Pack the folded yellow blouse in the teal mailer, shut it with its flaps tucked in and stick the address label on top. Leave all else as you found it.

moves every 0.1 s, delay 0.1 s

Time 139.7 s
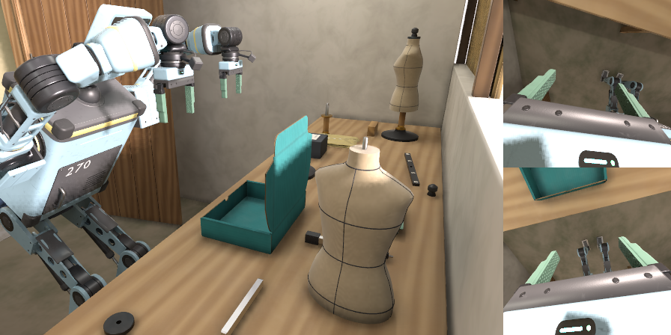C521 R449558481500600500459500409110e391530440 L477566605499600500458500409110e414525645

hold
R500498500 L500498500
R499494500e503501499 L500494500e502499502
R499489501e504499499 L499490500e503495504
R500485501e504494501 L499485500e502490504
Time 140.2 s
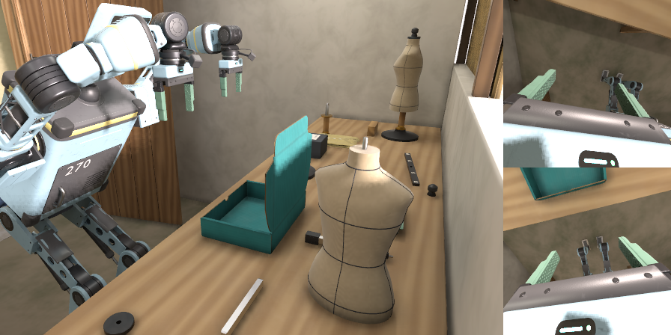C521 R449554482501600500459500409110e392530440 L477562605499600500458500409110e414524646

R500481500e503489502 L499481501e501485502
R500477500e502486503 L500477501e501482501
R500473500e501483505 L500473500e501480500
R500473500500500499500e501482506 L500473500e500479499
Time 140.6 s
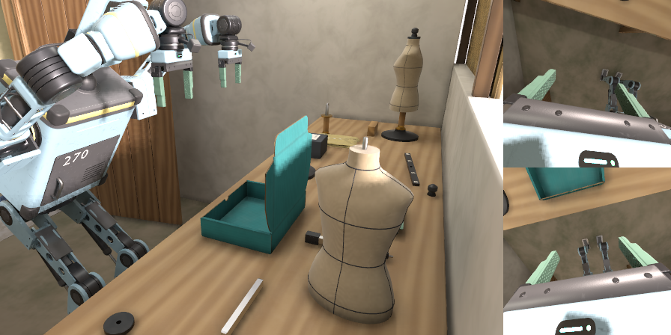C521 R449544482501600500459500409110e393523442 L477553605499600500458500409110e415516646

R500478500e500483504 L500478500500500499500e499481500
R500481500e500484503 L500481499e499482500
R500481500e500484503 L500482499e500482500
R500480500e499482504 L500480500e500481500
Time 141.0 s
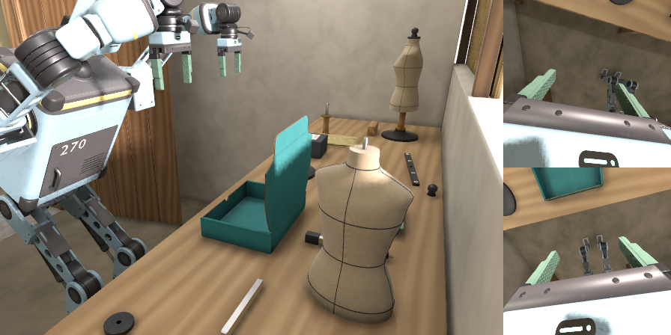C521 R448535482501600500459500409110e392516443 L477543605500600500458500409110e414507646

R500481500e499482503 L500480501e500481500
R499479500e498480504 L500479500e500480500
R499478500e498479504 L500478500e499480499
R500480500e498480504 L500479500e499480500
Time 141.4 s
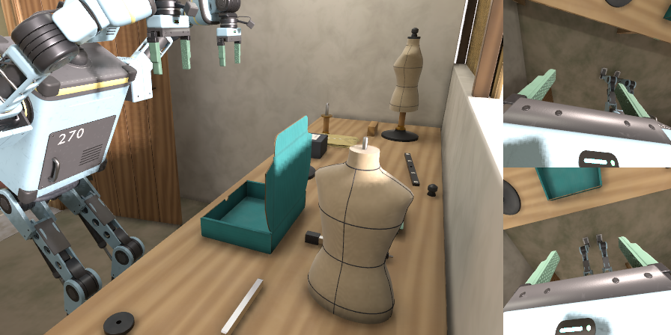C521 R448524482501600500459500409110e391507445 L477533605500600500458500409110e414499646

R500480500e498479504 L500480500e499480500
R500480501e497479504 L500481500e498480501
R500480501e498480504 L500480500e498479500
R500480500e497480504 L500479500499500500500e498478500
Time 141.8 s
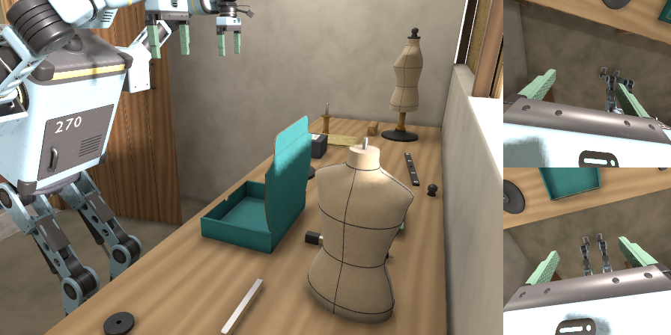C521 R448515482501600500459500409110e390498447 L477523605500600500458500409110e414489646

R499478500499500499500e496479505 L500479500e498478500
R500480500e497480505 L499481500e498479500
R500481500500500500500e497480505 L499481500e498478500
R500481500e496480506 L500480500e498477500
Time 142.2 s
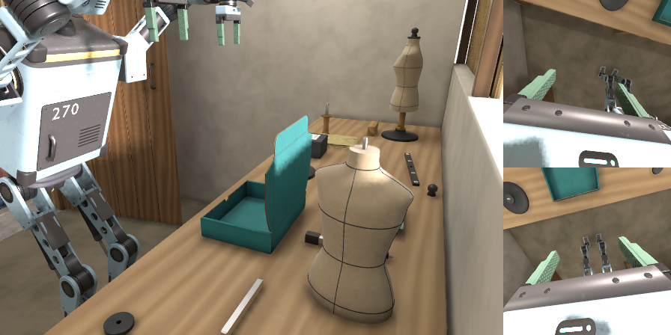C521 R448507482502600499459500409110e389489449 L476516605500600499458499409110e413480646

R500481500e496480507 L501480500e499476499
R501485500e495481507 L501484500e499477499
R502490499e495484507 L501490500501500500500e499479499
R502496499500500501500e498492505 L502496500e501488499
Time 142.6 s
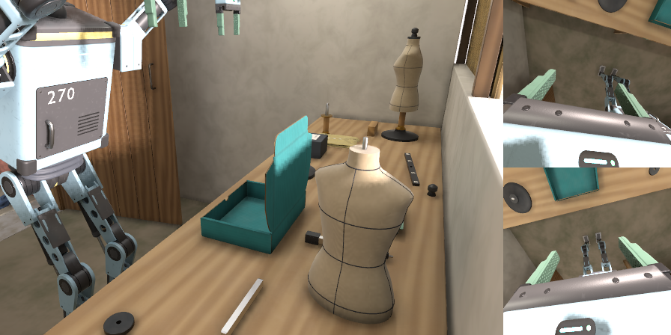C521 R448500482502600499459500409110e387481452 L476509605500600500458500409110e413470645

R502501499501500501500 L502501499500500501500
R502504499
R500498500500500500500
hold
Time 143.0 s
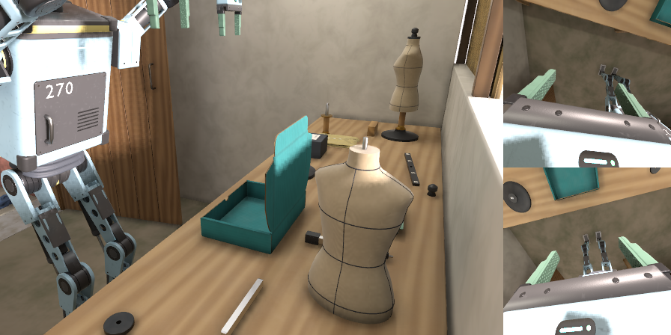C521 R449502481500600500459500409110e387481452 L477509604499600500458499409110e413469645

hold
L500499500
hold
R501499501501500499500
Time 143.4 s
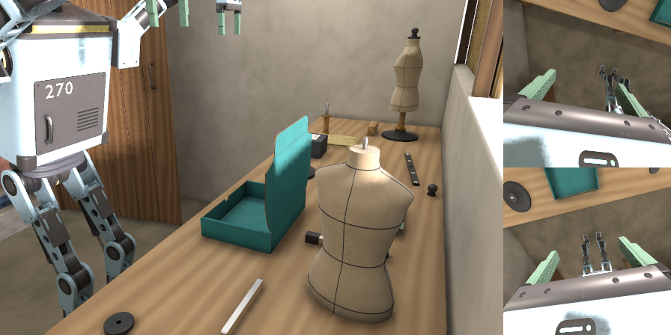C521 R449501482500600500459500409110e387481452 L477509604499600500458499409110e413469645

R502499504503501499500
R502500506505502498500
R503501508507502498500e497501494
R504501510509502498500e496499494
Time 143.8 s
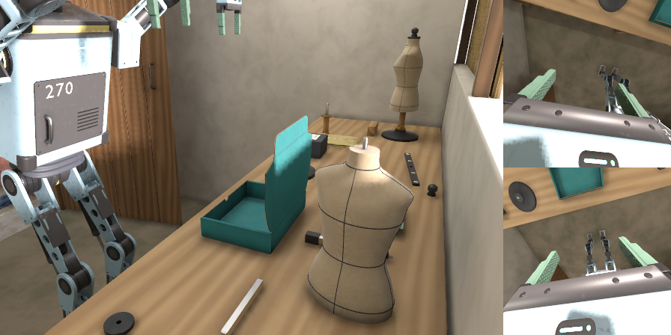C521 R450502484503600507457508410110e387482451 L477509605499600500458499409110e413469645

R505500512510503497500e498500494
R505499514512504497500e498503492
R506498516514505497500e497502491
R506495518516505497500e495501490
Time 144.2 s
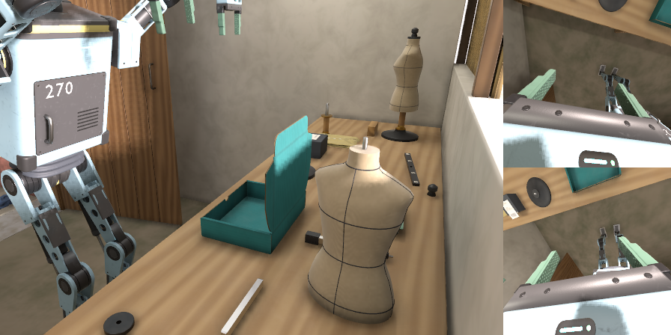C521 R453501491509596528452528417110e386482448 L477509605499600500458499409110e413469645

R505495519518506498500e498505489
R505492520520508499500e496505487
R505488521521509499500e495503487
R505484520523510500500e495505486
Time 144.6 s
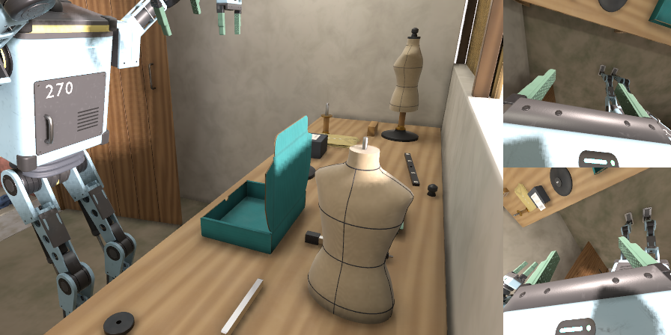C521 R455498499514585550445549433110e384484443 L477509604499600500458499409110e413469645

R505480520525511502500e495506486
R506476517527511504500e494507486
R506473515529512505500e495507485
R506467511530513507500e491505484
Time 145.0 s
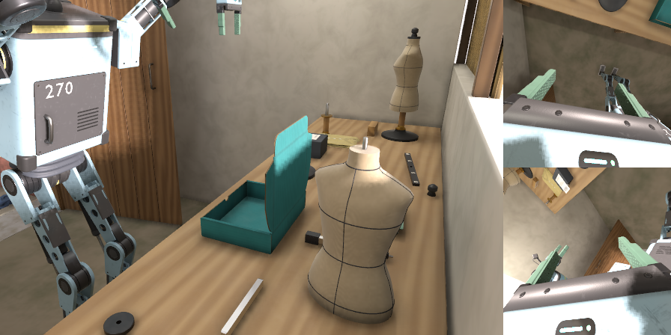C521 R457486508522556580431567473110e382486436 L477509605499600500458499409110e413469645

R507468505531514510500e491508483
R509463500533515511500e491507483
R511463493534515513500e491509483
R513464486535515515500e491510483
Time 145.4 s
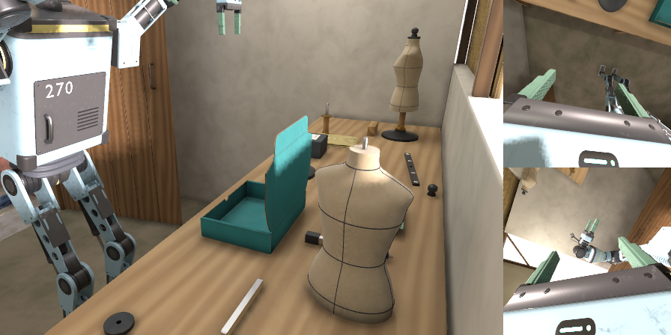C521 R462470506535517592418553522110e378490429 L477509605499600500458499409110e413469645

R515464478536515517500e489509483
R517469470536515519500e490510484
R518472463537515521500e488510484
R520479456538515522500e487510484
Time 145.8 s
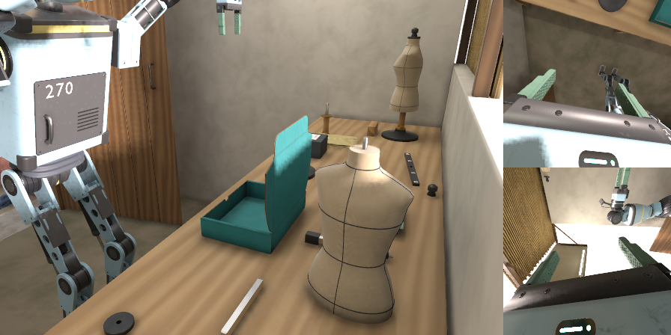C521 R469457492556482581418504558110e373493422 L477509605499600500458499409110e413469645

R522489450538515523500e487511484
R522496445538515524500e487511485
R520503441537515524500e486510486
R518513438537516523500
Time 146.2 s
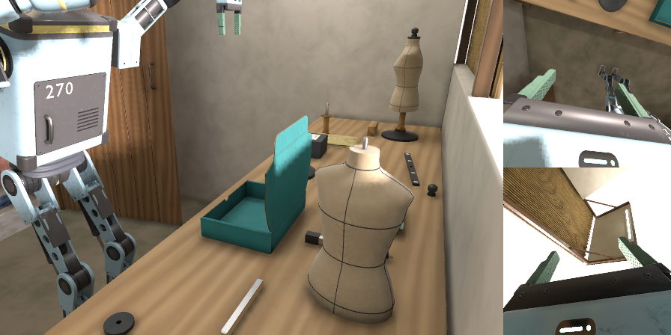C521 R478456468581469549443442558110e367498415 L477509605499600500458499409110e413469645

R517525437536517524500e488511488
R514534439535517525500
R508542442534516525500
R502549446532516525500e488509490
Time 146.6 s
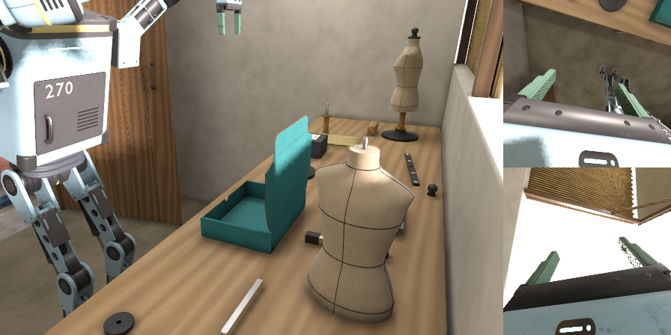C521 R484473441598487514484404524110e361502410 L477509605499600500458499409110e413469645

R497553450530517526500e489509492
R492557456528516526500e491508493
R487556463525515526500e492507494
R484559468522513527500e494510495
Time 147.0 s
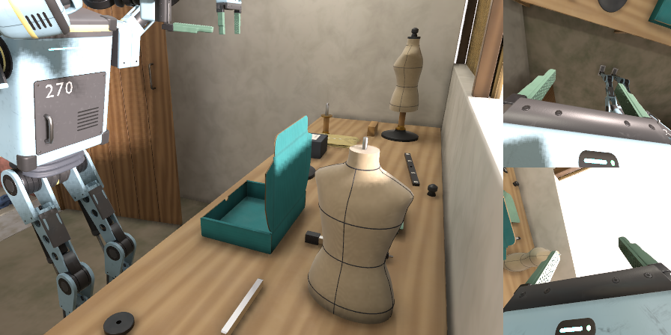C521 R479498423596526493525405483110e357507407 L477509605499600500458499409110e413469645

R481550475519511525500e496508497
R478548481518509525500e498508498
R476546488517505525500e500508499
R475540494515502524500e502508500
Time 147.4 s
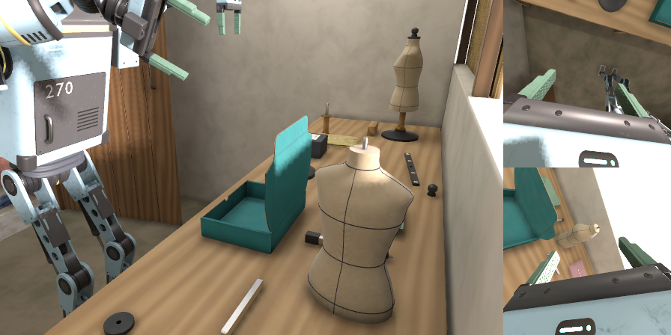C521 R470518415579561495553428456110e356510405 L477509605499600500458499409110e413469645

R474534500514499522500e501507500
R473531505514497521500e502508500
R472523507514496519500e500507499
R472519509513495517500e501507499
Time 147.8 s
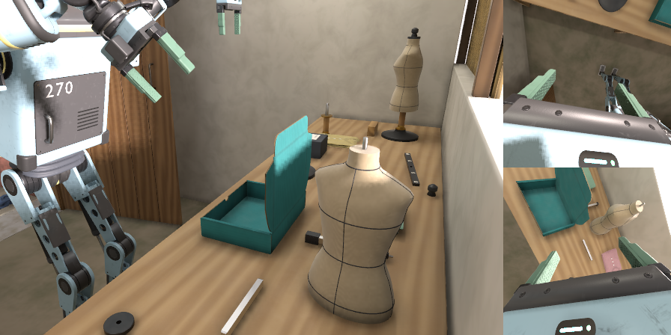C521 R459530417559580511572455447110e356514405 L477509605499600500458499409110e413469645

R474514510512494515500
R476510511512493514500
R477508510511493512500
R479505509510493510500
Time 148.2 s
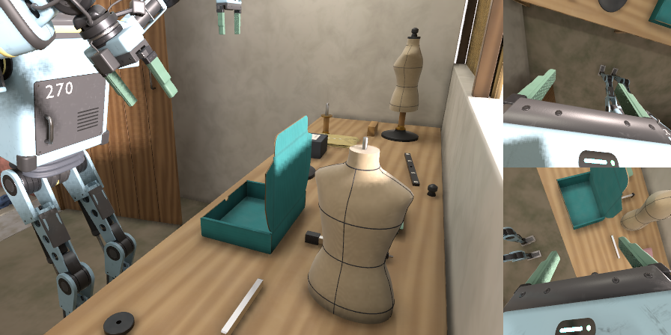C521 R448535421539587531584480449110e356516405 L477509605499600500458499409110e413469645

R481503508509493508500
R484502507507494507500
R487501505506495506500
R489500504505496504500
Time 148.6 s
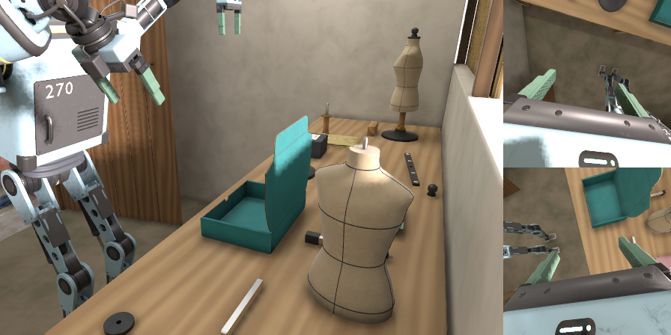C521 R441536424526586544589496455110e356517405 L477509605499600500458499409110e413469645

R492500503504497503500
R495500502
R498500501501499501500
hold
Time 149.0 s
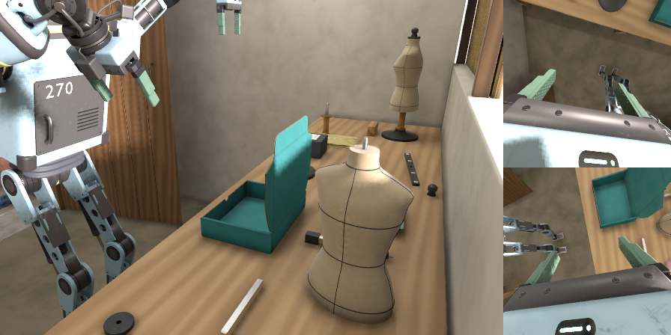C521 R438536425522585548591500458110e355518405 L477509605499600500458499409110e413469645

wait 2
L500500501
L500501504500499500500
L499501508500497500500
L499502511500496499500
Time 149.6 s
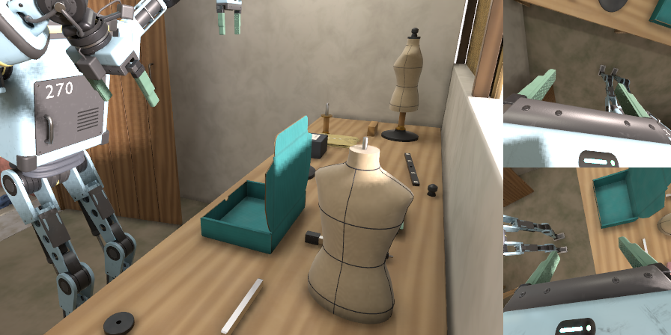C521 R438536425522585548591500458110e356518405 L477509606499600500459500409110e413470646

L499503514499496499500
L498505517499495499500e493506512
L497507520499494499500e491506513
L497508522498493500500e490509514
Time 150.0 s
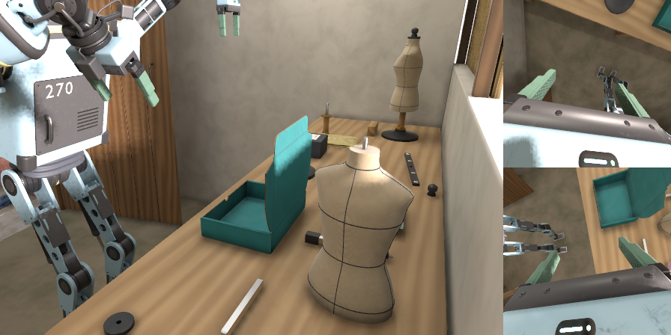C521 R438536425522585548591500458110e355518405 L476511612501600499466499406110e409472651

L497512523498492500500e491513516
Re501503500 L496514523498492500500e490515517
L495516522497492500500e490517517
L495520521497492500500e491521518
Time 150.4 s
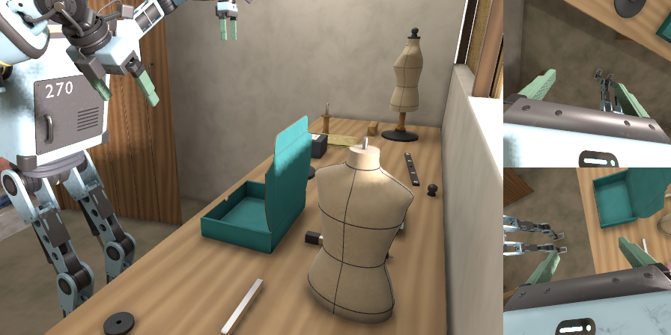C521 R438536425522585548591501458110e356519405 L474518623501600494479495402110e405479658

L495521519497492500500e492522517
L496525516496493501500
L496529511496493502500
L497529505496494502500e498528512
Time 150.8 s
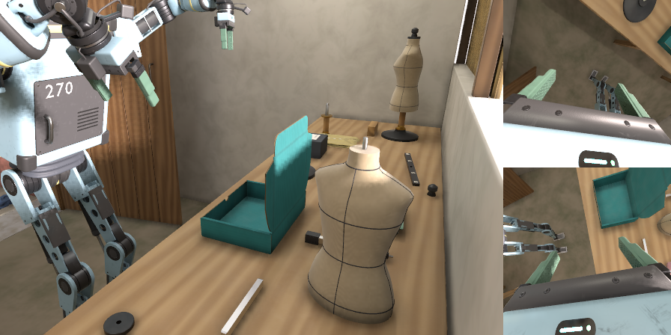C521 R438536425522585548591500458110e356519405 L473527630502599489489489401110e402490666

L498530500496496502500e501530510
L498531494496497502500e504531508
L499530488496498502500e507531505
L501529482496499501500e509530502
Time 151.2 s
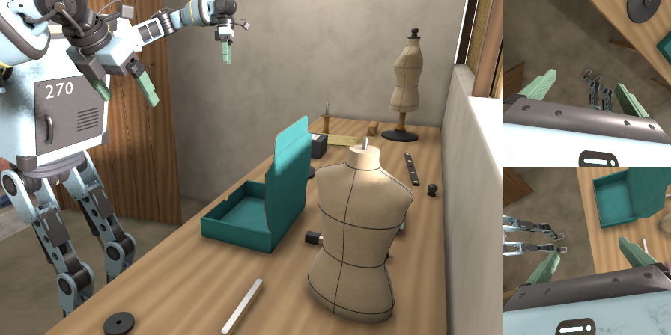C521 R438535425522585548591500458110e356518405 L472541628500598482495482402110e403504669

L503529477497500501500e512531499
L503524471498502500500e516529496
L503521466498503500500
L504518463498504499500
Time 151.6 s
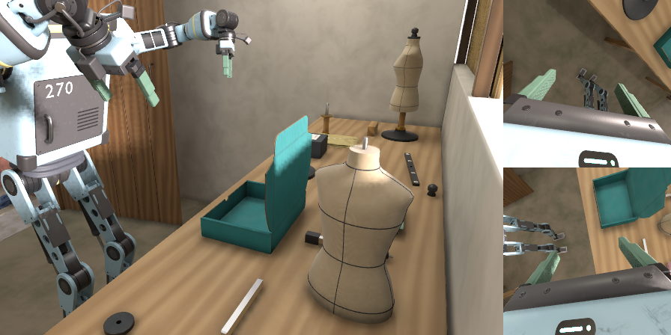C521 R438536425522585548591500458110e356519405 L473553616499598478493478403110e410516667

L504514461499505499500e521520488
L503510459500505498500e523514485
L503506458501506496500e522509484
L501504459501507496500e522507483
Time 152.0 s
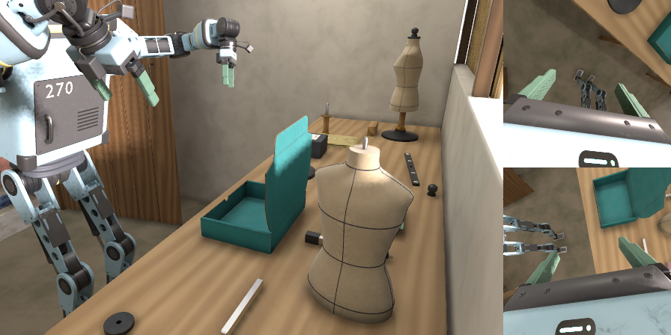C521 R438536425522585548591500458110e356519405 L475558598500598478485479403110e420523661

L500500460501507496500e522503481
L500499461502506495500e521501481
L500495463502506494500e520497481
L499495467503506494500e518495482
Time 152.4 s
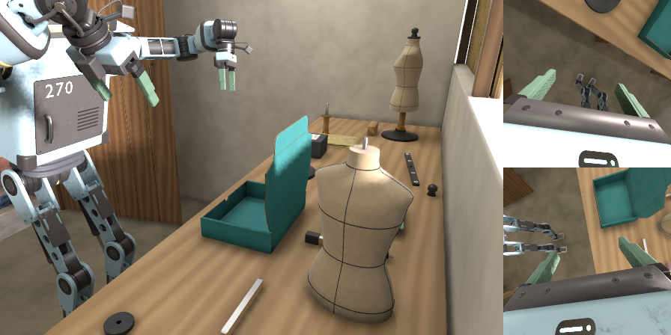C521 R438536425522585548591500458110e356518405 L475557581505598481474483405110e430523653

L498493469503506493500e516493483
L498492472503505493500e514491484
L497494476503505494500e513491484
L498493479502504494500e510490487
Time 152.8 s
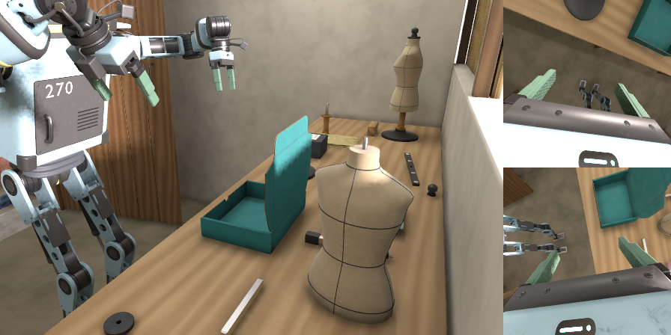C521 R438536425522585548591500458110e356519405 L474554570513598485466490407110e436520645

L498494482502504495500e508490489
L498494485502503495500e508491487
L498495487502502496500e506492491
L499496490502502496500e505493492
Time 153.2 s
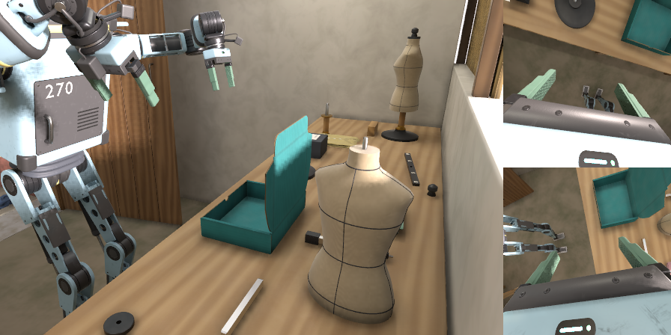C521 R438536425522585548591500458110e356519405 L473552562521597488460497408110e440516640

L499496493502502497500e503493495
L499498496e502496496
L499498498
L500500499500500500500
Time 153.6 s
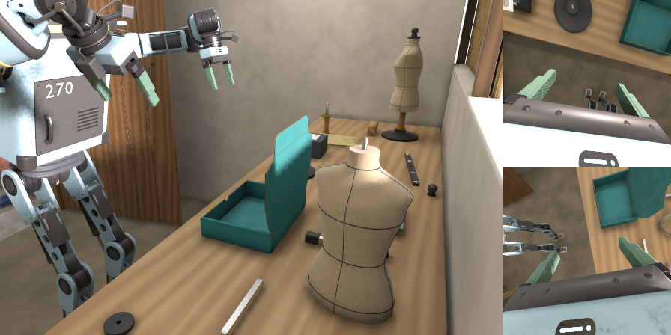C521 R438536425522585548591500458110e356518405 L473550559523597489458500409110e441514638

hold
L500500500
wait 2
B501502500
B502505500
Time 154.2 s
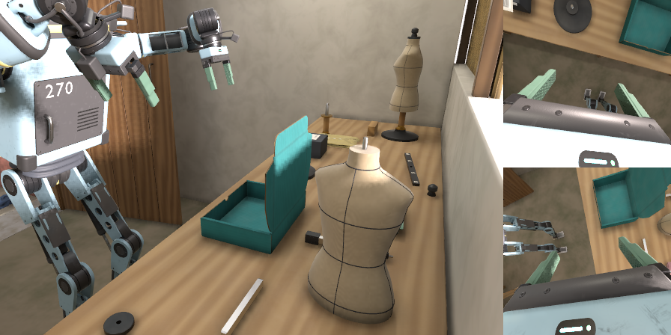C521 R438536425522585548591500458110e356518405 L473550559523597489458500409110e441514638

B503508500
B505510500
B506513500
B507516500
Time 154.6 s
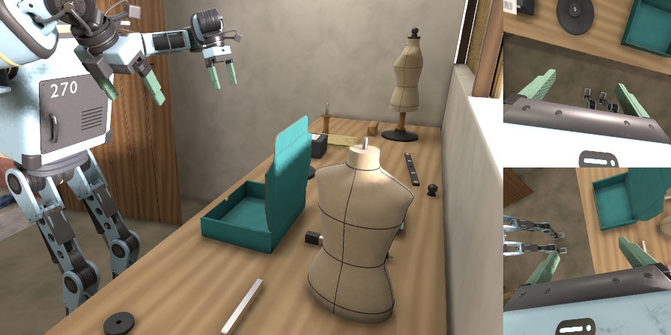C521 R442536429522585548591500458110e360518408 L476550563523597489458500409110e445514642

B508519500
B509521500
B510523500
B511526500
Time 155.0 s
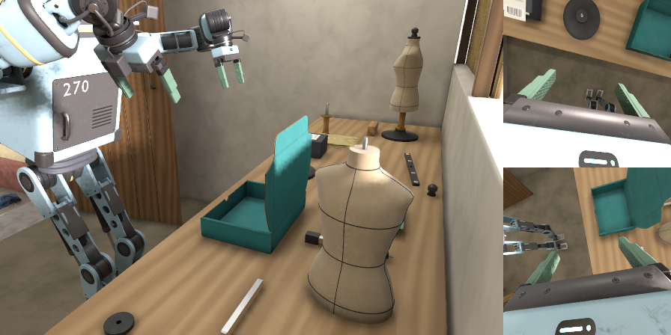C521 R449536435522585548591500458110e367518415 L484550569523597489458500409110e452514648

B512528500
B513530500
B514531500
B515533500
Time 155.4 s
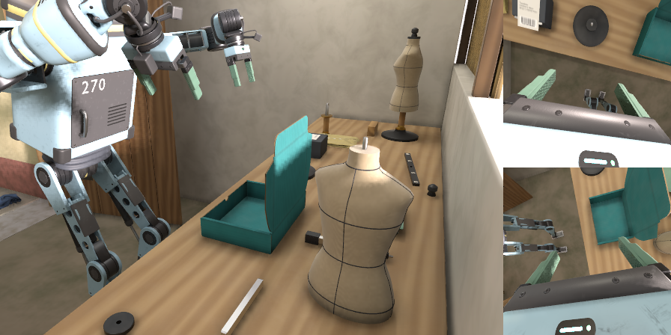C521 R460536445522585548591500458110e377518425 L494550579523597489458500409110e463514658

B515534500
B515536500
B516537500
B517538500
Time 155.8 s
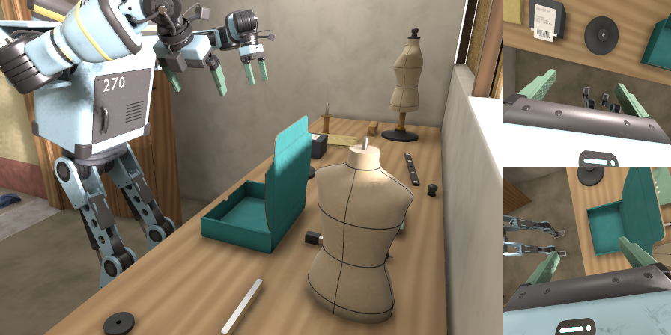C521 R474536458522585548591500458110e390519436 L509550592523597489458500409110e476514669

B517538500
B517539500
B517539500
B517539500
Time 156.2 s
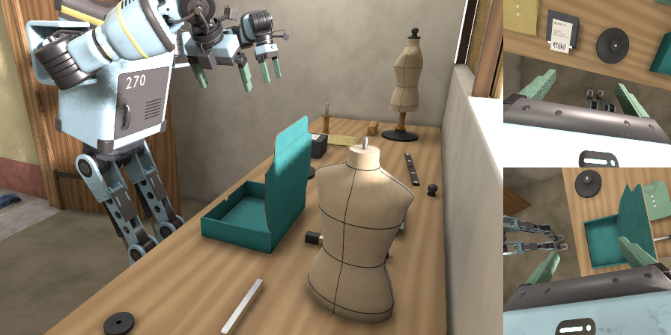C521 R489536470522585548591500458110e404518448 L523550605523597489458500409110e490514682

B517539500
B517538500
B516538500
B516537500
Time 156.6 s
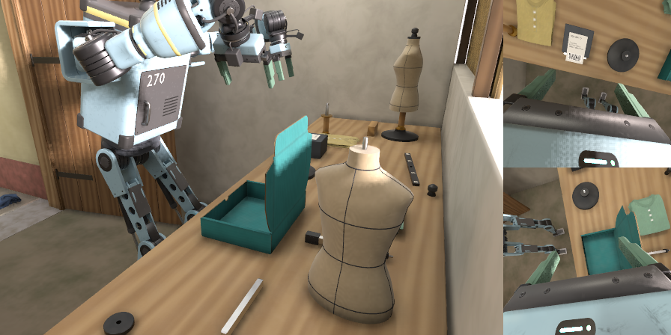C521 R502536483522585548591500458110e418518461 L537550617523597489458500409110e503514694

B516536500
B515535500
B514533500
B514531500
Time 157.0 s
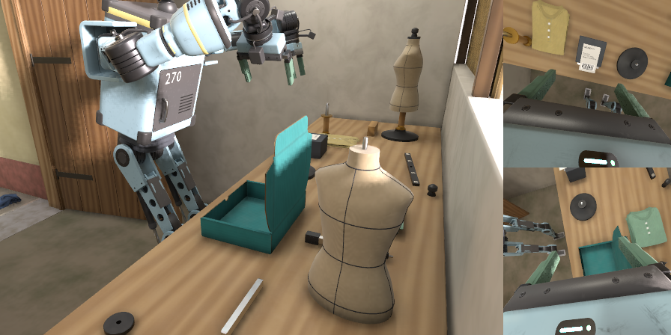C521 R513536493522585548591500458110e431518472 L548550627523597489458500409110e516514706

B513530500
B512528500
B511526500
B510523500
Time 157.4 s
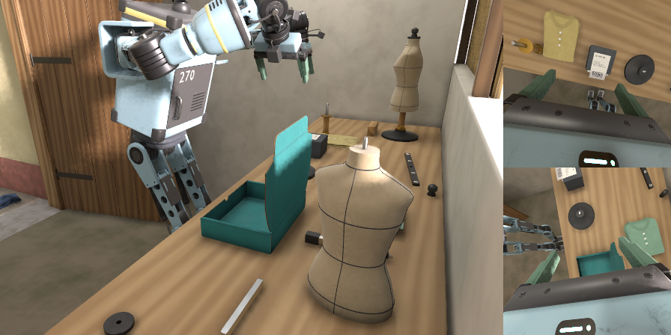C521 R525536503522585548591500458110e441518481 L559550637523597489458500409110e526514715

B509521500
B508518500
B507516500
B506513500
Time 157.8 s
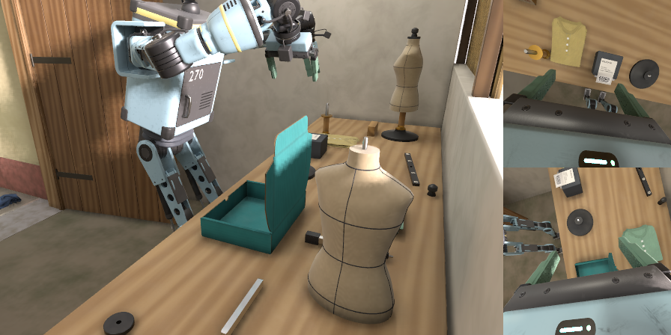C521 R530536508522585548591500458110e448518487 L565550642523597489458500409110e533514721

B505511500
B504508500
B502505500
hold
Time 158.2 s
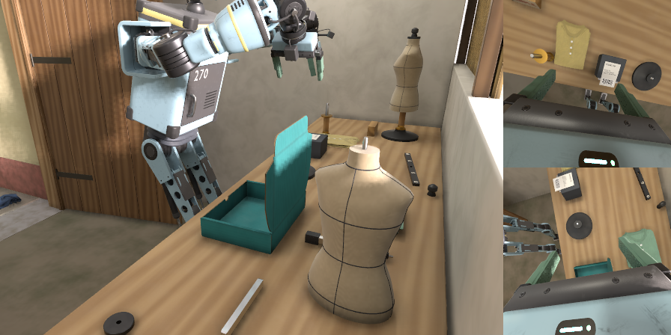C521 R534536511522585548591500458110e451518490 L568551645523597489458500409110e536514723

hold
hold
hold
hold
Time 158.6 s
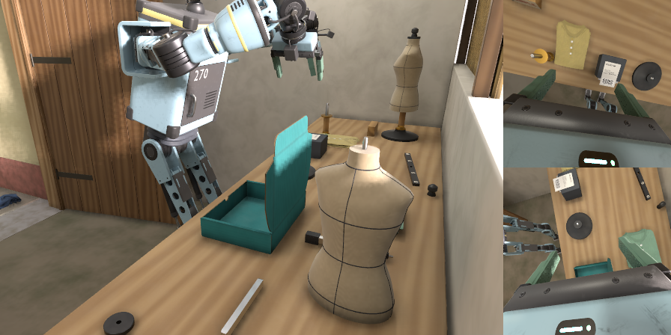C521 R533536510522585548591500458110e451518490 L568550645523597489458500409110e536514723

hold
hold
hold
L505505500
L511512500
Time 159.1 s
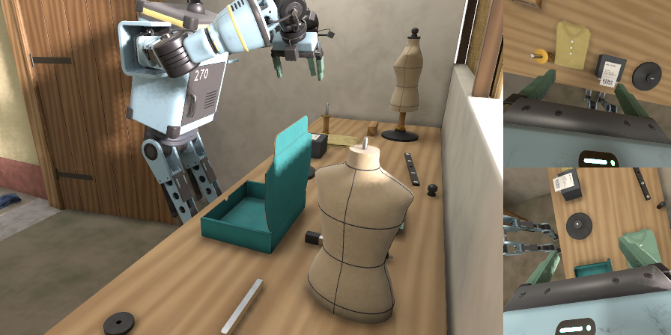C521 R533536511522585548591500458110e451518490 L568551645523597489458500409110e536514723

L519523499
L527532499
L534538499
L537540499500499499495
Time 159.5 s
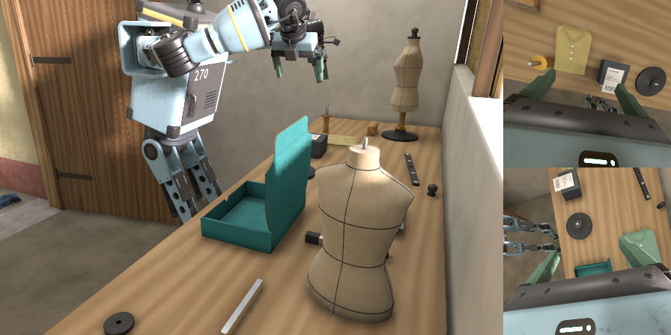C521 R533536511522585548591500458110e451518490 L577562644523597489458500409110e538519721

L537541498
L537542499500500499495e507513484
L537542499e508513481
L537541498e508515478
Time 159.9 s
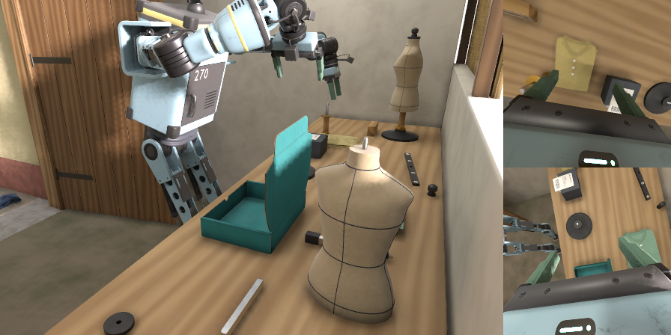C521 R533536511522585548591500458110e451518490 L594580644523597489459500409100e541526714

L537542498e509518475
L537541498500499499500e508518471
L534539499e507518469
L531532499
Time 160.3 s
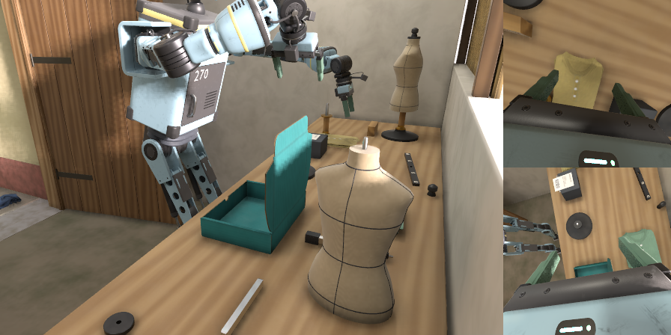C521 R533536511522585548591500458110e451518490 L612600643523597490460500408100e544533701

L522526499
L513515499
L507505499
L502502500500500500500
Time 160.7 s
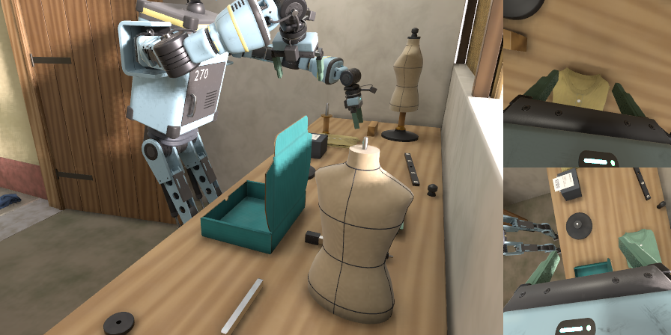C521 R533536511522585548591500458110e451518490 L619608643524597489460500408100e545538693

hold
hold
L503507498500500498500
L508516496499500497500
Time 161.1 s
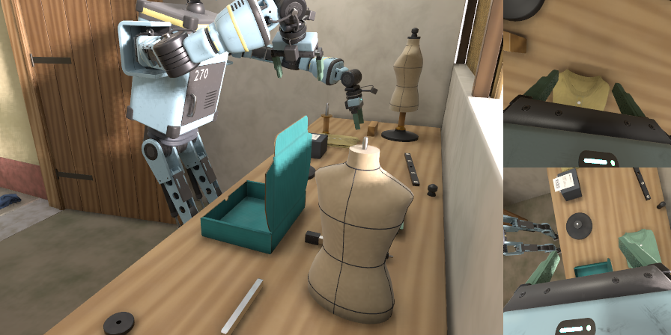C521 R533536511522585548591500458110e451518490 L619609642525596489460500408100e545538693

L512526493497500495500
L515532492497500493500
L511532494498501495500
L505525497499501497500
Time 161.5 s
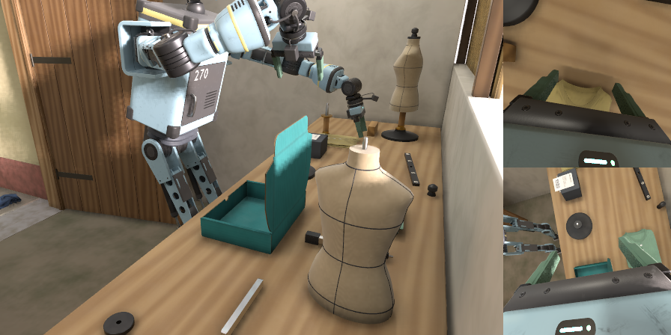C521 R533536511522585548591500458110e451518490 L624620640531594486459500409100e544546684

L497519502
L490514504
L482507505
L475502505e499493534
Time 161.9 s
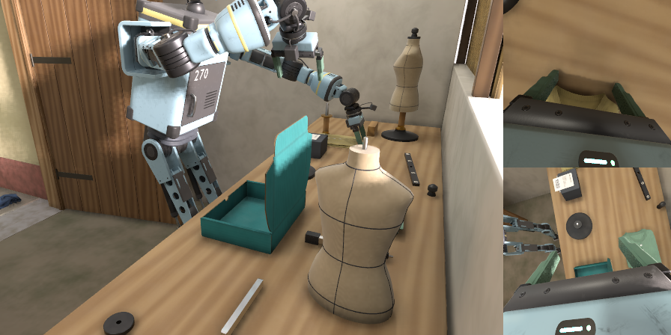C521 R533536511522585548591500458110e451518490 L621628640533593486459500409100e543549688

L472500506
L471500505
L472500505499501500500
L472501505
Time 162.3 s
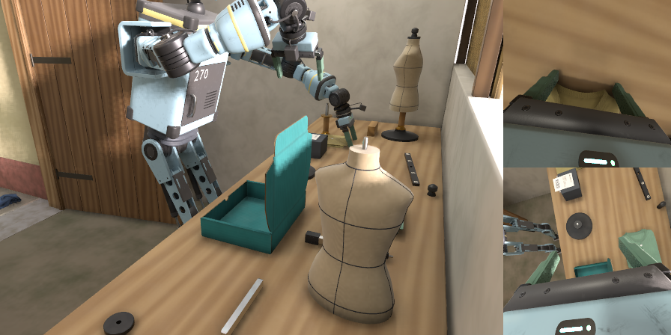C521 R533536511522585548591500458110e451519490 L610628642533593486459500409100e541546702

L472501506500501501500
L472500506
L473500507
L474500507
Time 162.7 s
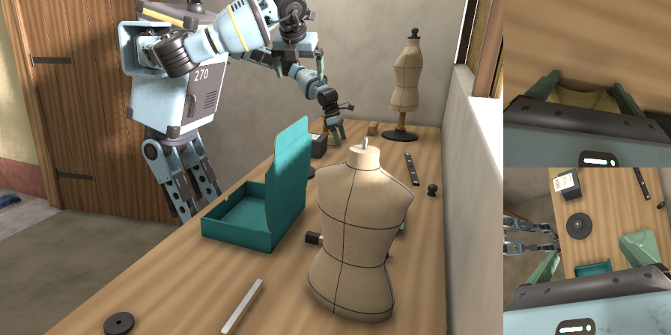C521 R533536511522585548591500458110e451519490 L597628645533593485458500409100e538545712

L478500507
L482501506
L490501503
Le500496501
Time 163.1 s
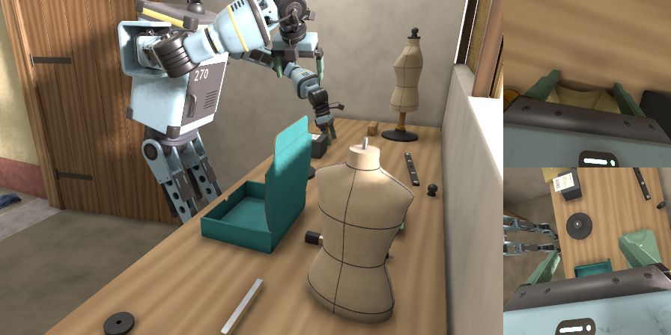C521 R533536511522585548591500458110e451519490 L588628648532593485458500409100e535545717

hold
hold
L501493500
L500483500501501499500
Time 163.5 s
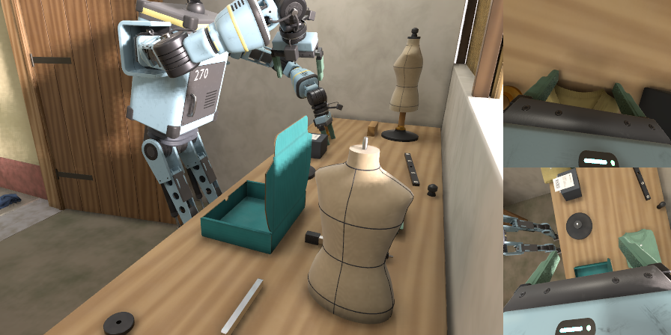C521 R533536511522585548591500458110e451518490 L588627648532594485458500409100e536543717

L494475503504506497500
L484473509509512495494
L471480516516520492500
L461489521522526488500
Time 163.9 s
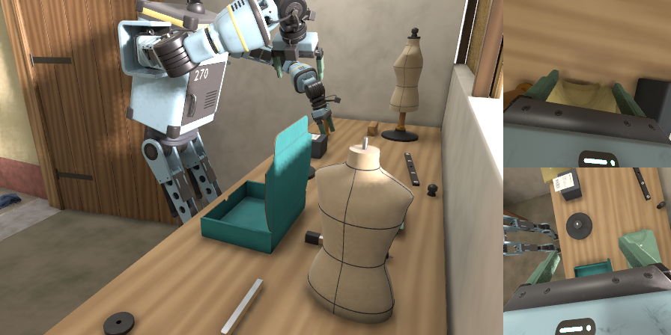C521 R533536511522585548591500458110e451518490 L581616652538592492443516420094e534538723

L457494523524529487500
L457495522524530487492e491495515
L458495522525530487500e492497512
L458494521525530486494e491501512
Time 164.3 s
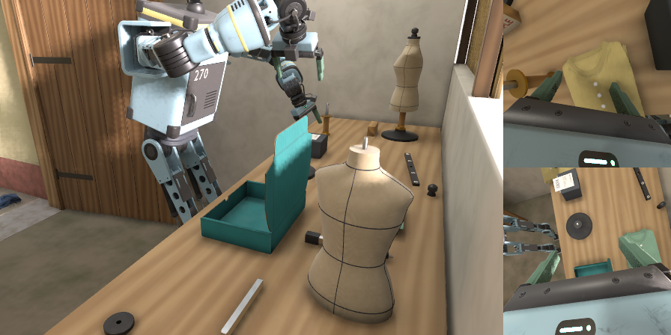C521 R533536511522585548591500458110e451518490 L562614662555583503423553465086e529536730

L457493521525530486500e490504512
L458495520524529487500e489506511
L466506516519523490500e492511505
L476517511513517492500e497514498
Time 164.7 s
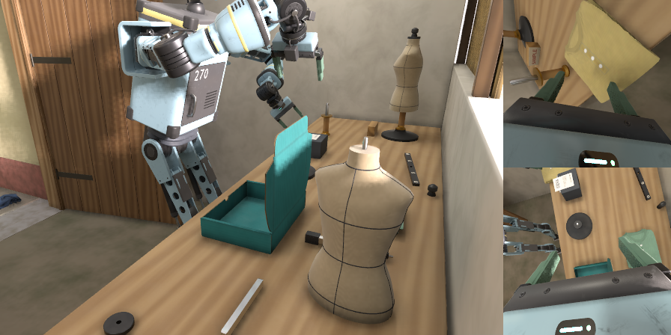C521 R533536511522585548591500458110e451518490 L546612669570571503429569514080e525539734

L488522505507509496500
L499518500503503499500
L502511499
hold
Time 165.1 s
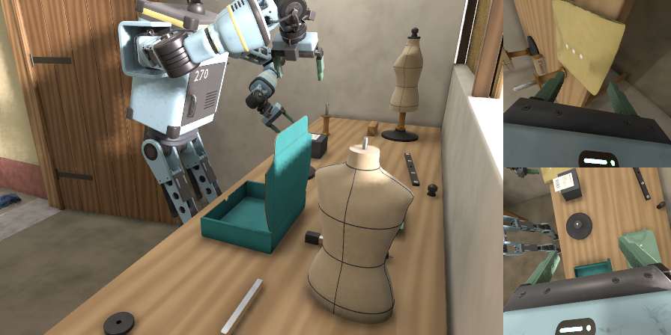C521 R533536511522585548591500458110e451519490 L542620671574567502435571529080e525544732

hold
hold
L504504497499498500500
L508509494499496500500
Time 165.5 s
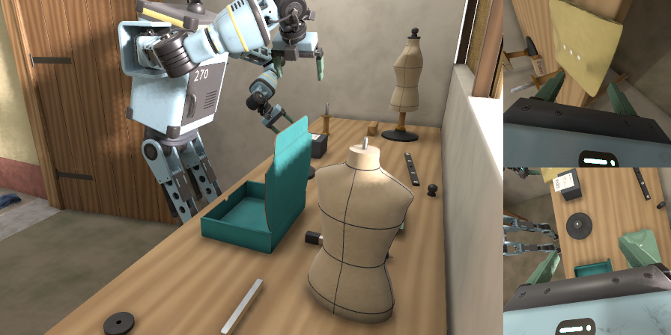C521 R533536511522585548591500458110e451519490 L542621671574567502435571528080e526544731

L512514493500496500500
L515516493500496500500
L513514494
L509510496500499500485
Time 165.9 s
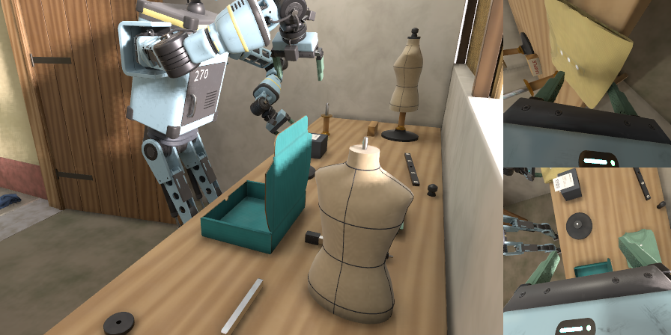C521 R533536511522585548591500458110e451519490 L548628668574567506433571524080e529548726

L505501498
L502492499500500500471
L501487500
L501486499500500500466
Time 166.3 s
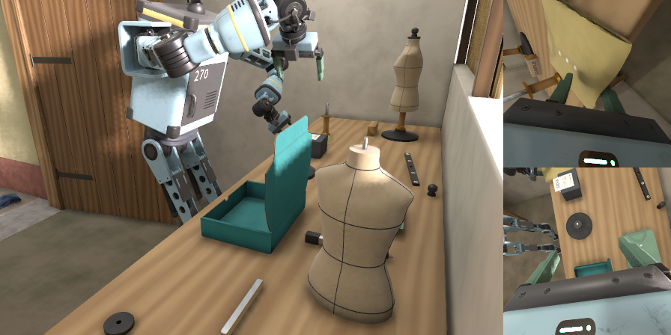C521 R533536511522585548591500458110e451519490 L548625668573568507432570524040e529547726

L505487497
L505491498
L502497500
L500499500500500500497
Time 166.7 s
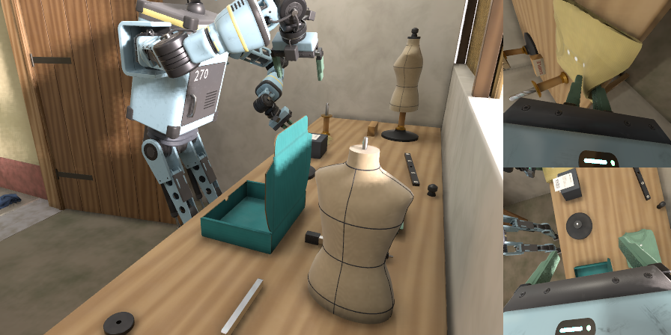C521 R533536510522585548591500458110e451519490 L550621667574567506433571524018e529545727

hold
L499501500500500500491
L500501500500500500491
L499501500500500501492
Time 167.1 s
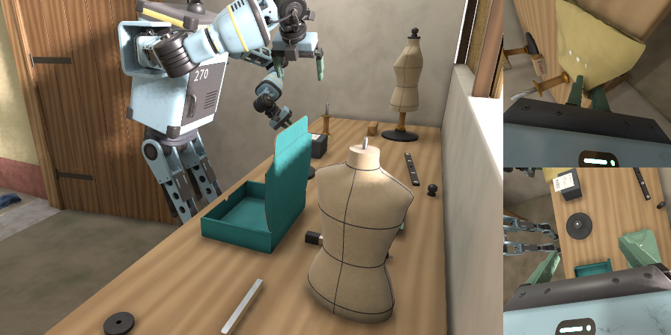C521 R533536511522585548591500458110e451519490 L550621667574567506434571524017e529545727

hold
hold
hold
L501494500e502494500
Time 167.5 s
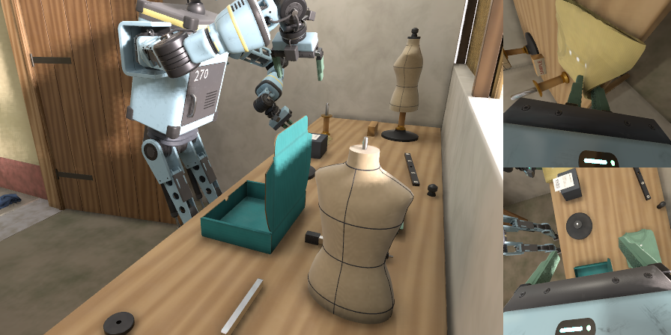C521 R533536511522585548591500458110e451519490 L550621667574567506433571524017e529545727

L504486499
L508474497
L511466496
L517461494
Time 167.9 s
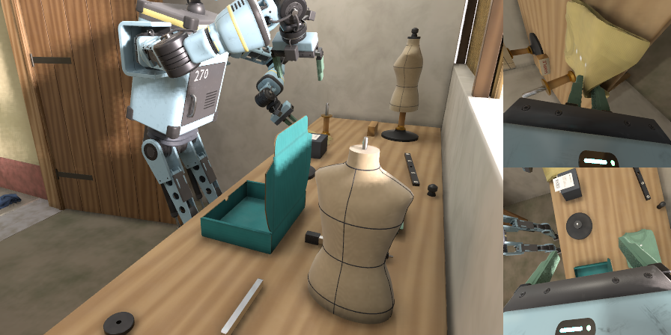C521 R533536511522585548591500458110e451519490 L554609666573568506433570524017e529539730

L522459493
L524457491e502478504
L523457491e503478501
L522456492e502480501
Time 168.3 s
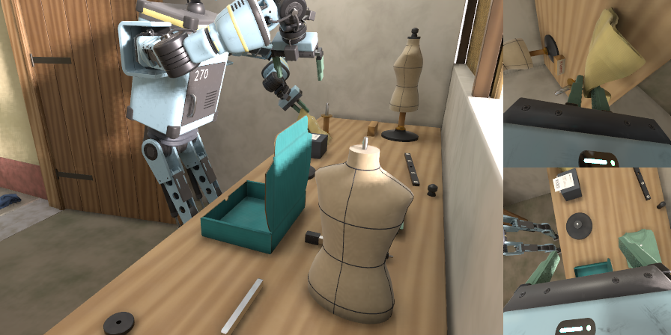C521 R533536511522585548591500458110e451518490 L563592662573568506433570524017e529530732

L520455493e501482501
L518453493e501482501
L516453494e501482500
L515453495e501483500
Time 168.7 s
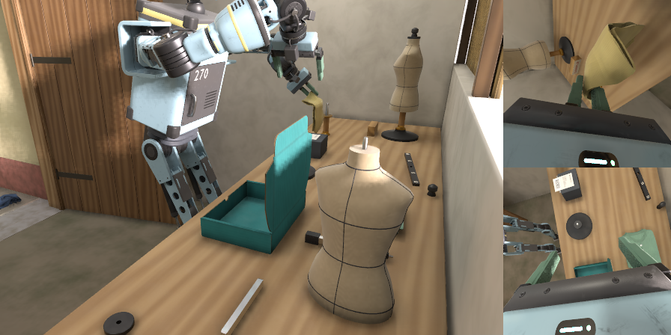C521 R533536511522585548591500458110e451518490 L571572659573568506433570524017e530522732

L514452495e502483498
L513454495e503483495
L513457495
L510467496
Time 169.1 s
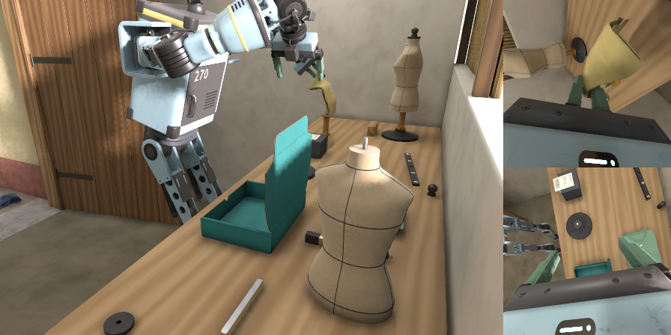C521 R533536511522585548591500458110e451519490 L578550657574567506433571524017e531515731

L506480498
L503491499
hold
hold
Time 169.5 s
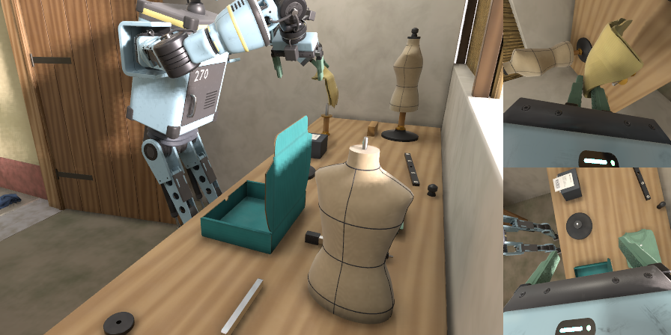C521 R533536511522585548591500458110e451519490 L579547657574567506433571524017e531513730

L500500500
hold
B500498500
B500496500
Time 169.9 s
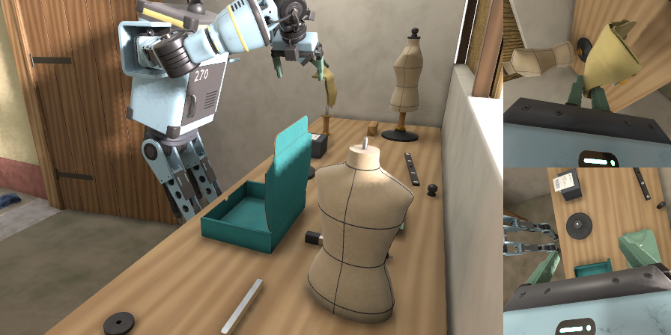C521 R533536511522585548591500458110e451519490 L579547657574567506434571524017e531513730

B500493500
B500490500
B500487500
B500485499
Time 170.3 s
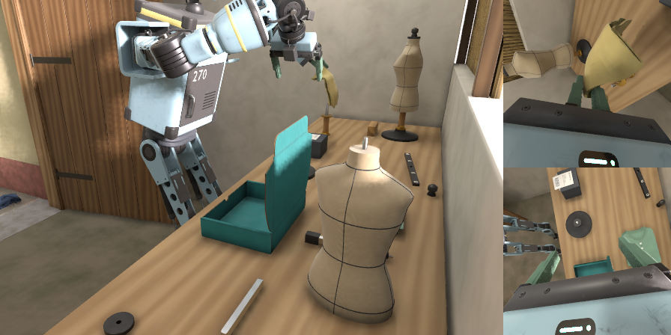C521 R531536506522585548591500458110e449519486 L577547652574567506434571524017e529513726

B500482499
B501479500
B501477500
B500475500
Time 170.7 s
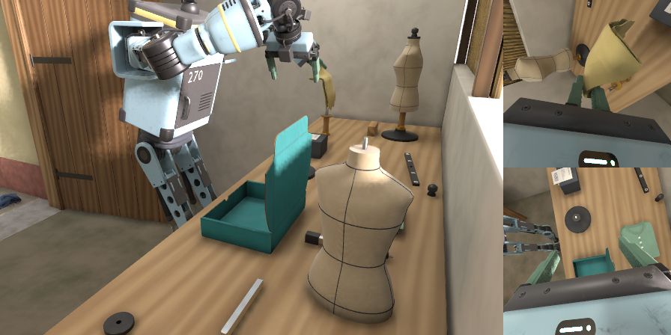C521 R527536497522585548591500458110e445519478 L573547643574567506434571525017e526513718

B500472499
B500470499
B500469499
B501467500
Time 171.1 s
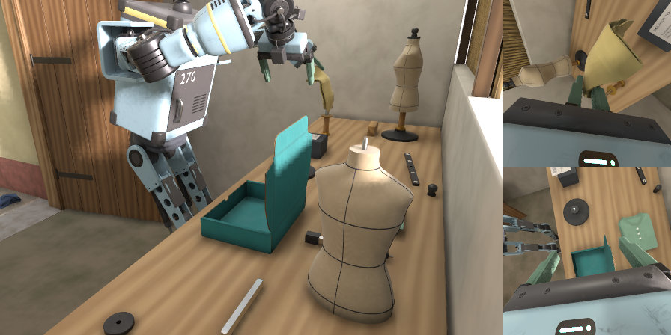C521 R522536486522585548591500458110e439519466 L568547632574567506434571525017e521513706

B501466500
B500464499
B500463499
B500462499
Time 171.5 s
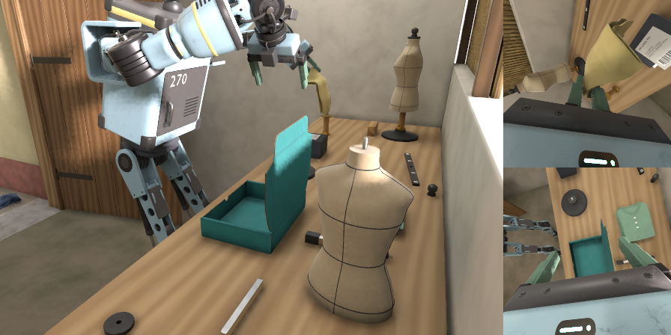C521 R514536470522585548591500458110e433519452 L561547616574567506434571525017e515513691

B501462499
B501461499
B501461500
B500461500
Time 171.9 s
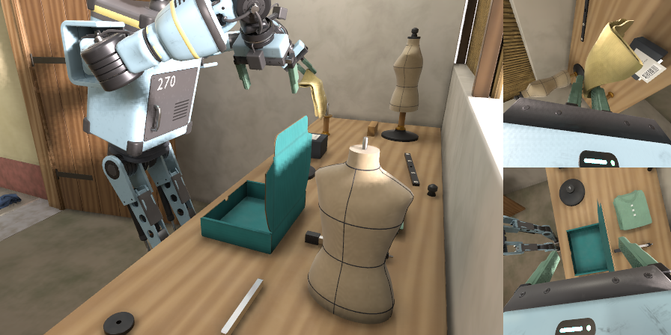C521 R508536456522585548591500458110e426519436 L555547601574567505434571525017e508513675

B500461499
B500462499
B500462499
B501463499
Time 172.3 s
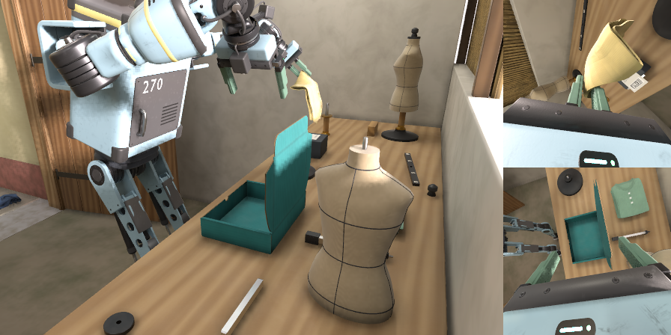C521 R500536438522585548590500457110e418519420 L547547584574567505434571525017e501513660

B501464499
B500466500
B500467500
B501468499
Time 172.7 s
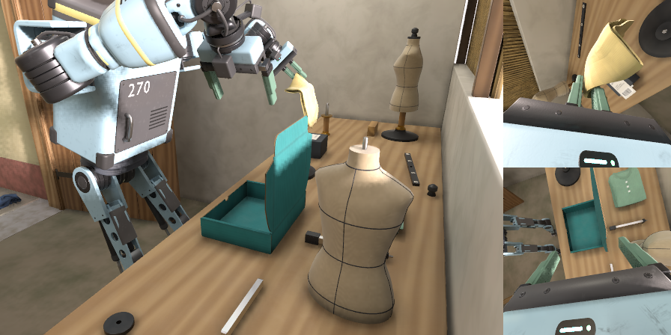C521 R494536426522585548590500457110e412519406 L541547571574567505434571525017e495513645

B501470499
B500472500
B500474500
B500477499
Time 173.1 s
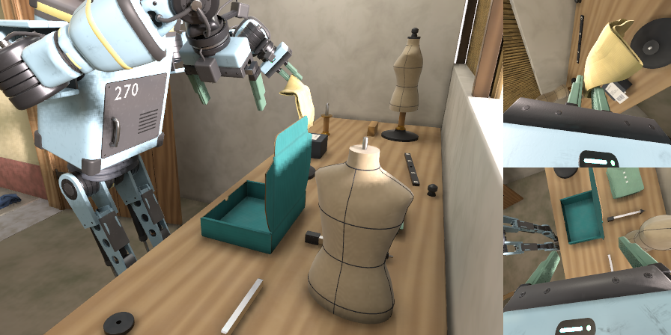C521 R489536414523585548590500457110e406519395 L536547559574567505434571525017e490513634

B500480499
B500482500
B500484500
B500487500
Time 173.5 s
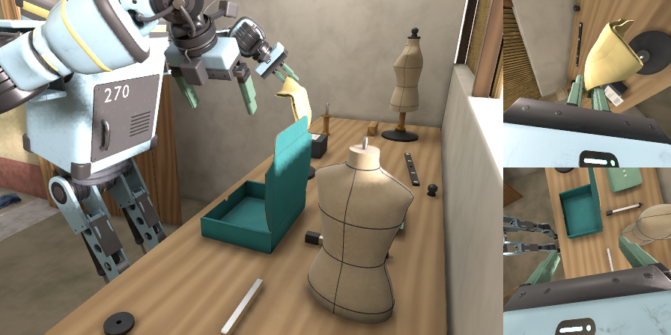C521 R485536406523585548590500457110e402519387 L533547552574567505434571525017e486513626

B500489500
B501492500
B501496500
hold
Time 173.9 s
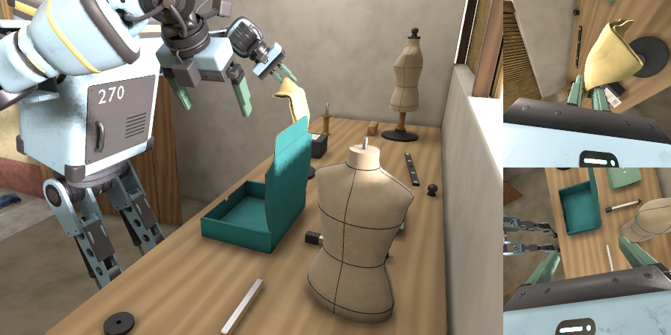C521 R484536403523585548590500457110e401519384 L532547548574567505434571526017e485513623

hold
hold
hold
hold
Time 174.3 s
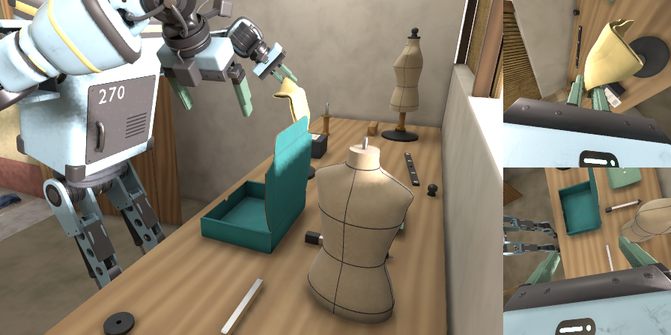C521 R484536403523585548590500457110e401519384 L532547549574567505434571525017e485513623

hold
hold
L497502493500504500500
L494504484500509500500
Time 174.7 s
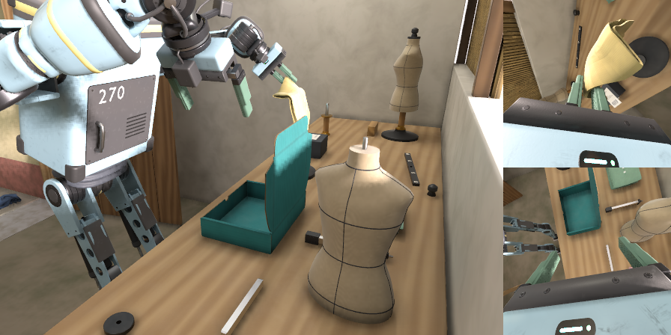C521 R484536403523585548590500457110e401519384 L531547547574567502435571528017e485513623

L490506471500517500500
L487508461500524500500
L484510456500527500500
L483510455500529500500
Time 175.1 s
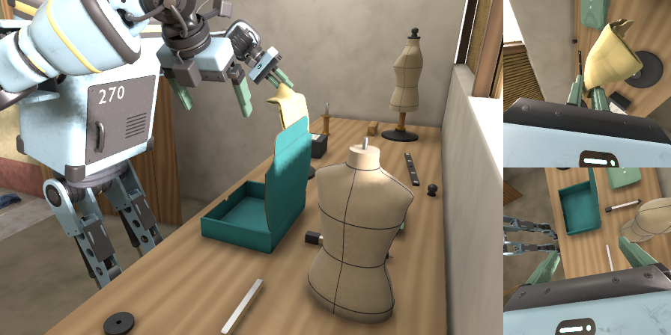C521 R484536403523585548590500457110e401519384 L526550532571568480446570547017e487515620

L482510456499529500500e503501495
L482510457499529500500
L482510458500529500500
L482511458500529500500
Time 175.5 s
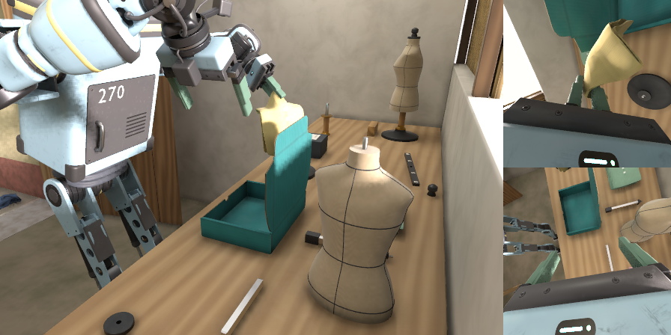C521 R484536403523585548590500457110e401518384 L517556511553568448475570567017e490516617

L481509458499529500500
L480509458500529500500
L480510459500529500500e511498478
L480511459500529500500e512496474
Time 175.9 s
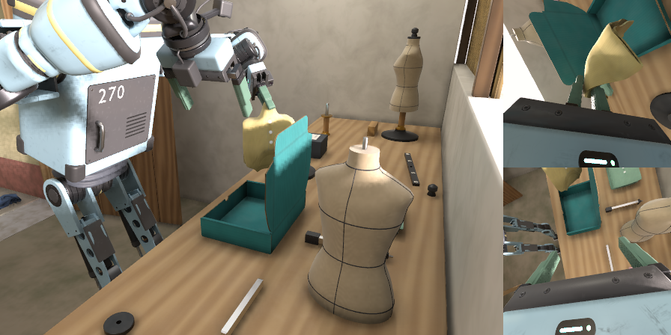C521 R484536403523585548590500457110e401519384 L508560492525568431506570571017e494516609

L480511457499529500500
L481512456499526500500
L489518459500518499500
L497524463500511499500
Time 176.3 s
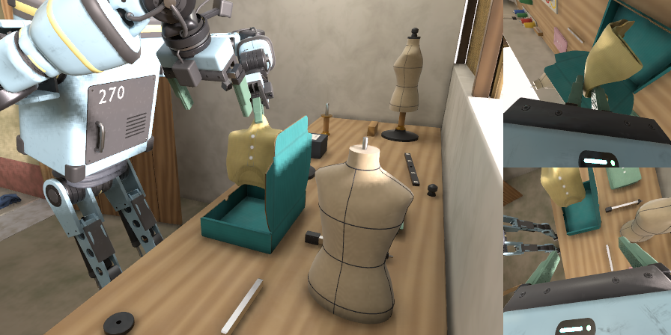C521 R484536403523585548590500457110e401519384 L502567474501567426529571565017e500517593

L502529471
L503532479500501500500e503514475
L500531484
R500501501500500500494 L497528485
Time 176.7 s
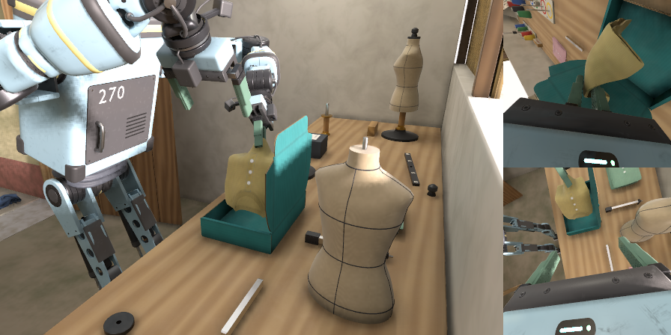C521 R484536403523585548590500457110e401518384 L503579465499567426530571564017e502524581

R503506502 L493522483
R507511504500500500485 L491515481
R512519508 L496513490
R516526512500500500484 L502515504
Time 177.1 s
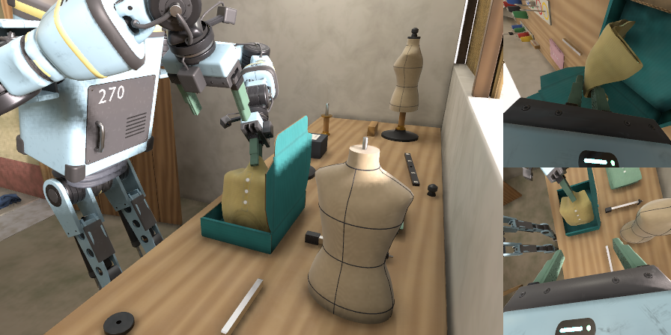C521 R487541405523585548590500457090e403521385 L500587458499567426530571564017e501529573

R519529514 L508516517
R520530514500500500484 L511517524
R519530514 L512518525
R519530513500500500485 L511520523
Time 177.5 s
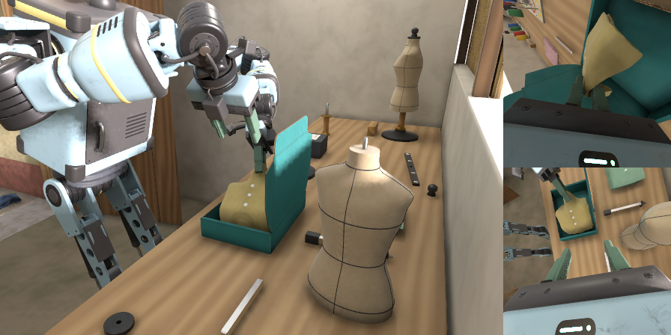C521 R495554411522585548590501457060e409527389 L504594467499567426530571564017e501532581

R519530513 L510523521
R517529512500500499493e513509509 L509525519
R513521510 L508527517e498508507
R509513506 L507528515
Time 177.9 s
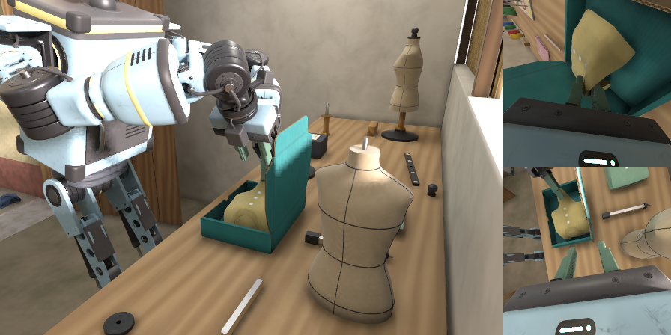C521 R503566416523585548591500458040e415531393 L508605475499567426530571564017e499536586

R504506503 L505526511
L503526508
R500500500 L503521505
L502516503
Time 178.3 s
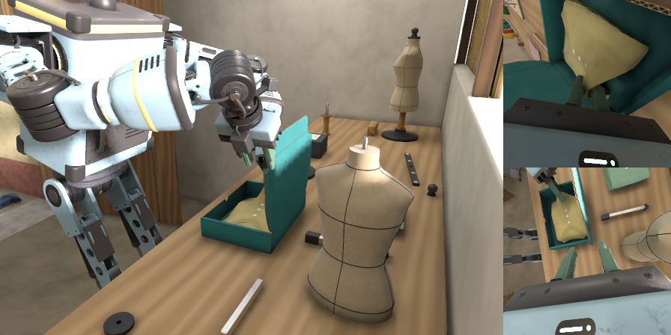C521 R504567417523585548590500457040e415532394 L510616479499567426530571564017e498542586

L501509502
hold
hold
hold
L500500500500500500514
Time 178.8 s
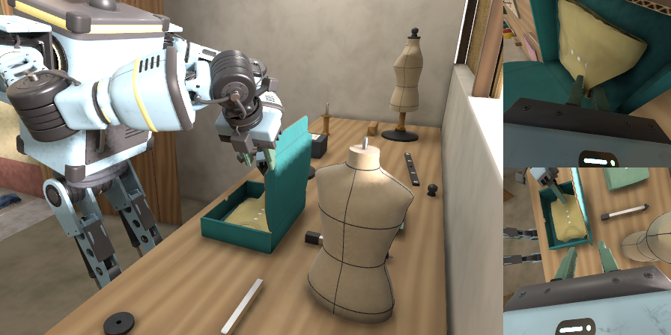C521 R504567417523585548590500457040e416532394 L510618480499567426530571564017e497543586

hold
hold
hold
L500497502
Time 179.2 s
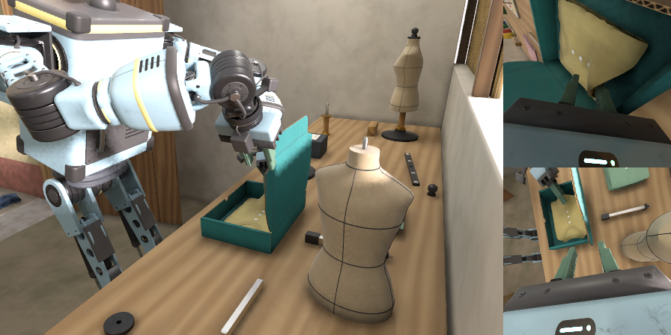C521 R504567417523585548590500457040e416532394 L510618480499567426530571564031e497543586

L500493508
L500486515500500500504
L500480521
L500476520502497501500
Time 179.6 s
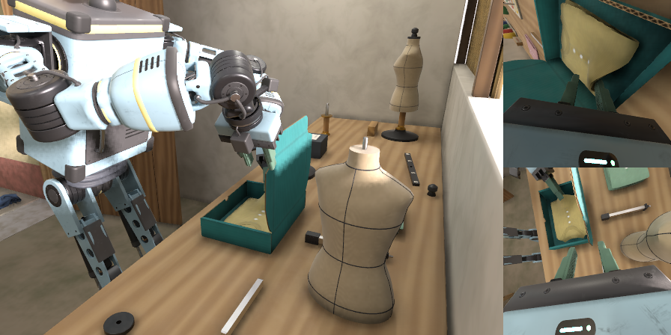C521 R504567417523585548590500457040e416532394 L510613486500567426530571564035e497540593

L499475512505492504500e499485515
L499474504506489505500e498492510
L499471502507486507500e499495507
L498462500510479510500e503490499
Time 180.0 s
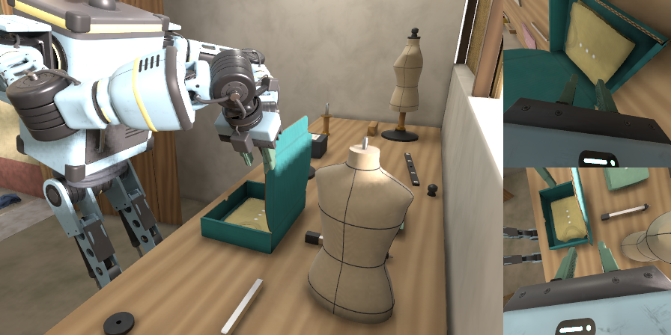C521 R504568417523585548590500457040e416532394 L510599490507575434510565575035e496535599

L498453499513472512500
L497449497515470512500
L495450497515470513500
L494451497515470514500
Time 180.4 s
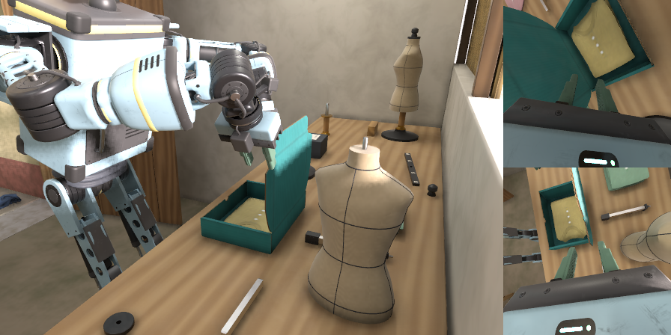C521 R504567417523585548590500457040e416532394 L508577489516589458463545581035e500525591

L496452497515471514500e506463463
L501453493515471513500e503463458
L509457488514472512500e499468453
L520469481512477511500
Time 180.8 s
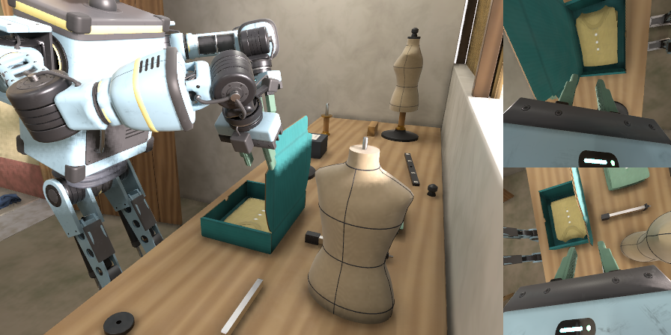C521 R504567417523585548590500457040e416532394 L511557485511598484425519564035e502510573

L528480477510481509500
L530489477508485507500
L530492478506489504500
L527496480504491503500e487494457
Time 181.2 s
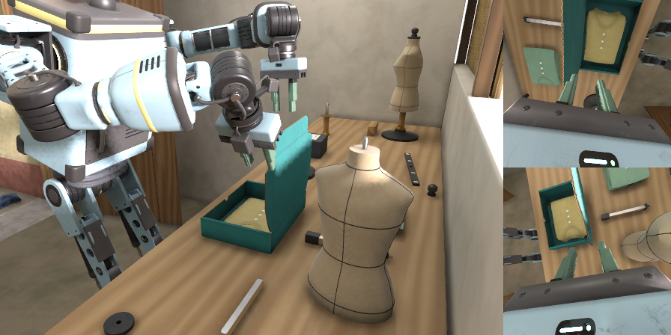C521 R504568417523585548590500457040e416532394 L522553476503600496413505549035e498506552

L521498485503493502500e487494465
L515498491502496501500
L508500496501498500500
hold
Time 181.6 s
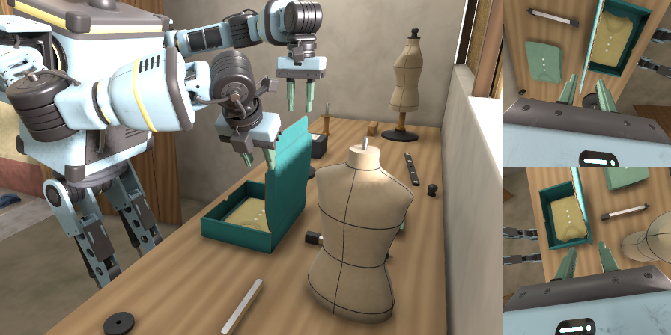C521 R504567417523585548590500457040e416532394 L529552472500600500410500543035e494505540

hold
hold
R503507503 L500507500
R507514508500500500490 L500514501500500500489
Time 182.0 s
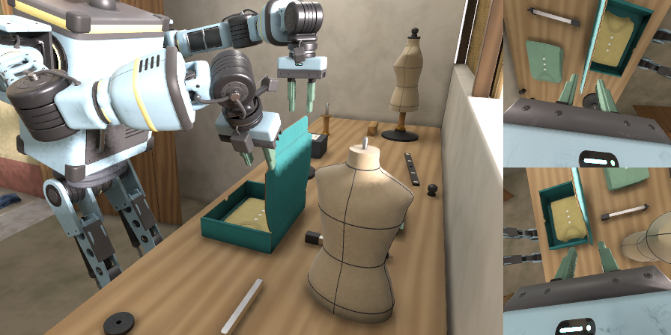C521 R505569418523585548590500457040e416532394 L529554472501600500410501543035e494505540

R510523514 L501523501
R511526516499501500477 L501527501500501500484
R509524514 L500525501
R506517509 L500517500
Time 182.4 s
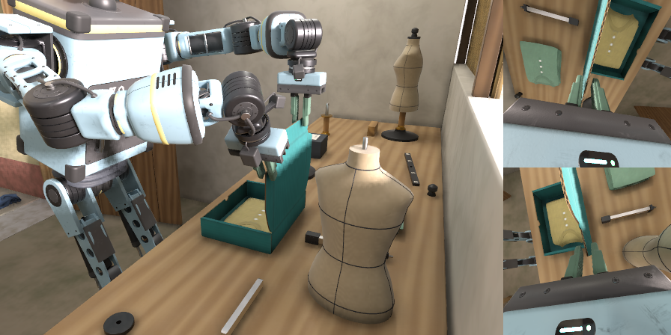C521 R509579424523585547590500457016e419537399 L529564472501600500410501543016e496511542

R503509505500500499500 L500509500
hold
hold
R499501500500500500484 L500499500499500500484
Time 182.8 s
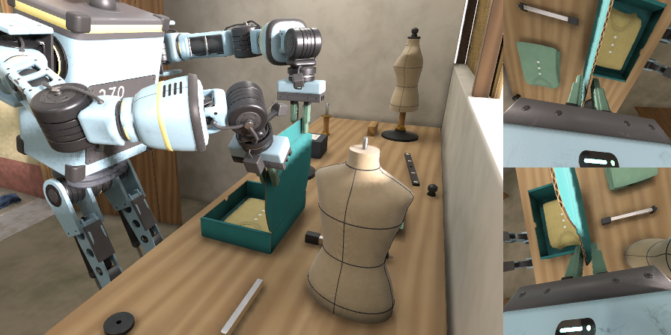C521 R509581425524585547590499457016e420538399 L529566472501600500410501543016e496512542

R500501500 L500500500
hold
hold
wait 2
L499500499499500496500
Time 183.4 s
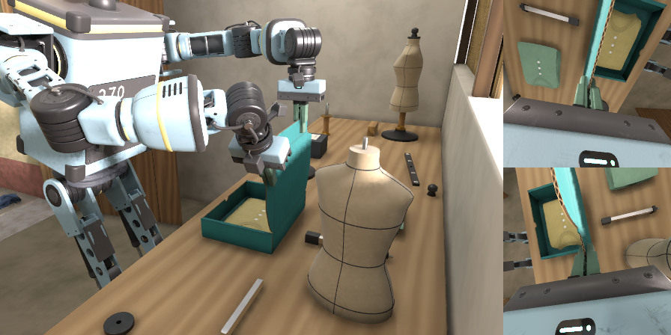C521 R509581425524585547590499457002e420538399 L529566472501600499410501543003e496512542

L499500500496500492500
L499501501493501485500e509491527
L499501501490501478500
L498501501488500473500
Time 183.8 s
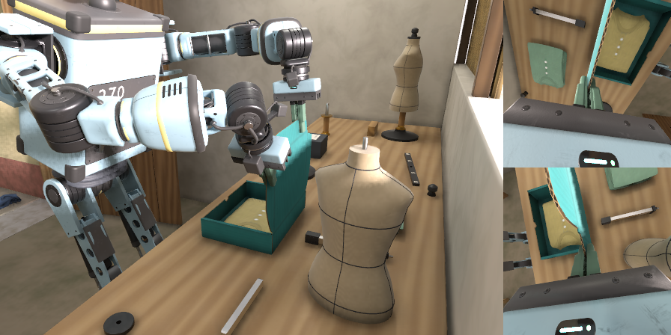C521 R509581425524585547590498457002e420538399 L529566472518598491411520542003e499509553

L498501501486501470500
L498501501486501468500
L498502500486501469500e502500513
L498502500486501470500
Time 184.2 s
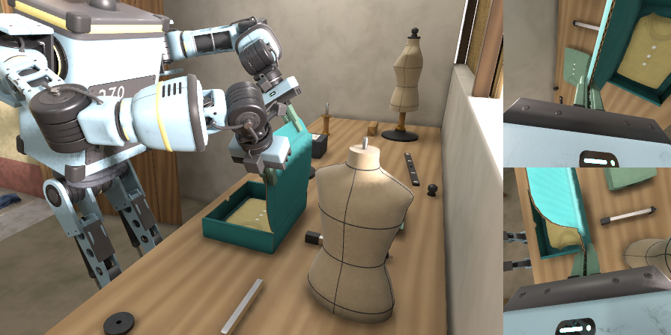C521 R509581425524585547590498457002e420539399 L528567473563572470435569531003e501508564

L498502500486501470500
L499502500486500469500e501523493
L499503499486500468500
L500503499485500468500
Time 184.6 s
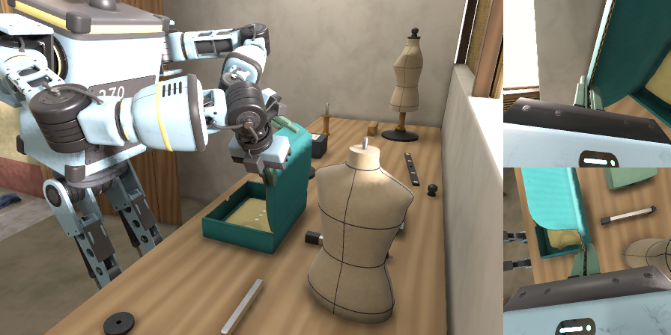C521 R509581425524585546590498457002e420538399 L527568473586529459473596512003e501518561

L500502499485500467500
L500502499485500468500e493543485
L499502499486500471500e490550492
L499501500489500476500e489546498
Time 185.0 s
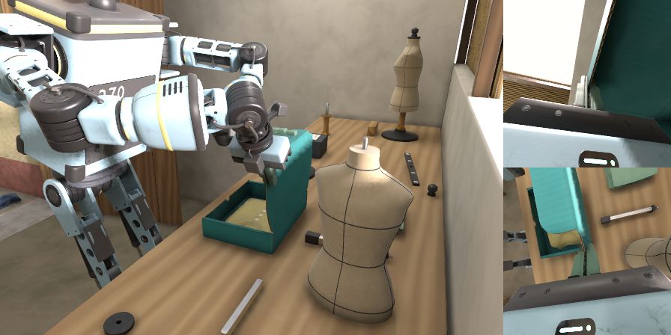C521 R509581425524586546590498457002e420538399 L527569473588478458519598490003e498537556

L498500500493500484500e491533501
L499500500496500491518
hold
R500499500
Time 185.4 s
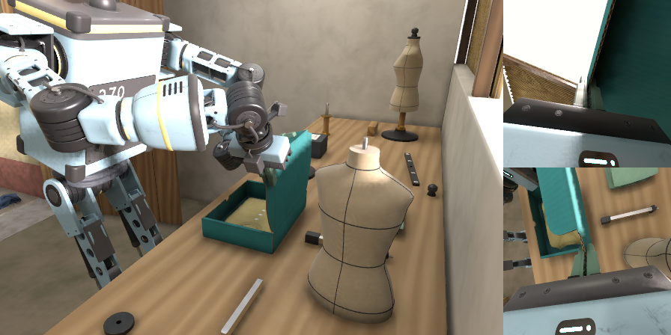C521 R509581425524586546590498457002e420538399 L527569473584462460534592483018e496546556

hold
hold
hold
L494504504502499502500e499508508
L487505508503499505500e499511517
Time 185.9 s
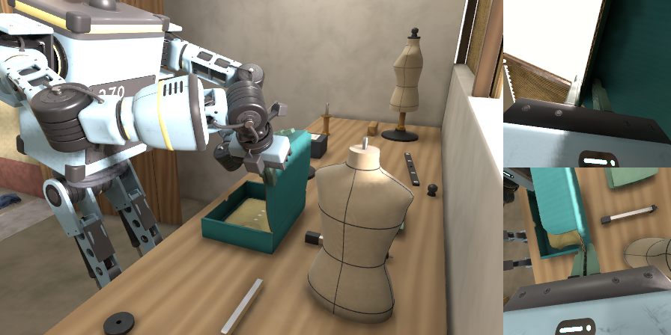C521 R509581425524586546590498457002e420538399 L526569473584463460533593484021e496547558

L482506514505501512500
L481504520507502519506
L493498525509505527500
L506492526509509533507e512461557
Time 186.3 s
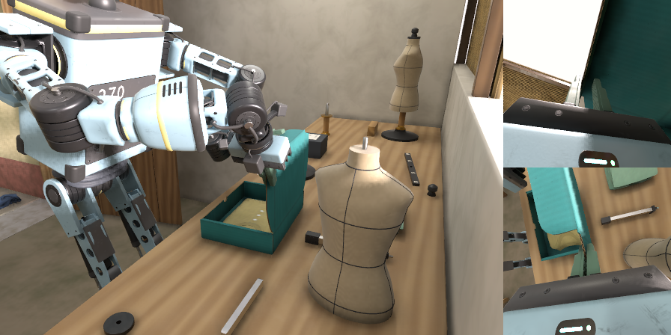C521 R509581425524585547590499457002e420538399 L519570481588492453505600492027e498544572

L510488525508511534500e507453560
L508488524507510534504e499454557
L507490521507509531500e494458548
L507493516506508527500e493463537
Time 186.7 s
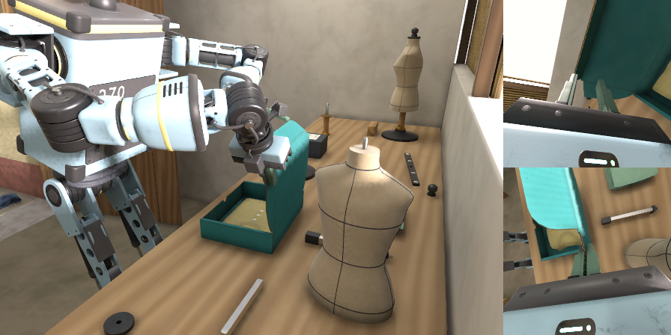C521 R509581425524585547590499457002e420538399 L522565492572538442457590506036e499524596

L507496513506508525504e492464526
L509497510505507522500e493463516
L510499506504505519500e495468506
L510504504505505518500
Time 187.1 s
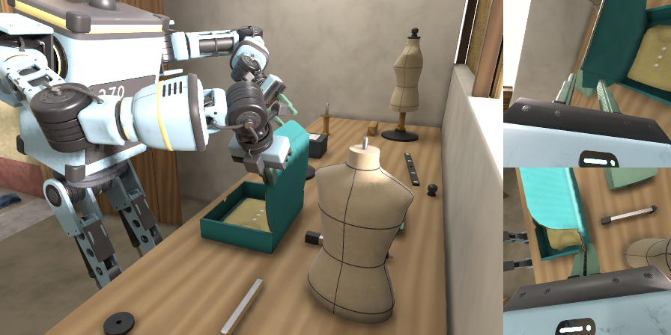C521 R509581425524585547590499457002e420538399 L526565496549563440431570517040e496510603

L511501503505505517500
L511502503505504517500e500488495
L512503501504504517500e503502493
L512505501505505518500e506513490
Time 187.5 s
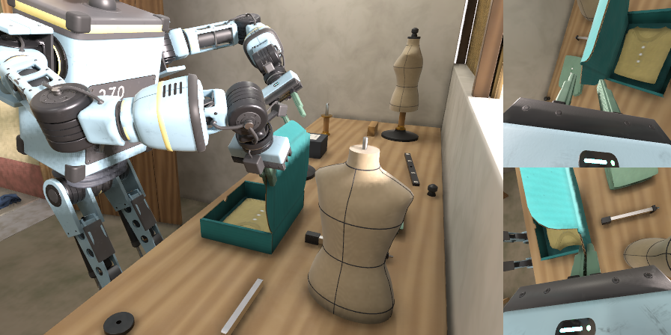C521 R509581425524585547590499457002e420538399 L530565497530575441419552525040e496505601

L512504501505506518500e507518487
L511504500505506518500e507516483
L513504500505505519500e508513475
L514505501506506521500
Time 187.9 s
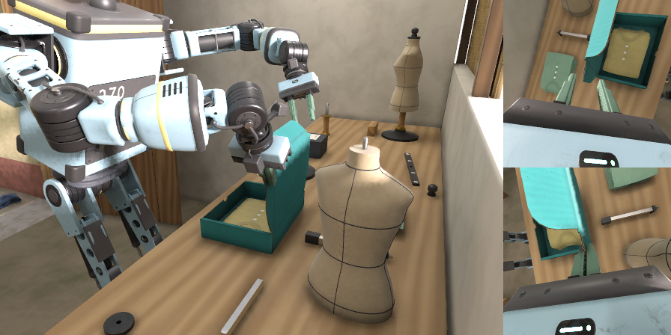C521 R509581425524585547590499457002e420538399 L536566497503584446410526535040e499512593

L513503501505506518500
L509501500503504513500
L505500500502502507500
hold
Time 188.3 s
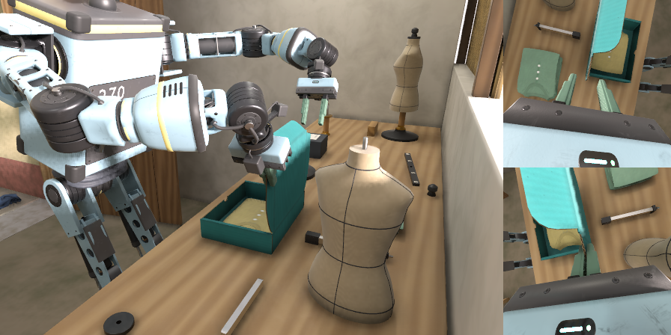C521 R509581425523585547590499457002e420538399 L541567497479585452410502543040e502516581

hold
L500501501500499500500
hold
hold
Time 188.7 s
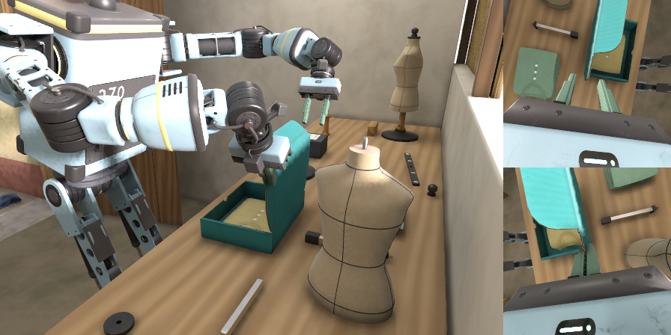C521 R509581425524585547590499457002e420538399 L541567498478585452410501543040e502516581

L499506496
L497514492500500500488
L494522488
L493524486500500500480
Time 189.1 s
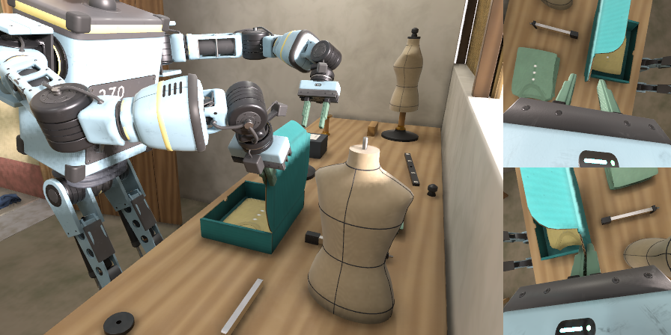C521 R509581425524585547590499457002e420538399 L540571495478585452410501543029e502518579

L494522488e500508491
L496516491500500499484e500504493
L498508495
hold
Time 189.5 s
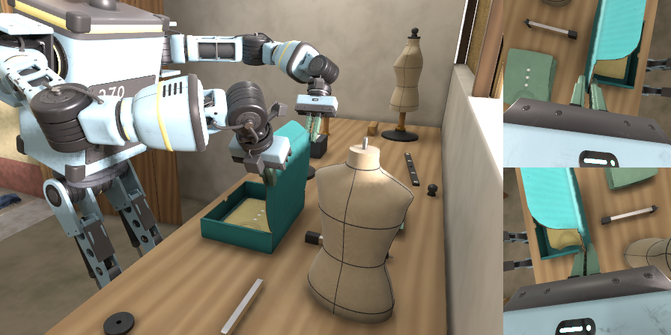C521 R509581425524585547590499457002e420538399 L538579491478585452410501543003e502521576

L499503499
L499503499500500500500
R500500501501504500500 L499503499500497500500
R499500502501508500500 L498503499500492500500
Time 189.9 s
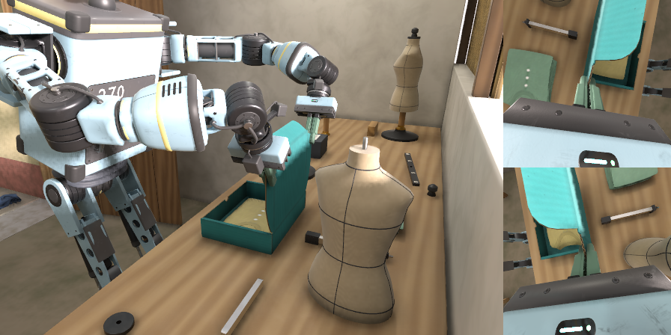C521 R509581425525585546589499455002e419538399 L538579491479585452409501541003e502521576

R498500503501515500500 L496503500499484500500
R496500504500522500500 L494502500498478500500
R495500506500527499500e477500483 L493502500498474499500e497485524
R495501506500529499500e479498485 L492502500498472499500e497477519
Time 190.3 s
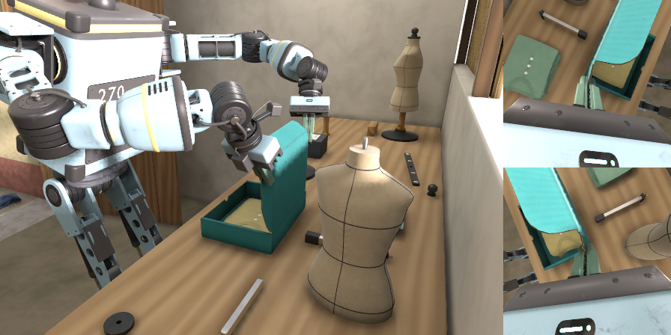C521 R507581426539584537571497430002e411540393 L536579491495585447401502512003e501517585

R495501507500526498500 L492502499498473498500e496473511
R496501507500523498500 L492502499498476498500e497474502
R496501507500522498500 L492503499498479499500
R496501507500521498500 L491503500497480498500e498489500
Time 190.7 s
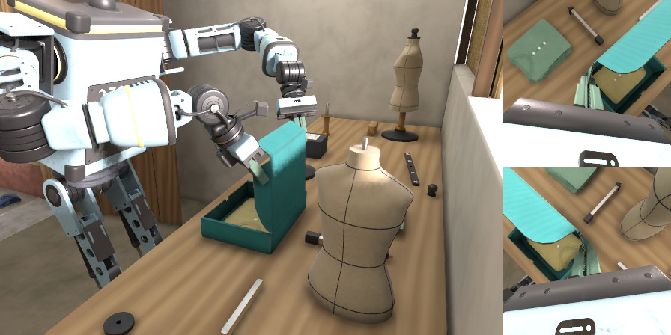C521 R505581428554582519541495409002e405540389 L533580492518583446403505475003e499506588

R496502507500519497500 L491503500497481498500e500504503
R496502508501520497500 L490504499497480498500e502518505
R494503510501523495500 L489505499496477497500e503531505
R493504511501526494500 L488506499494474496500e503532499
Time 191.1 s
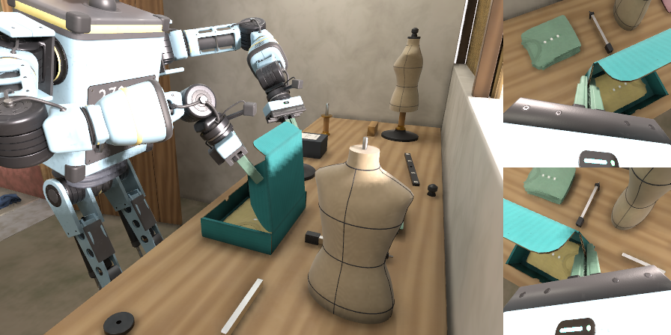C521 R502582431564577497503493400002e404543389 L528580492542577452420507441003e500512591

R493504512501526492500 L487506499492473496500
R492506513501526490500 L486507499491473495500
R490507514501525488500 L484509500489474493500
R488510515501522485500 L482512501488477491500
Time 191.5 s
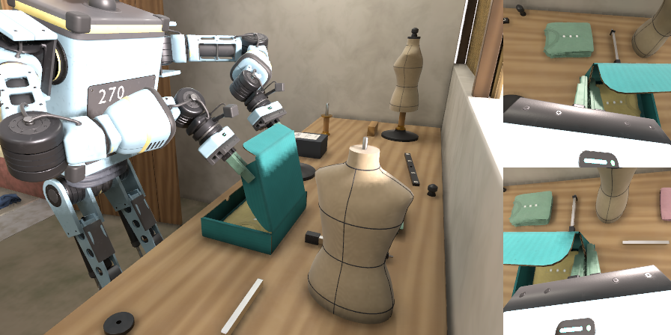C521 R498583435569567473467496406002e407552395 L523582493564567462447503415003e501524586

R484515515498517481500 L479516504486483486500e499534480
R481520515495511477500 L476521506486489482500e496538482
R479524514492504476500 L476524508487496478500e492542486
R479526513489499478500 L477526508490501477500e490540488
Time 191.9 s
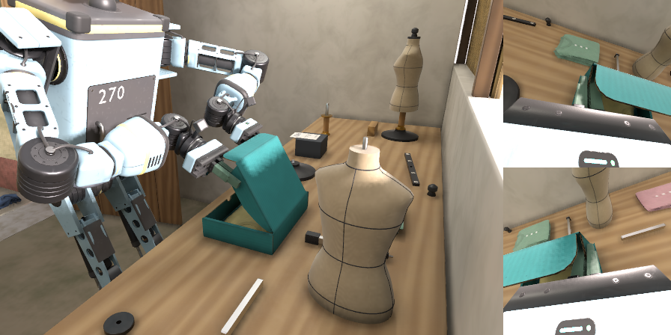C521 R490591440582537456451505413003e402567401 L514590496585538464463495407003e499541580

R481525511486495482500 L481525508494505476500e488537493
R485523509485492486500 L485521507498507478500e487534501
R490517507488492491500 L489515504501507483500e489525504
R493511505491495495500 L493509502502505489500e493515503
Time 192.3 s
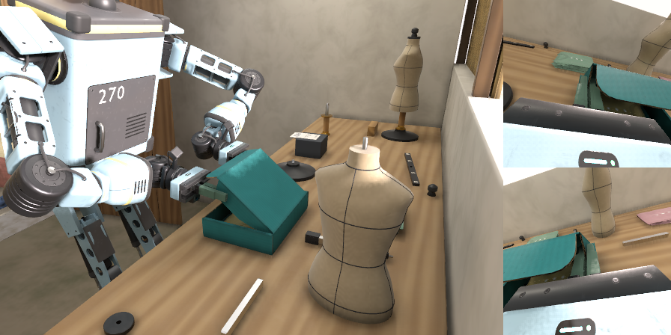C521 R483600443591506458459496409002e396573403 L507599500589507455455504411003e494555580

R497505504496497499500 Le497506501
hold
hold
L499500498500501499522
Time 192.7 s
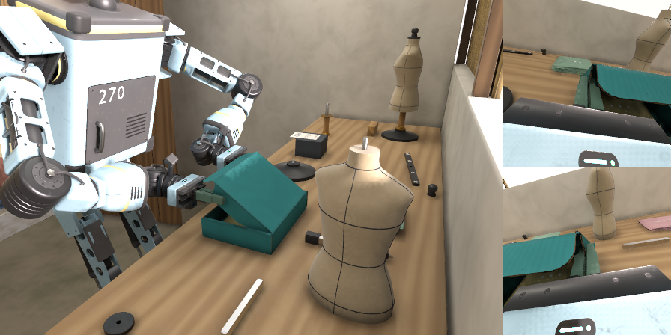C521 R482600443591505459459495409002e395573403 L507600500589506454454505411003e493556580

hold
hold
hold
hold
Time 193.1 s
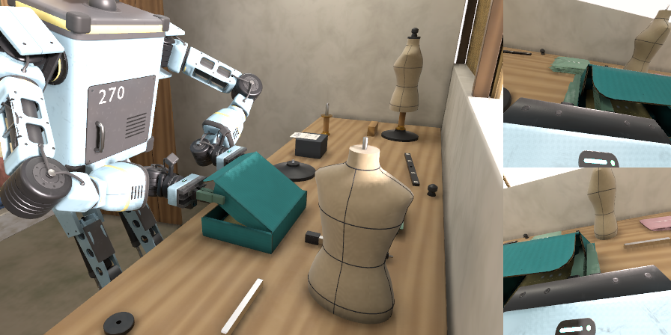C521 R482600444592505460460494408002e396573403 L506600499588505453453505412025e493556580

L498500502
L493499504e497505505
L484499508e492512512
L477499513e487519518
L477499513e487518518
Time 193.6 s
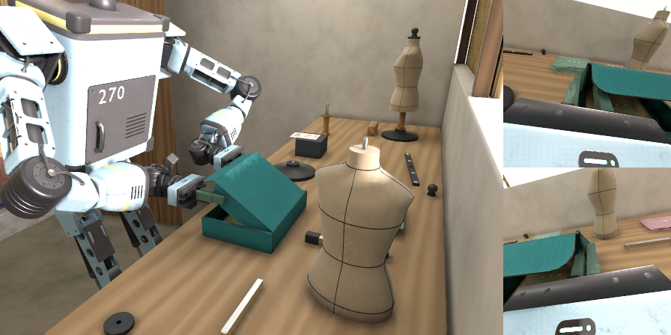C521 R482600444592505460460494408002e396573403 L500599503588505453453505412025e490561585

L483499510e490513512
L493499509500500500500e492507514
L502501514e495501519
L510499524502501500500e499488528
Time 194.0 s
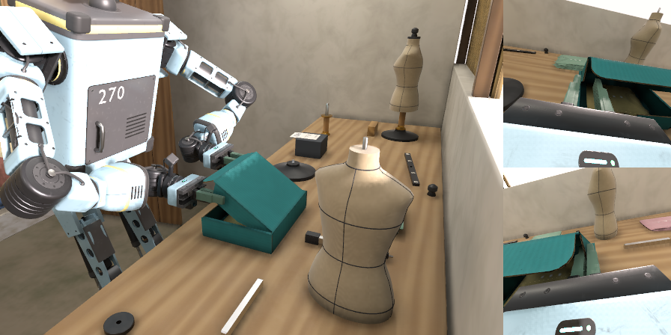C521 R482601444592505460460494408002e396573403 L496599508588505454453505412025e486564592

L516495534506502499500e502475538
L515487527516506498500e506464537
L507479509529511498504e510458527
L503472496536514498500e512453516
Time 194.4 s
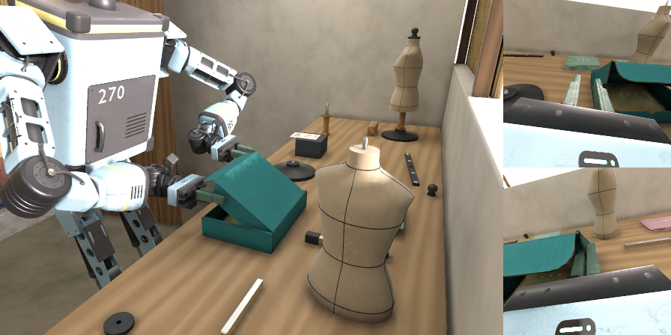C521 R482601444592505460460494408002e396573403 L501595518585513449448522418026e489550606

L501470493539515497500e512450509
L498473487539515497500e514456494
L494478477538514497500e517467475
L488485463538514497508
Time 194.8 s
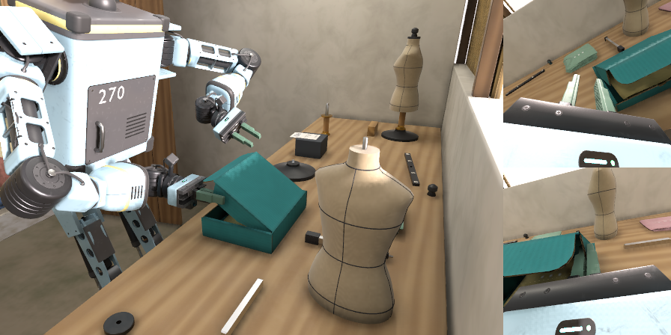C521 R482601444592505460460494408002e396573403 L500583514574541446434562457029e495531604

L483491451537514498500
L480496448534513498505e515470411
L480497452531511498500e504471416
L484497462525509498500
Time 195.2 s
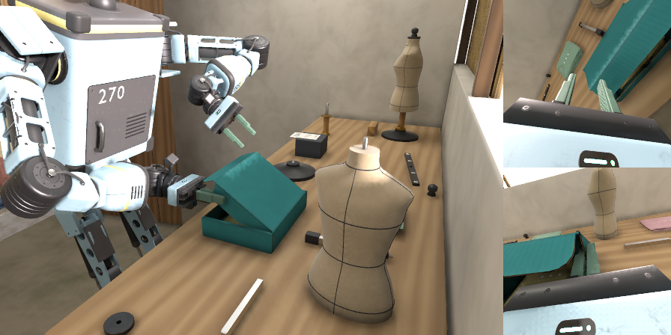C521 R482601444592505460460494408002e396574403 L492579491565565462434574514042e502519568

L489498475516506499500
L494500487509503500500
hold
hold
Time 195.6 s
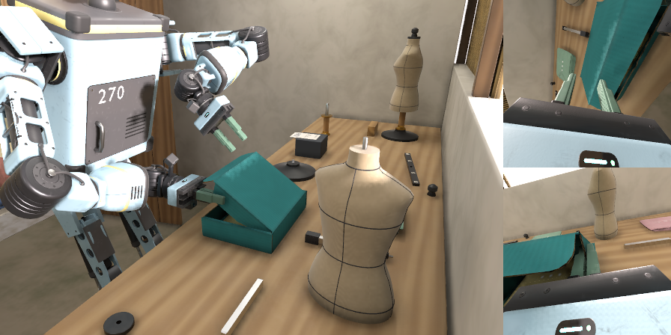C521 R482601444592505460460494408002e396573403 L489578483564571470437571531042e500515556

hold
L500500500
L500502499
L500506499
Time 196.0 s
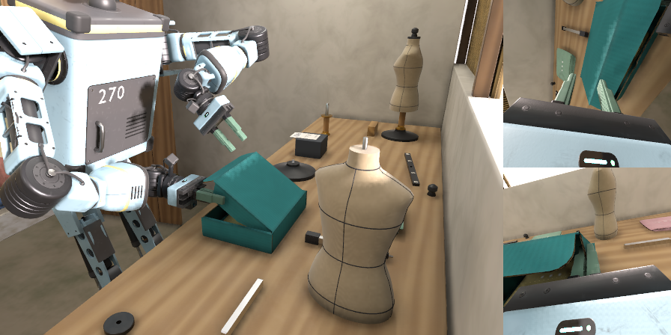C521 R482601444592505460460494408002e396573403 L489578483564570470436571530042e500515556

L501511500
L501515499
L500516499500501500500
L500513499
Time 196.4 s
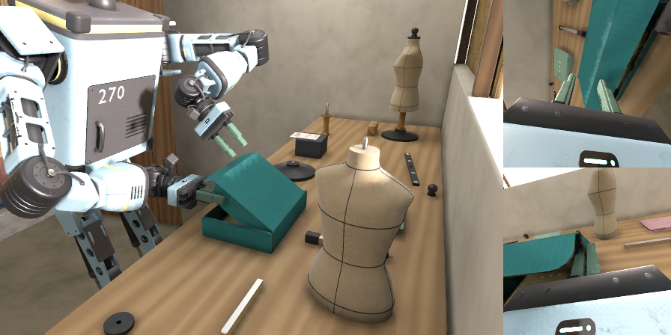C521 R482601444592505460460494408002e396573403 L489585483564570469437571531042e500519556

R500501500501500500522 L500508499
hold
hold
hold
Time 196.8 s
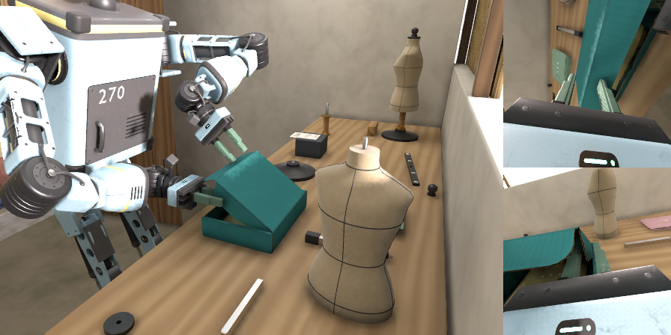C521 R482601444592505460460495408024e396573403 L489586483564570469437571531041e500521555

R498499501
R493499503
R484499506
R476499510e492504499
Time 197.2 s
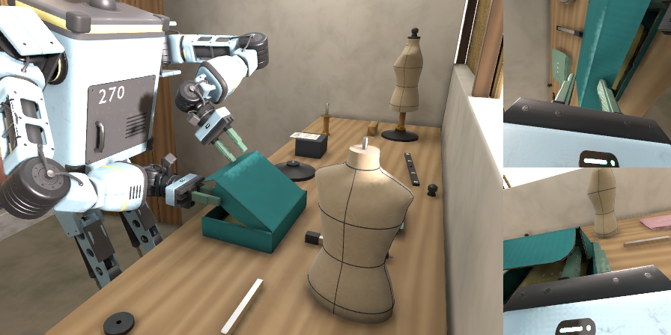C521 R479601445592505460460495408024e394574403 L489586483564571469437571531041e500521555

R476499511
R482499508
R487499501
R490500491 L500501500
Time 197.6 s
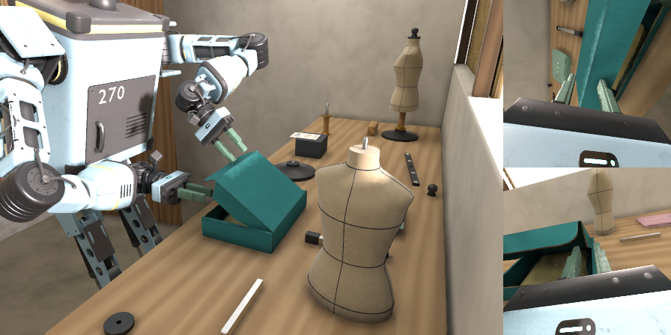C521 R470600448592505460460495408024e390576403 L489586483564570469437571531041e500521555

R489500478499499502500e485486482
R487498465497497504500e477475471
R494493464493493511500e478463465
R509488475488486522500e488453466
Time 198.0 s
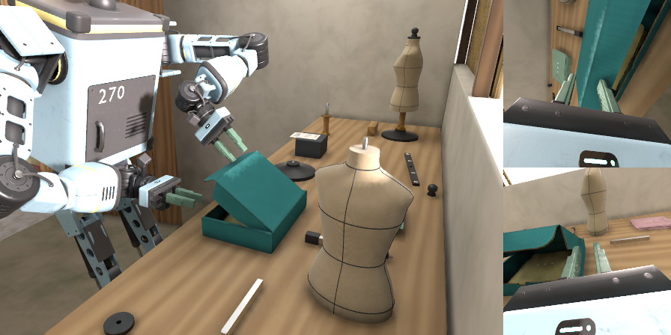C521 R466599436593511465466486407024e382565392 L489586483564570469437571531041e500521555

R519483485485482527500e498447470
R520484490484482528500e504447477 Le500497499
R519485491484482527495e508449484
R520486492485483526500e515451490
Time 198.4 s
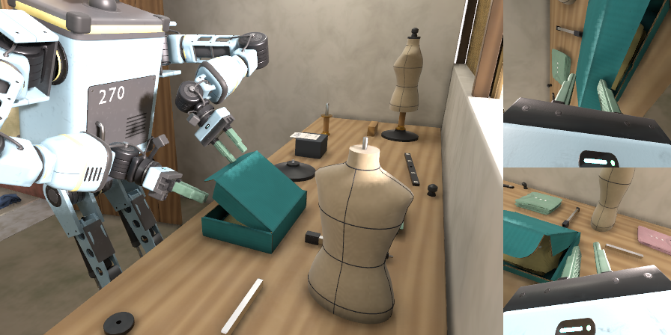C521 R475591430587546485508455411019e383543381 L489586483564570469437571531041e500520555

R520489493486484526500e522453495
R527494501487485525500e537457504
R538502512488486523500e556464517
R546509523489487520493e567472530
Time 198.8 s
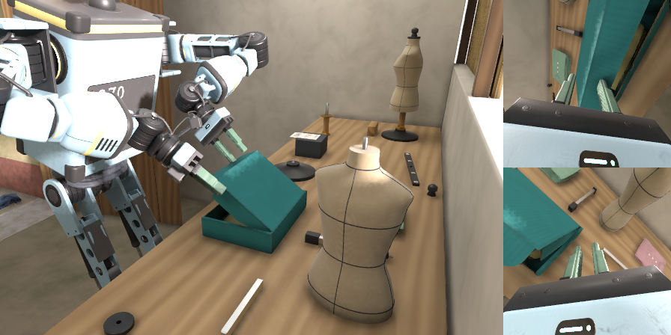C521 R490590432569572491544448427013e400524383 L489586483564570469437571531041e500520555

R549515529490489517500
R549516531491490515500
R547518531492491515500
R545516530492492514495 L499502501
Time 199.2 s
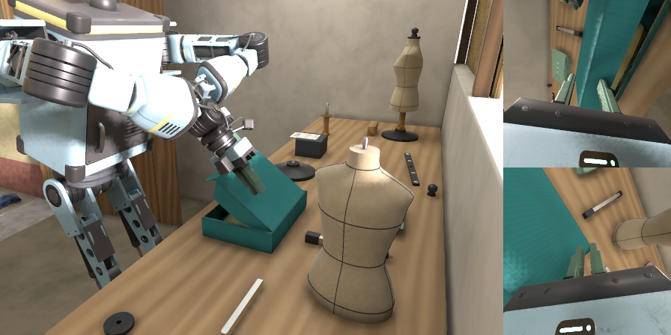C521 R511597446553584489566452442006e427520403 L489586483564570469437571531041e500520555

R541515527493492512500 L498505502
R537514525494493511495 L496508502
R531513520495494509500 L496508502
R524511516496495507500 L496507501
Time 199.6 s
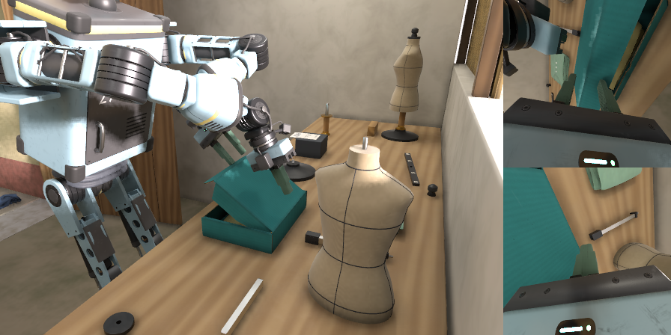C521 R526602455541590487577457453000e441525426 L488589484564570469437571531041e500522555

R521511513496496506500 L496507501
R520513512496497506500 L497507501
R514523509498498504500 L497510502
R508532504499499502500 L496513503
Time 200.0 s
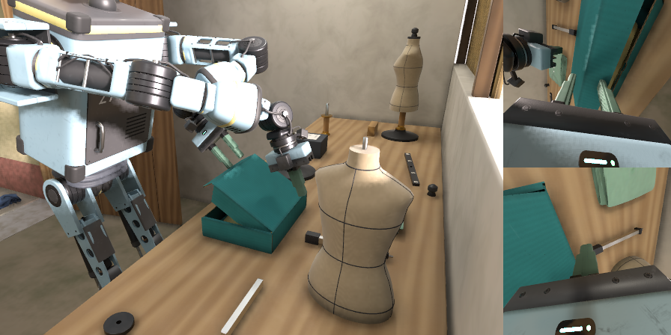C521 R534610461534593484583463459000e446534446 L486593484564570469437571531041e500525554

R501533501 L496514502
R496527502 L496513501e498506496
R493515502 L497512501
R491505503 L497511501
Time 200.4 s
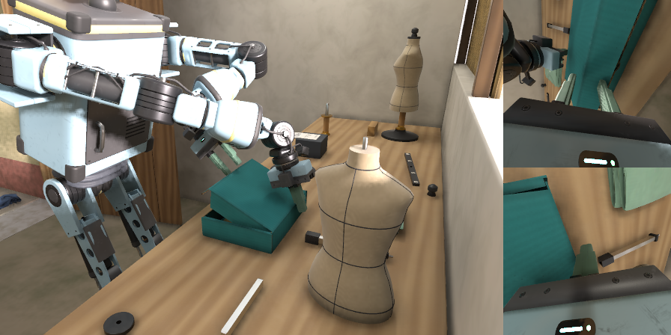C521 R533620462534593484583463459000e445542452 L485598485564570469437571531041e499528552

Re501493489 L498508501
R498501500
hold
hold
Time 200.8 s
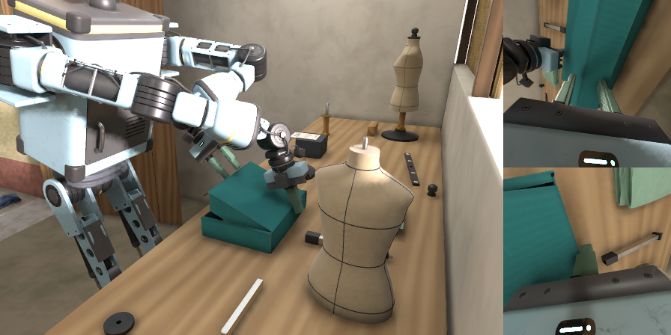C521 R531620462534593484583462459000e445540449 L484600485564571469437571531041e499530552

L503504498
L506509496
L509511494
L512510493
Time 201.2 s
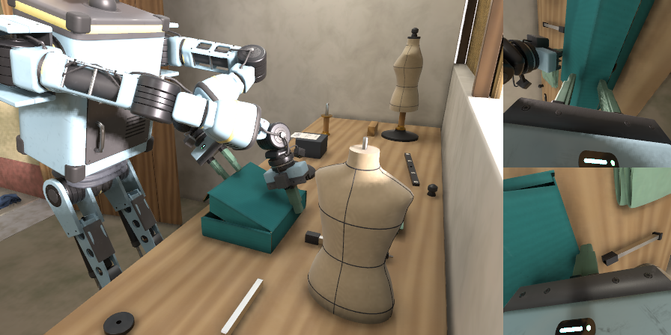C521 R531620462534593484583462459000e445540449 L486602484564571469436571531042e499531552

L513509493
L513508494500500500490
L508510497500500501500
L503514500502500504500
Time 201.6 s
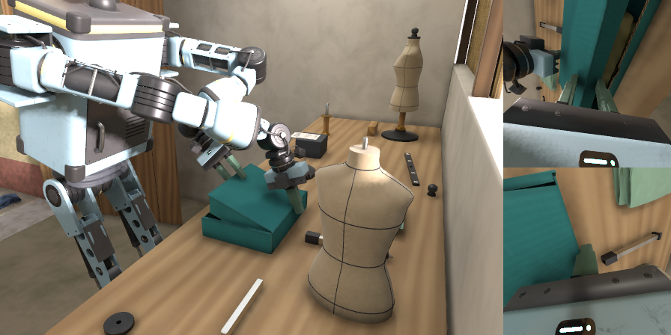C521 R532620462534593483583462459000e445540449 L489606482562572469435570531034e499533553

L500516501505500509500e500500501
L499514501507500513504e501496503
L500509501508499516500e502493506
L500504501508499518500e503491506
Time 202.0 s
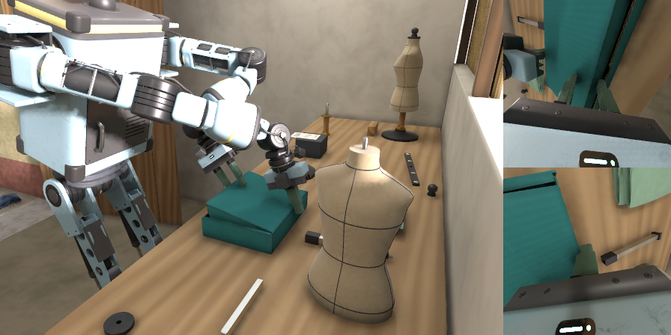C521 R532620462534593483583462459000e445540449 L488611483545587478422550538040e499532554

L501501501507500514500
L501502501505500510519
L498503501
L494502503501500502518
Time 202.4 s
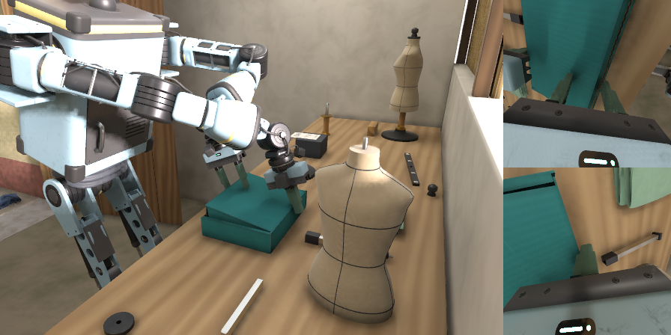C521 R531620462534593484583462459000e445540449 L487612484534593484417538540065e500530555

L491503504
L492503504
L494503502
R500500500 L497502502
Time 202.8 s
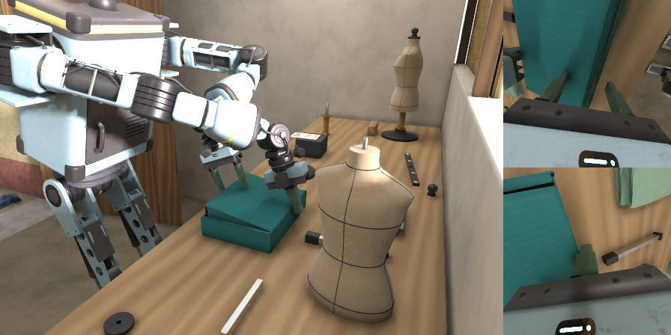C521 R531620462534593484583463459000e445540449 L484613485534593484417538540071e499531555

L498502501500500500500
hold
hold
L499506500
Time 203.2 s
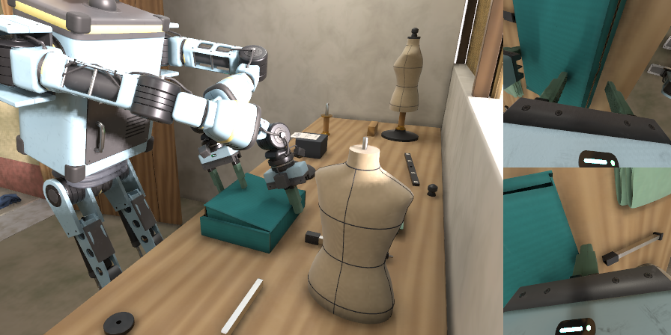C521 R531620462534593484583463459000e445540449 L484613485535592483417538540071e499531555

L498511500
L499515500
L499516499500501501500
L500514499
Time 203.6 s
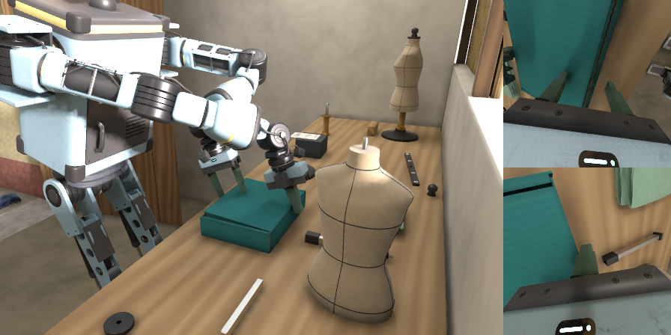C521 R531620462534593484583463459000e445540449 L484618485534592483417538540071e499535555

L500510499
L500506500
hold
hold
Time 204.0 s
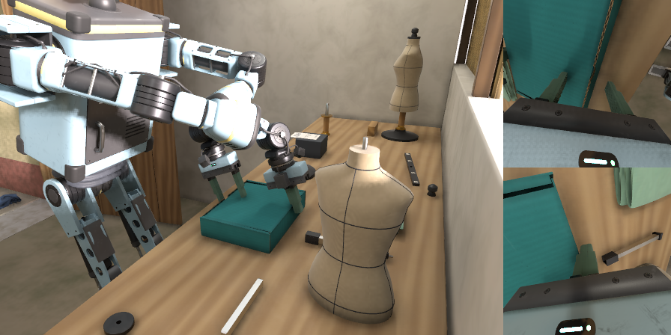C521 R531620462534593484583463459000e445540449 L484620485535592483417539540071e498536555

R504494498 L499496500
R505486496 L500487501e502488501
R501473493 L504472507e505477509
R494463490 L508463516
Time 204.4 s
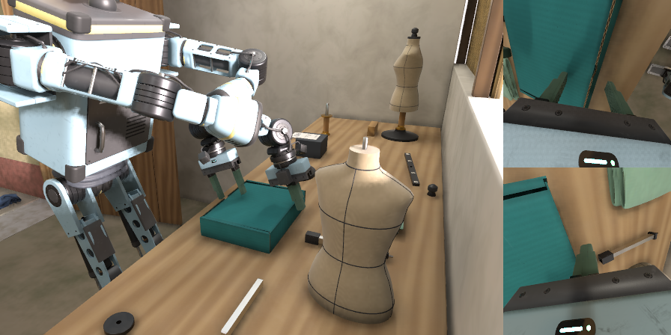C521 R532611460534593484583462459000e445536446 L485612487534593483417538541071e500531556

R487460487500500502500 L513463526499500499500
R480462485501500504500 L519468535499500497491
R471468482503500505500 L525478545498500494500
R464474480504500507500e483473457 L528487551496500492492e498488560
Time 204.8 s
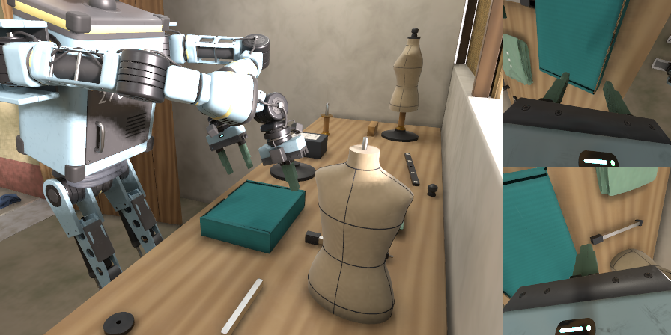C521 R522595453529595486585468458000e442523428 L493600504540590480420544540056e502521576

R461478479504500508500e481476461 L528492553496499491500e492492564
R460479479504500509500e479480464 L528492554496499490494e486496567
R461480480504500509500e478483467 L528493555496500490500e478499570
R463483482504500508500 L527493555496500491494e470500571
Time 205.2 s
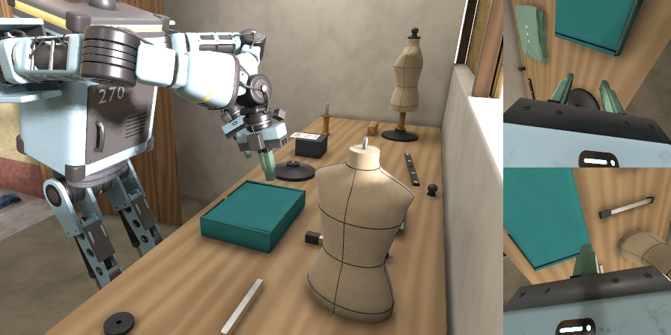C521 R505586444518598492588480457000e433513412 L505596528552581475427558536044e495519606

R473485486503500506500 L528492554496499491500
R482491491502500505500 L527493554495499491494e451511567
R492496496 L527493555496499490500e442517565
L528492556496499490492e441511553
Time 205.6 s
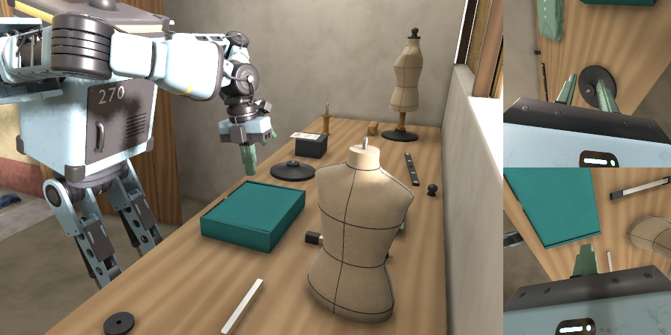C521 R498582441513599494589486457000e428510405 L516593548562572470434569531038e474523635

L527493554496500491500
L524492547496500492500
L517495535497499494500
L510497522498499496500
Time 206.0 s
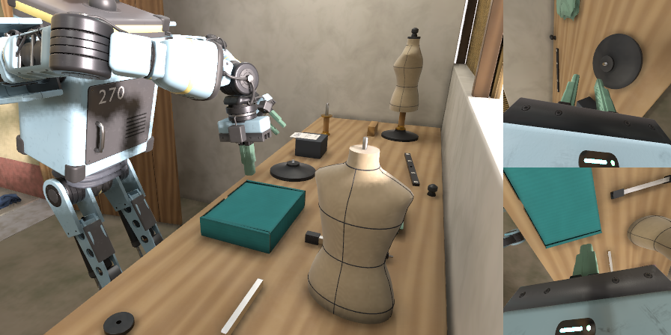C521 R498582441513599494589486457000e428510405 L526590569571562466444578526030e454524649

L505499510
hold
hold
L500500500
hold
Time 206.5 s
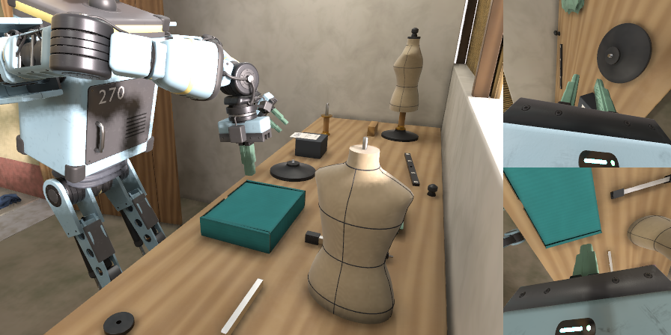C521 R498583441512599494589486457000e428510406 L527590571571561466444579526030e452524649

B499503500
B498508500
B497514500
B495519501
B494524501
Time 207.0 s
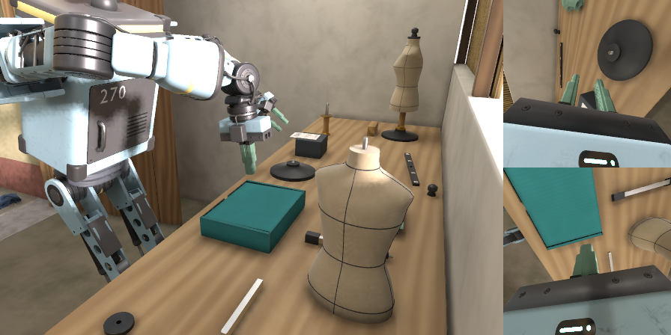C521 R499583446512599494589486457000e429510411 L528589576571561467444579526030e453524655

B493528501
B493531501
B492533501
B491535501
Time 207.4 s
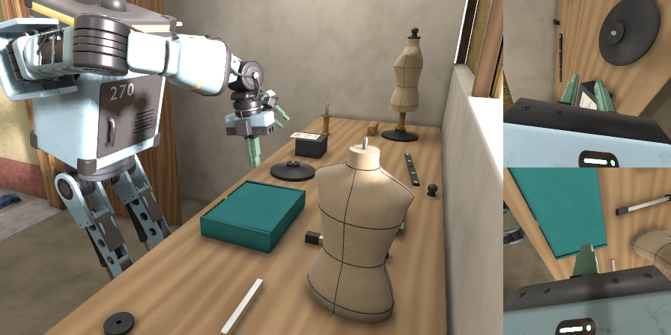C521 R502583458512599494589486457000e432510425 L530589588572561467444579525030e455524669

B491536501
B491535501
B492533501
B492531501
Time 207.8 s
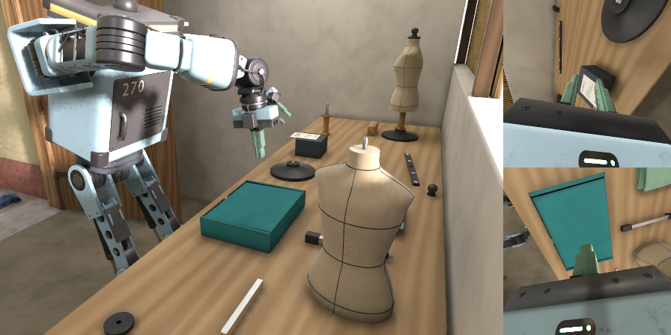C521 R505583475512599494589486457000e436510441 L533590605572561467444579525030e458524685

B493529501
B494525501
B495521501
B496516501
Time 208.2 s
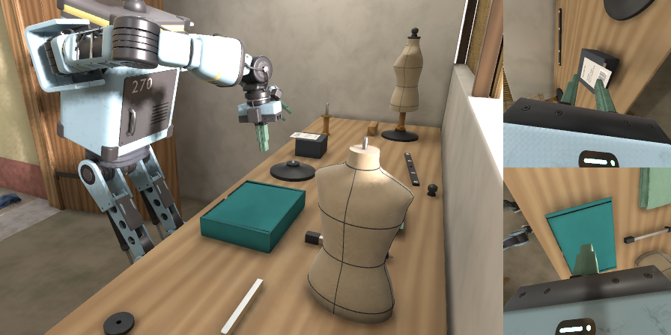C521 R508583489512599494590486458000e438510452 L536590619572561467444579525030e460524696

B498510501
hold
hold
hold
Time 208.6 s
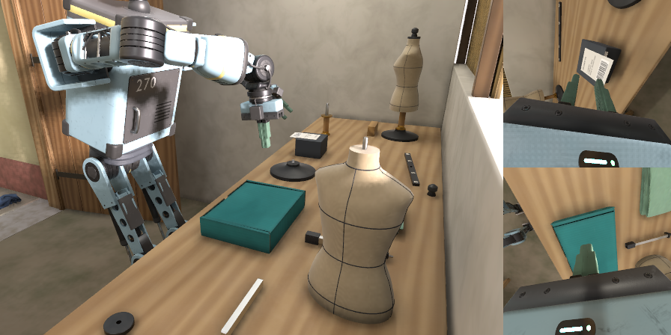C521 R509583491512599494590486458000e439510455 L536590621572561467444579525030e460524699

hold
hold
L499507502499500497500
L498513503497500493500
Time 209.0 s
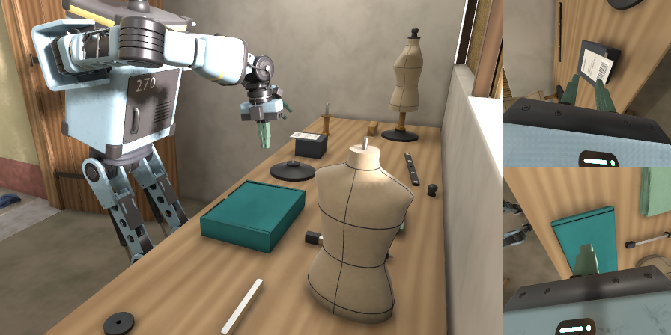C521 R509583491512599494590486458000e439510455 L536590621572561467444579525030e460524699

L497517503496500491500
L496518503496500490500
L497520504496500490500
L501523502495500489500
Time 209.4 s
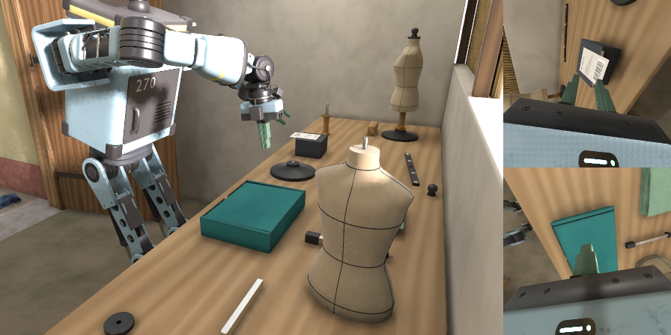C521 R509583491512599494590486458000e439510455 L535597623580548465456587520030e464525697

L506525499494500488500e531512480
L513520494496500491500e527515482
L518517490497500495500e522517483
L519510490e514512488
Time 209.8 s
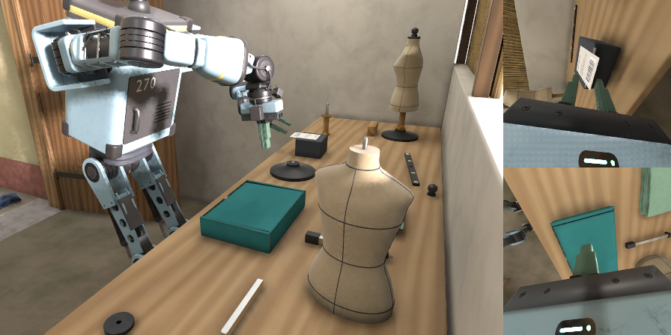C521 R509583491512599494590486458000e439510455 L539607622586534462469594514030e476531690

L515506494
L508504497
L503501499
hold
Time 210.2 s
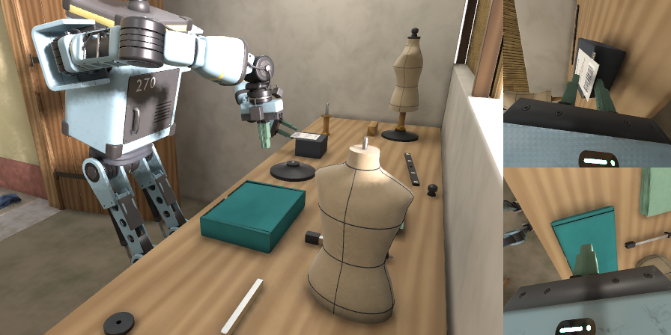C521 R509583491512599494590486458000e439510455 L544609620586534462469594513030e478533687

L500500500500500500470
hold
hold
hold
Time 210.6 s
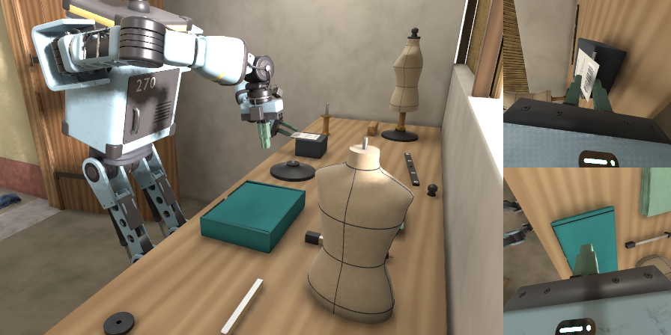C521 R509583491512599494590486458000e439510455 L544609620586534462469594513007e478533687

hold
hold
hold
L499502500
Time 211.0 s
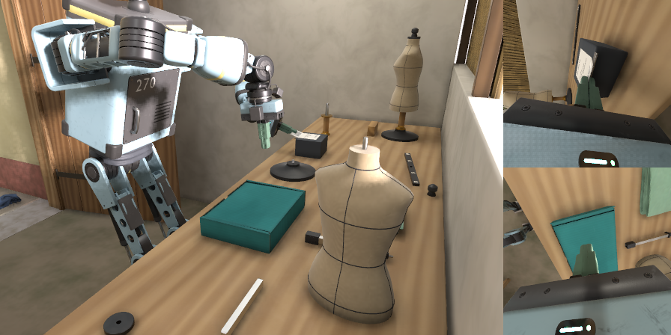C521 R509583491512599494590486458000e439510455 L544609620587533462470594513000e478533687

hold
hold
L500496500
L501489500
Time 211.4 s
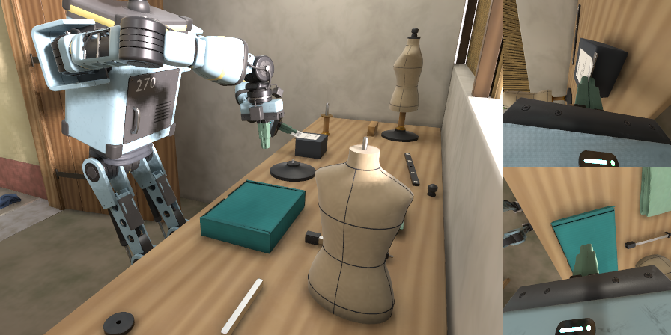C521 R509583491512599494590486458000e439510455 L544608620586533462469594513000e478532688

L503480499
L505474498
L508468496
L510464495
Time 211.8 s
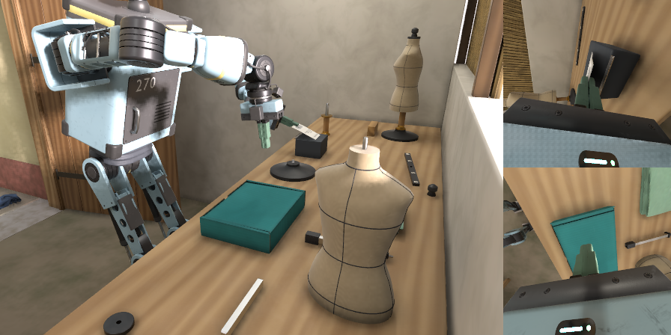C521 R509583491513599494590486458000e439510455 L547597619586534462469594513000e473528691

L510461496
L510462496
L507471497
L504482498
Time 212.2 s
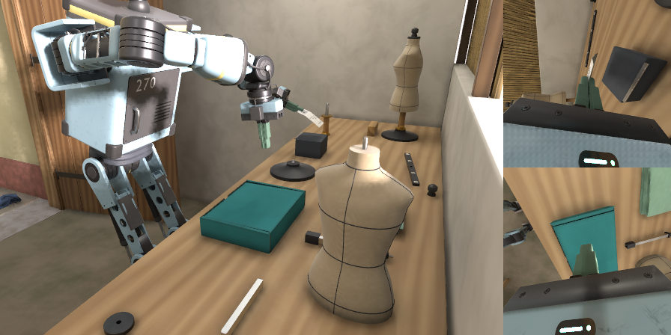C521 R509583491512599494590486458000e439510455 L551581617586534462469594514000e469524695

L502491499
hold
hold
hold
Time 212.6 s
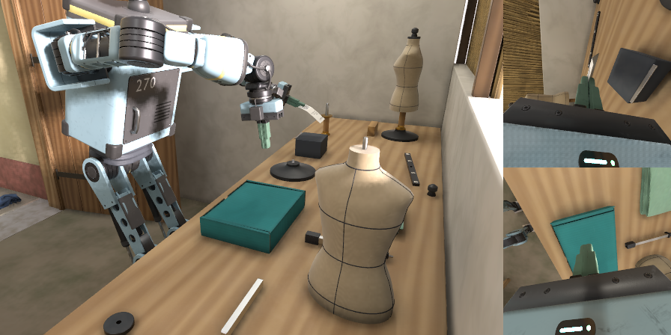C521 R509583491512599494590486458000e439510455 L551580617586534462469594514000e468524695

B500498500
B501494500
B503489499
B504483499
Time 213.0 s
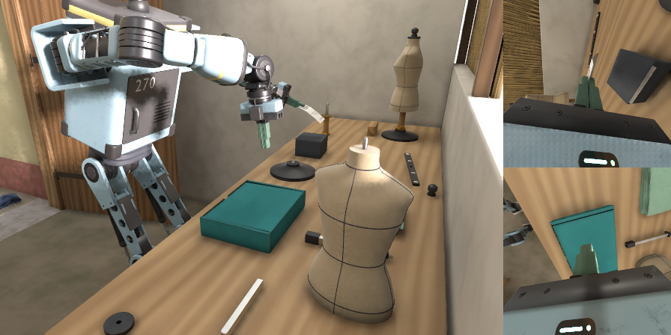C521 R508582488512599494590486458000e439510452 L550580613586534462469594514000e468524692

B505478499
B506474498
B506470498
B507467498
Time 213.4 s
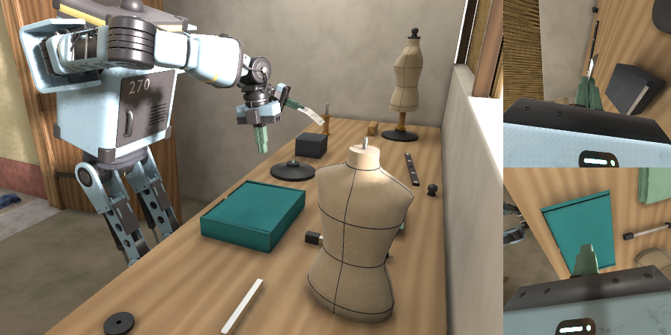C521 R505583475512599494589486457000e436510441 L548580600586534461469594514000e466524681

B508466498
B508465498
B507465498
B507466498
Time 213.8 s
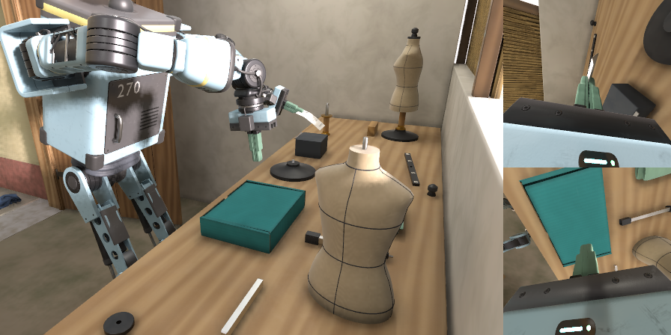C521 R502583460512599494589486457000e431510425 L545580586586534461469594514000e463524665

B507468498
B506472498
B505476498
B504480499
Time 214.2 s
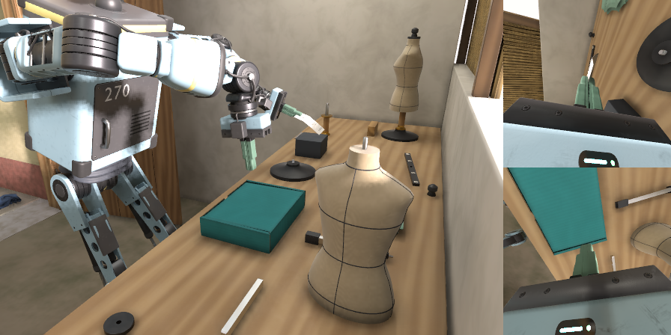C521 R498583446512599494589486456000e428510412 L542580570585534460469594514000e461524652

B503485499
B502491499
hold
hold
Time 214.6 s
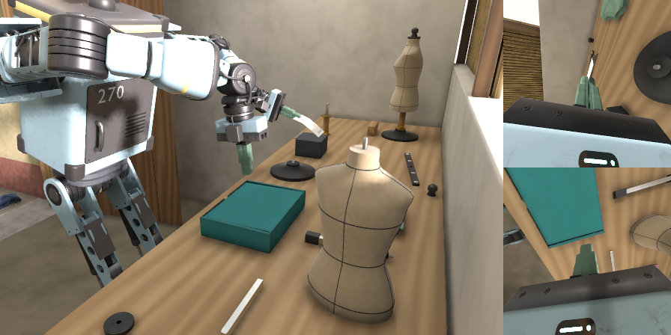C521 R497583442512599494589486456000e426510408 L541580567585534460469594514000e460524647

hold
hold
hold
L497501493
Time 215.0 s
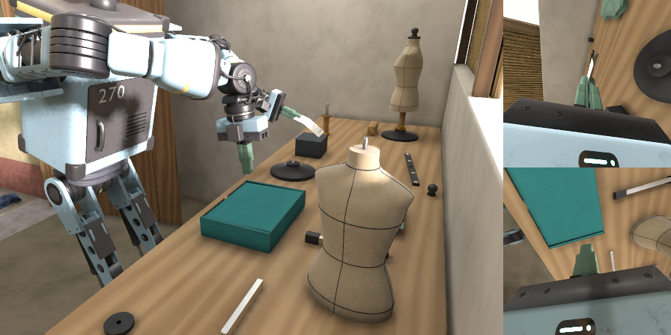C521 R497583442512599494589486456000e426510408 L541580567585534460469594514000e460524647

L493503485
L486505471
L480506458
L477508451
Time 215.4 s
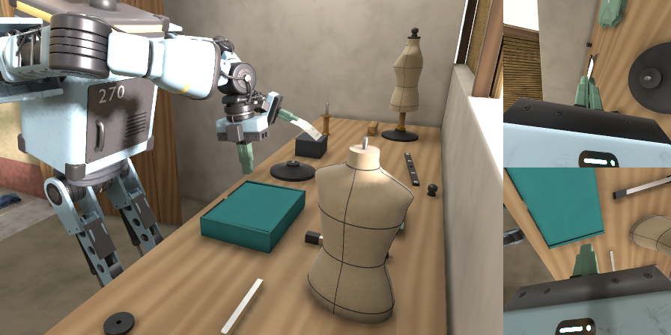C521 R497583443512599494589486456000e426510408 L536582555585534460469594514000e468527642

L476508448
L475509447e537519458
L474508447e536520452
L474508447e532522448
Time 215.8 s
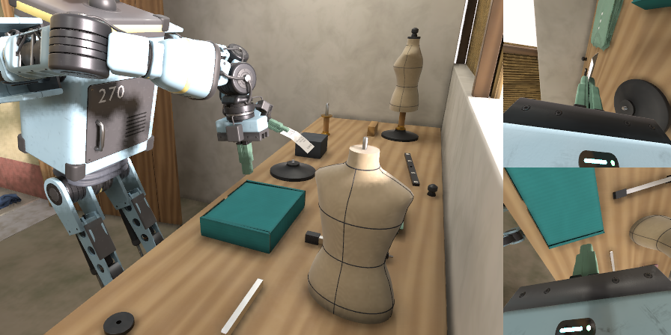C521 R497583443512599494589486456000e426510408 L524586529585534460469594515000e484535624

L474510447e527525445
L475508447e521525442
L475508448e515525440
L474508447499500500500e509524440
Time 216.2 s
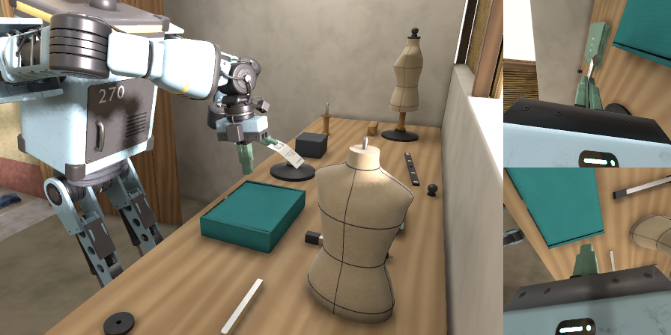C521 R497583443512599494589486456000e426510408 L513589506585534460469594515000e494546599

L474509447e503523439
L474508447e498521440
L474508448e493520442
L475508451e489517446
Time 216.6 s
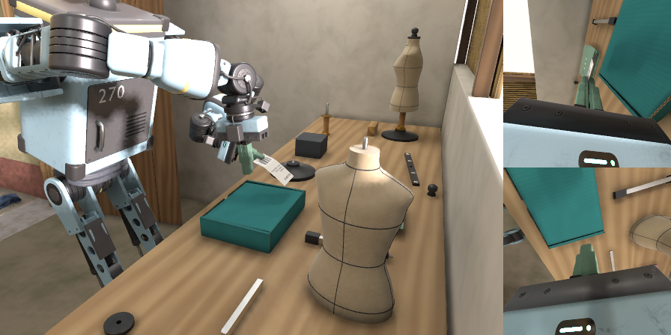C521 R497583442512599494589486456000e426510408 L503593486585534460469594514000e493556573

L478506456e487513453
L484505468e489509466
L490504480
L496502491
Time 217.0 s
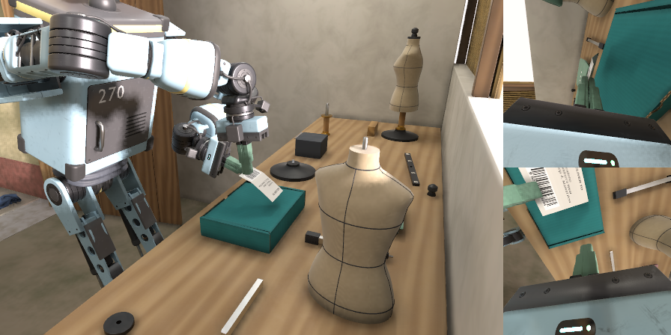C521 R497583442512599494589486456000e426510408 L496595471585534460469594514000e489561557

L499500498
hold
hold
R503505505 L500507500
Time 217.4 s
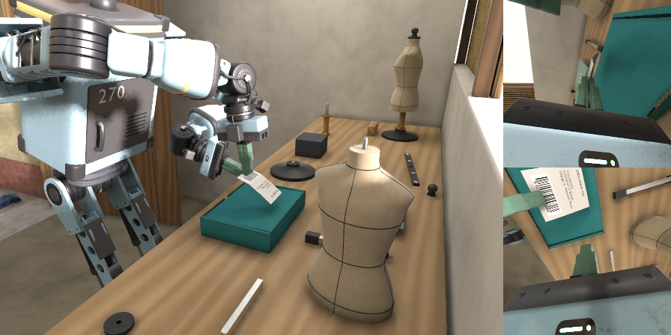C521 R497583443512599494589486456000e426510408 L495595470585534460469594514000e489561556

R507511511 L500515501
R514519519 L498522503
R519525525500499500500 L496525503
R521529530 L494525503
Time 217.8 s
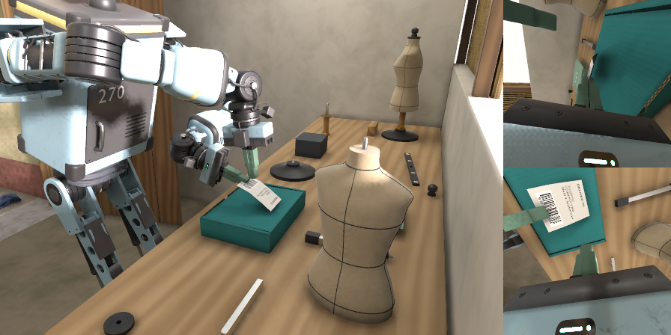C521 R502590450512599494589487457000e433516415 L494604471585534460469594514000e486565557

R522530531e521520535 L494521503e494508499
R521531529500499499500e519521537 L494517504
R518532525e515524535 L495513503
R512532516e509523526 L497508501
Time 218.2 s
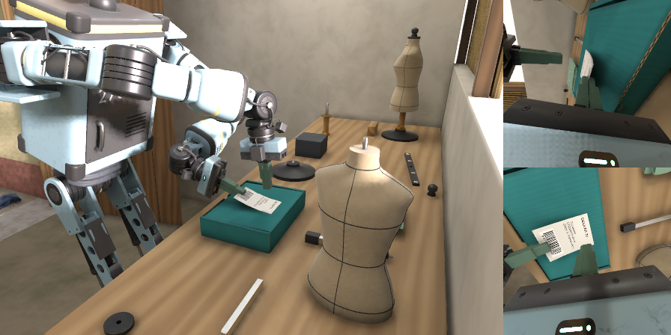C521 R512606464512599494590487458000e441526431 L492612473585534460469594514000e483568556

R505531507
R502525502
R500519501
R500513500
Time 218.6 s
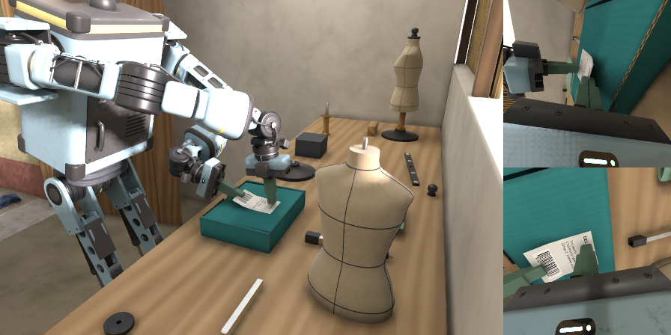C521 R513615465512599494589486458000e442533436 L492612472585534460469594514000e483569556

R500510500
R500510500
hold
hold
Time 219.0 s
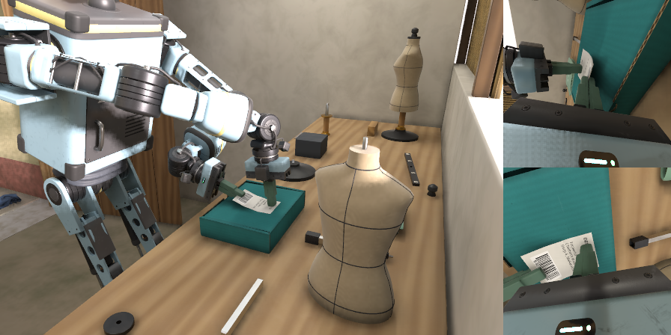C521 R513616465513599494589486457000e442534437 L492612472585534460469594514000e483569556

hold
R500508500 L500498500501501500512
R500506500 L501497500
L501497500500500500500
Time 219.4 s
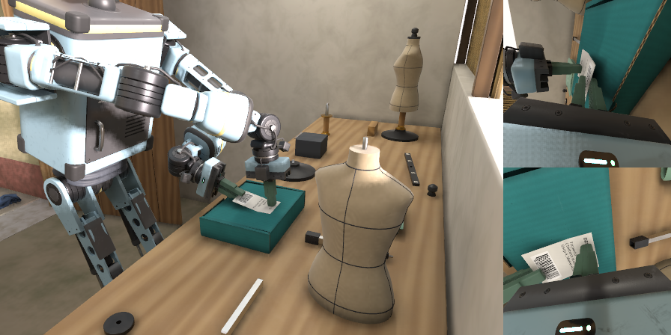C521 R513616465513599494589486457000e442534437 L492612472585534460469594515012e483568557

L500498500
L494499503
L486498507
L479496514
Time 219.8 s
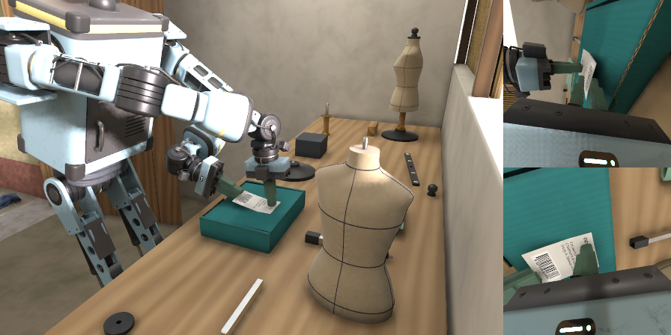C521 R513616465513599494589486457000e442534437 L488611474585534460469594515012e483569557

R500504500 L476492520501500501522
R499499500 L485486531502500504500e508496518
R496493501 L496478540502500506535e516487530
R487492506 L502475544503499506500e517483536
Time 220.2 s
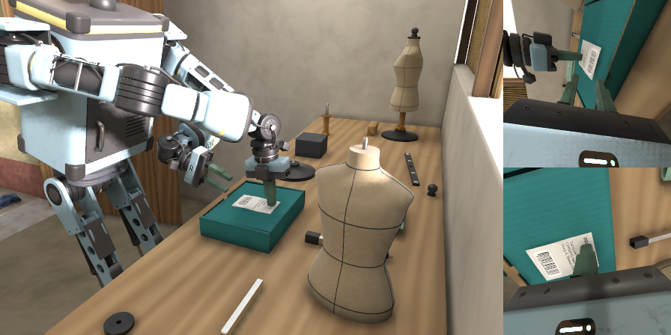C521 R511614465513599494589486457000e442533435 L482603489582541460463591517052e486568566

R480494509 L502475542503499506514e514483536
R481502509 L501482532502500504500e509486529
R487508506 L502489520502500503500
R493511503 L502495510
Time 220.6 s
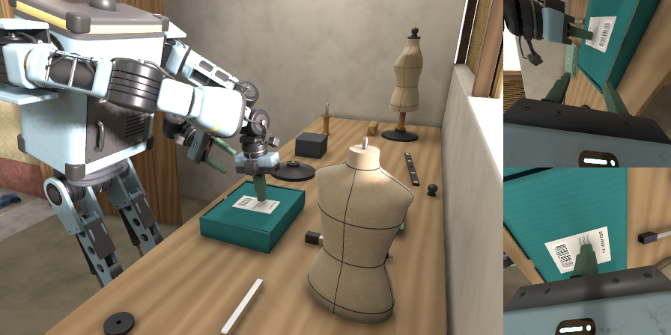C521 R504615469513599494589486458000e440530431 L482596502580547462457588520060e490562578

R497510500
R499506500
hold
hold
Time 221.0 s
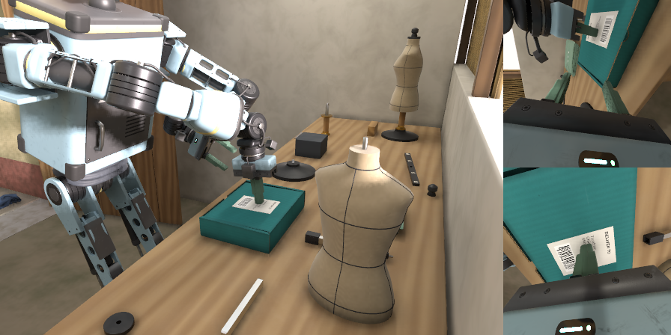C521 R504616469513599494589486458000e440531431 L482596502580547462458588520060e490561579

R499505500
R499499500
R496494501
R488492506e499489494
R480494510e498488493
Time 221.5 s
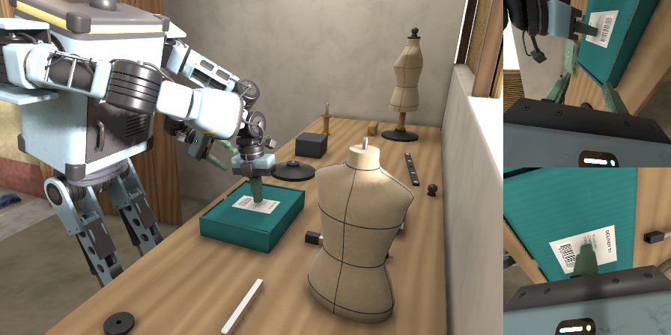C521 R500613471513599494589486458000e440529429 L482596502580547462458588520060e490562579

R480502509
R487508505
R493511503
R498509502
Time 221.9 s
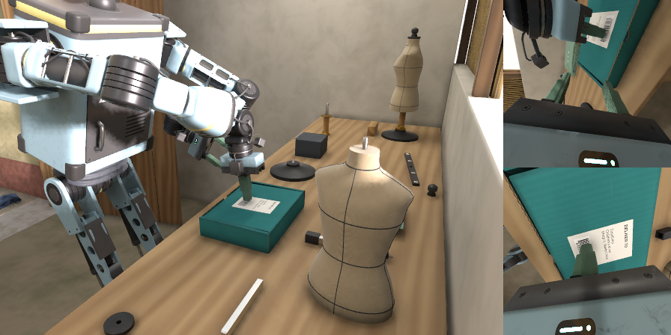C521 R495616473513599494589486457000e439529428 L482596502580547462458588520060e490561579

R500506501
hold
hold
hold
hold
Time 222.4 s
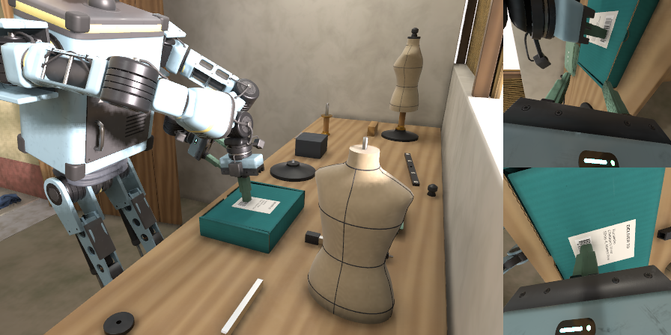C521 R495616473513599494589486457000e439529428 L482596502580547462458588520060e490561579

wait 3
L502500500
hold
L501500500
hold
R500505501
R500498501
R500489500500500500510
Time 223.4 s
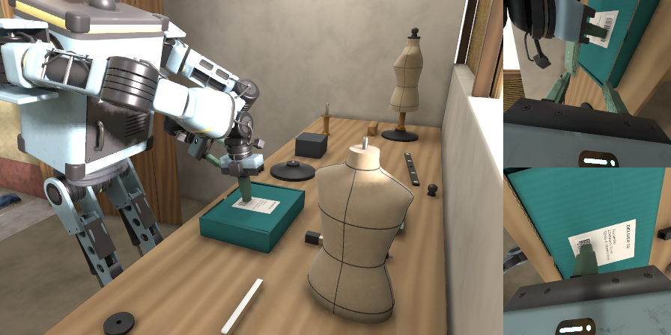C521 R495616473512599494589486458000e439529428 L482596502580547462457588520060e490561579

R497475494
R493466486500500500527e492475481
R487465475e486472473
R483466468500500501528e480474468
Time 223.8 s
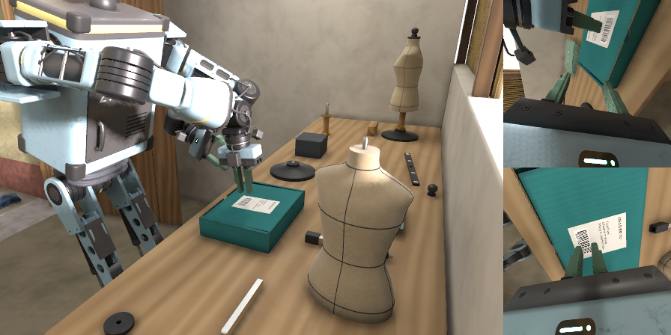C521 R492603467513599494589486458032e435519420 L482596502580547462458588520060e490561579

R482466466e476476467
R483469468500500500514e476479471
R487477476
R492485485
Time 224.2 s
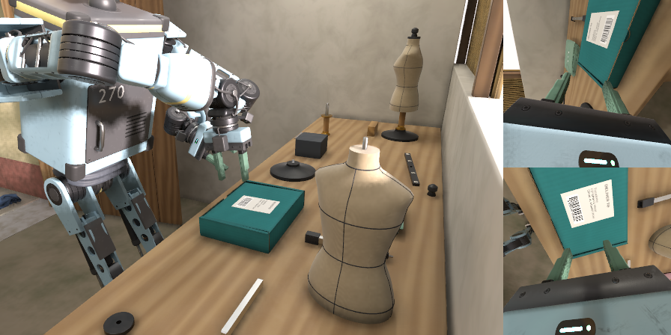C521 R486590454513599494589485457060e425510407 L482596502580547462458588520060e490561579

R496494493500500501500
R499498497
hold
hold
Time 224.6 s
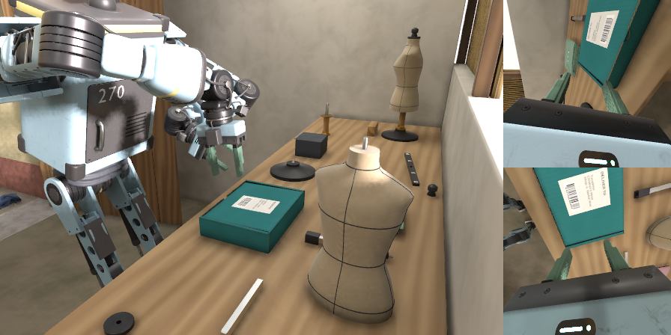C521 R484587451513599494589486458060e424509405 L482596502580547462458588520060e490561579

hold
hold
hold
hold
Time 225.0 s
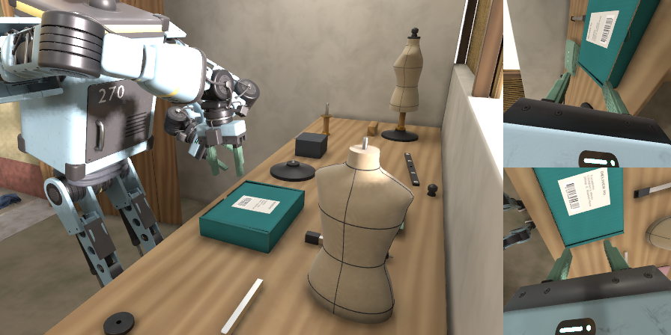C521 R484587451513599494589486458060e424509405 L482596502580547462458588520060e490561579

hold
hold
hold
hold
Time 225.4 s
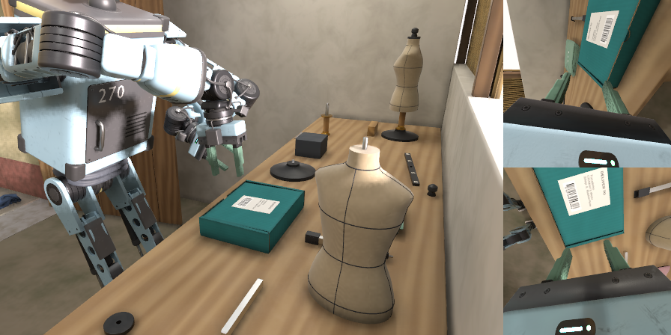C521 R484587451513599494589486458060e424509405 L482596502580547462458588520060e490561579

done
